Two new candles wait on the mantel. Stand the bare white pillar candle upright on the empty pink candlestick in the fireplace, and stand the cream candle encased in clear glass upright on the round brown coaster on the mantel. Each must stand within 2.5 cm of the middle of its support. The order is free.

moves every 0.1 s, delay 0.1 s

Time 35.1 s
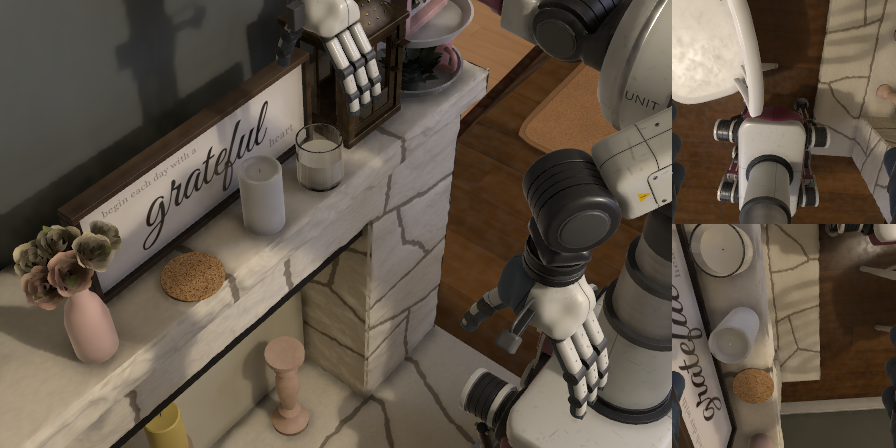C546 R493666482500600500576500436126t500425645i523574647m500574647r477574647e512644551 L550687380500600500424500565126t500576645i523426647m500426647r477426647e622596392

hold
R501501499
R503503496500499499500
R506507491501498498500
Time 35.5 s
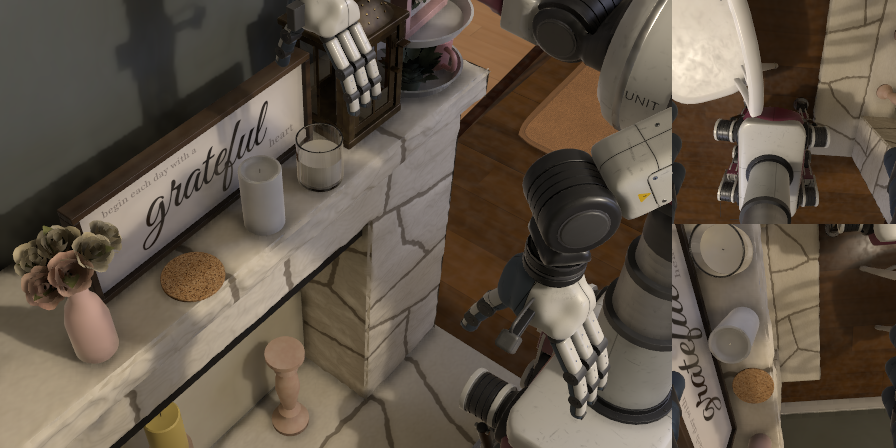C546 R493666482500600500576500436126t500425645i523574647m500574647r477574647e511644551 L550687380500600500424500565126t500576645i523426647m500426647r477426647e622596392

R511512485502497496500e500483494
R516518480503497494500e500476491
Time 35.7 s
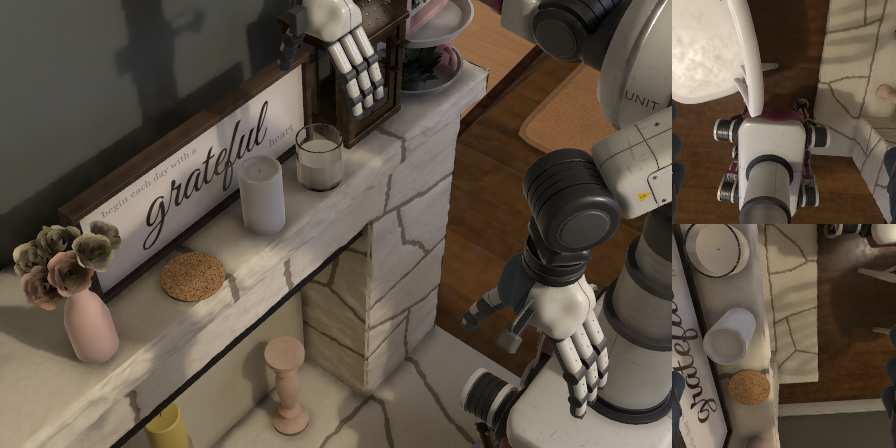C546 R494668480502600500577499437126t500425645i523574647m500574647r477574647e511642550 L550687380500600500424500565126t500576645i523426647m500426647r477426647e622596392

R521524478503498491500e501472489
R526530479504500489500e502468487
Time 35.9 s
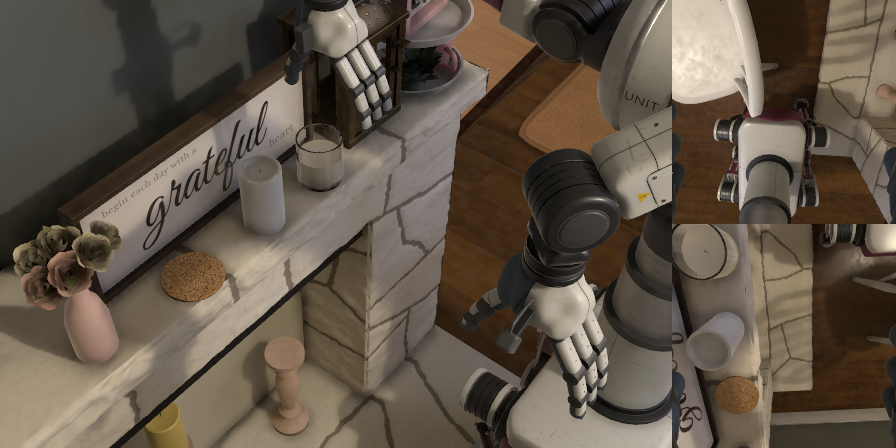C546 R497671476506600503579497438126t500425645i523574647m500574647r477574647e511637548 L550687380500600500424500565126t500576645i523426647m500426647r477426647e622596392

R529534483504502488500e504465484
R531538488504506487500e506463482
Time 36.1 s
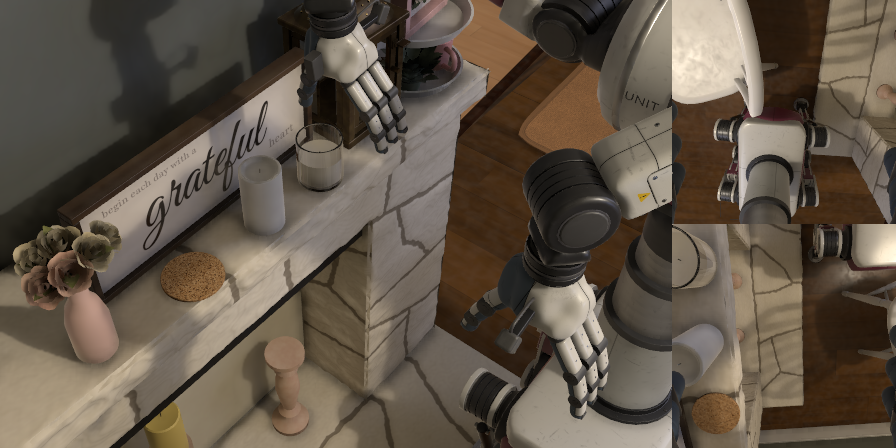C546 R503677472513599506579493439126t500425645i523574647m500574647r477574647e512630545 L550687380500600500424500565126t500576645i523426647m500426647r477426647e622596392

R531540494505512487500e508462480
R528540501506518488500e511460477
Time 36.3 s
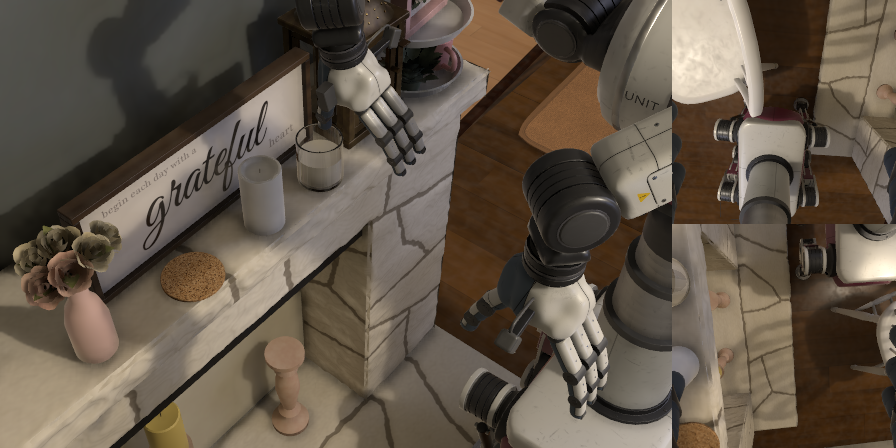C546 R509685469522597509576489436126t500425645i523574647m500574647r477574647e513622541 L550687380500600500424500565126t500576645i523426647m500426647r477426647e622596392

R523539508506523490500e515459475
R515537514506528494500e518459474
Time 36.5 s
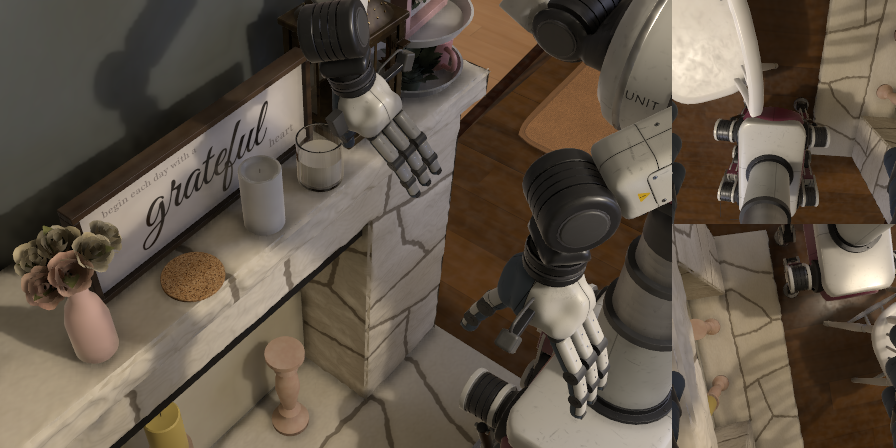C546 R516694469532594511566486427126t500425645i523574647m500574647r477574647e515614536 L550687380500600500424500565126t500576645i523426647m500426647r477426647e622596392

R505533520506532499500e521461473
R495527525506534504500e523463472
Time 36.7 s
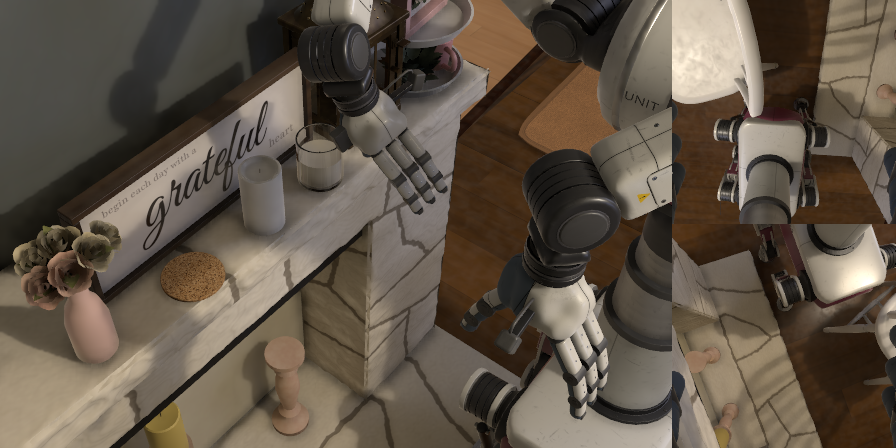C546 R519702471539592508550487414126t500425645i523574647m500574647r477574647e518605530 L550687380500600500424500565126t500576645i523426647m500426647r477426647e622596392

R486521530506535509500e525466472
R478515535506534514500e526469472
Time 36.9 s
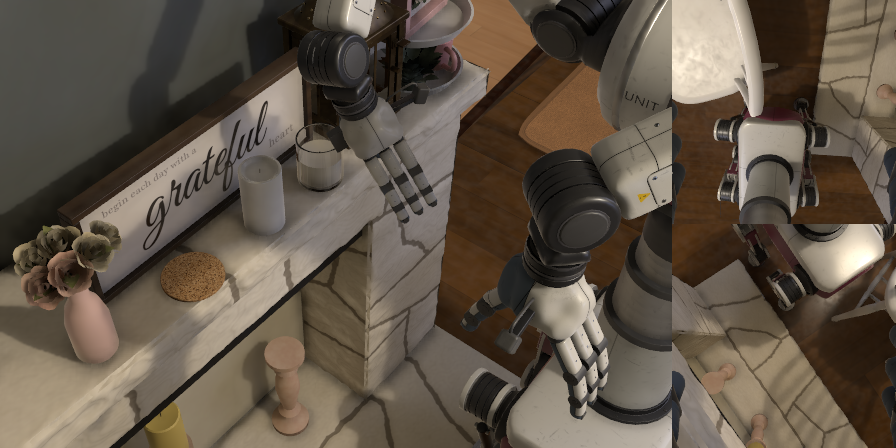C546 R519708476538592503528492404126t500425645i523574647m500574647r477574647e523598524 L550687380500600500424500565126t500576645i523426647m500426647r477426647e622596392

R473508539507532517500e526473473
R470501540507529518500e524477474
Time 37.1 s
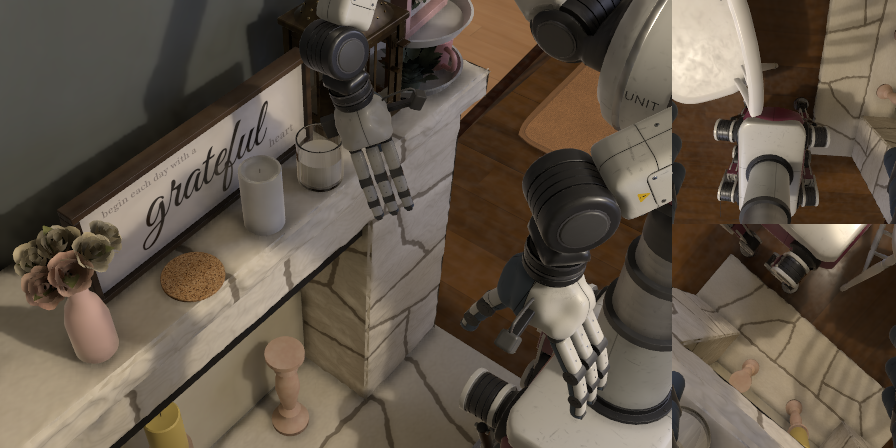C546 R514712483530595498503497400126t500425645i523574647m500574647r477574647e528591519 L550687380500600500424500565126t500576645i523426647m500426647r477426647e622596392

R471495540506526518500e523481476
R473491537506521517500e520484479
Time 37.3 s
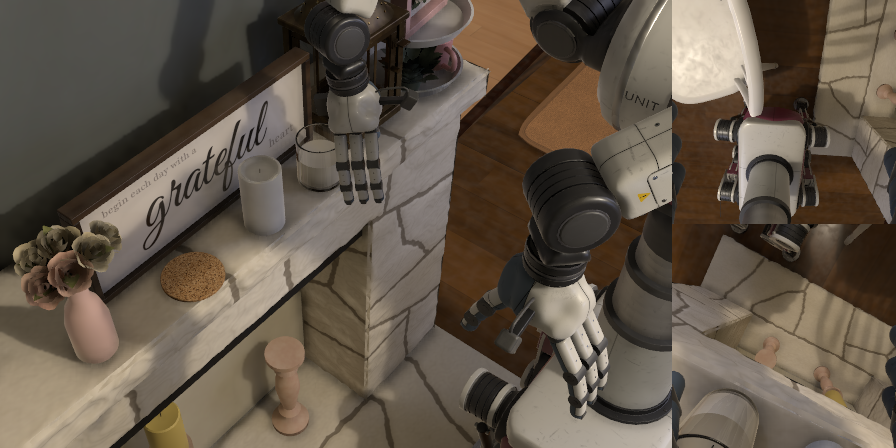C546 R508712492517598498481501402126t500425645i523574647m500574647r477574647e533586514 L550687380500600500424500565126t500576645i523426647m500426647r477426647e622596392

R479490531505517515500e516488483
R484491523504512511500e512492486
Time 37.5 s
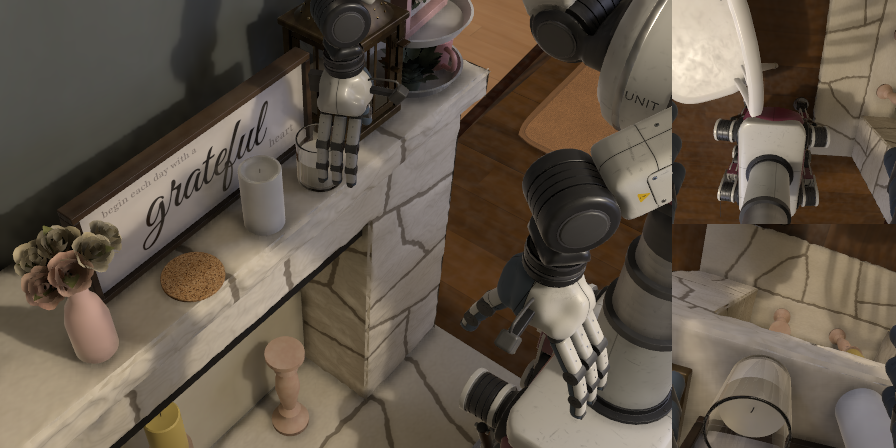C546 R502710500505600500465502406126t500425645i523574647m500574647r477574647e537583510 L550687380500600500424500565126t500576645i523426647m500426647r477426647e622596392

R491494515503507507500
hold
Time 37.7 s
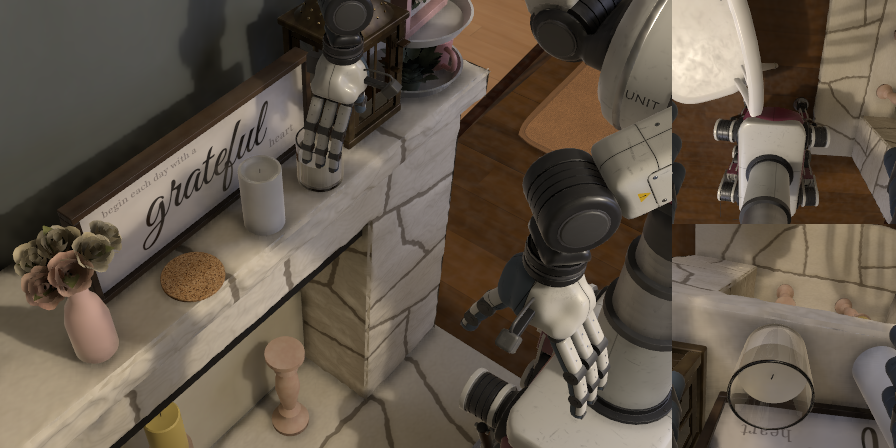C546 R498708505496600503456501410126t500425645i523574647m500574647r477574647e540581507 L550687380500600500424500565126t500576645i523426647m500426647r477426647e622596392

R499499501
hold
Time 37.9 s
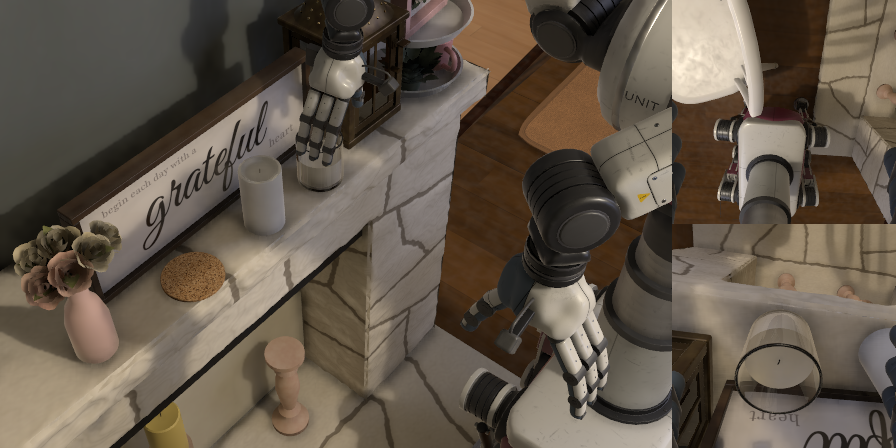C546 R497708507494600504454501411126t500425645i523574647m500574647r477574647e541581506 L550687380500600500424500565126t500576645i523426647m500426647r477426647e622596392

R500500500500500500500
hold
R500501500500501500500t500506500i500494500m500494500r500494500
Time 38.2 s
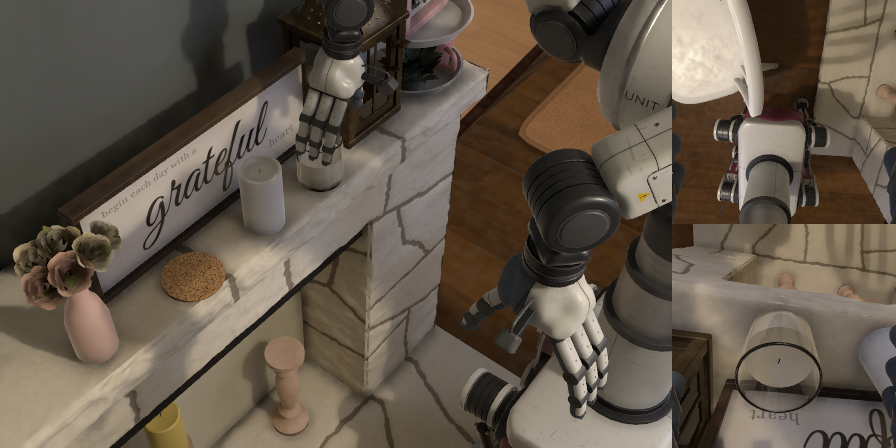C546 R497708507494600504454501411126t500425645i523574647m500574647r477574647e541581506 L550687380500600500424500565126t500576645i523426647m500426647r477426647e622596392

R499503501500503500500t500512500i500488500m500488500r500488500
R497508502500506500500i500489500m500489500r500489500
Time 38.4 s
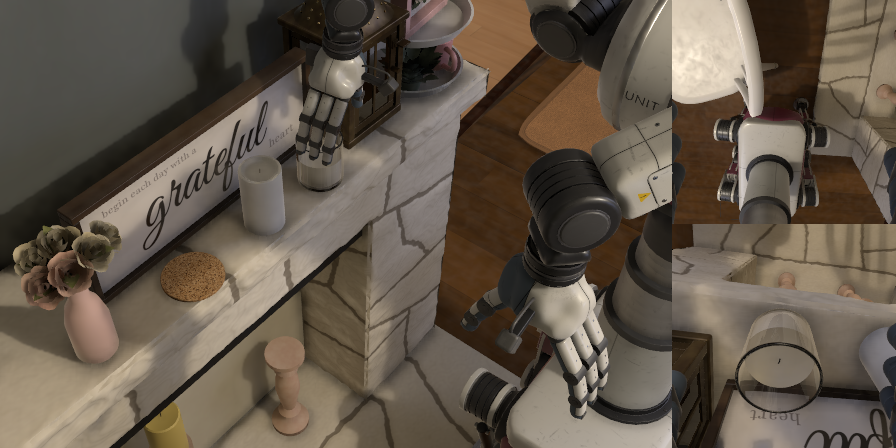C546 R497708507494600504453501412124t500428646i523570647m500570647r477570647e541581506 L550687380500600500424500565126t500576645i523426647m500426647r477426647e622596392

R495515504500511501500t500509499i500490499m500490499r500490499
R492523506500513501500t500507499i500496499m500496499r500496499
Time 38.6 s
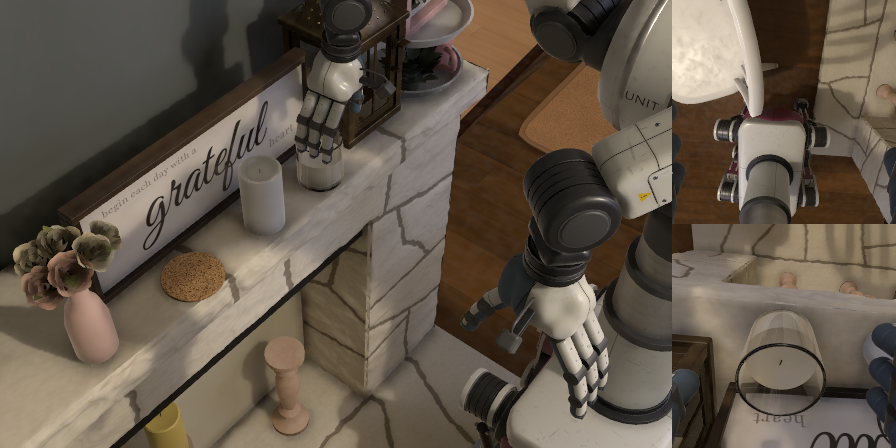C546 R496710507494600505448501415109t500435645i523562647m500562647r477562647e539582505 L550687380500600500424500565126t500576645i523426647m500426647r477426647e622596392

R490529508500512501500i500496500m500496500r500496500
R489530509500508501500t500501501i500497500m500497500r500497500
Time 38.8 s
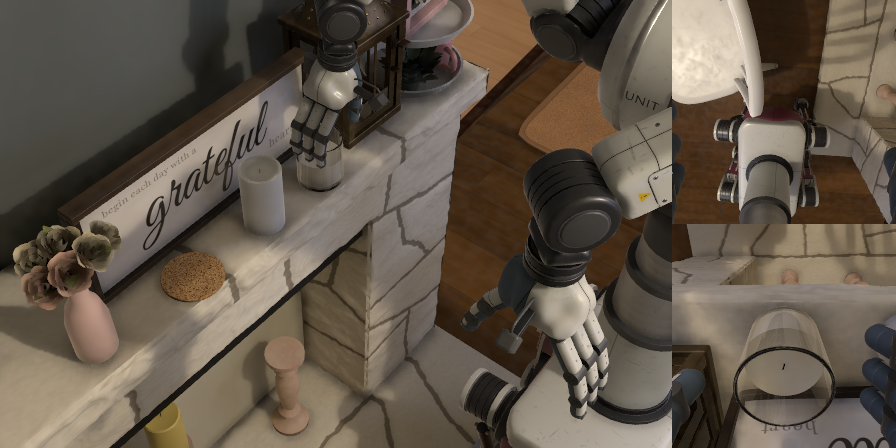C546 R494715509494600505440500420101t500439645i523558646m500558646r477558646e534584504 L550687380500600500424500565126t500576645i523426647m500426647r477426647e622596392

R490526508500504501500t500497500i500499500m500499500r500499500
R492520506t500500501i500498500m500498500r500498500
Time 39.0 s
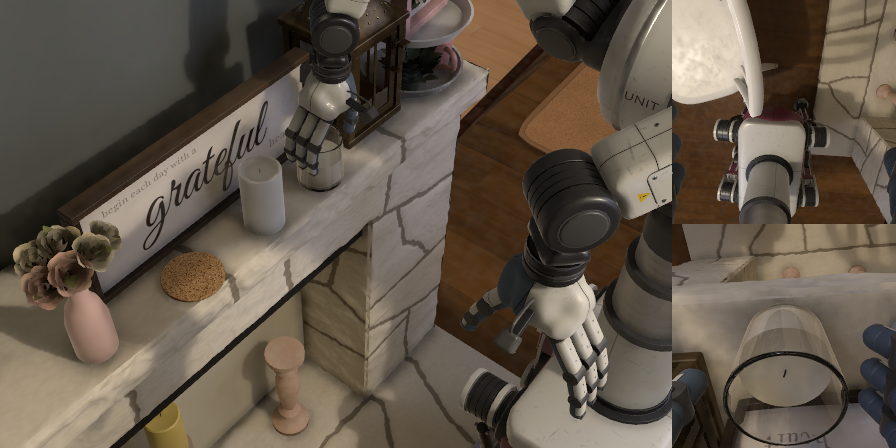C546 R492722511493600506436500423100t500439645i523557647m500557647r477557647e528589504 L550687380500600500424500565126t500576645i523426647m500426647r477426647e622596392

R495513504t500513501i500494501m500494501r500494501
R497508502500500500500t500502500i500499500m500499500r500499500
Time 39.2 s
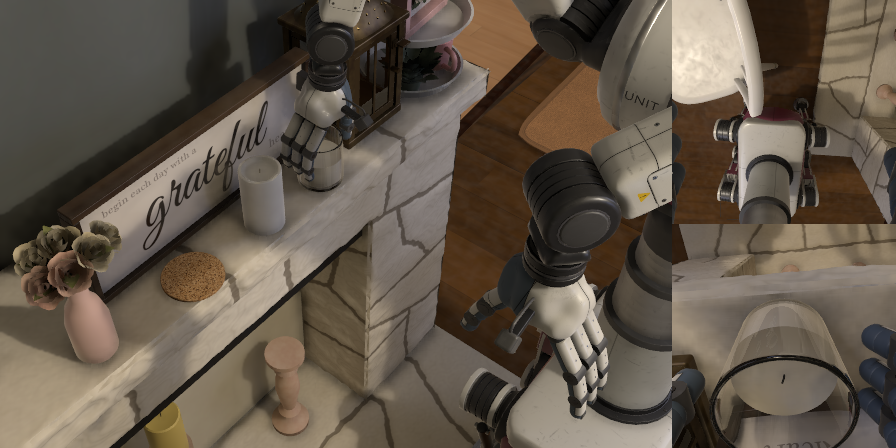C546 R491725512493600506435500424100t500439646i523556647m500556647r477556647e524593505 L550687380500600500424500565126t500576645i523426647m500426647r477426647e622596392

R499503501t500501499i500502500m500502500r500502500
hold
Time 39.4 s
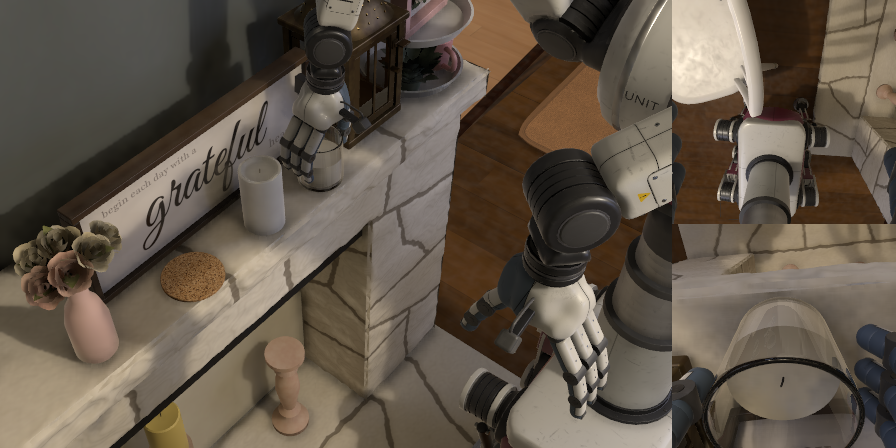C546 R490727512493600506435500424092t500444646i523554647m500554647r477554647e522594505 L550687380500600500424500565126t500576645i523426647m500426647r477426647e622596392

hold
R500500500
Rt500502500i500498500m500498500r500498500
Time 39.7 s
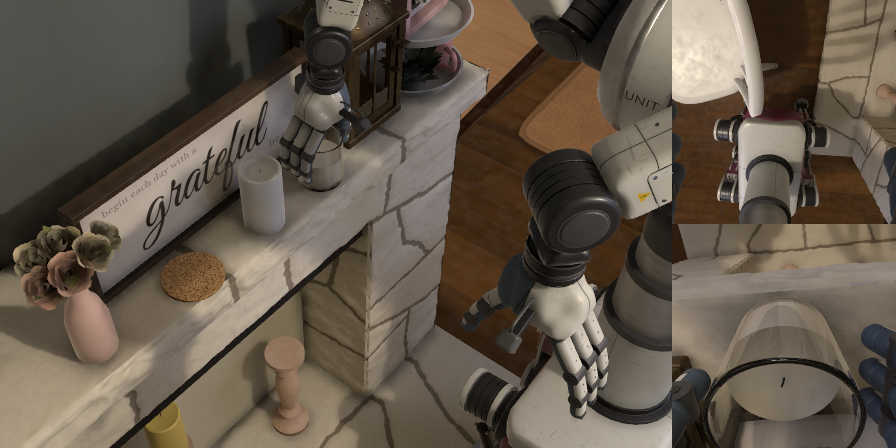C546 R490727512493600506435500424097t500442645i523557647m500557647r477557647e522594505 L550687380500600500424500565126t500576645i523426647m500426647r477426647e622596392

Rt500505500i500495500m500495500r500495500
hold
Ri500495500m500495500r500495500
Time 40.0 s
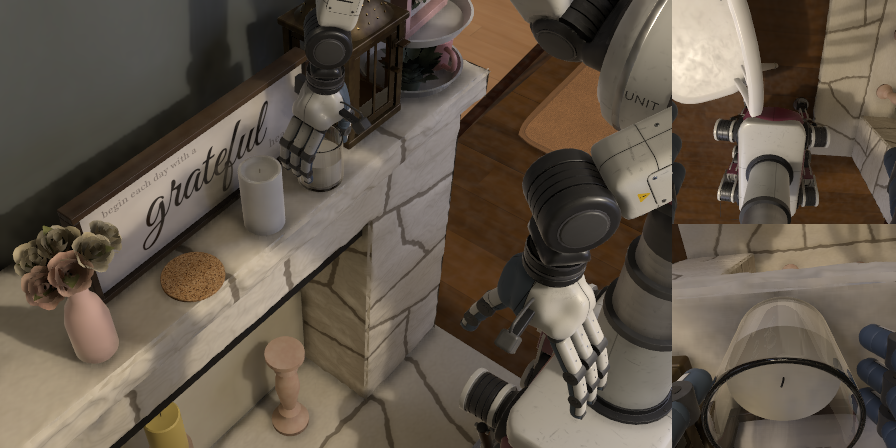C546 R490727512493600506435500424092t500444645i523554647m500554647r477554647e522594505 L550687380500600500424500565126t500576645i523426647m500426647r477426647e622596392

Rt500502500i500495500m500495500r500495500
Rt500502500i500495500m500495500r500495500
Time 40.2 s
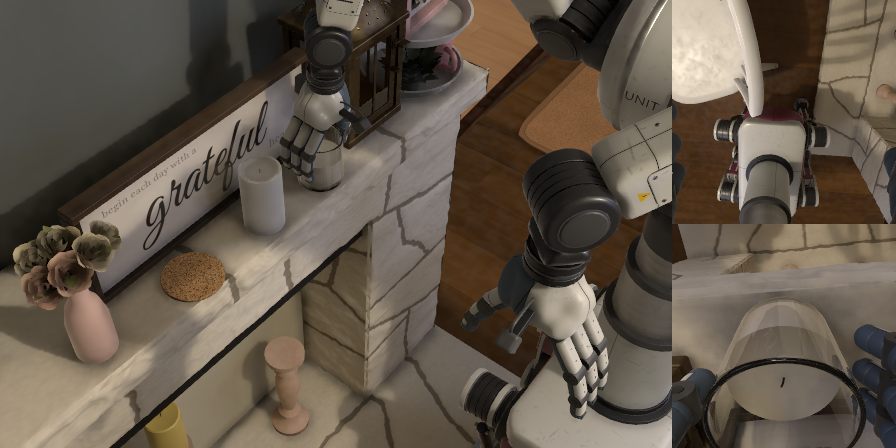C546 R490727512493600506435500424088t500446645i523551647m500551647r477551647e522594505 L550687380500600500424500565126t500576645i523426647m500426647r477426647e622596392

Rt500503500i500495500m500495500r500495500
Rt500503500i500495500m500495500r500495500
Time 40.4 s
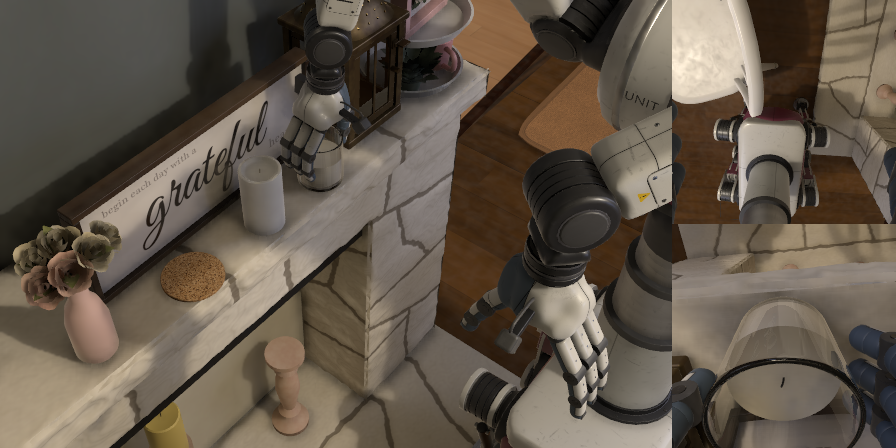C546 R490727512493600506435500424084t500447645i523548647m500548647r477548647e522594505 L550687380500600500424500565126t500576645i523426647m500426647r477426647e622596392

Rt500504500i500495500m500495500r500495500
Rt500504500i500495500m500499500r500495500
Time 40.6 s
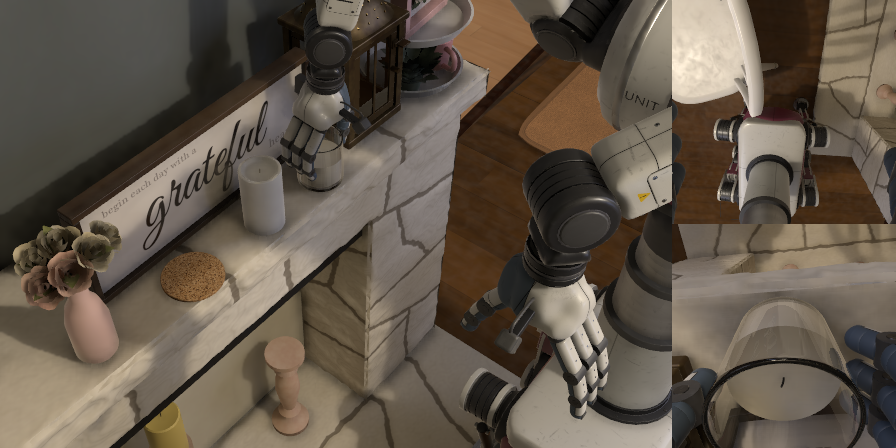C546 R490727512493600506435500424080t500448645i523546647m500547647r477546647e522594505 L550687380500600500424500565126t500576645i523426647m500426647r477426647e622596392

Rt500504500i500495500m500501500r500495500
Rt500504500i500495500r500495500
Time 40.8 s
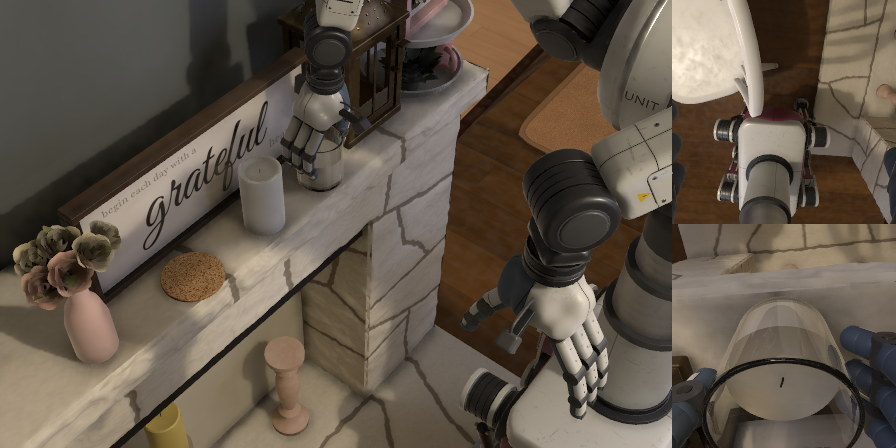C546 R490727512493600506435500424078t500450645i523543647m500546647r477543647e522594505 L550687380500600500424500565126t500576645i523426647m500426647r477426647e622596392

Rt500499500i500495500r500495500
Rt500499500i500495500r500500499
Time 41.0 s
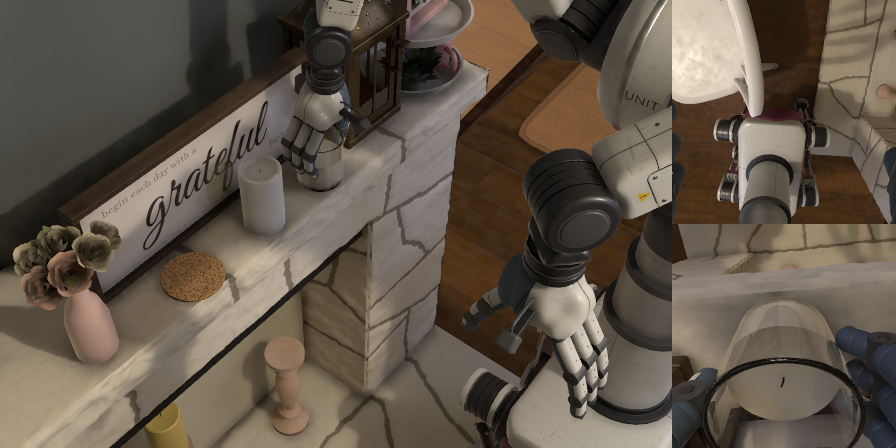C546 R490727512493600506435500424078t500451645i523540647m500547647r477541647e522594505 L550687380500600500424500565126t500576645i523426647m500426647r477426647e622596392

Ri500495500r500501500
Rt500508500i500498500m500497500r500497500
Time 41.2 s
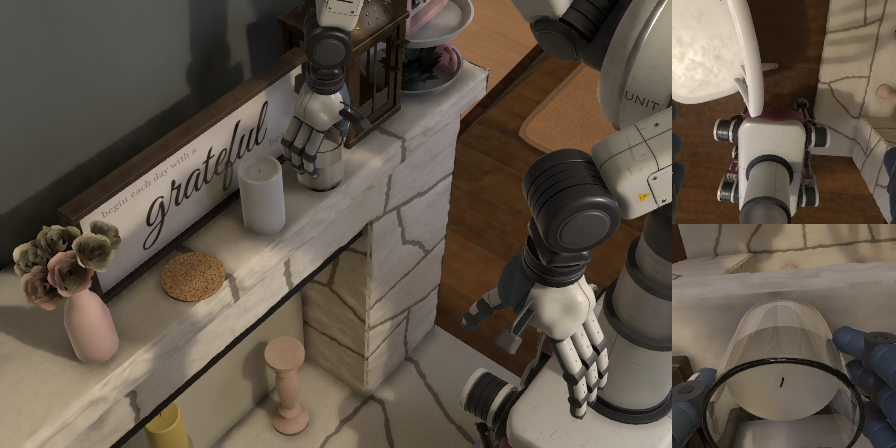C546 R490727512493600506435500424079t500450645i523539647m500547647r477541646e522594505 L550687380500600500424500565126t500576645i523426647m500426647r477426647e622596392

Rt500516499i500494499m500493500r500492500
Rt500523498i500490499m500489500r500488499
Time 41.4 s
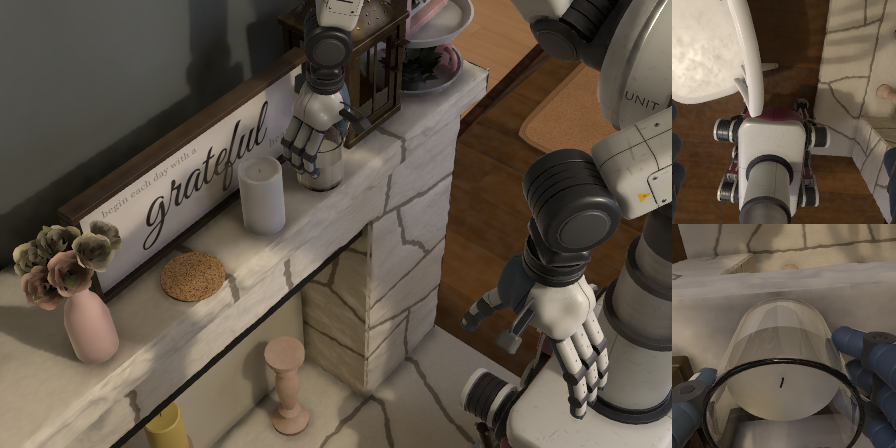C546 R490727512493600506435500424077t500452645i523538647m500546647r477541647e522594505 L550687380500600500424500565126t500576645i523426647m500426647r477426647e622596392

Ri500489499
R500494499t500522497i500488498m500488499r500488498
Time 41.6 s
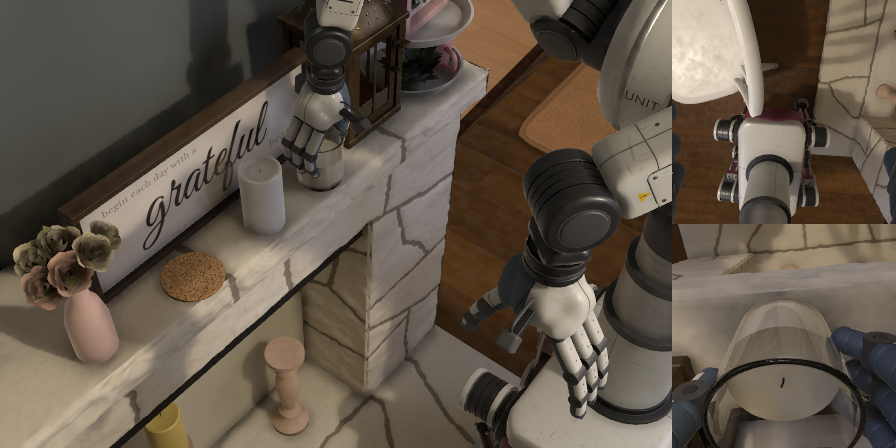C546 R490727513493600506435500424074t500453645i523538647m500545647r477540647e522594505 L550687380500600500424500565126t500576645i523426647m500426647r477426647e622596392

R501487497
R507482485
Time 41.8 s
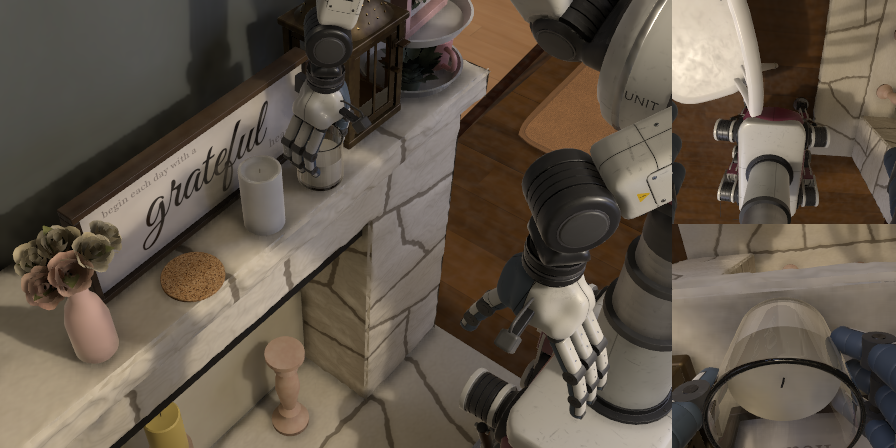C546 R490726512493600506435500424074t500453645i523537647m500545647r477540647e523594505 L550687380500600500424500565126t500576645i523426647m500426647r477426647e622596392

R515479469
R519482456
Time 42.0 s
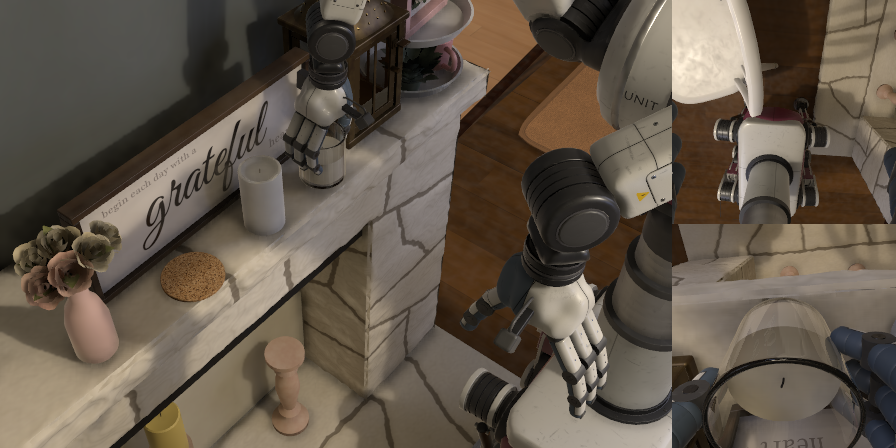C546 R492722508493600506435500424074t500453645i523537647m500545647r477540646e526591503 L550687380500600500424500565126t500576645i523426647m500426647r477426647e622596392

R518488449
R509493447
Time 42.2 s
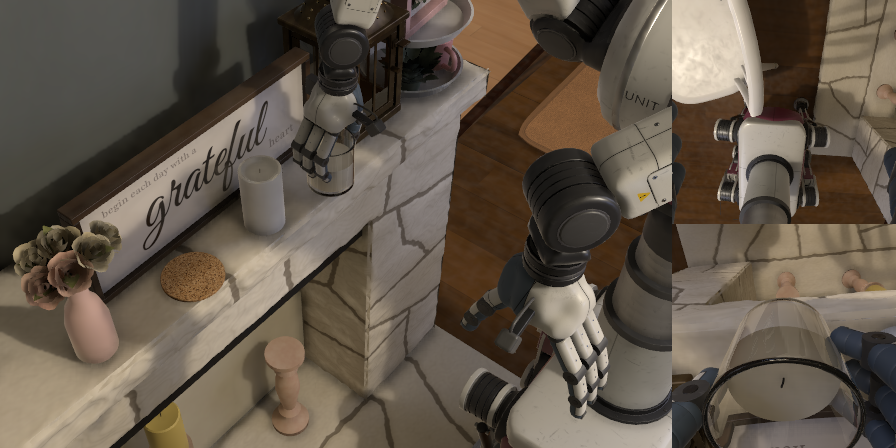C546 R496718499493600506435500424074t500453645i523537647m500545647r477540646e530588496 L550687380500600500424500565126t500576645i523426647m500426647r477426647e622596392

R498494446
R485495446
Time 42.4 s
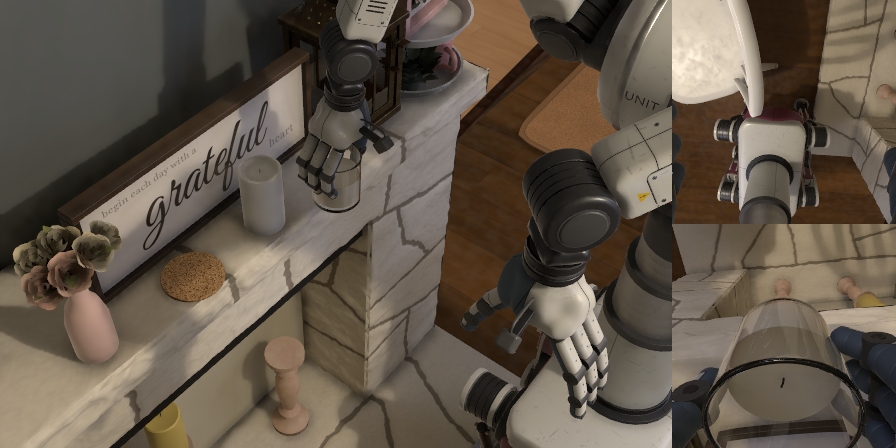C546 R497717488493600506435501424074t500453645i523537647m500545647r477540646e533587488 L550687380500600500424500565126t500576645i523426647m500426647r477426647e622596392

R476495448
R468496452
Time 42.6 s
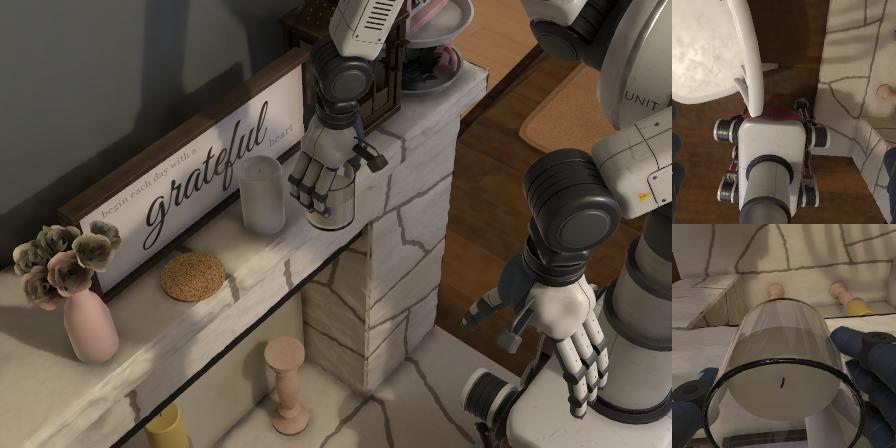C546 R494717476493600507435501424074t500453645i523537647m500545647r477540646e535588480 L550687380500600500424500565126t500576645i523426647m500426647r477426647e622596392

R463497456
R458498461
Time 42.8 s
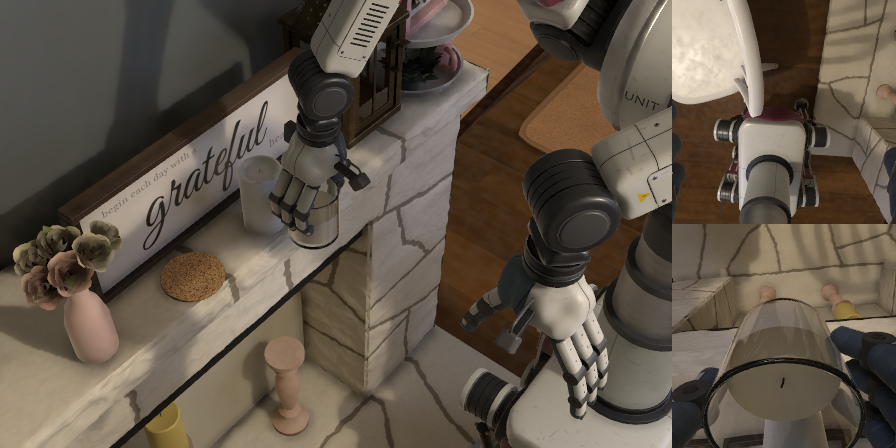C546 R487716467494600507435501424074t500453645i523537647m500545647r477540646e534591475 L550687380500600500424500565126t500576645i523426647m500426647r477426647e622596392

R454499466
R449500475
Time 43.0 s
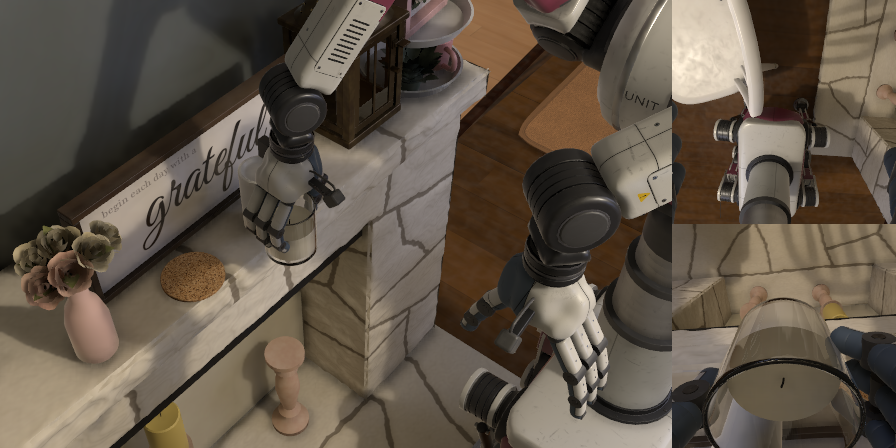C546 R478716459494600506435501424074t500453645i523537647m500545647r477540646e531595470 L550687380500600500424500565126t500576645i523426647m500426647r477426647e622596392

R446501484e474530493
R445502494
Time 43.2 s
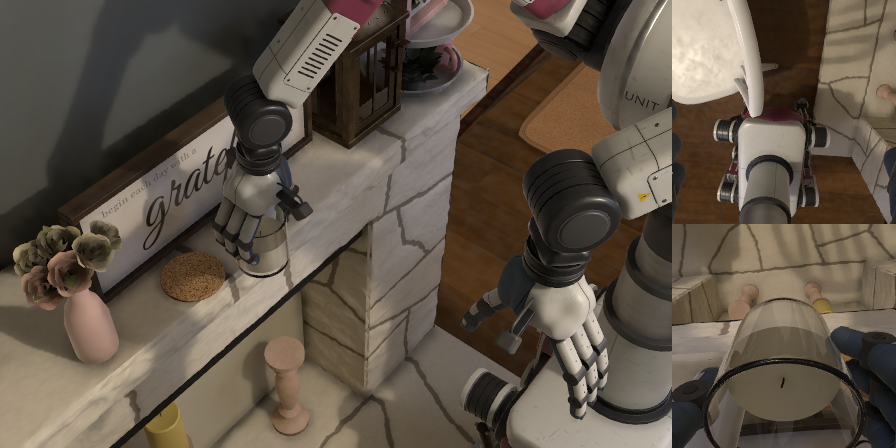C546 R467716454494600506435501424074t500454645i523537647m500545647r477540646e526601468 L550687380500600500424500565126t500576645i523426647m500426647r477426647e622596392

R446503501
R453507505
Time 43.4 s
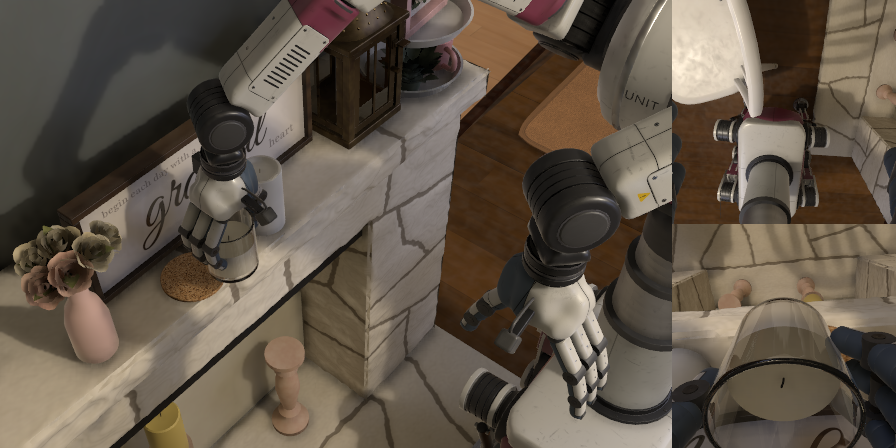C546 R455717453494600506435501424074t500453645i523537647m500545647r477540646e520607467 L550687380500600500424500565126t500576645i523426647m500426647r477426647e622596392

R462511505
R477512503
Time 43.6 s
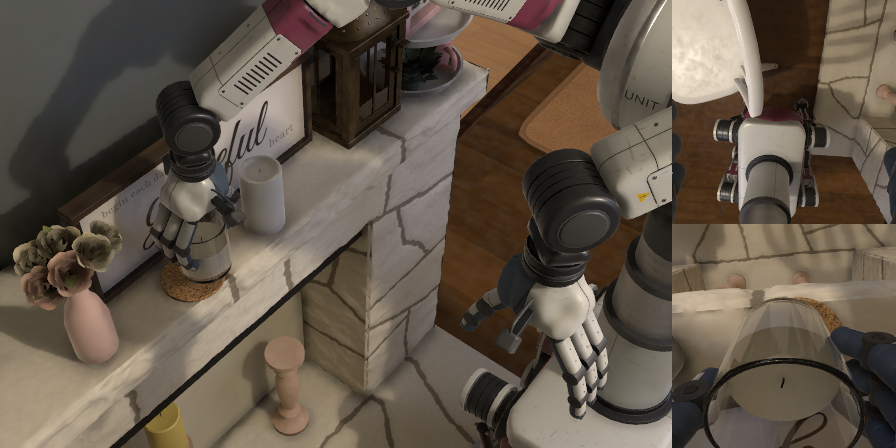C546 R446719454494600506435501424074t500454645i523537647m500545647r477540646e514615469 L550687380500600500424500565126t500576645i523426647m500426647r477426647e622596392

R490511501
R498506500
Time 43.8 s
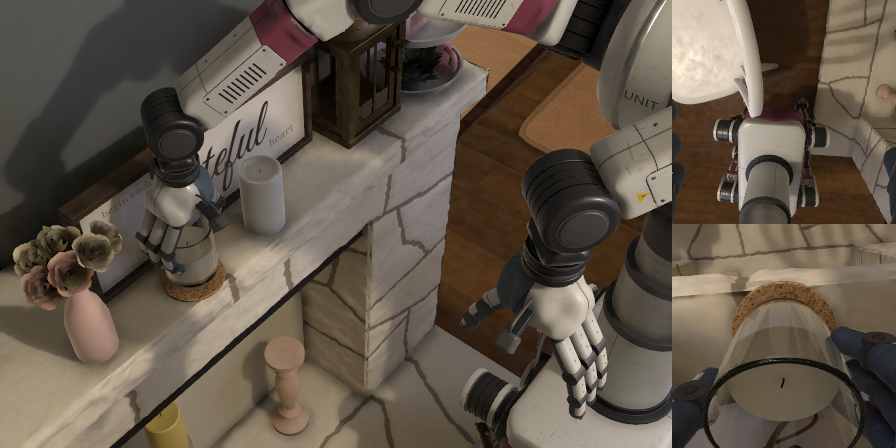C546 R442722455494600506435501424074t500454645i523537647m500545647r477540646e511620470 L550687380500600500424500565126t500576645i523426647m500426647r477426647e622596392

hold
hold
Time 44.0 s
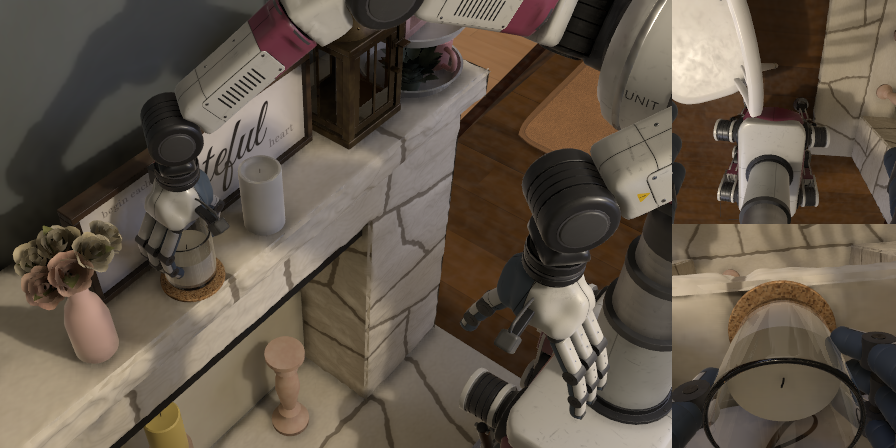C546 R442723455494600506435500424074t500454645i523537647m500545647r477540646e510622470 L550687380500600500424500565126t500576645i523426647m500426647r477426647e622596392

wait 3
R501498500
hold
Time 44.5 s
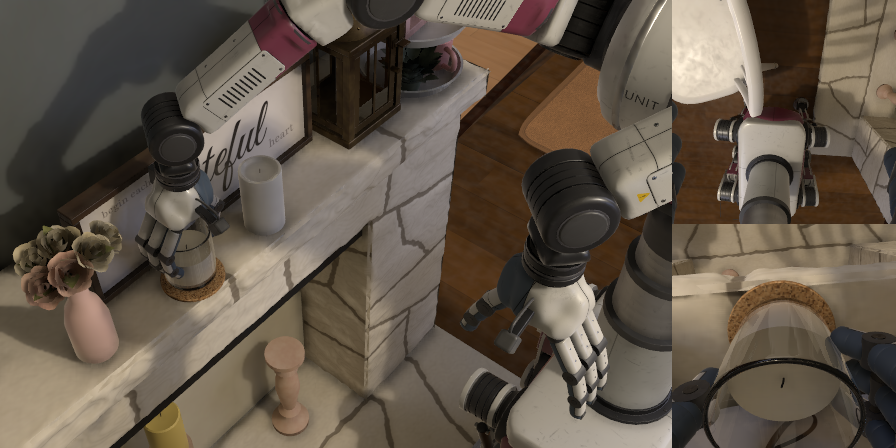C546 R442723455494600506435500424074t500454645i523537647m500545647r477540646e510622470 L550687380500600500424500565126t500576645i523426647m500426647r477426647e622596392

hold
hold
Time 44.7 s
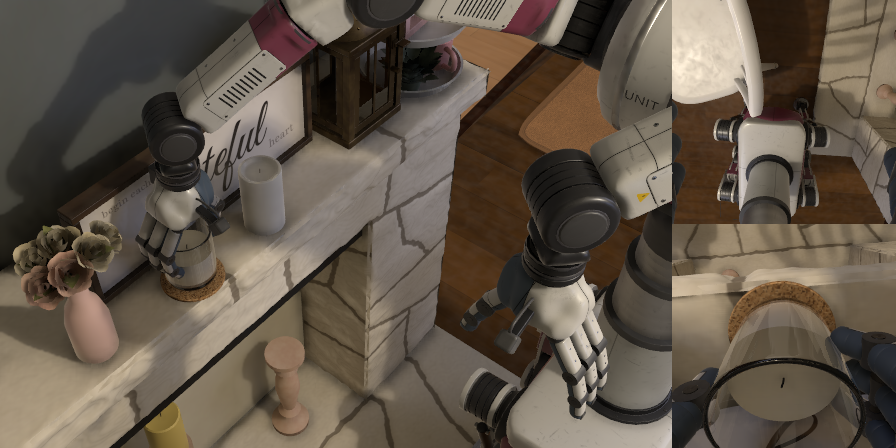C546 R442723455493600506435500424074t500454645i523537647m500545647r477540646e510622470 L550687380500600500424500565126t500576645i523426647m500426647r477426647e622596392

R500500500
R500502500
R500504500
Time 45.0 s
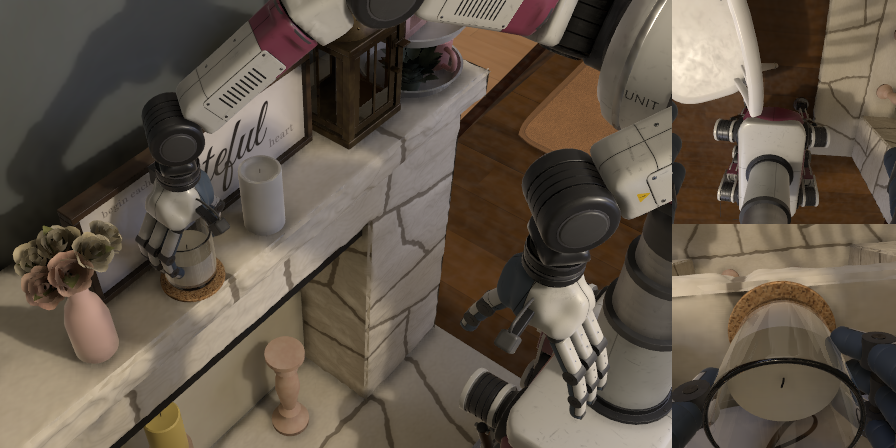C546 R442724455494600506435500424074t500454645i523537647m500545647r477540646e510622470 L550687380500600500424500565126t500576645i523426647m500426647r477426647e622596392

R500504500
R501504500
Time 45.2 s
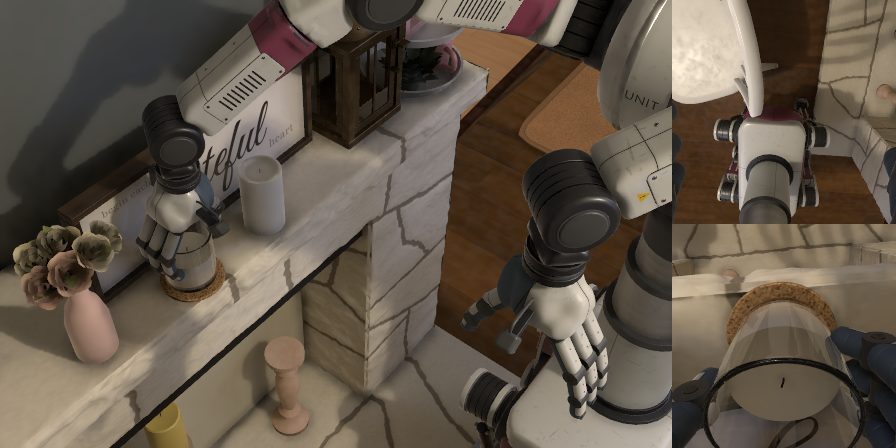C546 R442725455493600506435500424074t500454645i523537647m500545647r477540646e510622470 L550687380500600500424500565126t500576645i523426647m500426647r477426647e622596392

R501504500
R500498500
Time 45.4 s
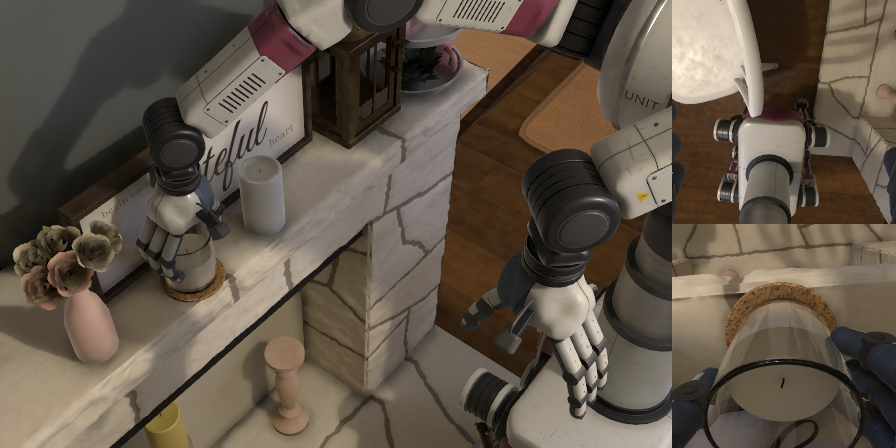C546 R442725455493600506435500424074t500454645i523537647m500545647r477540646e509623469 L550687380500600500424500565126t500576645i523426647m500426647r477426647e622596392

R500498500
hold
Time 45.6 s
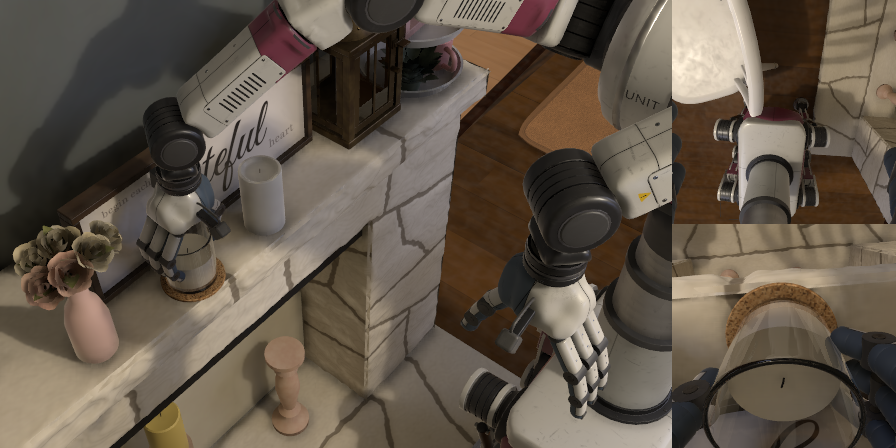C546 R442725455494600506435500424074t500454645i523537647m500545647r477540646e509623469 L550687380500600500424500565126t500576645i523426647m500426647r477426647e622596392

hold
hold
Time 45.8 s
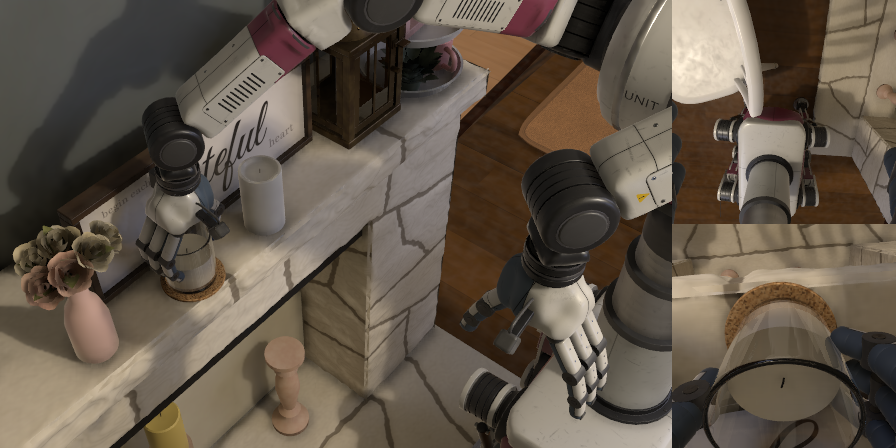C546 R442725455494600506435500424074t500454645i523537647m500545647r477540646e509623470 L550687380500600500424500565126t500576645i523426647m500426647r477426647e622596392

hold
R500500500t500519498i500490499m500490500r500489499
R501500500t500509500i500495500m500495500r500495500
Rt500499500i500501500m500501500r500501500
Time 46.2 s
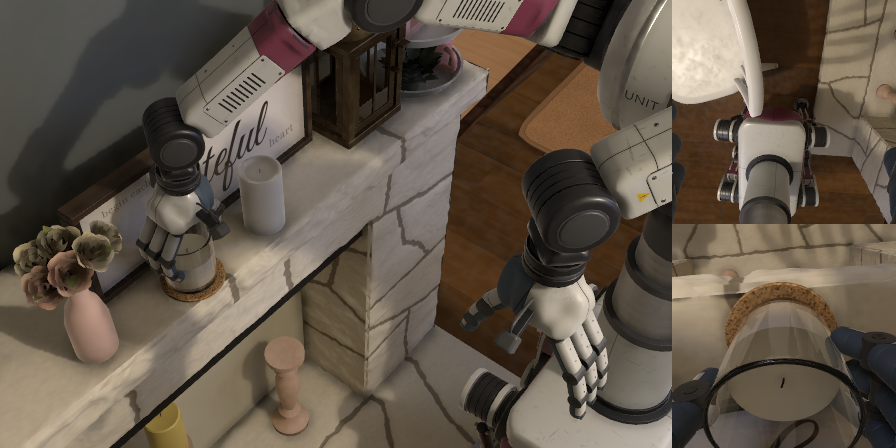C546 R442725455493600506435500424074t500453645i523537647m500545647r477540646e509623470 L550687380500600500424500565126t500576645i523426647m500426647r477426647e622596392

Rt500498500i500502500m500502500r500502500
Rt500497500i500503500m500503500r500503500
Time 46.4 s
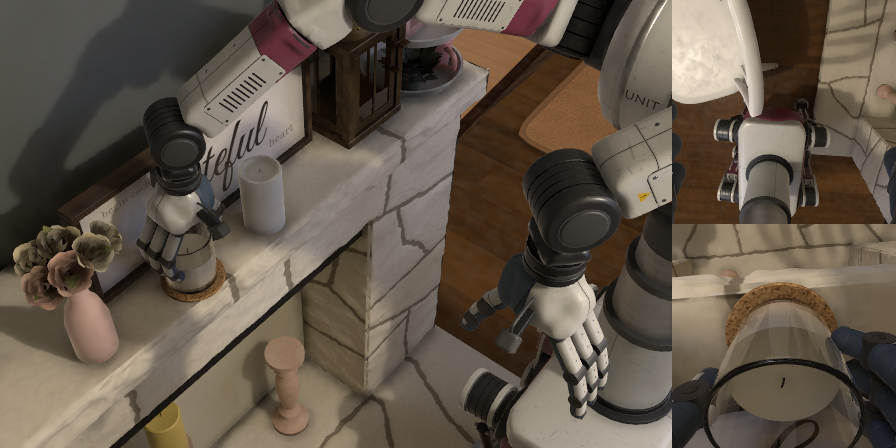C546 R442725455493600505435500424077t500452645i523539647m500547647r477541647e509623470 L550687380500600500424500565126t500576645i523426647m500426647r477426647e622596392

Rt500496500i500504500m500504500r500504500
Rt500491500i500515500m500509500r500513500
Rt500490500i500517500m500509500r500515500
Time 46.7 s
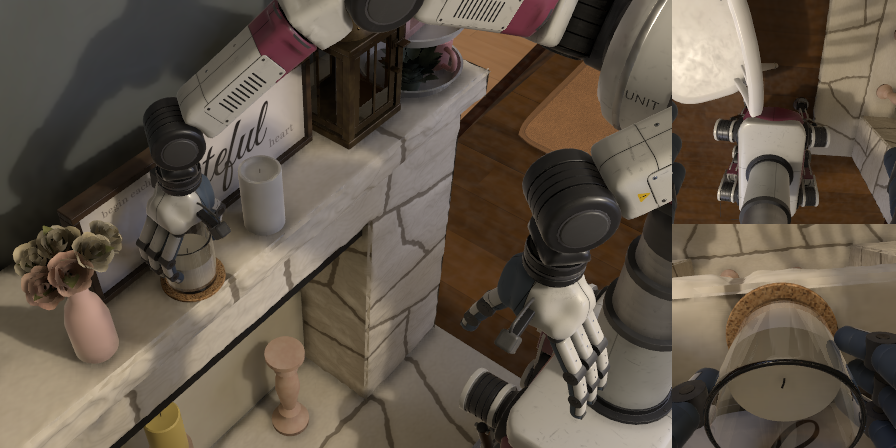C546 R442725455493600506435500424081t500450645i523541647m500549647r477543647e509623469 L550687380500600500424500565126t500576645i523426647m500426647r477426647e622596392

Rt500493500i500513500m500506500r500511500
hold
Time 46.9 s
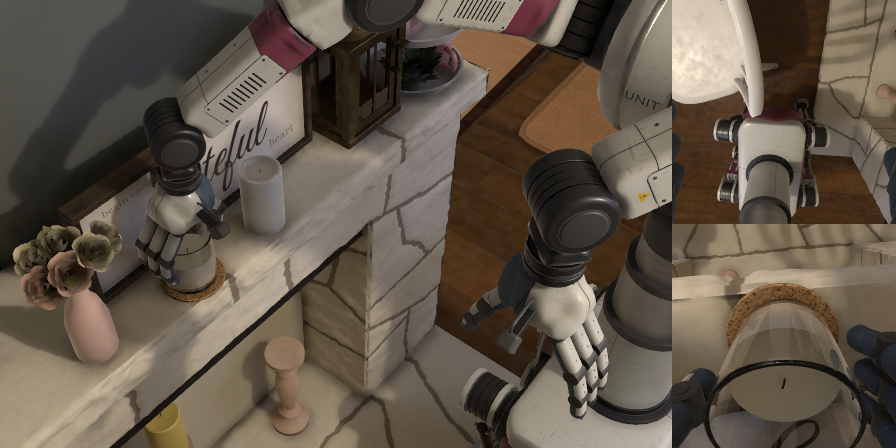C546 R442725455493600506435500424092t500445645i523551647m500555647r477552647e509623469 L550687380500600500424500565126t500576645i523426647m500426647r477426647e622596392

hold
hold
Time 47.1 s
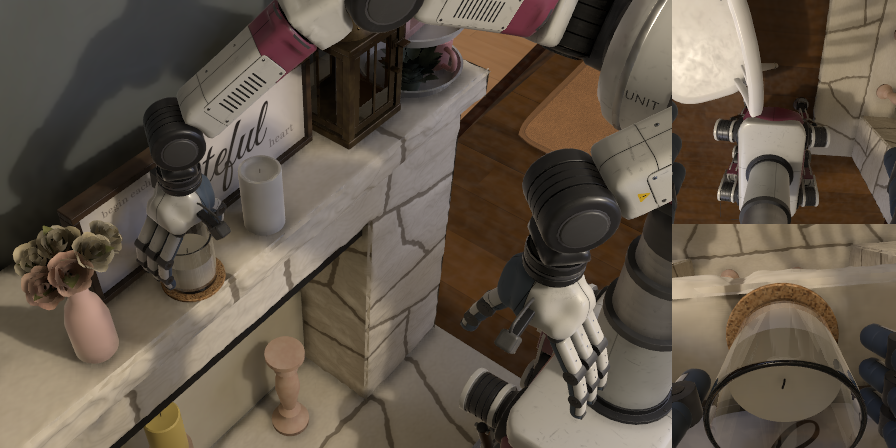C546 R442725455493600506435500424097t500442645i523556647m500557647r477557647e509623469 L550687380500600500424500565126t500576645i523426647m500426647r477426647e622596392

hold
R501496499
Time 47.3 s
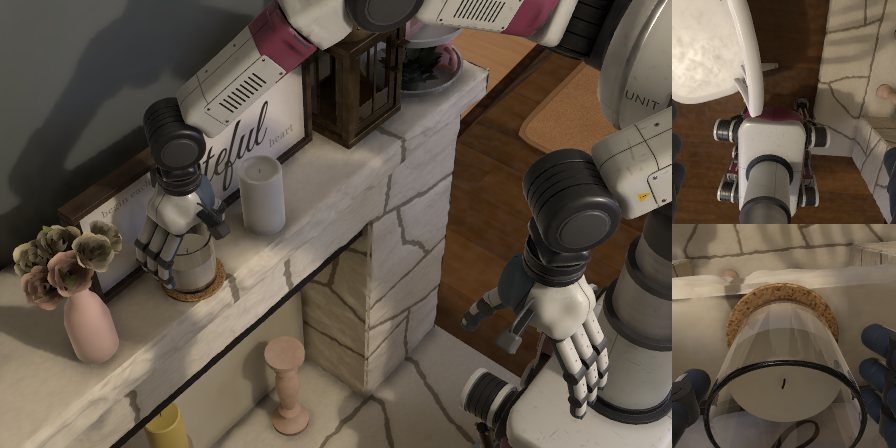C546 R442725455493600506435500424097t500442645i523557647m500557647r477557647e509623469 L550687380500600500424500565126t500576645i523426647m500426647r477426647e622596392

R503491497
R508481493
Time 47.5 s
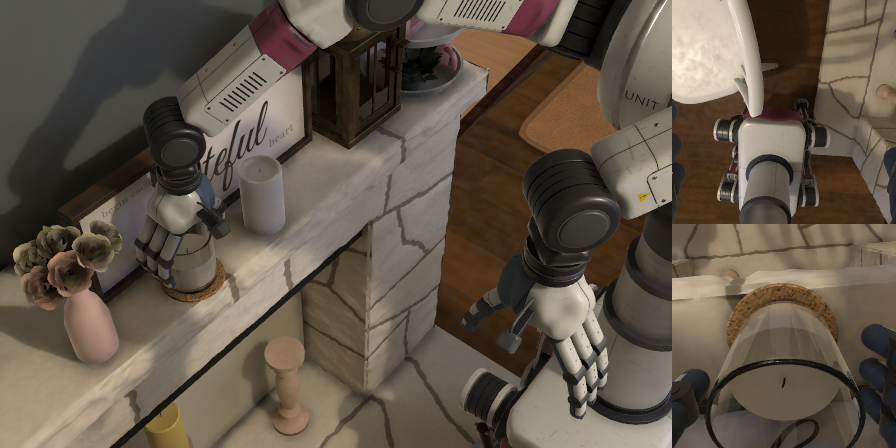C546 R442724455493600506435500424097t500442645i523557647m500557647r477557647e510623469 L550687380500600500424500565126t500576645i523426647m500426647r477426647e622596392

R514472489
R520468484
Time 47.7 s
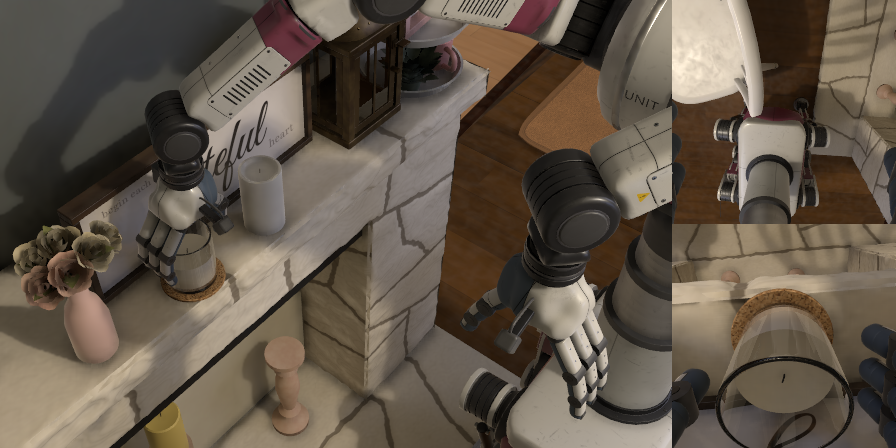C546 R444720453493600505435500424097t500442645i523557647m500557647r477557647e511620469 L550687380500600500424500565126t500576645i523426647m500426647r477426647e622596392

R524469480
R523475480
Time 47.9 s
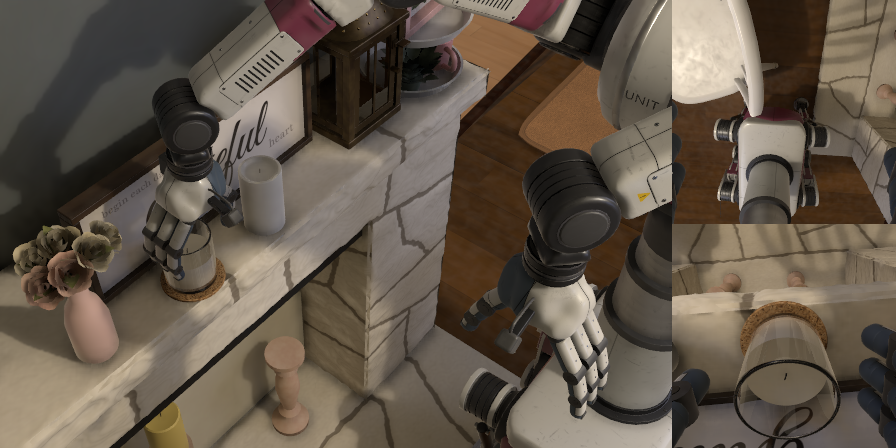C546 R449713449493600505435500424097t500442645i523557647m500557647r477557647e515614468 L550687380500600500424500565126t500576645i523426647m500426647r477426647e622596392

R521481483
R516488488
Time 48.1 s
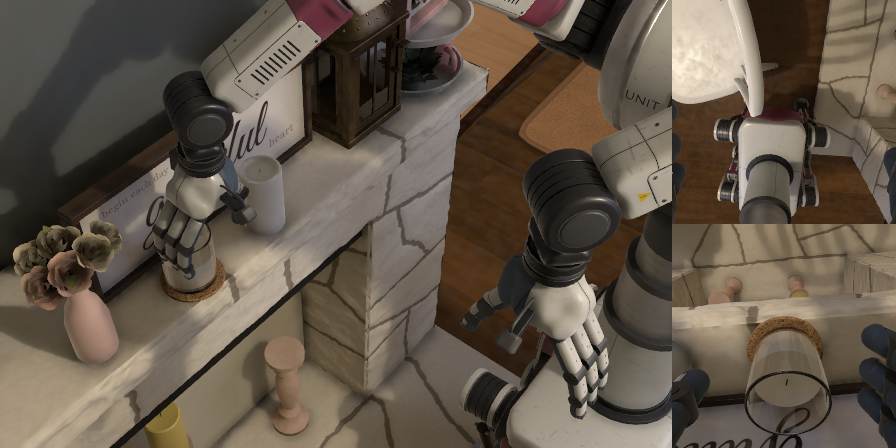C546 R453708445493600506435500424097t500442645i523557647m500557647r477557647e520609466 L550687380500600500424500565126t500576645i523426647m500426647r477426647e622596392

R510493492
R504496495
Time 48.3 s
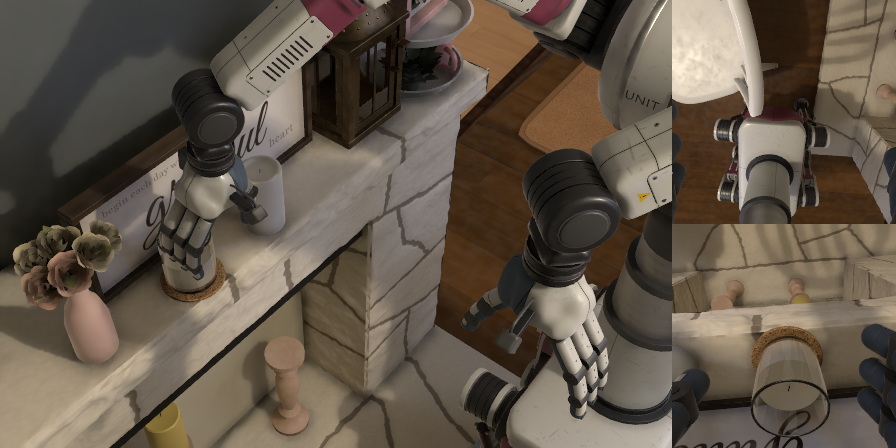C546 R456706443493600506435500424097t500442645i523557647m500557647r477557647e523606464 L550687380500600500424500565126t500576645i523426647m500426647r477426647e622596392

R501499498
hold
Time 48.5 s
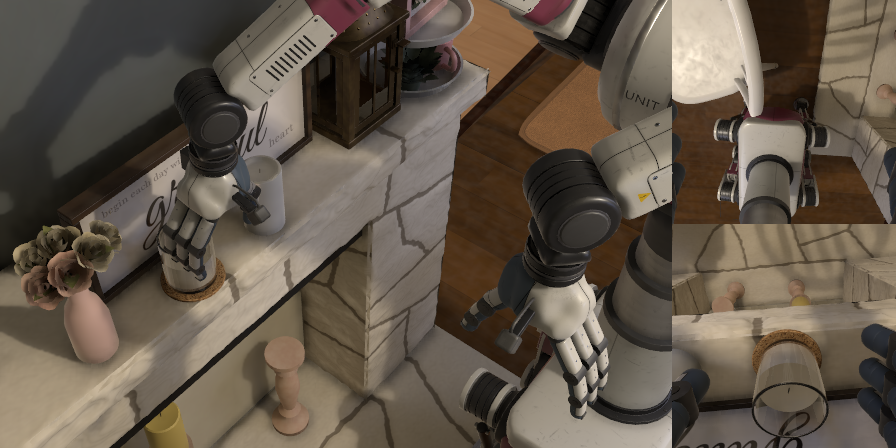C546 R457705442493600506435500424097t500442645i523557647m500557647r477557647e524605464 L550687380500600500424500565126t500576645i523426647m500426647r477426647e622596392

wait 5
R500501500
hold
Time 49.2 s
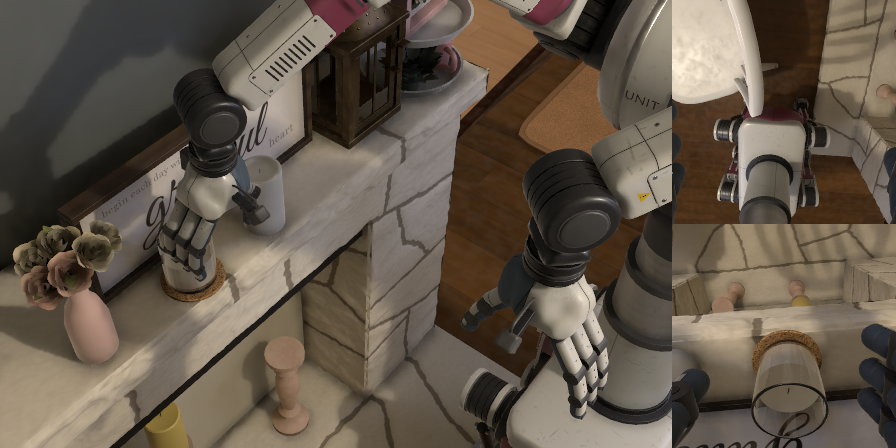C546 R457705442494600506435500424097t500442645i523557647m500557647r477557647e524606464 L550687380500600500424500565126t500576645i523426647m500426647r477426647e622596392

hold
hold
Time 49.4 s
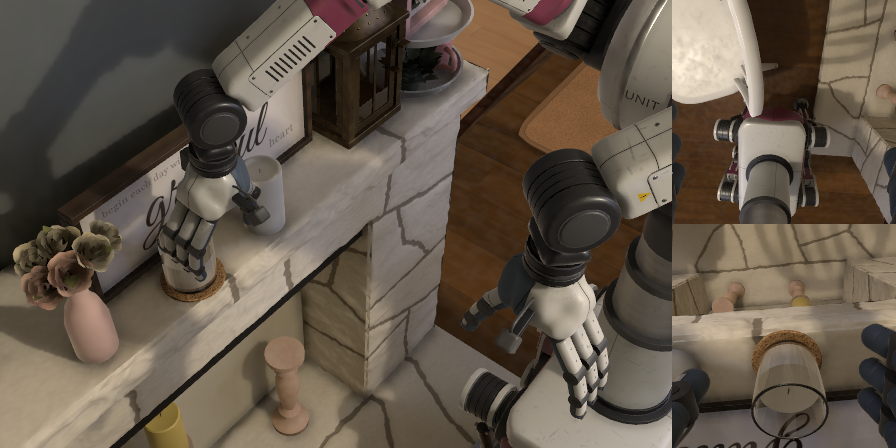C546 R457706442494600506435500424097t500442645i523557647m500557647r477557647e524606464 L550687380500600500424500565126t500576645i523426647m500426647r477426647e622596392

hold
R502502498499499501500
R506506493496497501500e504497498
R511512487493495502500e507496495
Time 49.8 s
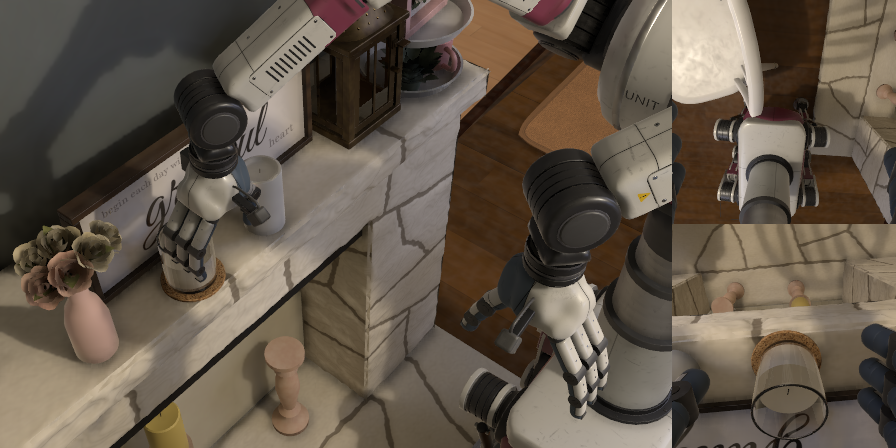C546 R457706442493600505436499423097t500442645i523557647m500557647r477557647e524605464 L550687380500600500424500565126t500576645i523426647m500426647r477426647e622596392

R515516483491493505500e510494494
R518518484490493508500e512492494
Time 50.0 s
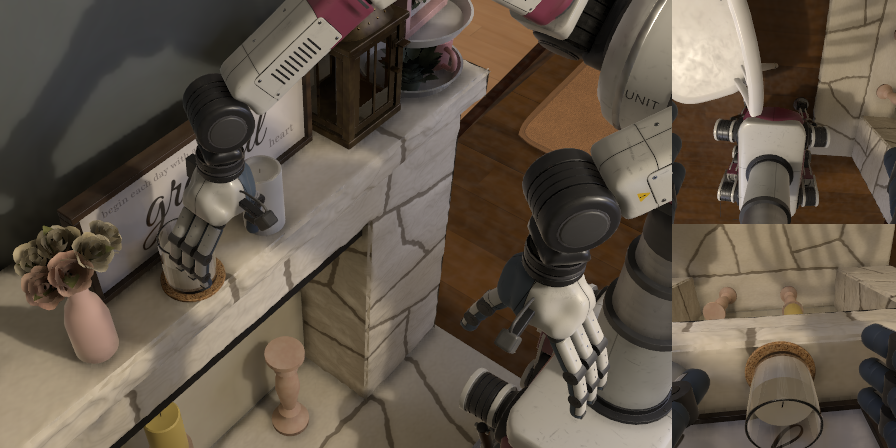C546 R459708439492600500438495421097t500442645i523557647m500557647r477557647e525605463 L550687380500600500424500565126t500576645i523426647m500426647r477426647e622596392

R519518489490493510500e515491493
R519517498493495513500e516490493
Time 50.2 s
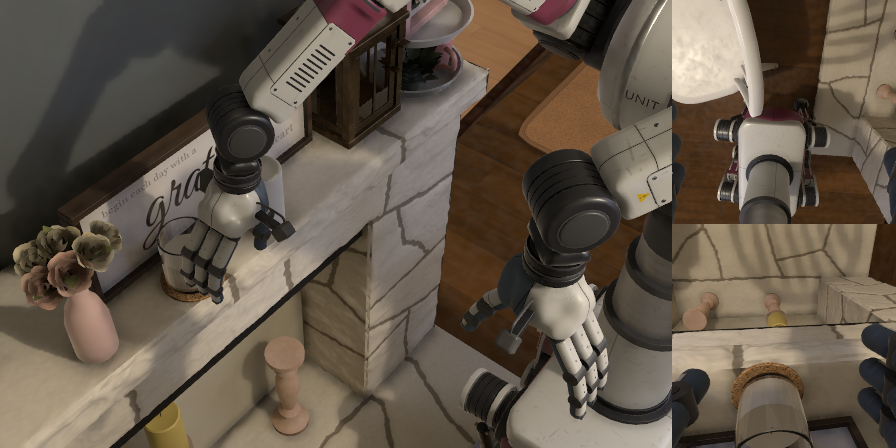C546 R463712435486599493443486419097t500442645i523557647m500557647r477557647e528603461 L550687380500600500424500565126t500576645i523426647m500426647r477426647e622596392

R519516512499497517500e518490492
R519512527505499519500e519490492
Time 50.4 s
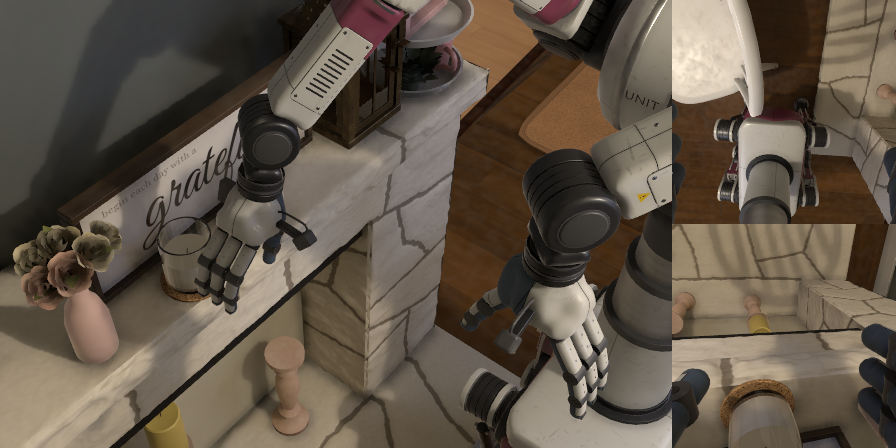C546 R467716434478597486448476418097t500442645i523557647m500557647r477557647e531601460 L550687380500600500424500565126t500576645i523426647m500426647r477426647e622596392

R519506542511501519500
R519501555517503518500e519492492
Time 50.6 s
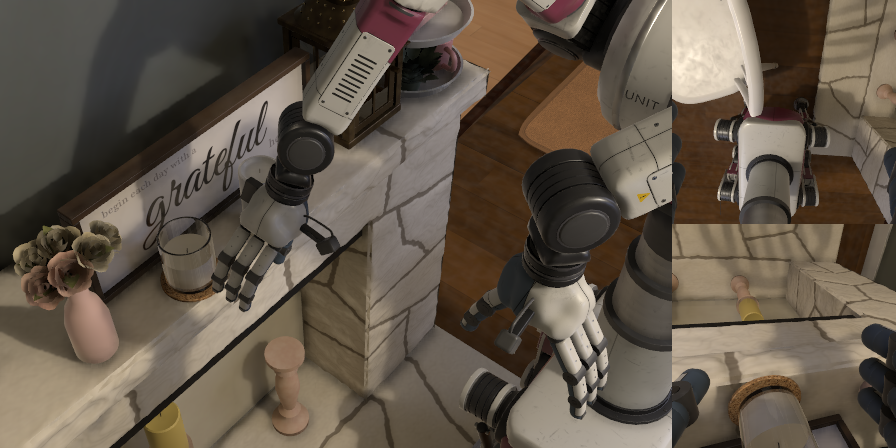C546 R470718439465593489452472417097t500442645i523557647m500557647r477557647e535599458 L550687380500600500424500565126t500576645i523426647m500426647r477426647e622596392

R520495562521504516500e519493492
R521491564523504513500e518495491
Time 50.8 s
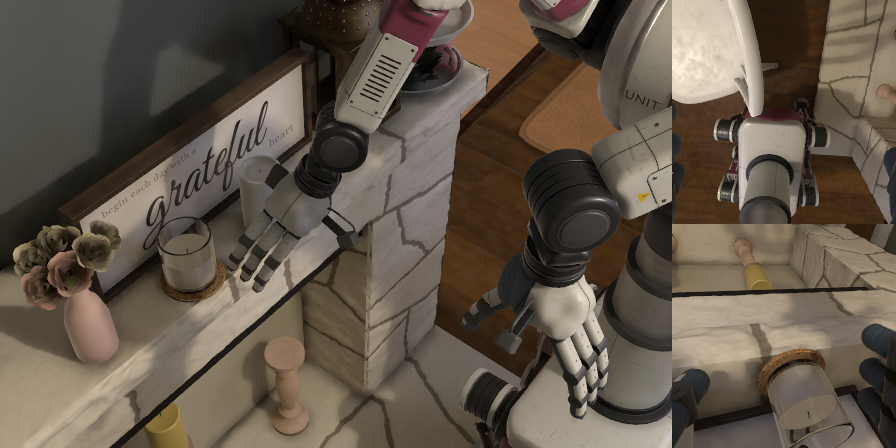C546 R474719450453588499455475415097t500442645i523557647m500557647r477557647e538597457 L550687380500600500424500565126t500576645i523426647m500426647r477426647e622596392

R520487556521503511500e517497490
R518487545518503508500e513498491
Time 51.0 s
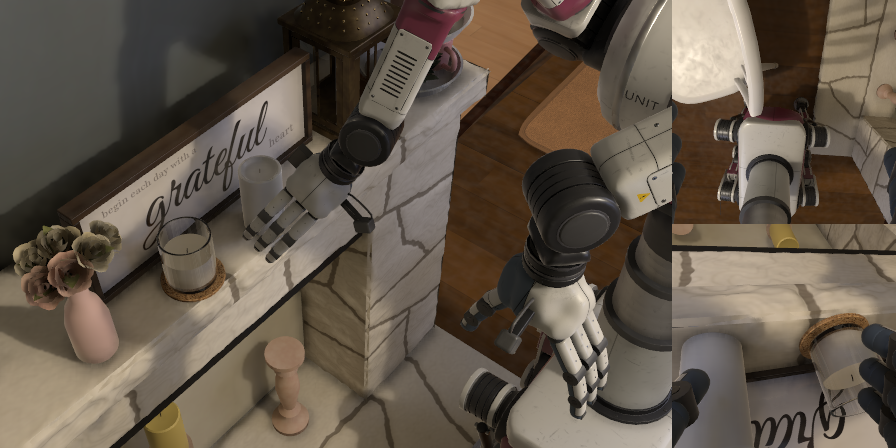C546 R479717464445582514454484413097t500442645i523557647m500557647r477557647e542595457 L550687380500600500424500565126t500576645i523426647m500426647r477426647e622596392

R512491530513503504500e509500492
R505496514507502501500e506501494
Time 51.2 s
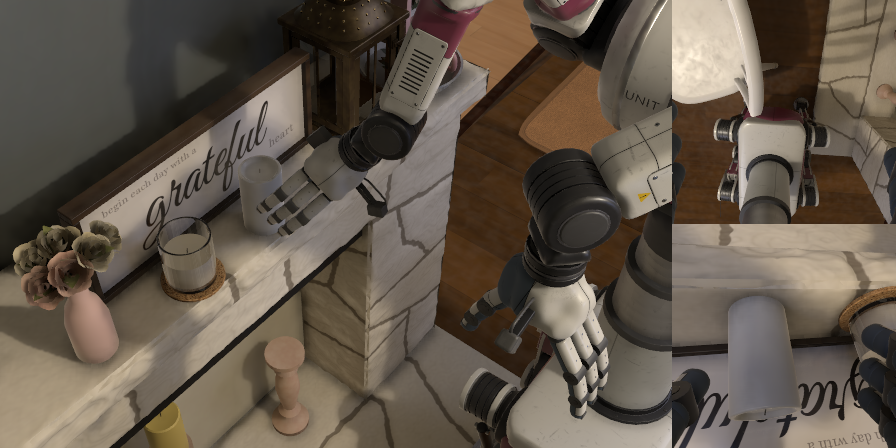C546 R483714474440576526453493412097t500442645i523557647m500557647r477557647e544595456 L550687380500600500424500565126t500576645i523426647m500426647r477426647e622596392

R501499504e503502496
Re502501498
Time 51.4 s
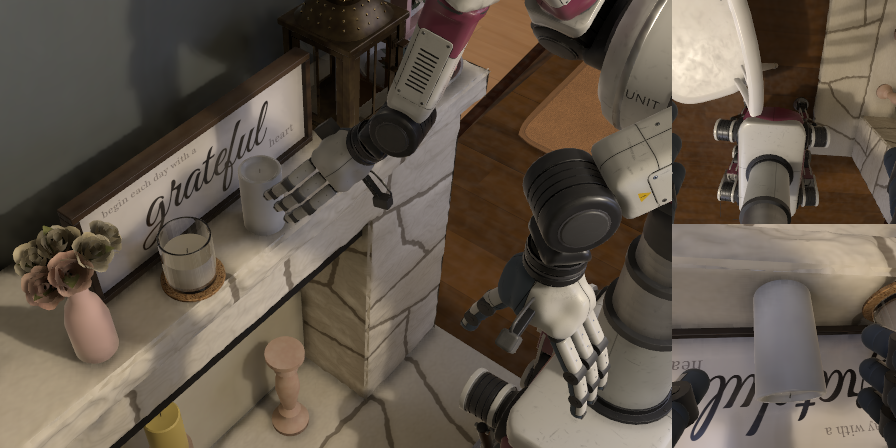C546 R484713478440574531452498412097t500442645i523557647m500557647r477557647e545595455 L550687380500600500424500565126t500576645i523426647m500426647r477426647e622596392

hold
hold
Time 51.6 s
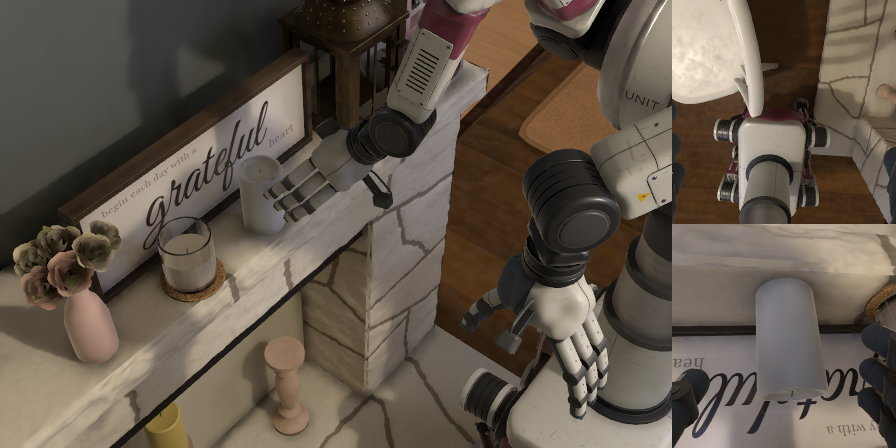C546 R484712478440573531452498412097t500442645i523557647m500557647r477557647e545595454 L550687380500600500424500565126t500576645i523426647m500426647r477426647e622596392

R497501500501499502500t500506500i500496500m500496500r500496500
R495503502502499504500
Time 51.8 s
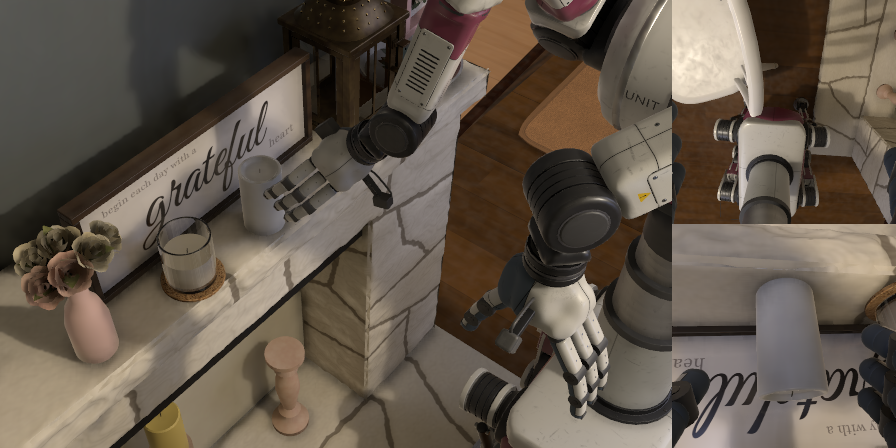C546 R484712478440573531452498412097t500442645i523557647m500557647r477557647e545595454 L550687380500600500424500565126t500576645i523426647m500426647r477426647e622596392

R489506505505498508500t500505500m500496500r500495500
R483509507506497511500t500499500i500501500m500499500r500499500
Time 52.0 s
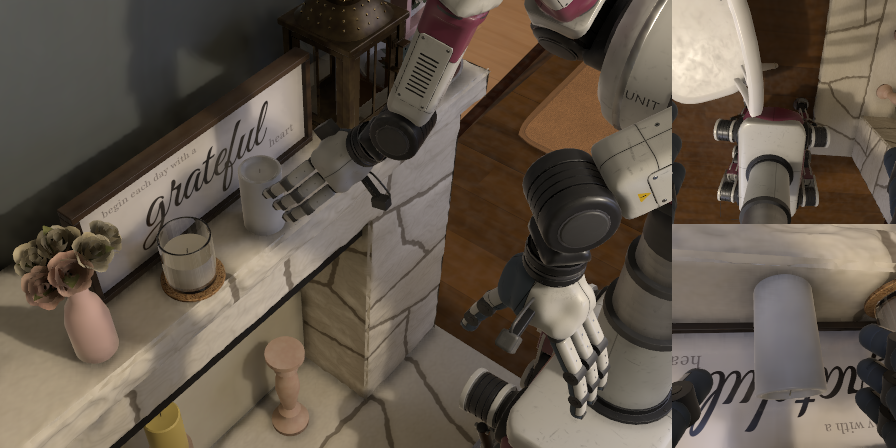C546 R483713479438571532453498412091t500445645i523554647m500554647r477555647e544596454 L550687380500600500424500565126t500576645i523426647m500426647r477426647e622596392

R477513509506496510500t500506500i500497500m500497500r500497500
R475515511505497508500t500498500i500500499m500499500r500499500
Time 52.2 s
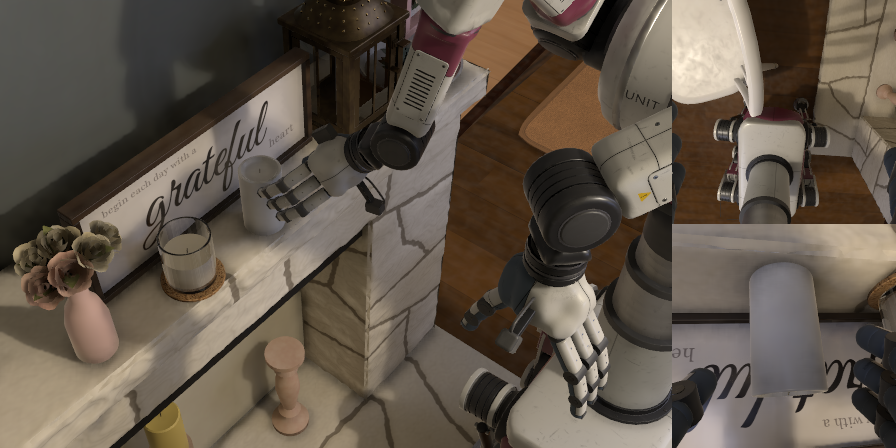C546 R480714480432565534454499411089t500446645i523554647m500553647r477553647e540600451 L550687380500600500424500565126t500576645i523426647m500426647r477426647e622596392

R478514511503498506500t500507500i500495500m500495500r500495500
R482512508t500499500i500499500m500499500r500499500
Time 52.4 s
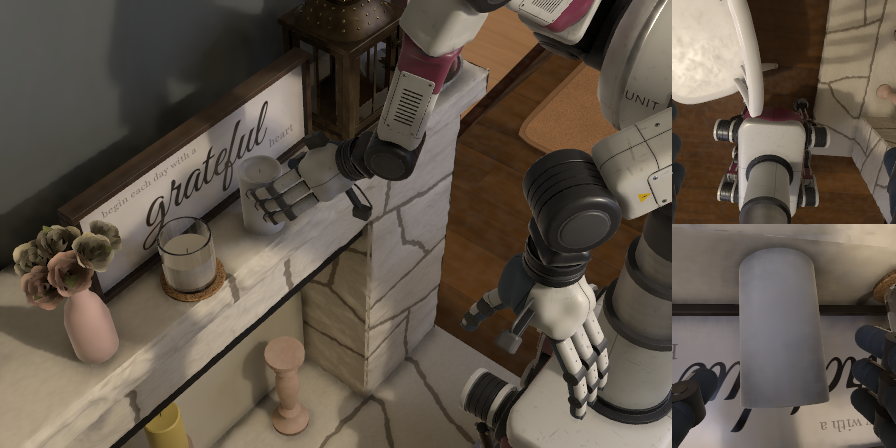C546 R474718483427559535456500410086t500448645i523552647m500552647r477552647e535606450 L550687380500600500424500565126t500576645i523426647m500426647r477426647e622596392

R488509506t500506500i500497500m500497500r500497500
R493505504t500498500i500501500m500501500r500501500
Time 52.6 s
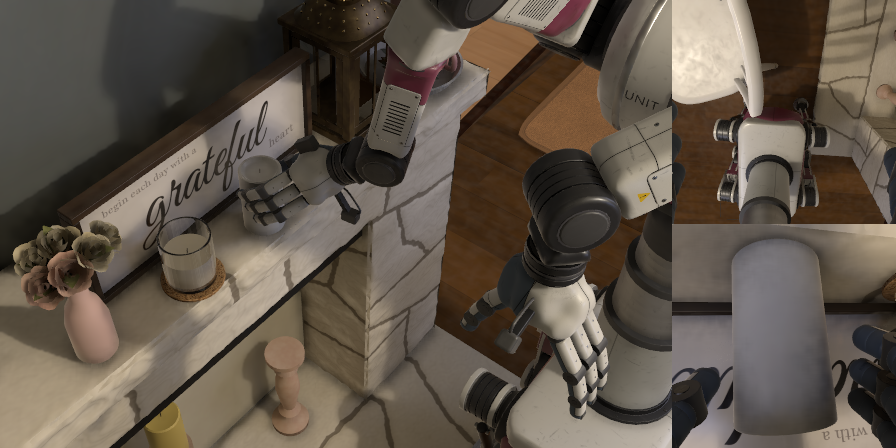C546 R470720484426557535457499410083t500449645i523551647m500550647r477550647e531610450 L550687380500600500424500565126t500576645i523426647m500426647r477426647e622596392

R497502501
Ri500501500
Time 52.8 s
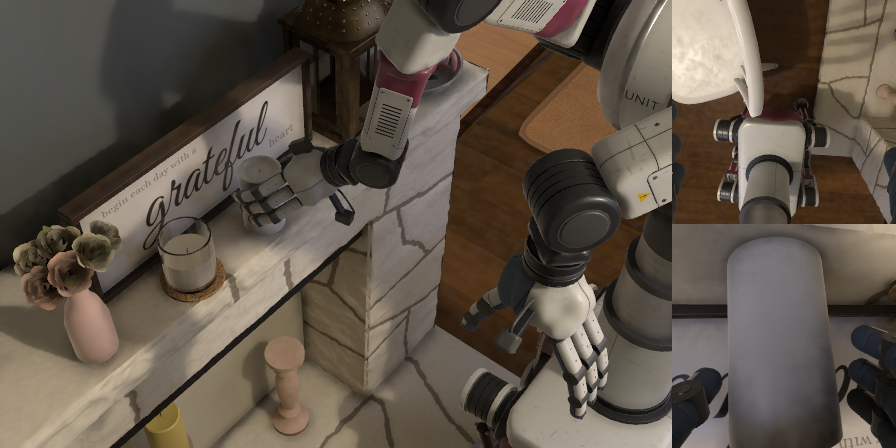C546 R469721485426557535457499410082t500450645i523550647m500550647r477550647e529612451 L550687380500600500424500565126t500576645i523426647m500426647r477426647e622596392

R500500500m500501500r500501500
hold
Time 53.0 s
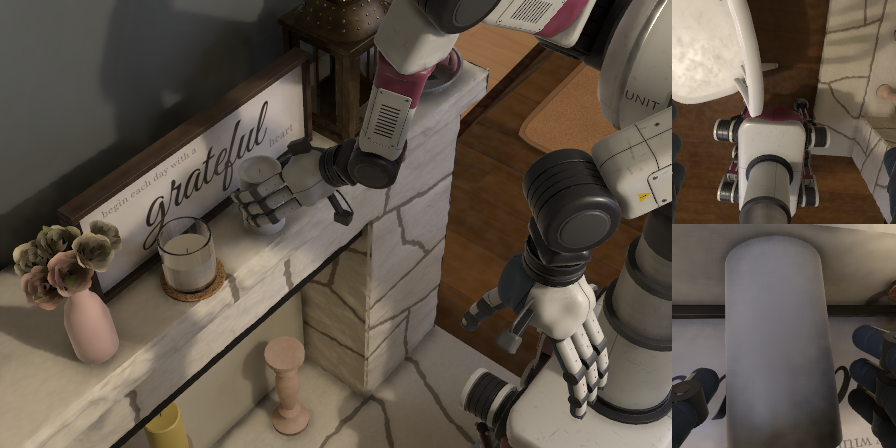C546 R468722485426557535457499410085t500448645i523551647m500551647r477551647e529612451 L550687380500600500424500565126t500576645i523426647m500426647r477426647e622596392

hold
Rt500505500i500495500m500495500r500495500
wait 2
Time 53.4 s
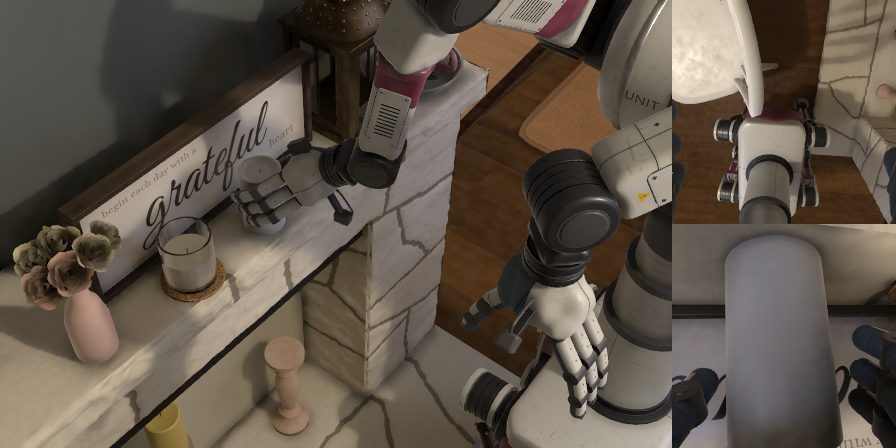C546 R468722485426557535457499410084t500448645i523550647m500550647r477550647e529612451 L550687380500600500424500565126t500576645i523426647m500426647r477426647e622596392

Ri500495500m500495500r500495500
Rt500502500i500495500m500495500r500495500
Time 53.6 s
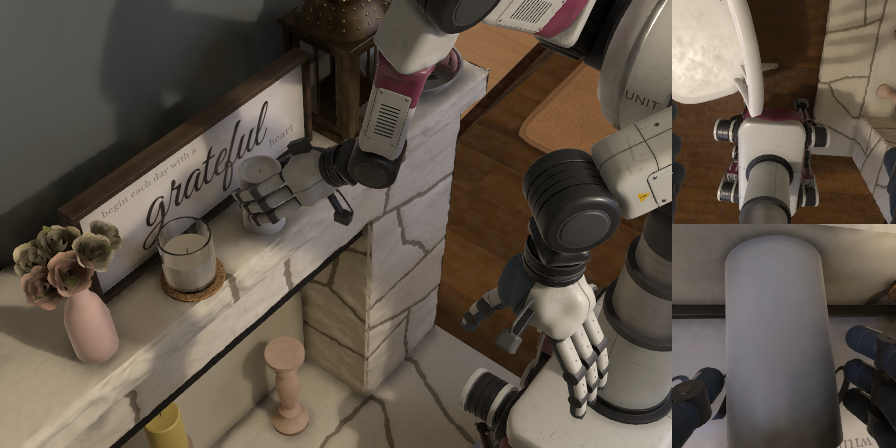C546 R468722485426557535457499410077t500452645i523547647m500546647r477546647e529612451 L550687380500600500424500565126t500576645i523426647m500426647r477426647e622596392

Ri500495500m500495500r500495500
Rt500503500i500495500m500495500r500495500
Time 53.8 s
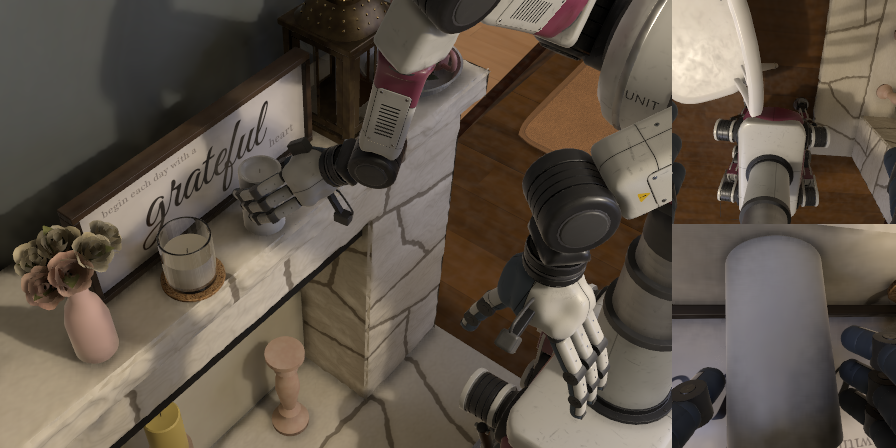C546 R468722485426557535457499410073t500452645i523544647m500543647r477543647e529612451 L550687380500600500424500565126t500576645i523426647m500426647r477426647e622596392

Rt500504500i500495500m500495500r500495500
Ri500495500m500495500r500495500
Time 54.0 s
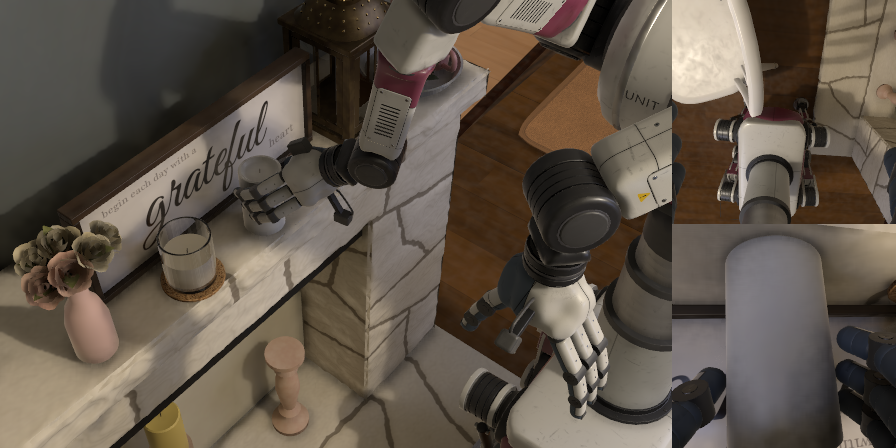C546 R468722485426557535457499410069t500453645i523541647m500540647r477540647e529612451 L550687380500600500424500565126t500576645i523426647m500426647r477426647e622596392

Rt500504500i500495500m500495500r500495500
Rt500504500i500495500m500500499r500495500
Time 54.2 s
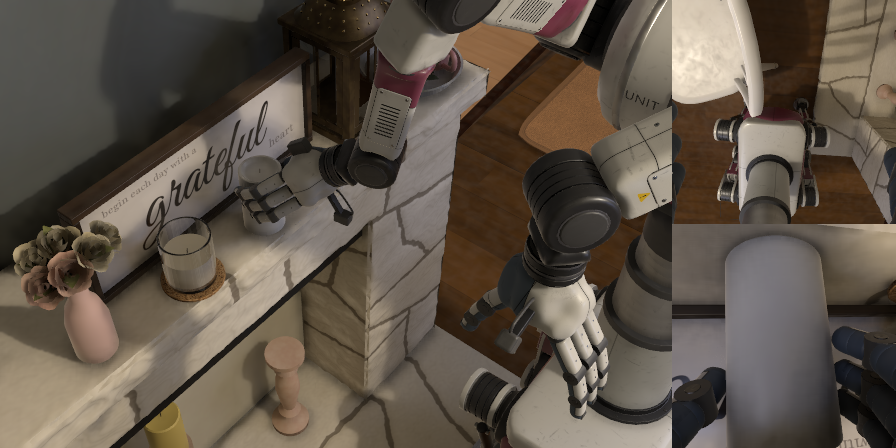C546 R468722485426557535457499410065t500455645i523538647m500538647r477537647e529612451 L550687380500600500424500565126t500576645i523426647m500426647r477426647e622596392

Rt500499500i500495500m500501500r500495500
Rt500500499i500499500m500499500r500499500
Rt500508499i500497499m500495500r500497499
Rt500517498i500493499m500491499r500493499
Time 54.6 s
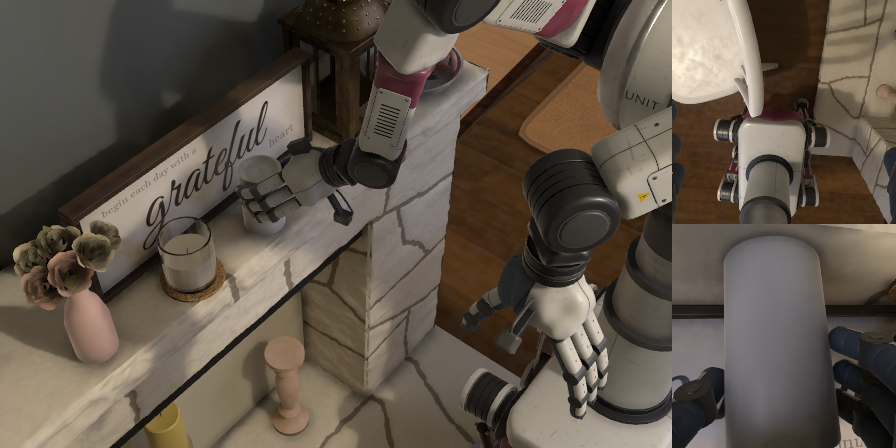C546 R468722485426557535457499410066t500455645i523536647m500538647r477535647e529612451 L550687380500600500424500565126t500576645i523426647m500426647r477426647e622596392

Rt500522496i500490498m500489498r500490498
R501496500t500521497 L502499499
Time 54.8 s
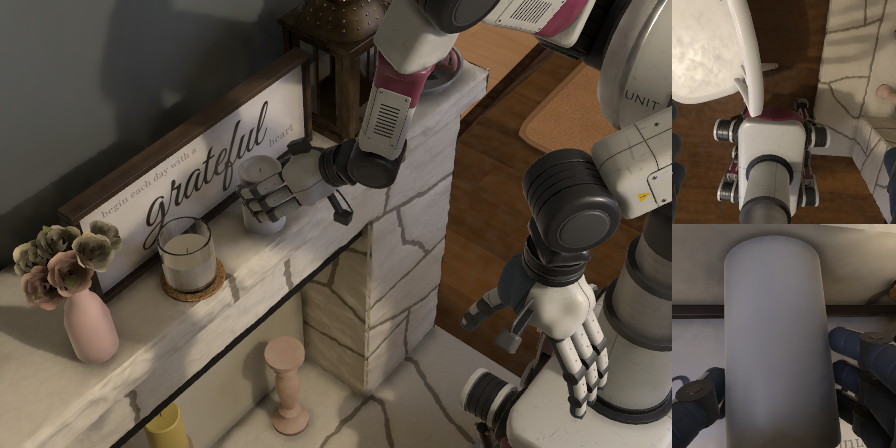C546 R468722485426557535457499410062t500457645i523535647m500537647r477534647e529612451 L550687380500600500424500565126t500576645i523426647m500426647r477426647e622596392

R501489499t500521496i500488498m500488498r500489498 L505496496
R510484496501501500500r500489498 L510491491
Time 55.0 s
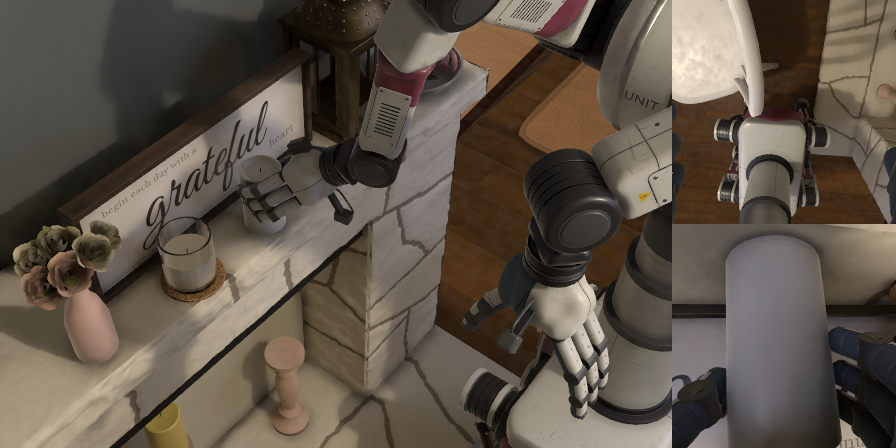C546 R468721485426557535457499410060t500458645i523535646m500537646r477534646e529611451 L550687380500600500424500565126t500576645i523426647m500426647r477426647e622596392

R527483491501502500500e526484491 L517486486
R542486486500504500500 L523483482
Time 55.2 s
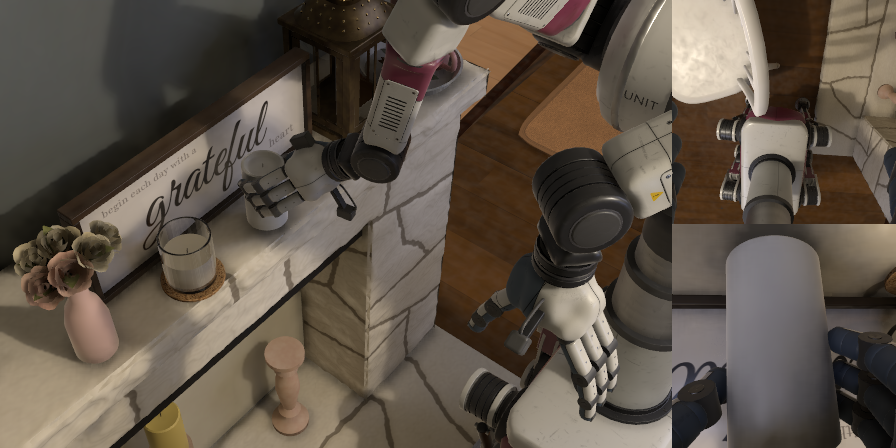C546 R471718484426557536457500410060t500458644i523535646m500536646r477534646e532609451 L553685378500600500424500565126t500576645i523426647m500426647r477426647e624595391

R549492483500505500500 L525482480
R550503484501506500500e533501477 L523483481
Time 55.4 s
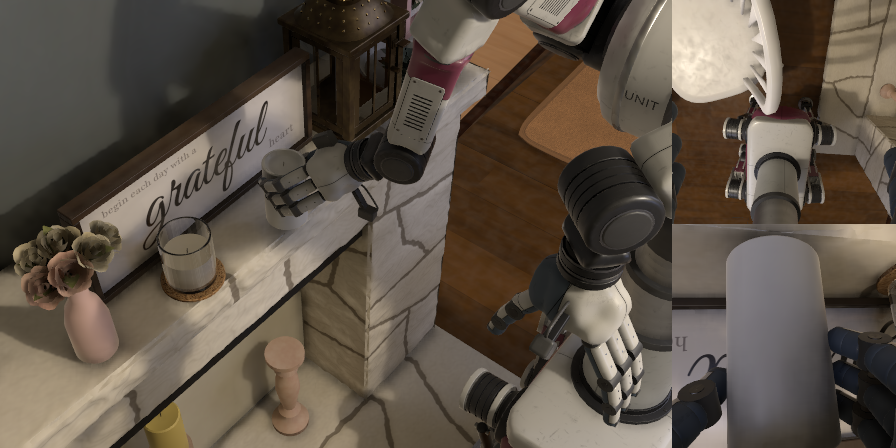C546 R480715481427557538454500411060t500458644i523535646m500536646r477534646e539605448 L558681374500600500424500565126t500576645i523426647m500426647r477426647e628592390

R549515486501507500500e513509484 L519485484
R541529491500507499500e497523485 L513489489
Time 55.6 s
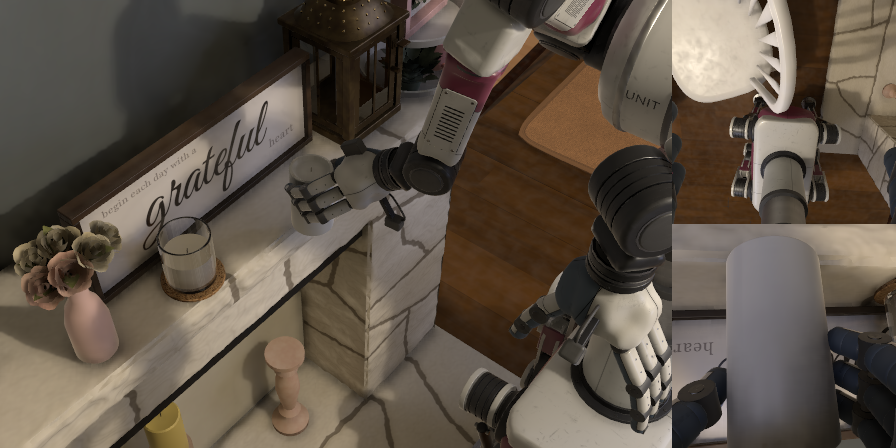C546 R491716478429557541450500413060t500458644i523535646m500536646r477534646e546605443 L562677370500600500424500565126t500576645i523426647m500426647r477426647e633590388

R528542497500507499500 L508493493
R516551502500507500500 L505496495
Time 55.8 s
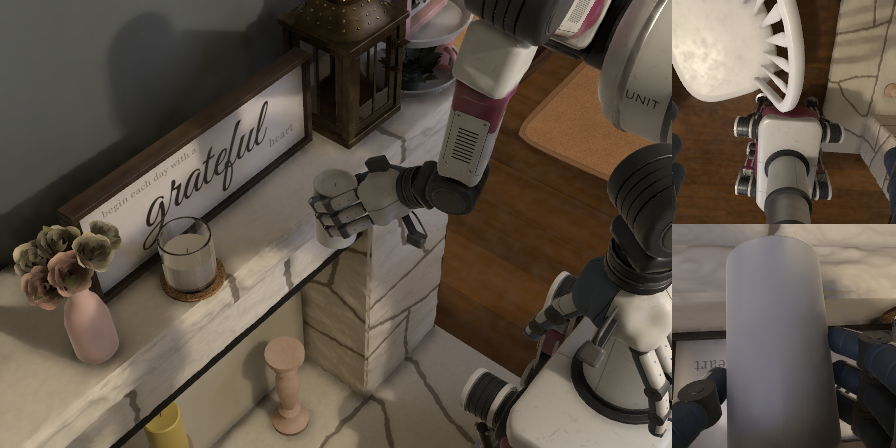C546 R499723476431557545446500416060t500458644i523535646m500536646r477534646e546609440 L565675368500600500424500565126t500576645i523426647m500426647r477426647e636588387

R510554504500507500500
R507555506500506499500
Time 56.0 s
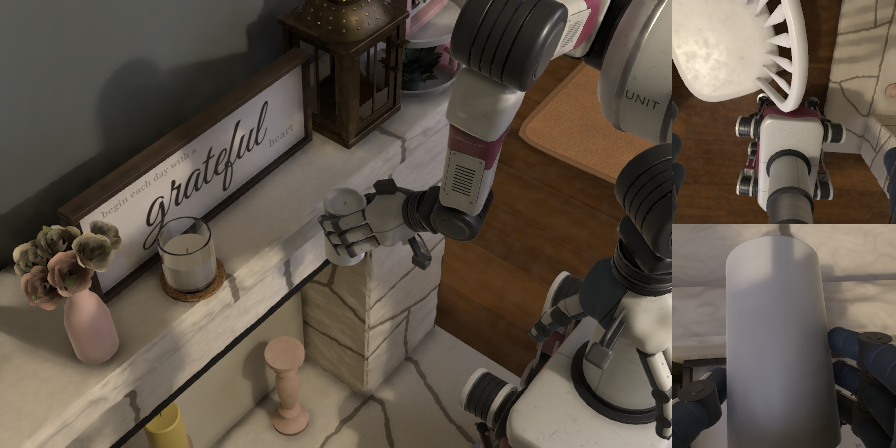C546 R502734477433557548442500419060t500458644i523535646m500536646r477534646e543620435 L566675367500600500424500565126t500576645i523426647m500426647r477426647e637588387

R506554507500506499500
R505554506499506500500
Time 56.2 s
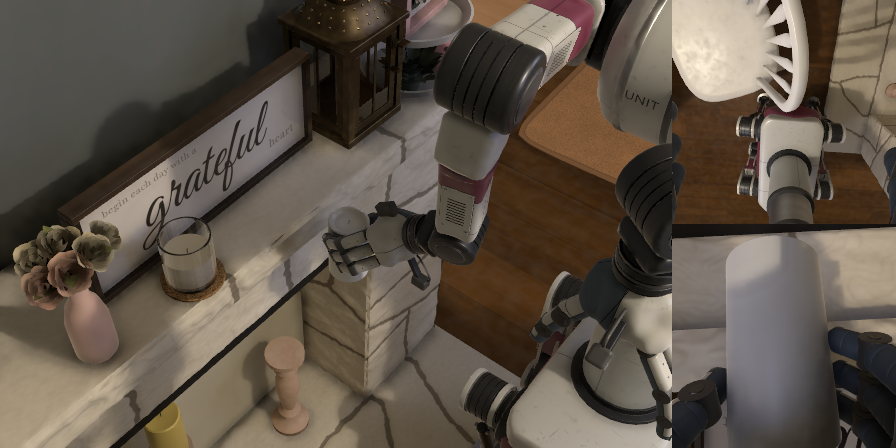C546 R503746479436557552438501422060t500458644i523535646m500536646r477534646e539632432 L566675367500600500424500565126t500576645i523426647m500426647r477426647e638588387

R505554505499506500500
R506554506500506500500
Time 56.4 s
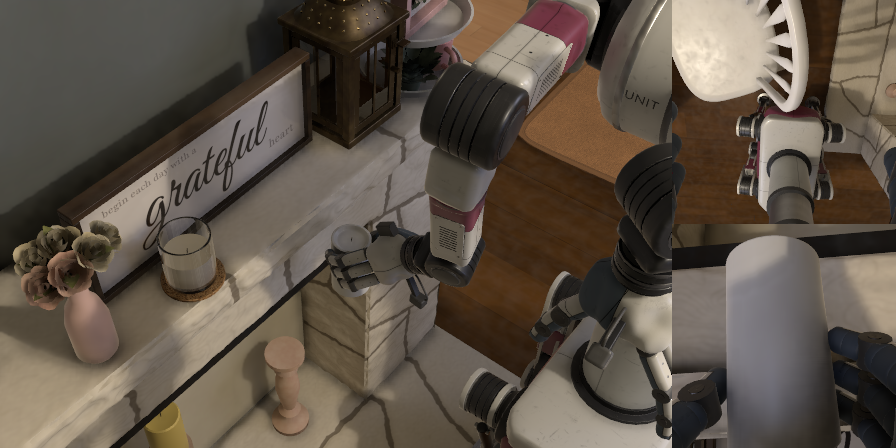C546 R504757480438557554434500425060t500458644i523535646m500536646r477534646e536644430 L566675367500600500424500565126t500576645i523426647m500426647r477426647e637588387

R506554506500506499500
R506554505499505499500
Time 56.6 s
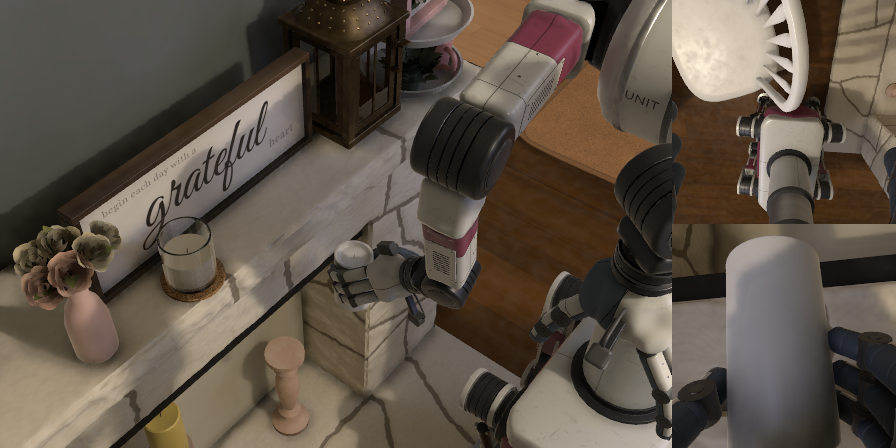C546 R505769481441556558431501428060t500458644i523535646m500536646r477534646e534656431 L566675367500600500424500565126t500576645i523426647m500426647r477426647e637588387

R505553506499505500500
R505553506499506500500
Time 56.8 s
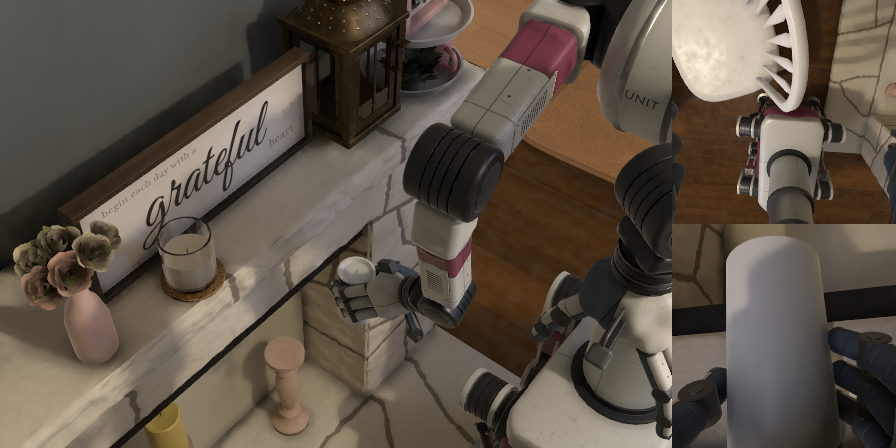C546 R506781483443557560428501431060t500458644i523535646m500536646r477534646e533667432 L566675367500600500424500565126t500576645i523426647m500426647r477426647e637588387

R505553506499506500500
R505553506499505500500
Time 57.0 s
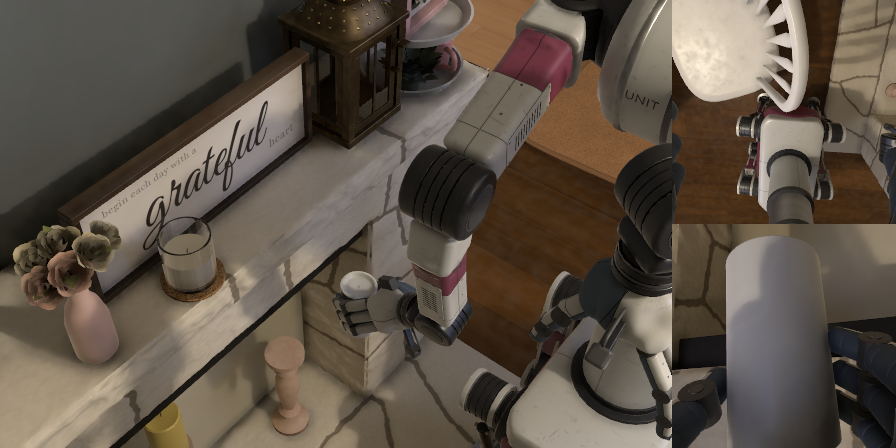C546 R507792484446557562424500435060t500458644i523535646m500536646r477534646e532678435 L566675367500600500424500565126t500576645i523426647m500426647r477426647e637588387

R506553505500505499500
R505548505500505499500
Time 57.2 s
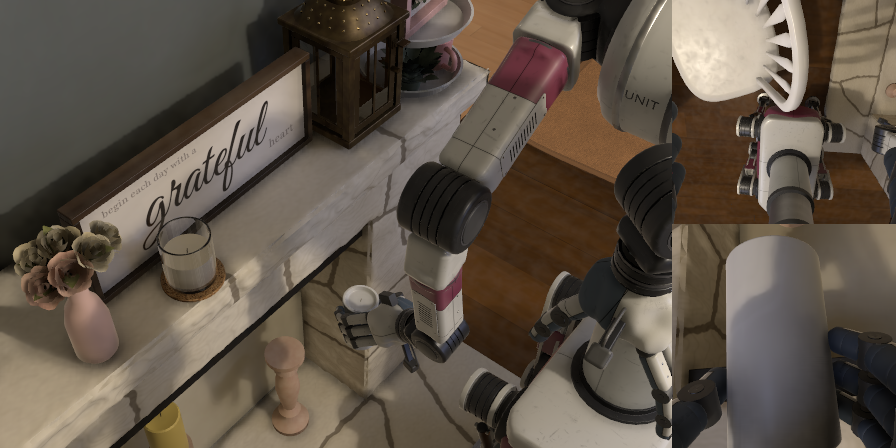C546 R508803486449556565422500438060t500458644i523535646m500536646r477534646e533689440 L566675367500600500424500565126t500576645i523426647m500426647r477426647e637588387

R504541504499504500500
R503530503498503500500
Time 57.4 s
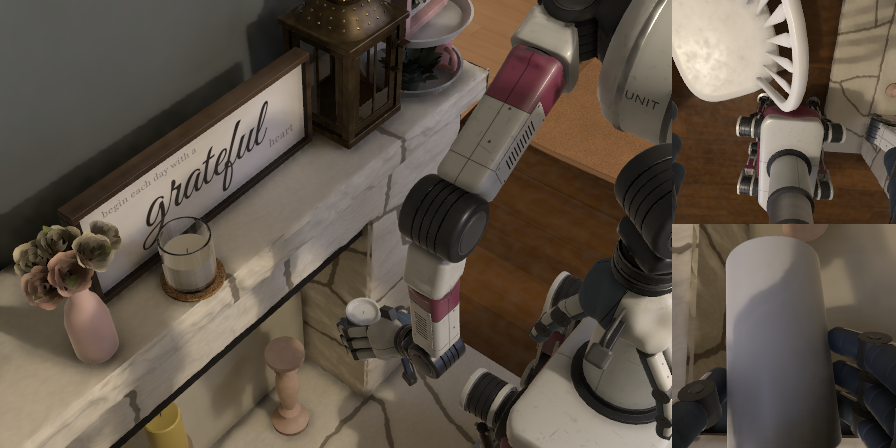C546 R509813487452556567419501441060t500458644i523535646m500536646r477534646e534699445 L566675367500600500424500565126t500576645i523426647m500426647r477426647e637588387

R502519501499502500500
R501510500
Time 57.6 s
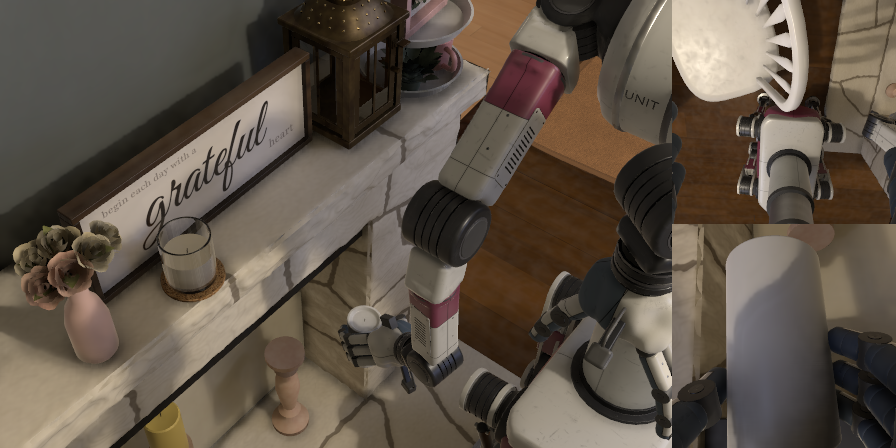C546 R510819487453557568418501443060t500458644i523535646m500536646r477534646e536706449 L566675367500600500424500565126t500576645i523426647m500426647r477426647e637588387

hold
hold
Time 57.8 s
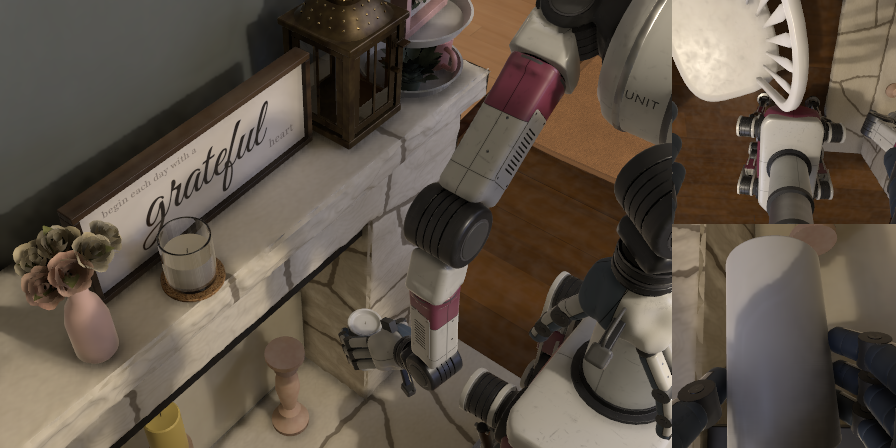C546 R510821488453557568418501443060t500458644i523535646m500536646r477534646e536708451 L566675367500600500424500565126t500576645i523426647m500426647r477426647e637588387

hold
hold
hold
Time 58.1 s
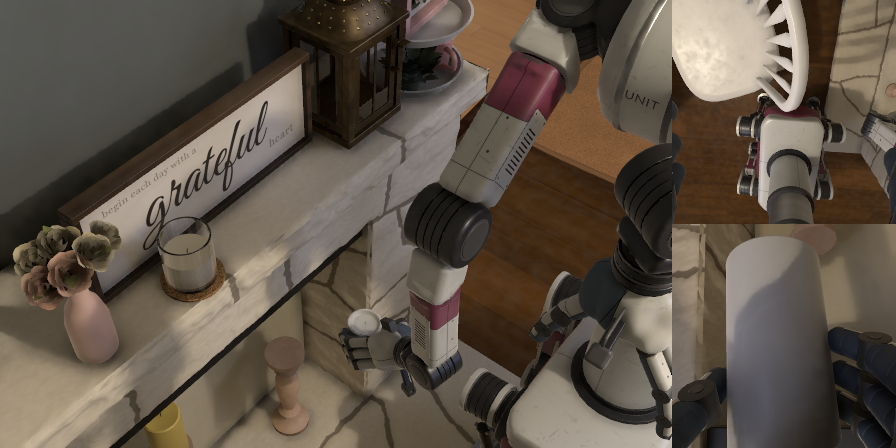C546 R510821487453557568418500443060t500458644i523535646m500536646r477534646e537708451 L566675367500600500424500565126t500576645i523426647m500426647r477426647e637588387

R500500500
R501504500e498503500 L500504500e497502506
R501510500e493510503 L500511500e492506514
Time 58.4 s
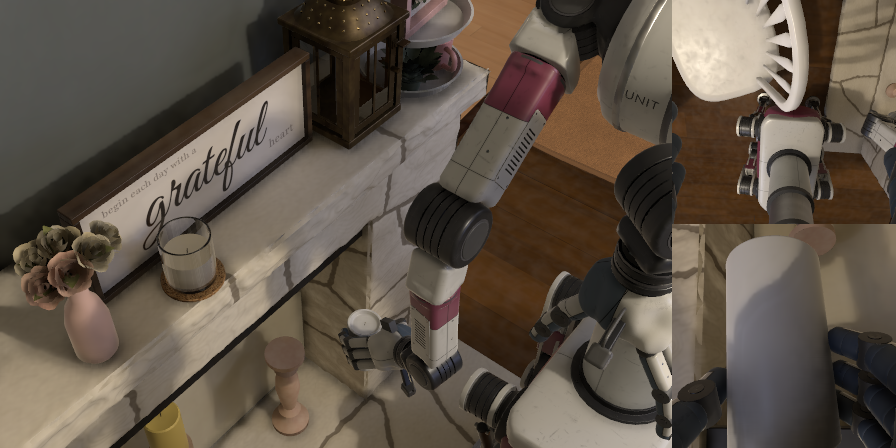C546 R510821487453557568418500443060t500458644i523535646m500536646r477534646e537708451 L566675367500600500424500565126t500576645i523426647m500426647r477426647e637588387

R501517501e490517504 L499519500e490512518
R501523501e490523505 L499524499e489516517
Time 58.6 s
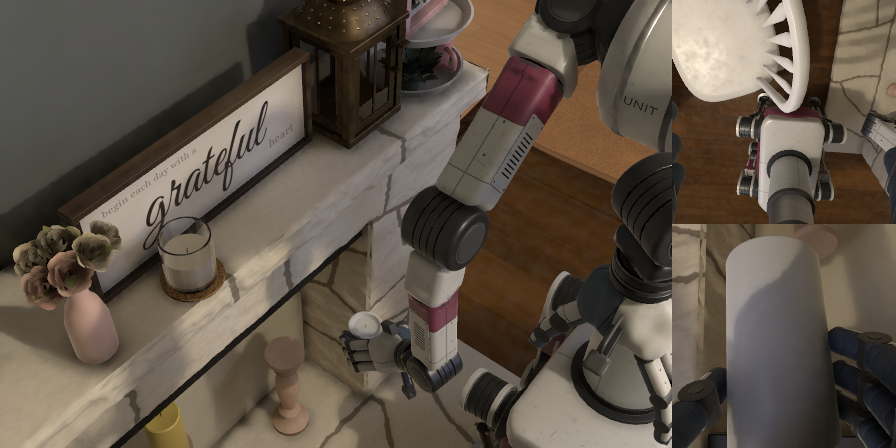C546 R510824488453557568418501443060t500458644i523535646m500536646r477534646e536711452 L566678367500600500424500565126t500576645i523426647m500426647r477426647e636589390

R502528501501500499500e493529506 L500530499501500499500e487520514
R501526501e493527502 L500527499e489520510
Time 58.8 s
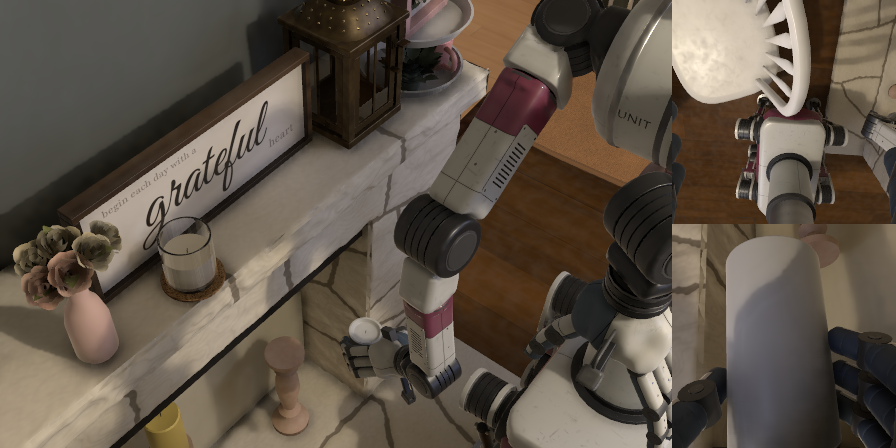C546 R511830488453557568418501443060t500458644i523535646m500536646r477534646e534716453 L565684367500600500424500565126t500576645i523426647m500426647r477426647e634592393

R501524501e492524499 L499525499e492519508
R501521501e491522497 L500523499e493518506
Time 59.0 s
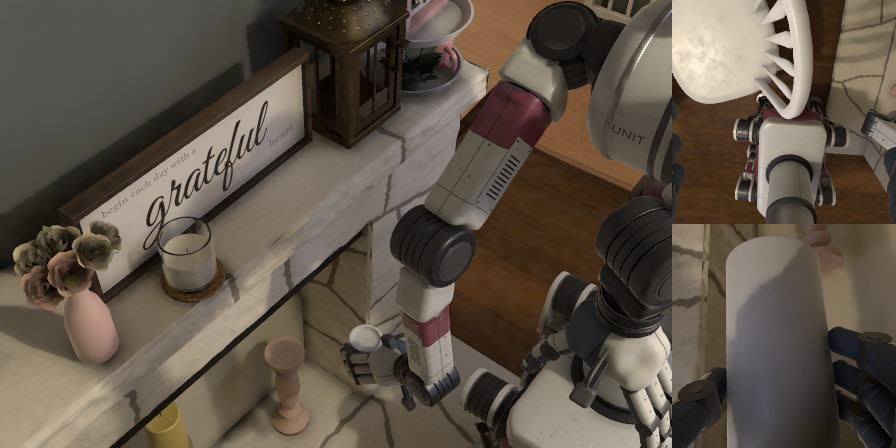C546 R511835488454557568418502443060t500458644i523535646m500536646r477534646e532722454 L565690367501600501424500565126t500576645i523426647m500426647r477426647e631597395

R501521501e491522496 L500522500e494517505
R501520500e490521495 L500521500e494517505
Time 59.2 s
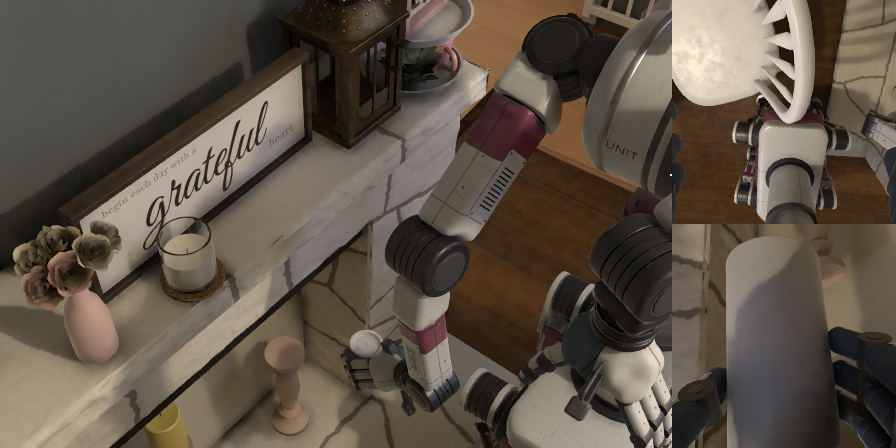C546 R511840489454557568418502443060t500458644i523535646m500536646r477534646e531727453 L565695366501600501424500565126t500576645i523426647m500426647r477426647e630600397

R501519500e489520494 L500521500e494517505
R500519500e489521493 L500520500e495517503
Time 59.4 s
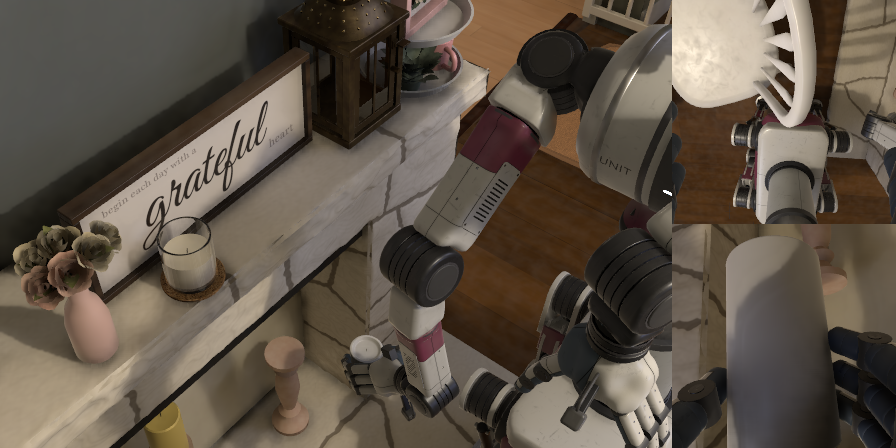C546 R512845489454557568418502443060t500458644i523535646m500536646r477534646e529732453 L565699366501600501424500565126t500576645i523426647m500426647r477426647e628604398

R500520500e489522493 L500520500e501517491
R499520499e488521492 L501520500e514518467
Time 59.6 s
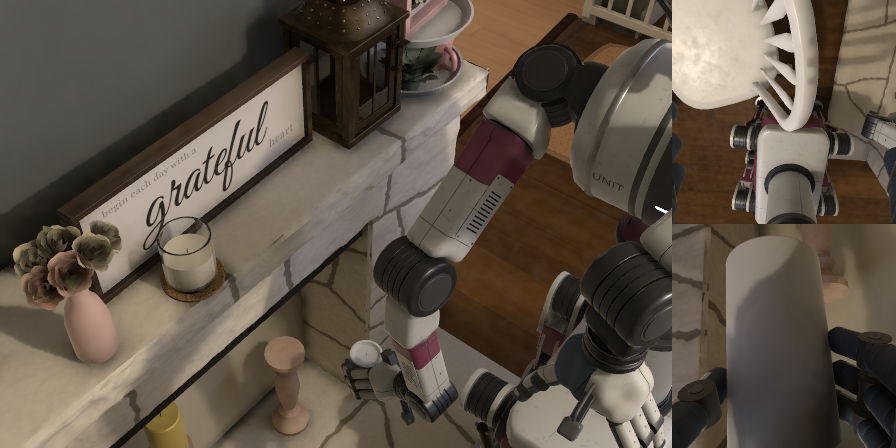C546 R511849489454557568418502443060t500458644i523535646m500536646r477534646e526736451 L565703366501600501424500565126t500576645i523426647m500426647r477426647e628607398

R498517497e486519490 L502516500e523520451
R498510496499500501500e483513489 L501509500500500501500e523520455
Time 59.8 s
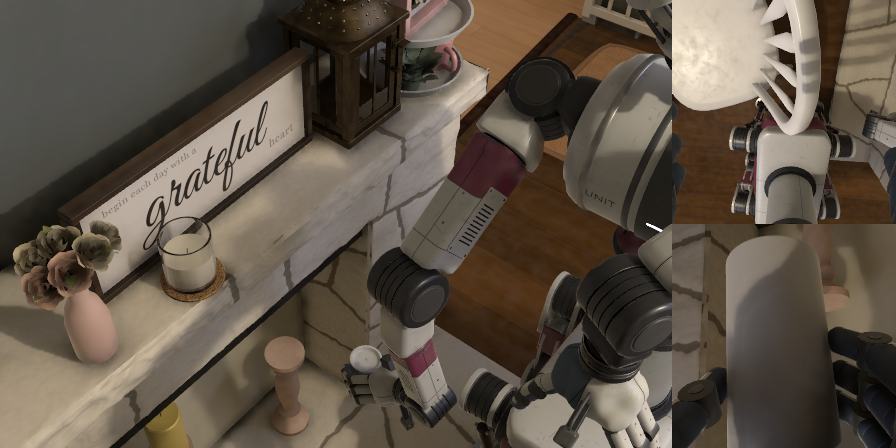C546 R511853489454557568418502443060t500458644i523535646m500536646r477534646e524741450 L565708367501600501424500565126t500576645i523426647m500426647r477426647e630611393

R497503496e488506493 L501501502499500501500e516513473
Le508504489
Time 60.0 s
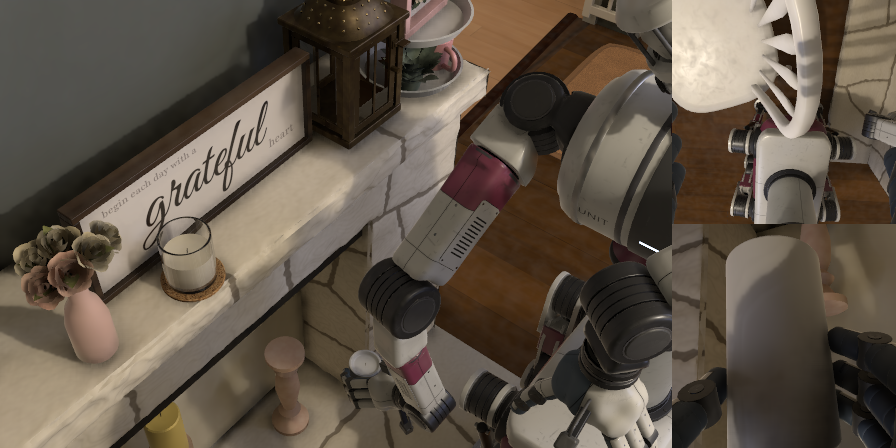C546 R511855488453557568418501443060t500458644i523535646m500536646r477534646e521744448 L565709366500600500424500565126t500576645i523426647m500426647r477426647e635615383

hold
hold
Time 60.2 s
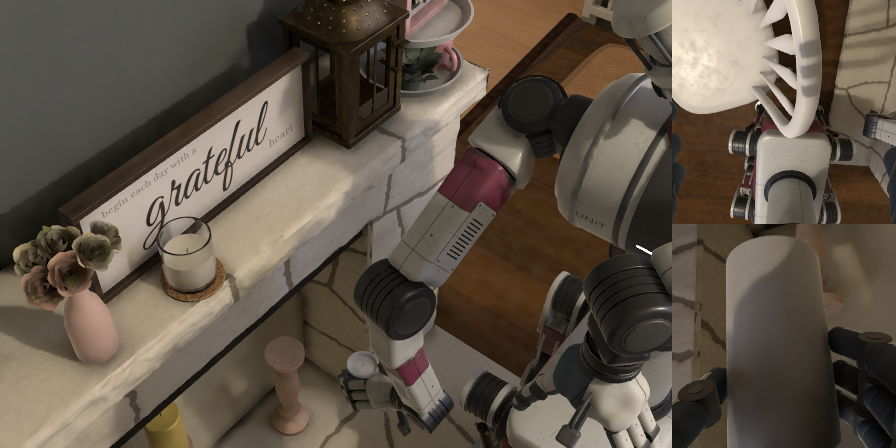C546 R510855487453557567418500443060t500458644i523535646m500536646r477534646e519744447 L566708367500600499424500565126t500576645i523426647m500426647r477426647e637616381

hold
hold
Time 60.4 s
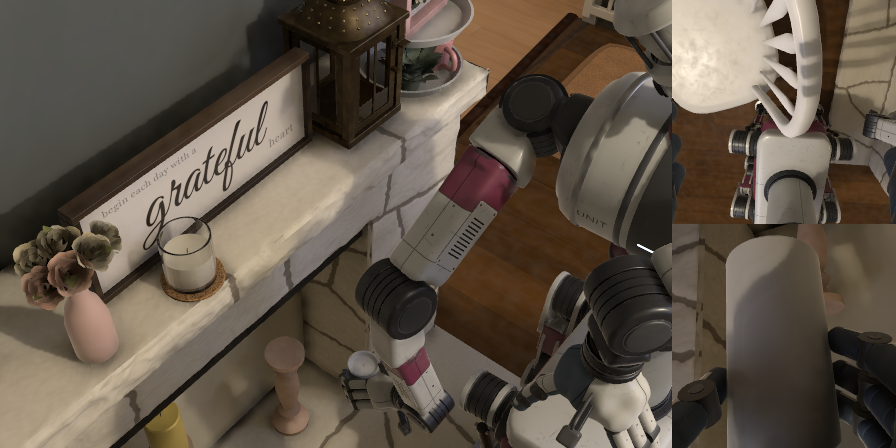C546 R510855487453557568418501443060t500458644i523535646m500536646r477534646e519744447 L566708367500600499424500565126t500576645i523426647m500426647r477426647e637616380

R495500504
R488500510
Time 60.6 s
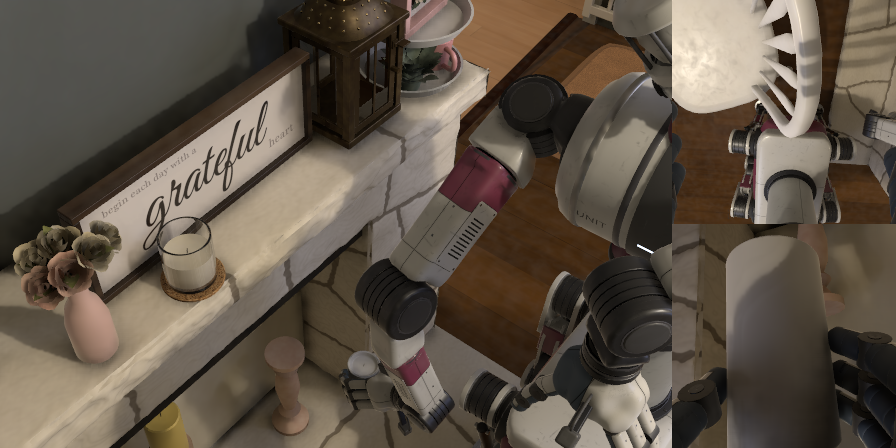C546 R510855487453557567418501443060t500458644i523535646m500536646r477534646e519744447 L566708367500600500424500565126t500576645i523426647m500426647r477426647e637616380

R476501519
R467502526
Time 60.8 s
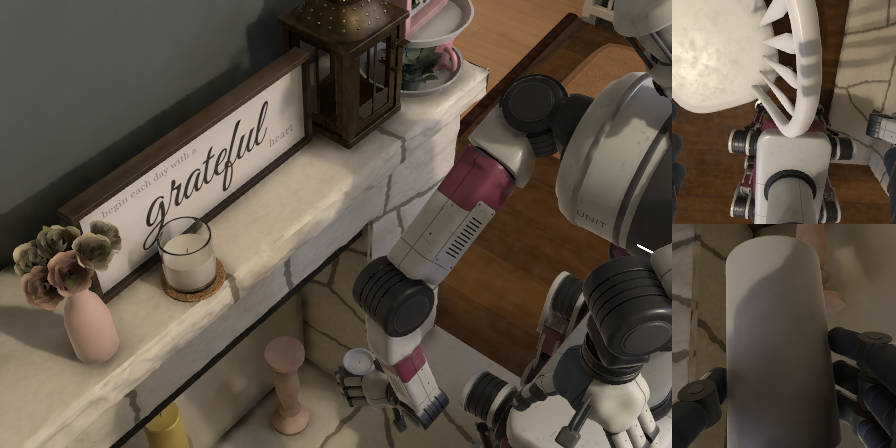C546 R507855490453557568418501443060t500458644i523535646m500536646r477534646e518744448 L566709367500600500424500565126t500576645i523426647m500426647r477426647e637616380

R461502531
R458502533
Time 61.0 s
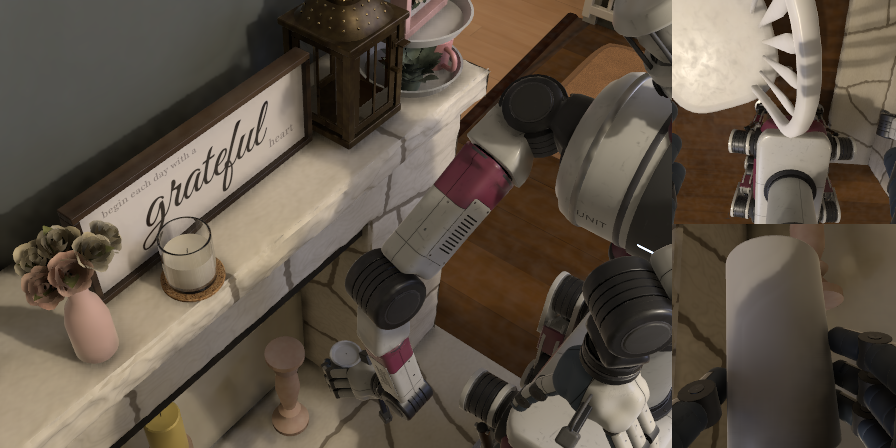C546 R499856496453557568418501443060t500458644i523535646m500536646r477534646e516744452 L566709367500600500424500565126t500576645i523426647m500426647r477426647e637616380

R457502533
R457502533
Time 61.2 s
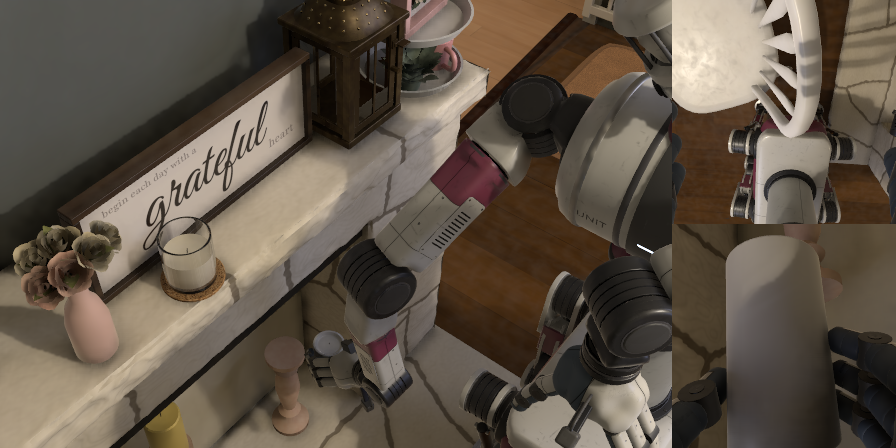C546 R490856503453557568418501443060t500458644i523535646m500536646r477534646e512744457 L566709367500600500424500565126t500576645i523426647m500426647r477426647e637616380

R458503533
R459504531
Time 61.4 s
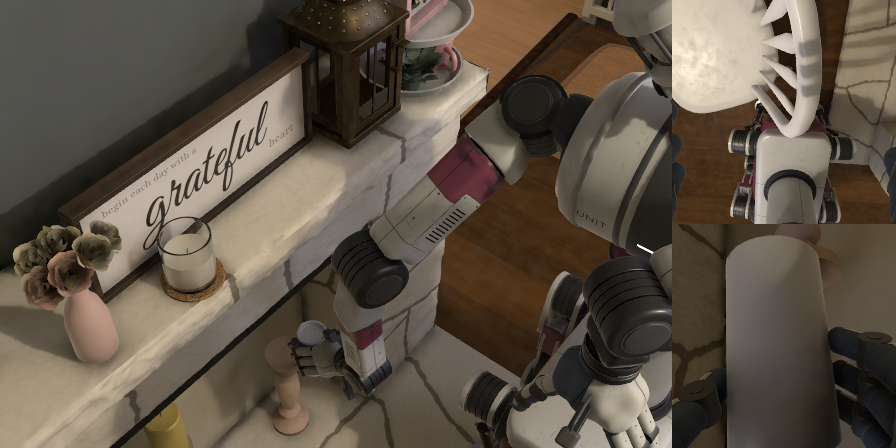C546 R481857510453557568418501443060t500458644i523535646m500536646r477534646e510744462 L566709367500600500424500565126t500576645i523426647m500426647r477426647e637616380

R467508526
R475511519
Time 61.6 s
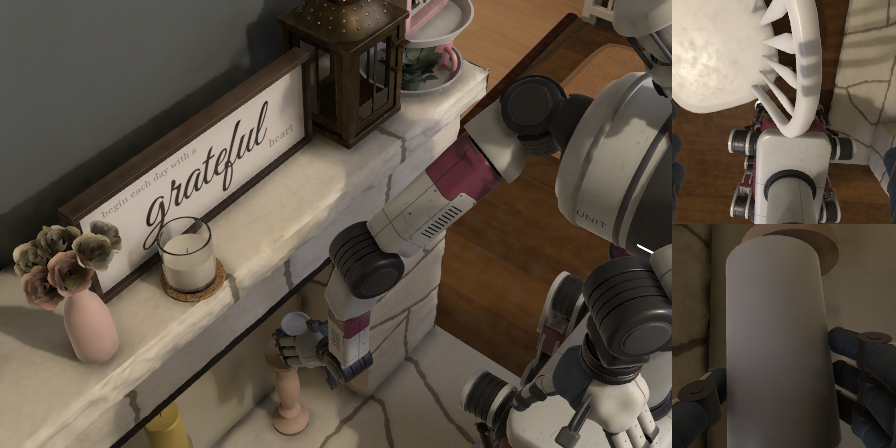C546 R473858517453557568418501443060t500458644i523535646m500536646r477534646e509746468 L566709367500600500424500565126t500576645i523426647m500426647r477426647e637616380

R487512510
R495511503
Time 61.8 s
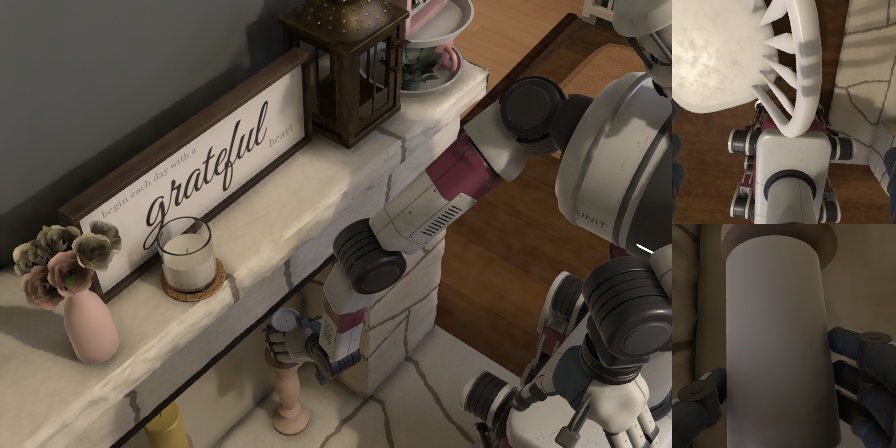C546 R468861520453557568418501443060t500458644i523535646m500536646r477534646e510749473 L566709367500600500424500565126t500576645i523426647m500426647r477426647e637616380

R499507500
hold
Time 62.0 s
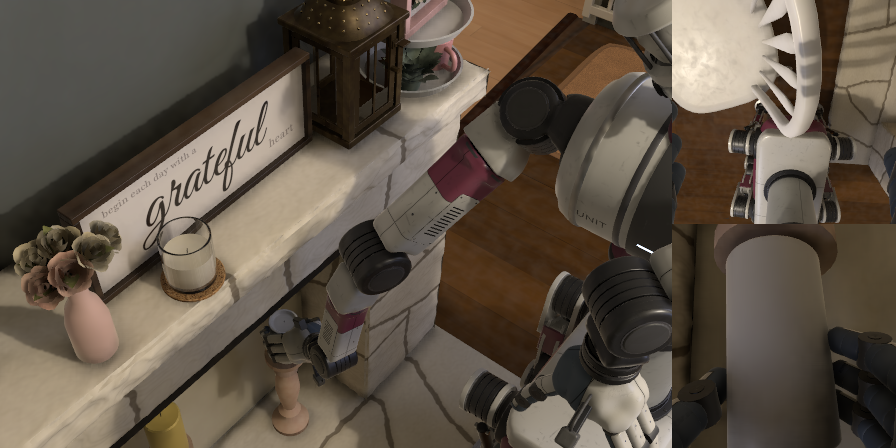C546 R467863521453557568418501443060t500458644i523535646m500536646r477534646e512752476 L566709367500600500424500565126t500576645i523426647m500426647r477426647e637616380

hold
hold
hold
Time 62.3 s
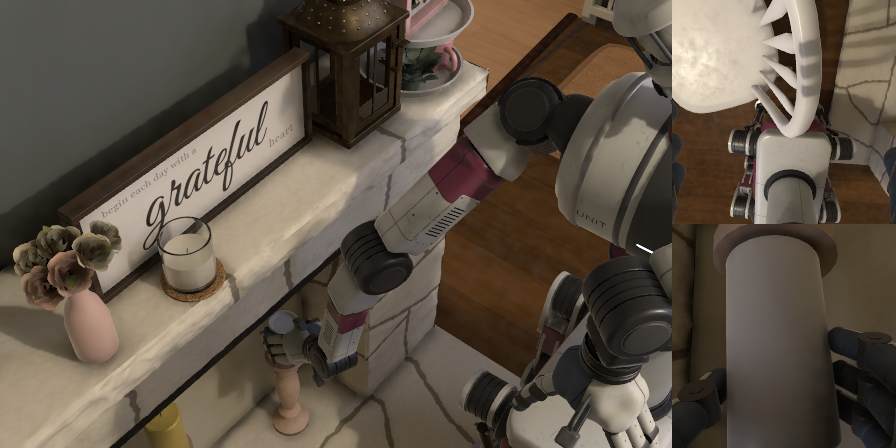C546 R467863521453557568418500443060t500458644i523535646m500536646r477534646e513753476 L566709367500600500424500565126t500576645i523426647m500426647r477426647e637616380

hold
R500501501
R499503502
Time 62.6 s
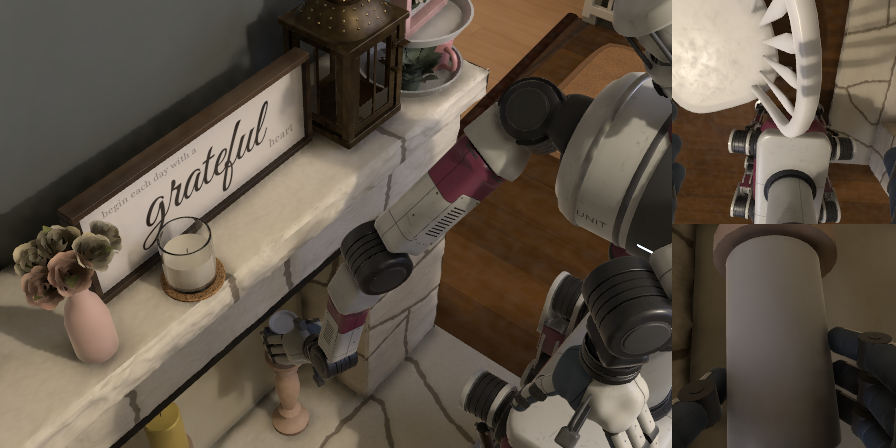C546 R467864521453557567418500443060t500458644i523535646m500536646r477534646e513753476 L566709367500600500424500565126t500576645i523426647m500426647r477426647e637616380

R499504503
R499504503
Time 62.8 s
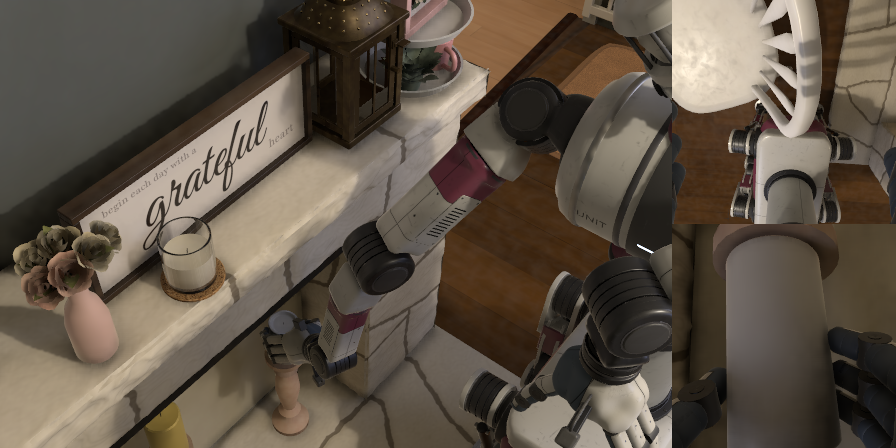C546 R467864521453557567418500443060t500458644i523535646m500536646r477534646e514754477 L566709367500600500424500565126t500576645i523426647m500426647r477426647e637616380

R500504502
R501499499
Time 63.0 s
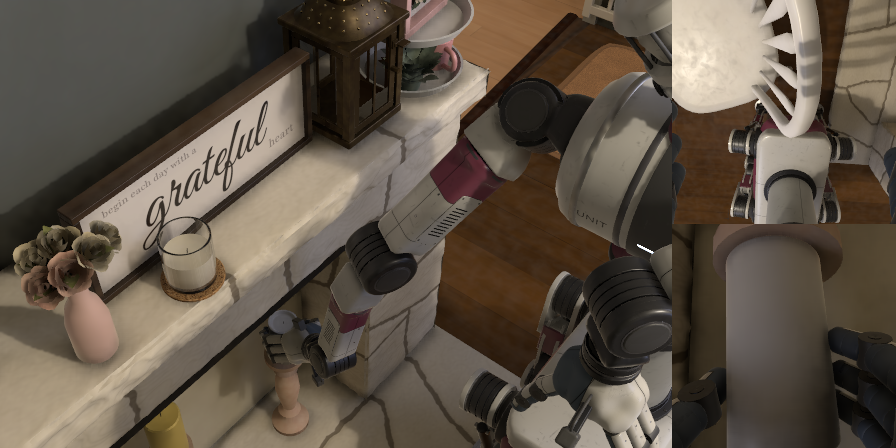C546 R467865522453557568418500443060t500458644i523535646m500536646r477533646e515755478 L566709367500600500424500565126t500576645i523426647m500426647r477426647e637616380

R501498499
R499499500
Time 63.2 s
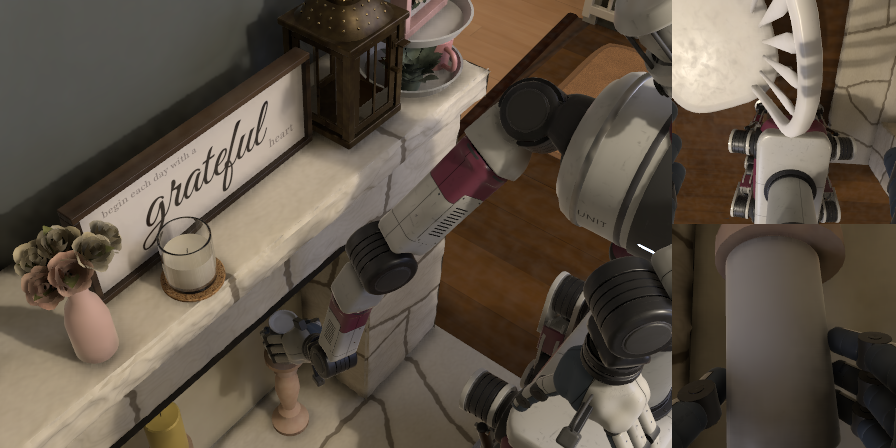C546 R467865522453557567418500443060t500458644i523535646m500536646r477533646e515755478 L566709367500600500424500565126t500576645i523426647m500426647r477426647e637617380

hold
hold
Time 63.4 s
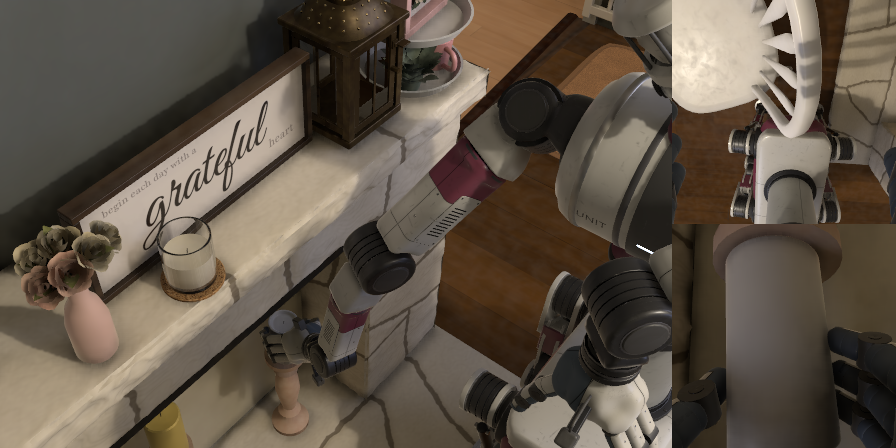C546 R467865522453557567418500443060t500458644i523535646m500536646r477533646e515755478 L566709367500600500424500565126t500576645i523426647m500426647r477426647e636617380

hold
R500500500t500515498i500492499m500492499r500493499
Rt500504500i500498500m500498500r500498500
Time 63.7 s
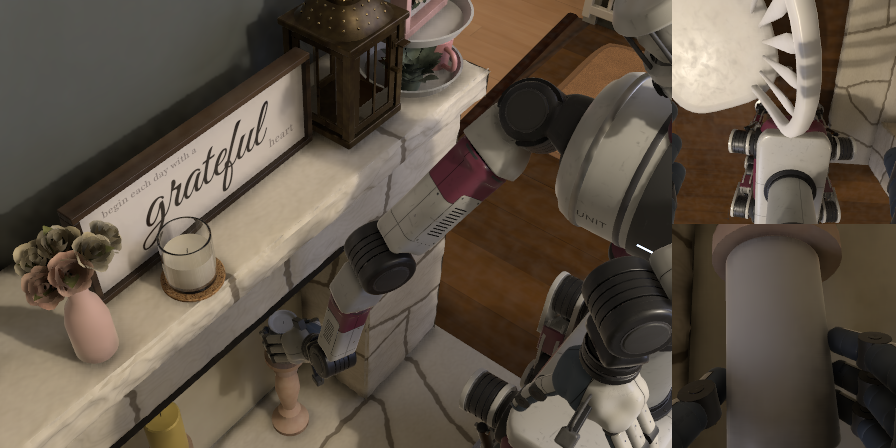C546 R467865522453557567418500443060t500458644i523535646m500536646r477533646e515755478 L566709367500600500424500565126t500576645i523426647m500426647r477426647e637616380

Rt500499500i500501500m500501500r500501500
Rt500498500i500502500m500502500r500502500
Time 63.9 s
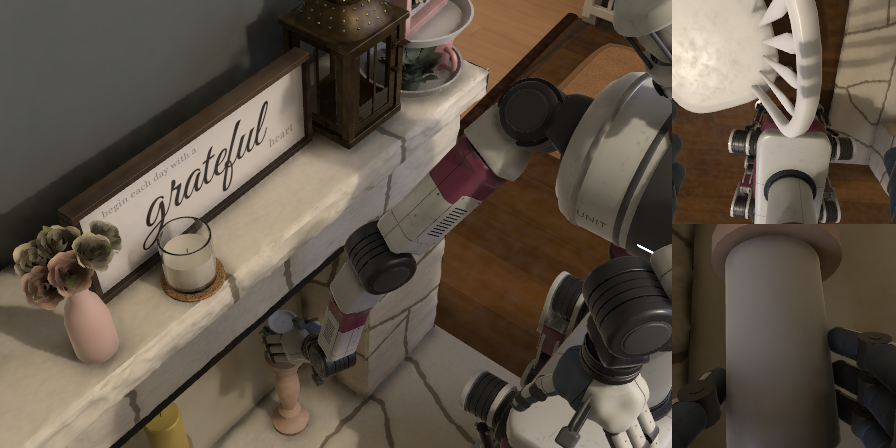C546 R467865522453557567418500443061t500458645i523535646m500536646r477534646e515755478 L566709367500600500424500565126t500576645i523426647m500426647r477426647e637616380

R500500500t500498500i500503500m500503500r500503500
Rt500497500i500505500m500505500r500505500
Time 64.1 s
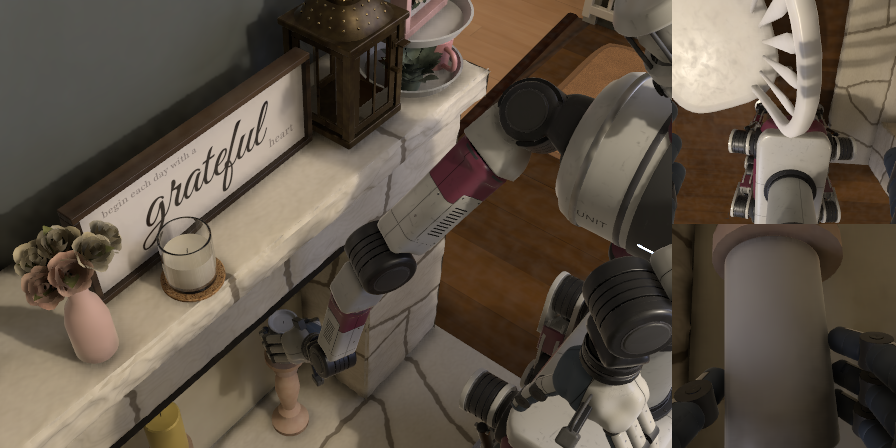C546 R467865522453557567418500443064t500455645i523536646m500538646r477535646e515755478 L566709367500600500424500565126t500576645i523426647m500426647r477426647e637616380

Rt500488500i500515500m500514500r500516500
Rt500486500i500515500r500516500
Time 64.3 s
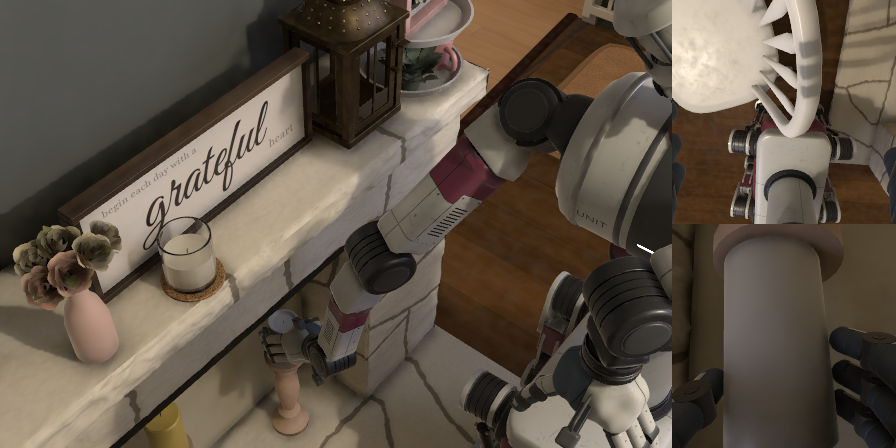C546 R467865522453557567418500443068t500454645i523538646m500539646r477537646e515755478 L566709367500600500424500565126t500576645i523426647m500426647r477426647e637616380

Rt500490500i500511500
Rt500498500
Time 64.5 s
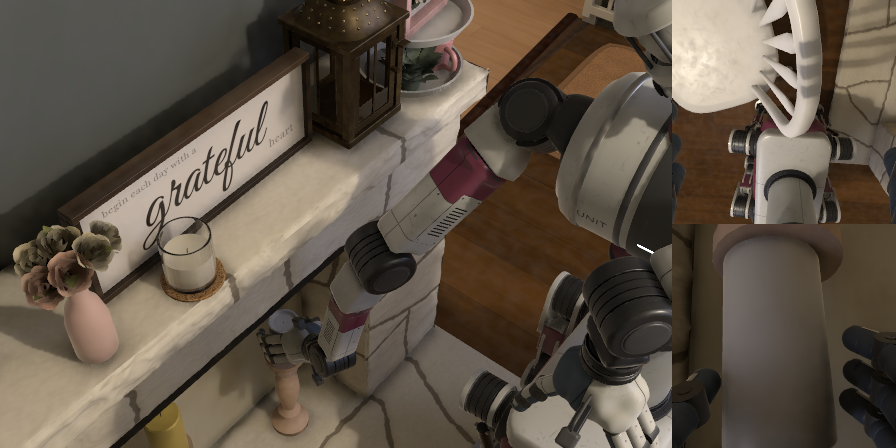C546 R467865522453557567418500443084t500447645i523548647m500548647r477547647e515755478 L566709367500600500424500565126t500576645i523426647m500426647r477426647e637616380

Rt500502500
Rt500503500
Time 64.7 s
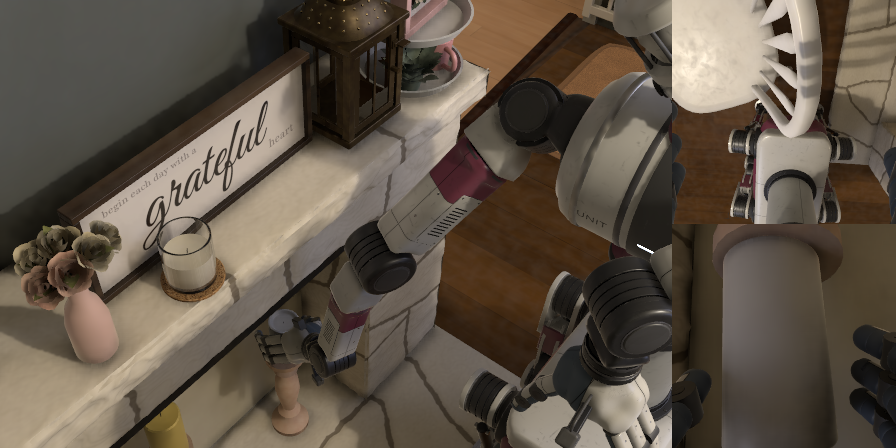C546 R467865522453557567418500443090t500444645i523552647m500552646r477552646e515755478 L566709367500600500424500565126t500576645i523426647m500426647r477426647e637617380

R501499499
R504496494
R509493487
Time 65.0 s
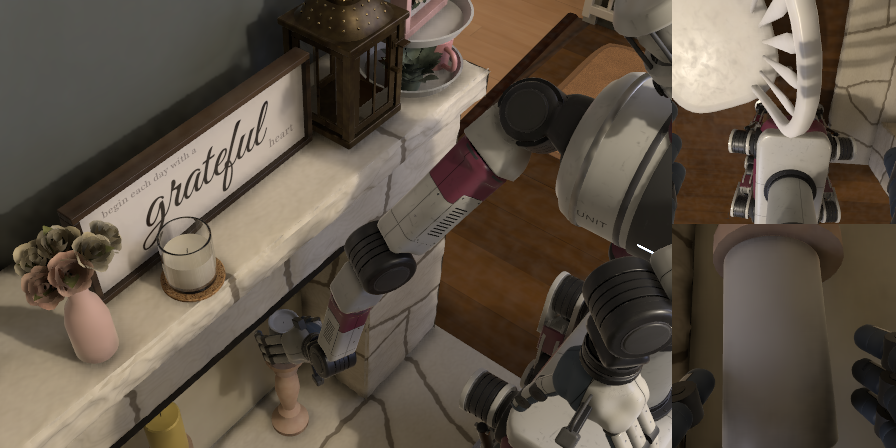C546 R467865522453557567418500443089t500445645i523552647m500552646r477552646e515755478 L566709367500600500424500565126t500576645i523426647m500426647r477426647e637617380

R517487476
R523481467
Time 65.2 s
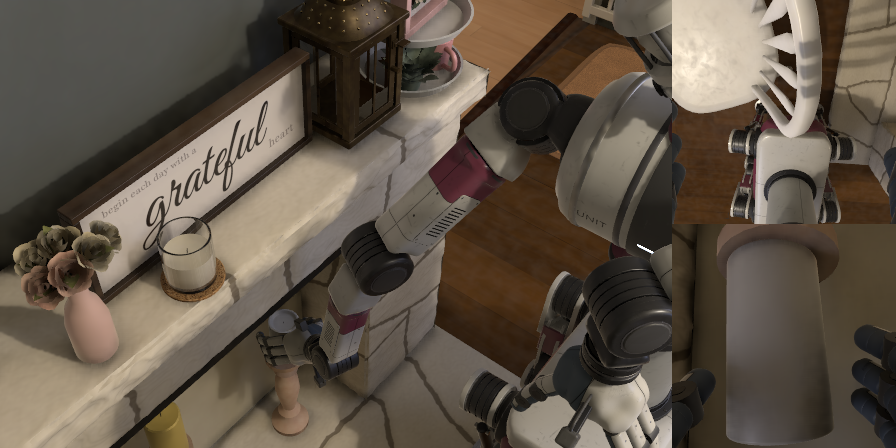C546 R469863520453557567418500443088t500446645i523552647m500552646r477552646e513752475 L566709367500600500424500565126t500576645i523426647m500426647r477426647e637616380

R526478461
R527478461
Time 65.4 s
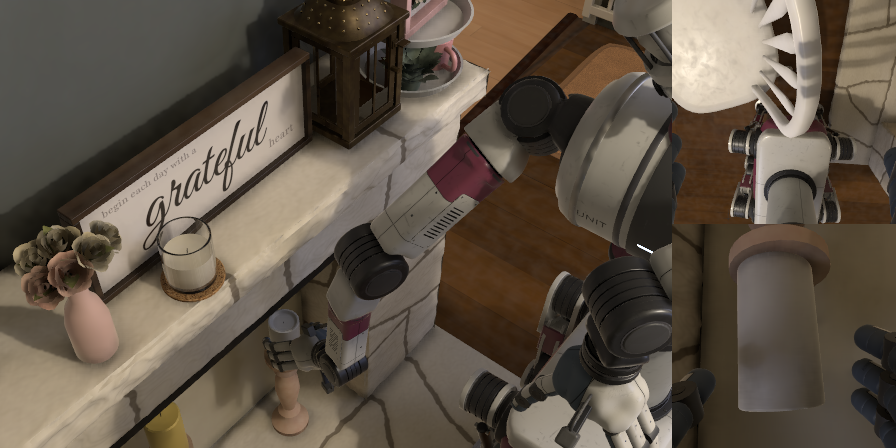C546 R473860513453557567418500442088t500446645i523552647m500552646r477552646e510747468 L566709367500600500424500565126t500576645i523426647m500426647r477426647e637616380

R524481466
R519485473
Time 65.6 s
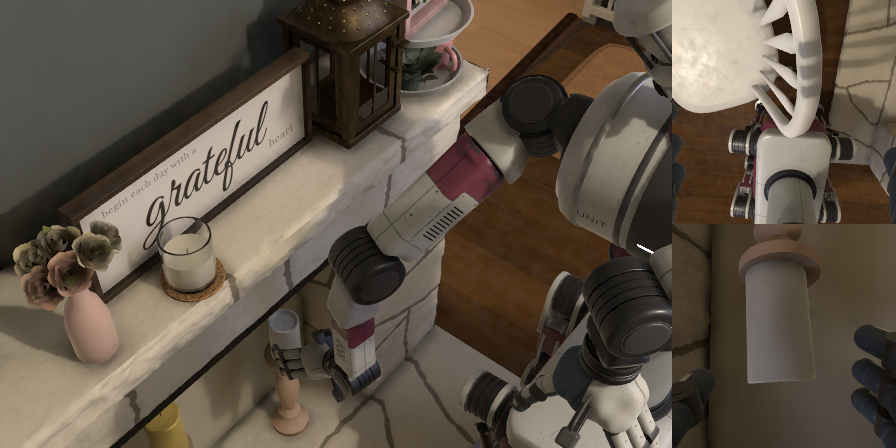C546 R479855505453557567418500442088t500446645i523552647m500552646r477552646e508742462 L566709367500600500424500565126t500576645i523426647m500426647r477426647e636616380

R513490482
R508493488
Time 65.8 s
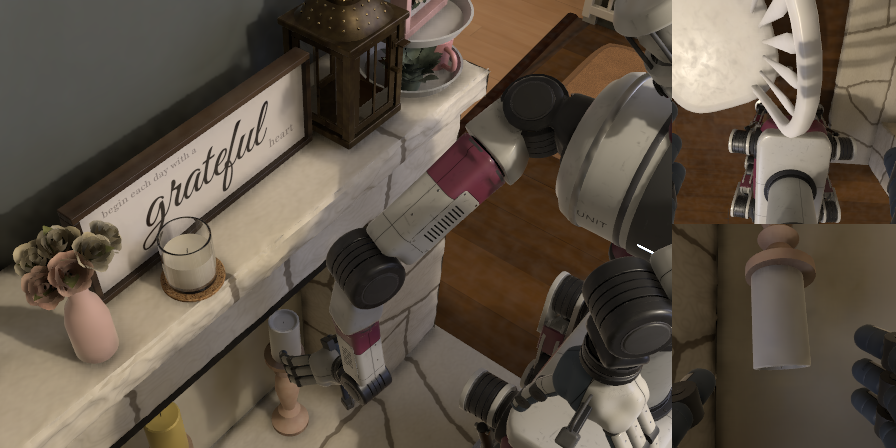C546 R483852499453557567418500442088t500446645i523552647m500552646r477552646e508739457 L566709367500600500424500565126t500576645i523426647m500426647r477426647e636617380

R504497495
hold
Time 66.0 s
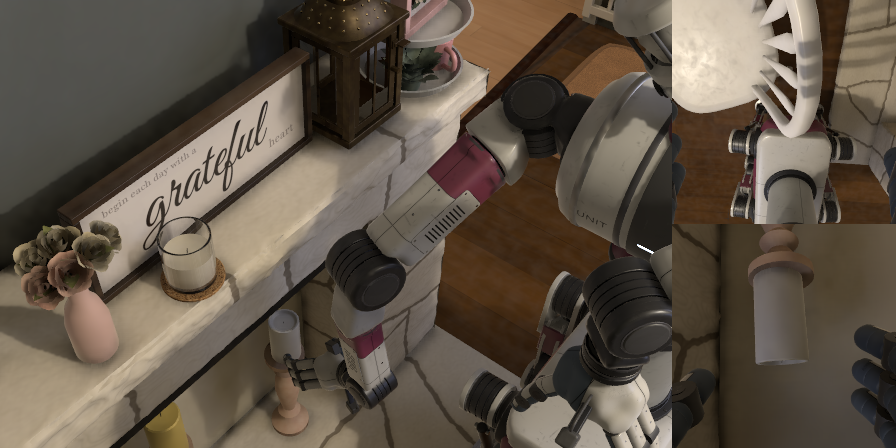C546 R485850496453557567418501442088t500446645i523552647m500552646r477552646e508737455 L566709367500600500424500565126t500576645i523426647m500426647r477426647e636617380

hold
R500500500
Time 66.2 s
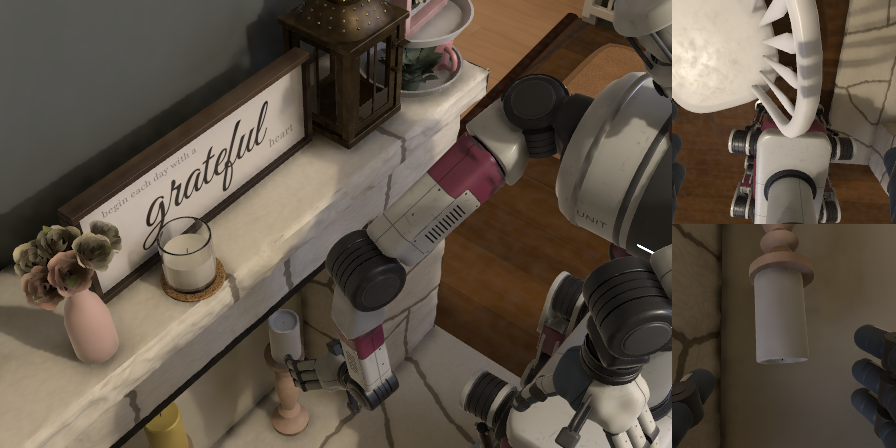C546 R485850496453557567418501443088t500446645i523552647m500552646r477552646e508737455 L566709367500600500424500565126t500576645i523426647m500426647r477426647e637617380

hold
hold
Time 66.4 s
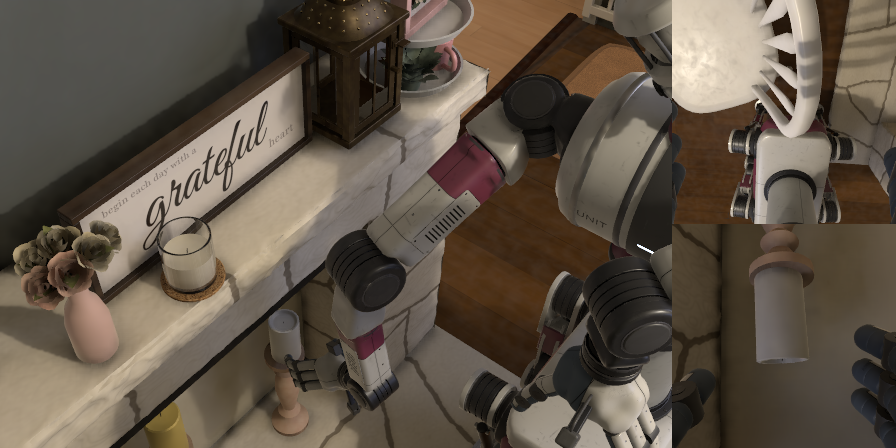C546 R485850496453557567418501443088t500446645i523552647m500552646r477552646e508737455 L566709367500600500424500565126t500576645i523426647m500426647r477426647e637616380

hold
hold
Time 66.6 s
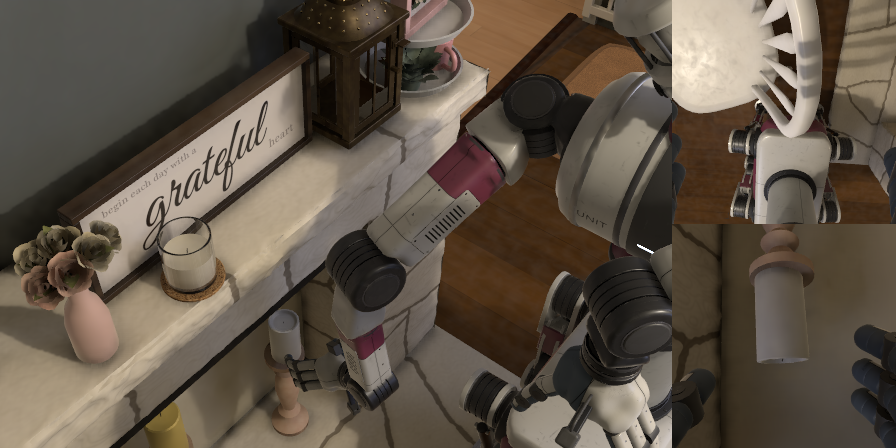C546 R485850496453557568418501443088t500446645i523552647m500552646r477552646e508737455 L566709367500600500424500565126t500576645i523426647m500426647r477426647e637616380

hold
hold
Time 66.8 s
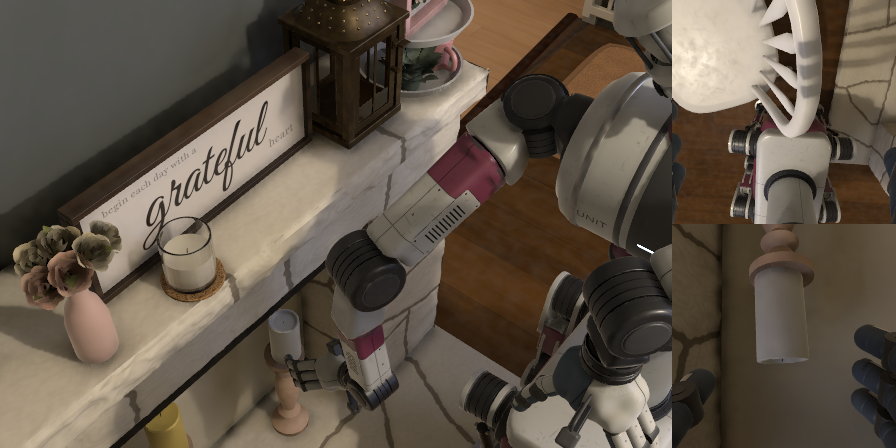C546 R485850496453557568418501443088t500446645i523552647m500552646r477552646e508737455 L566709367500600500424500565126t500576645i523426647m500426647r477426647e637616380

hold
hold
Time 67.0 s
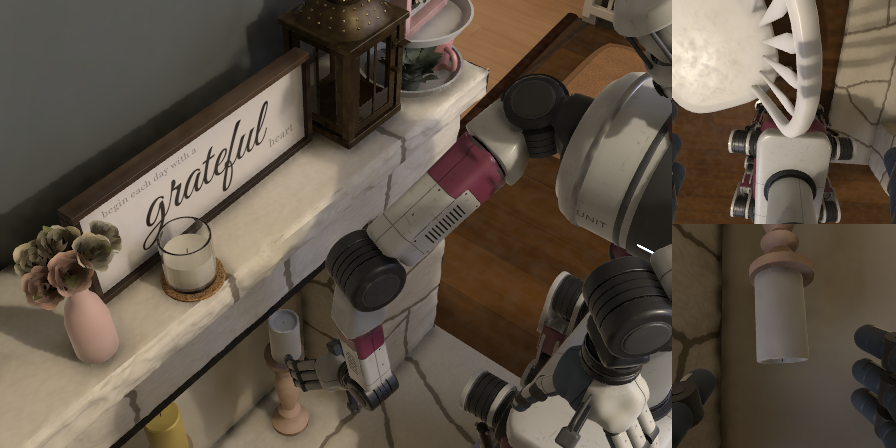C546 R485850496453557568418501443088t500446645i523552647m500552646r477552646e508737455 L566709367500600500424500565126t500576645i523426647m500426647r477426647e637616380

hold
hold
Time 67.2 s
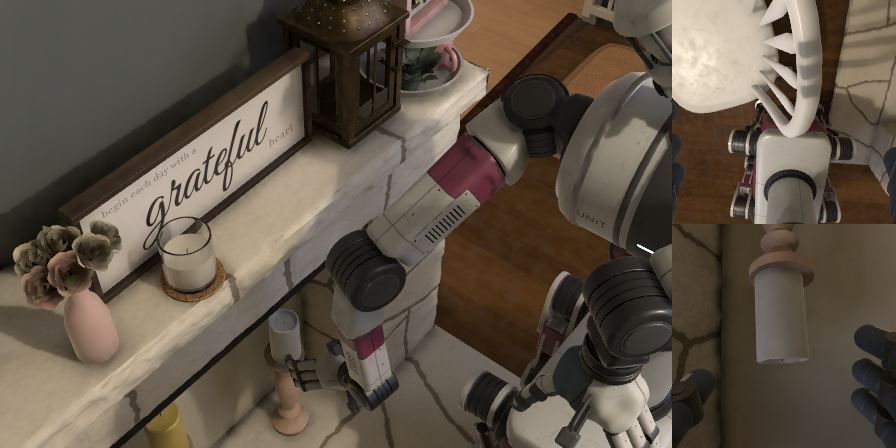C546 R485850496453557568418501443088t500446645i523552647m500552646r477552646e508737455 L566709367500600500424500565126t500576645i523426647m500426647r477426647e637616380

hold
hold
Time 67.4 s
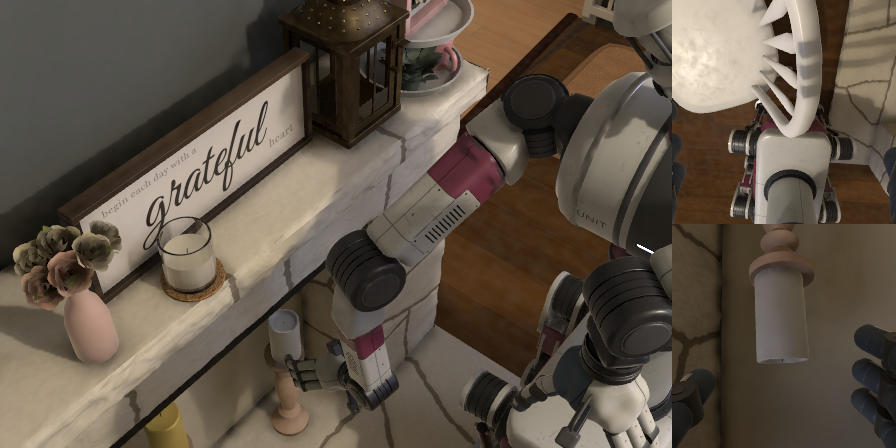C546 R485850496453557568418501443088t500446645i523552647m500552646r477552646e508737455 L566709367500600500424500565126t500576645i523426647m500426647r477426647e637616380

done
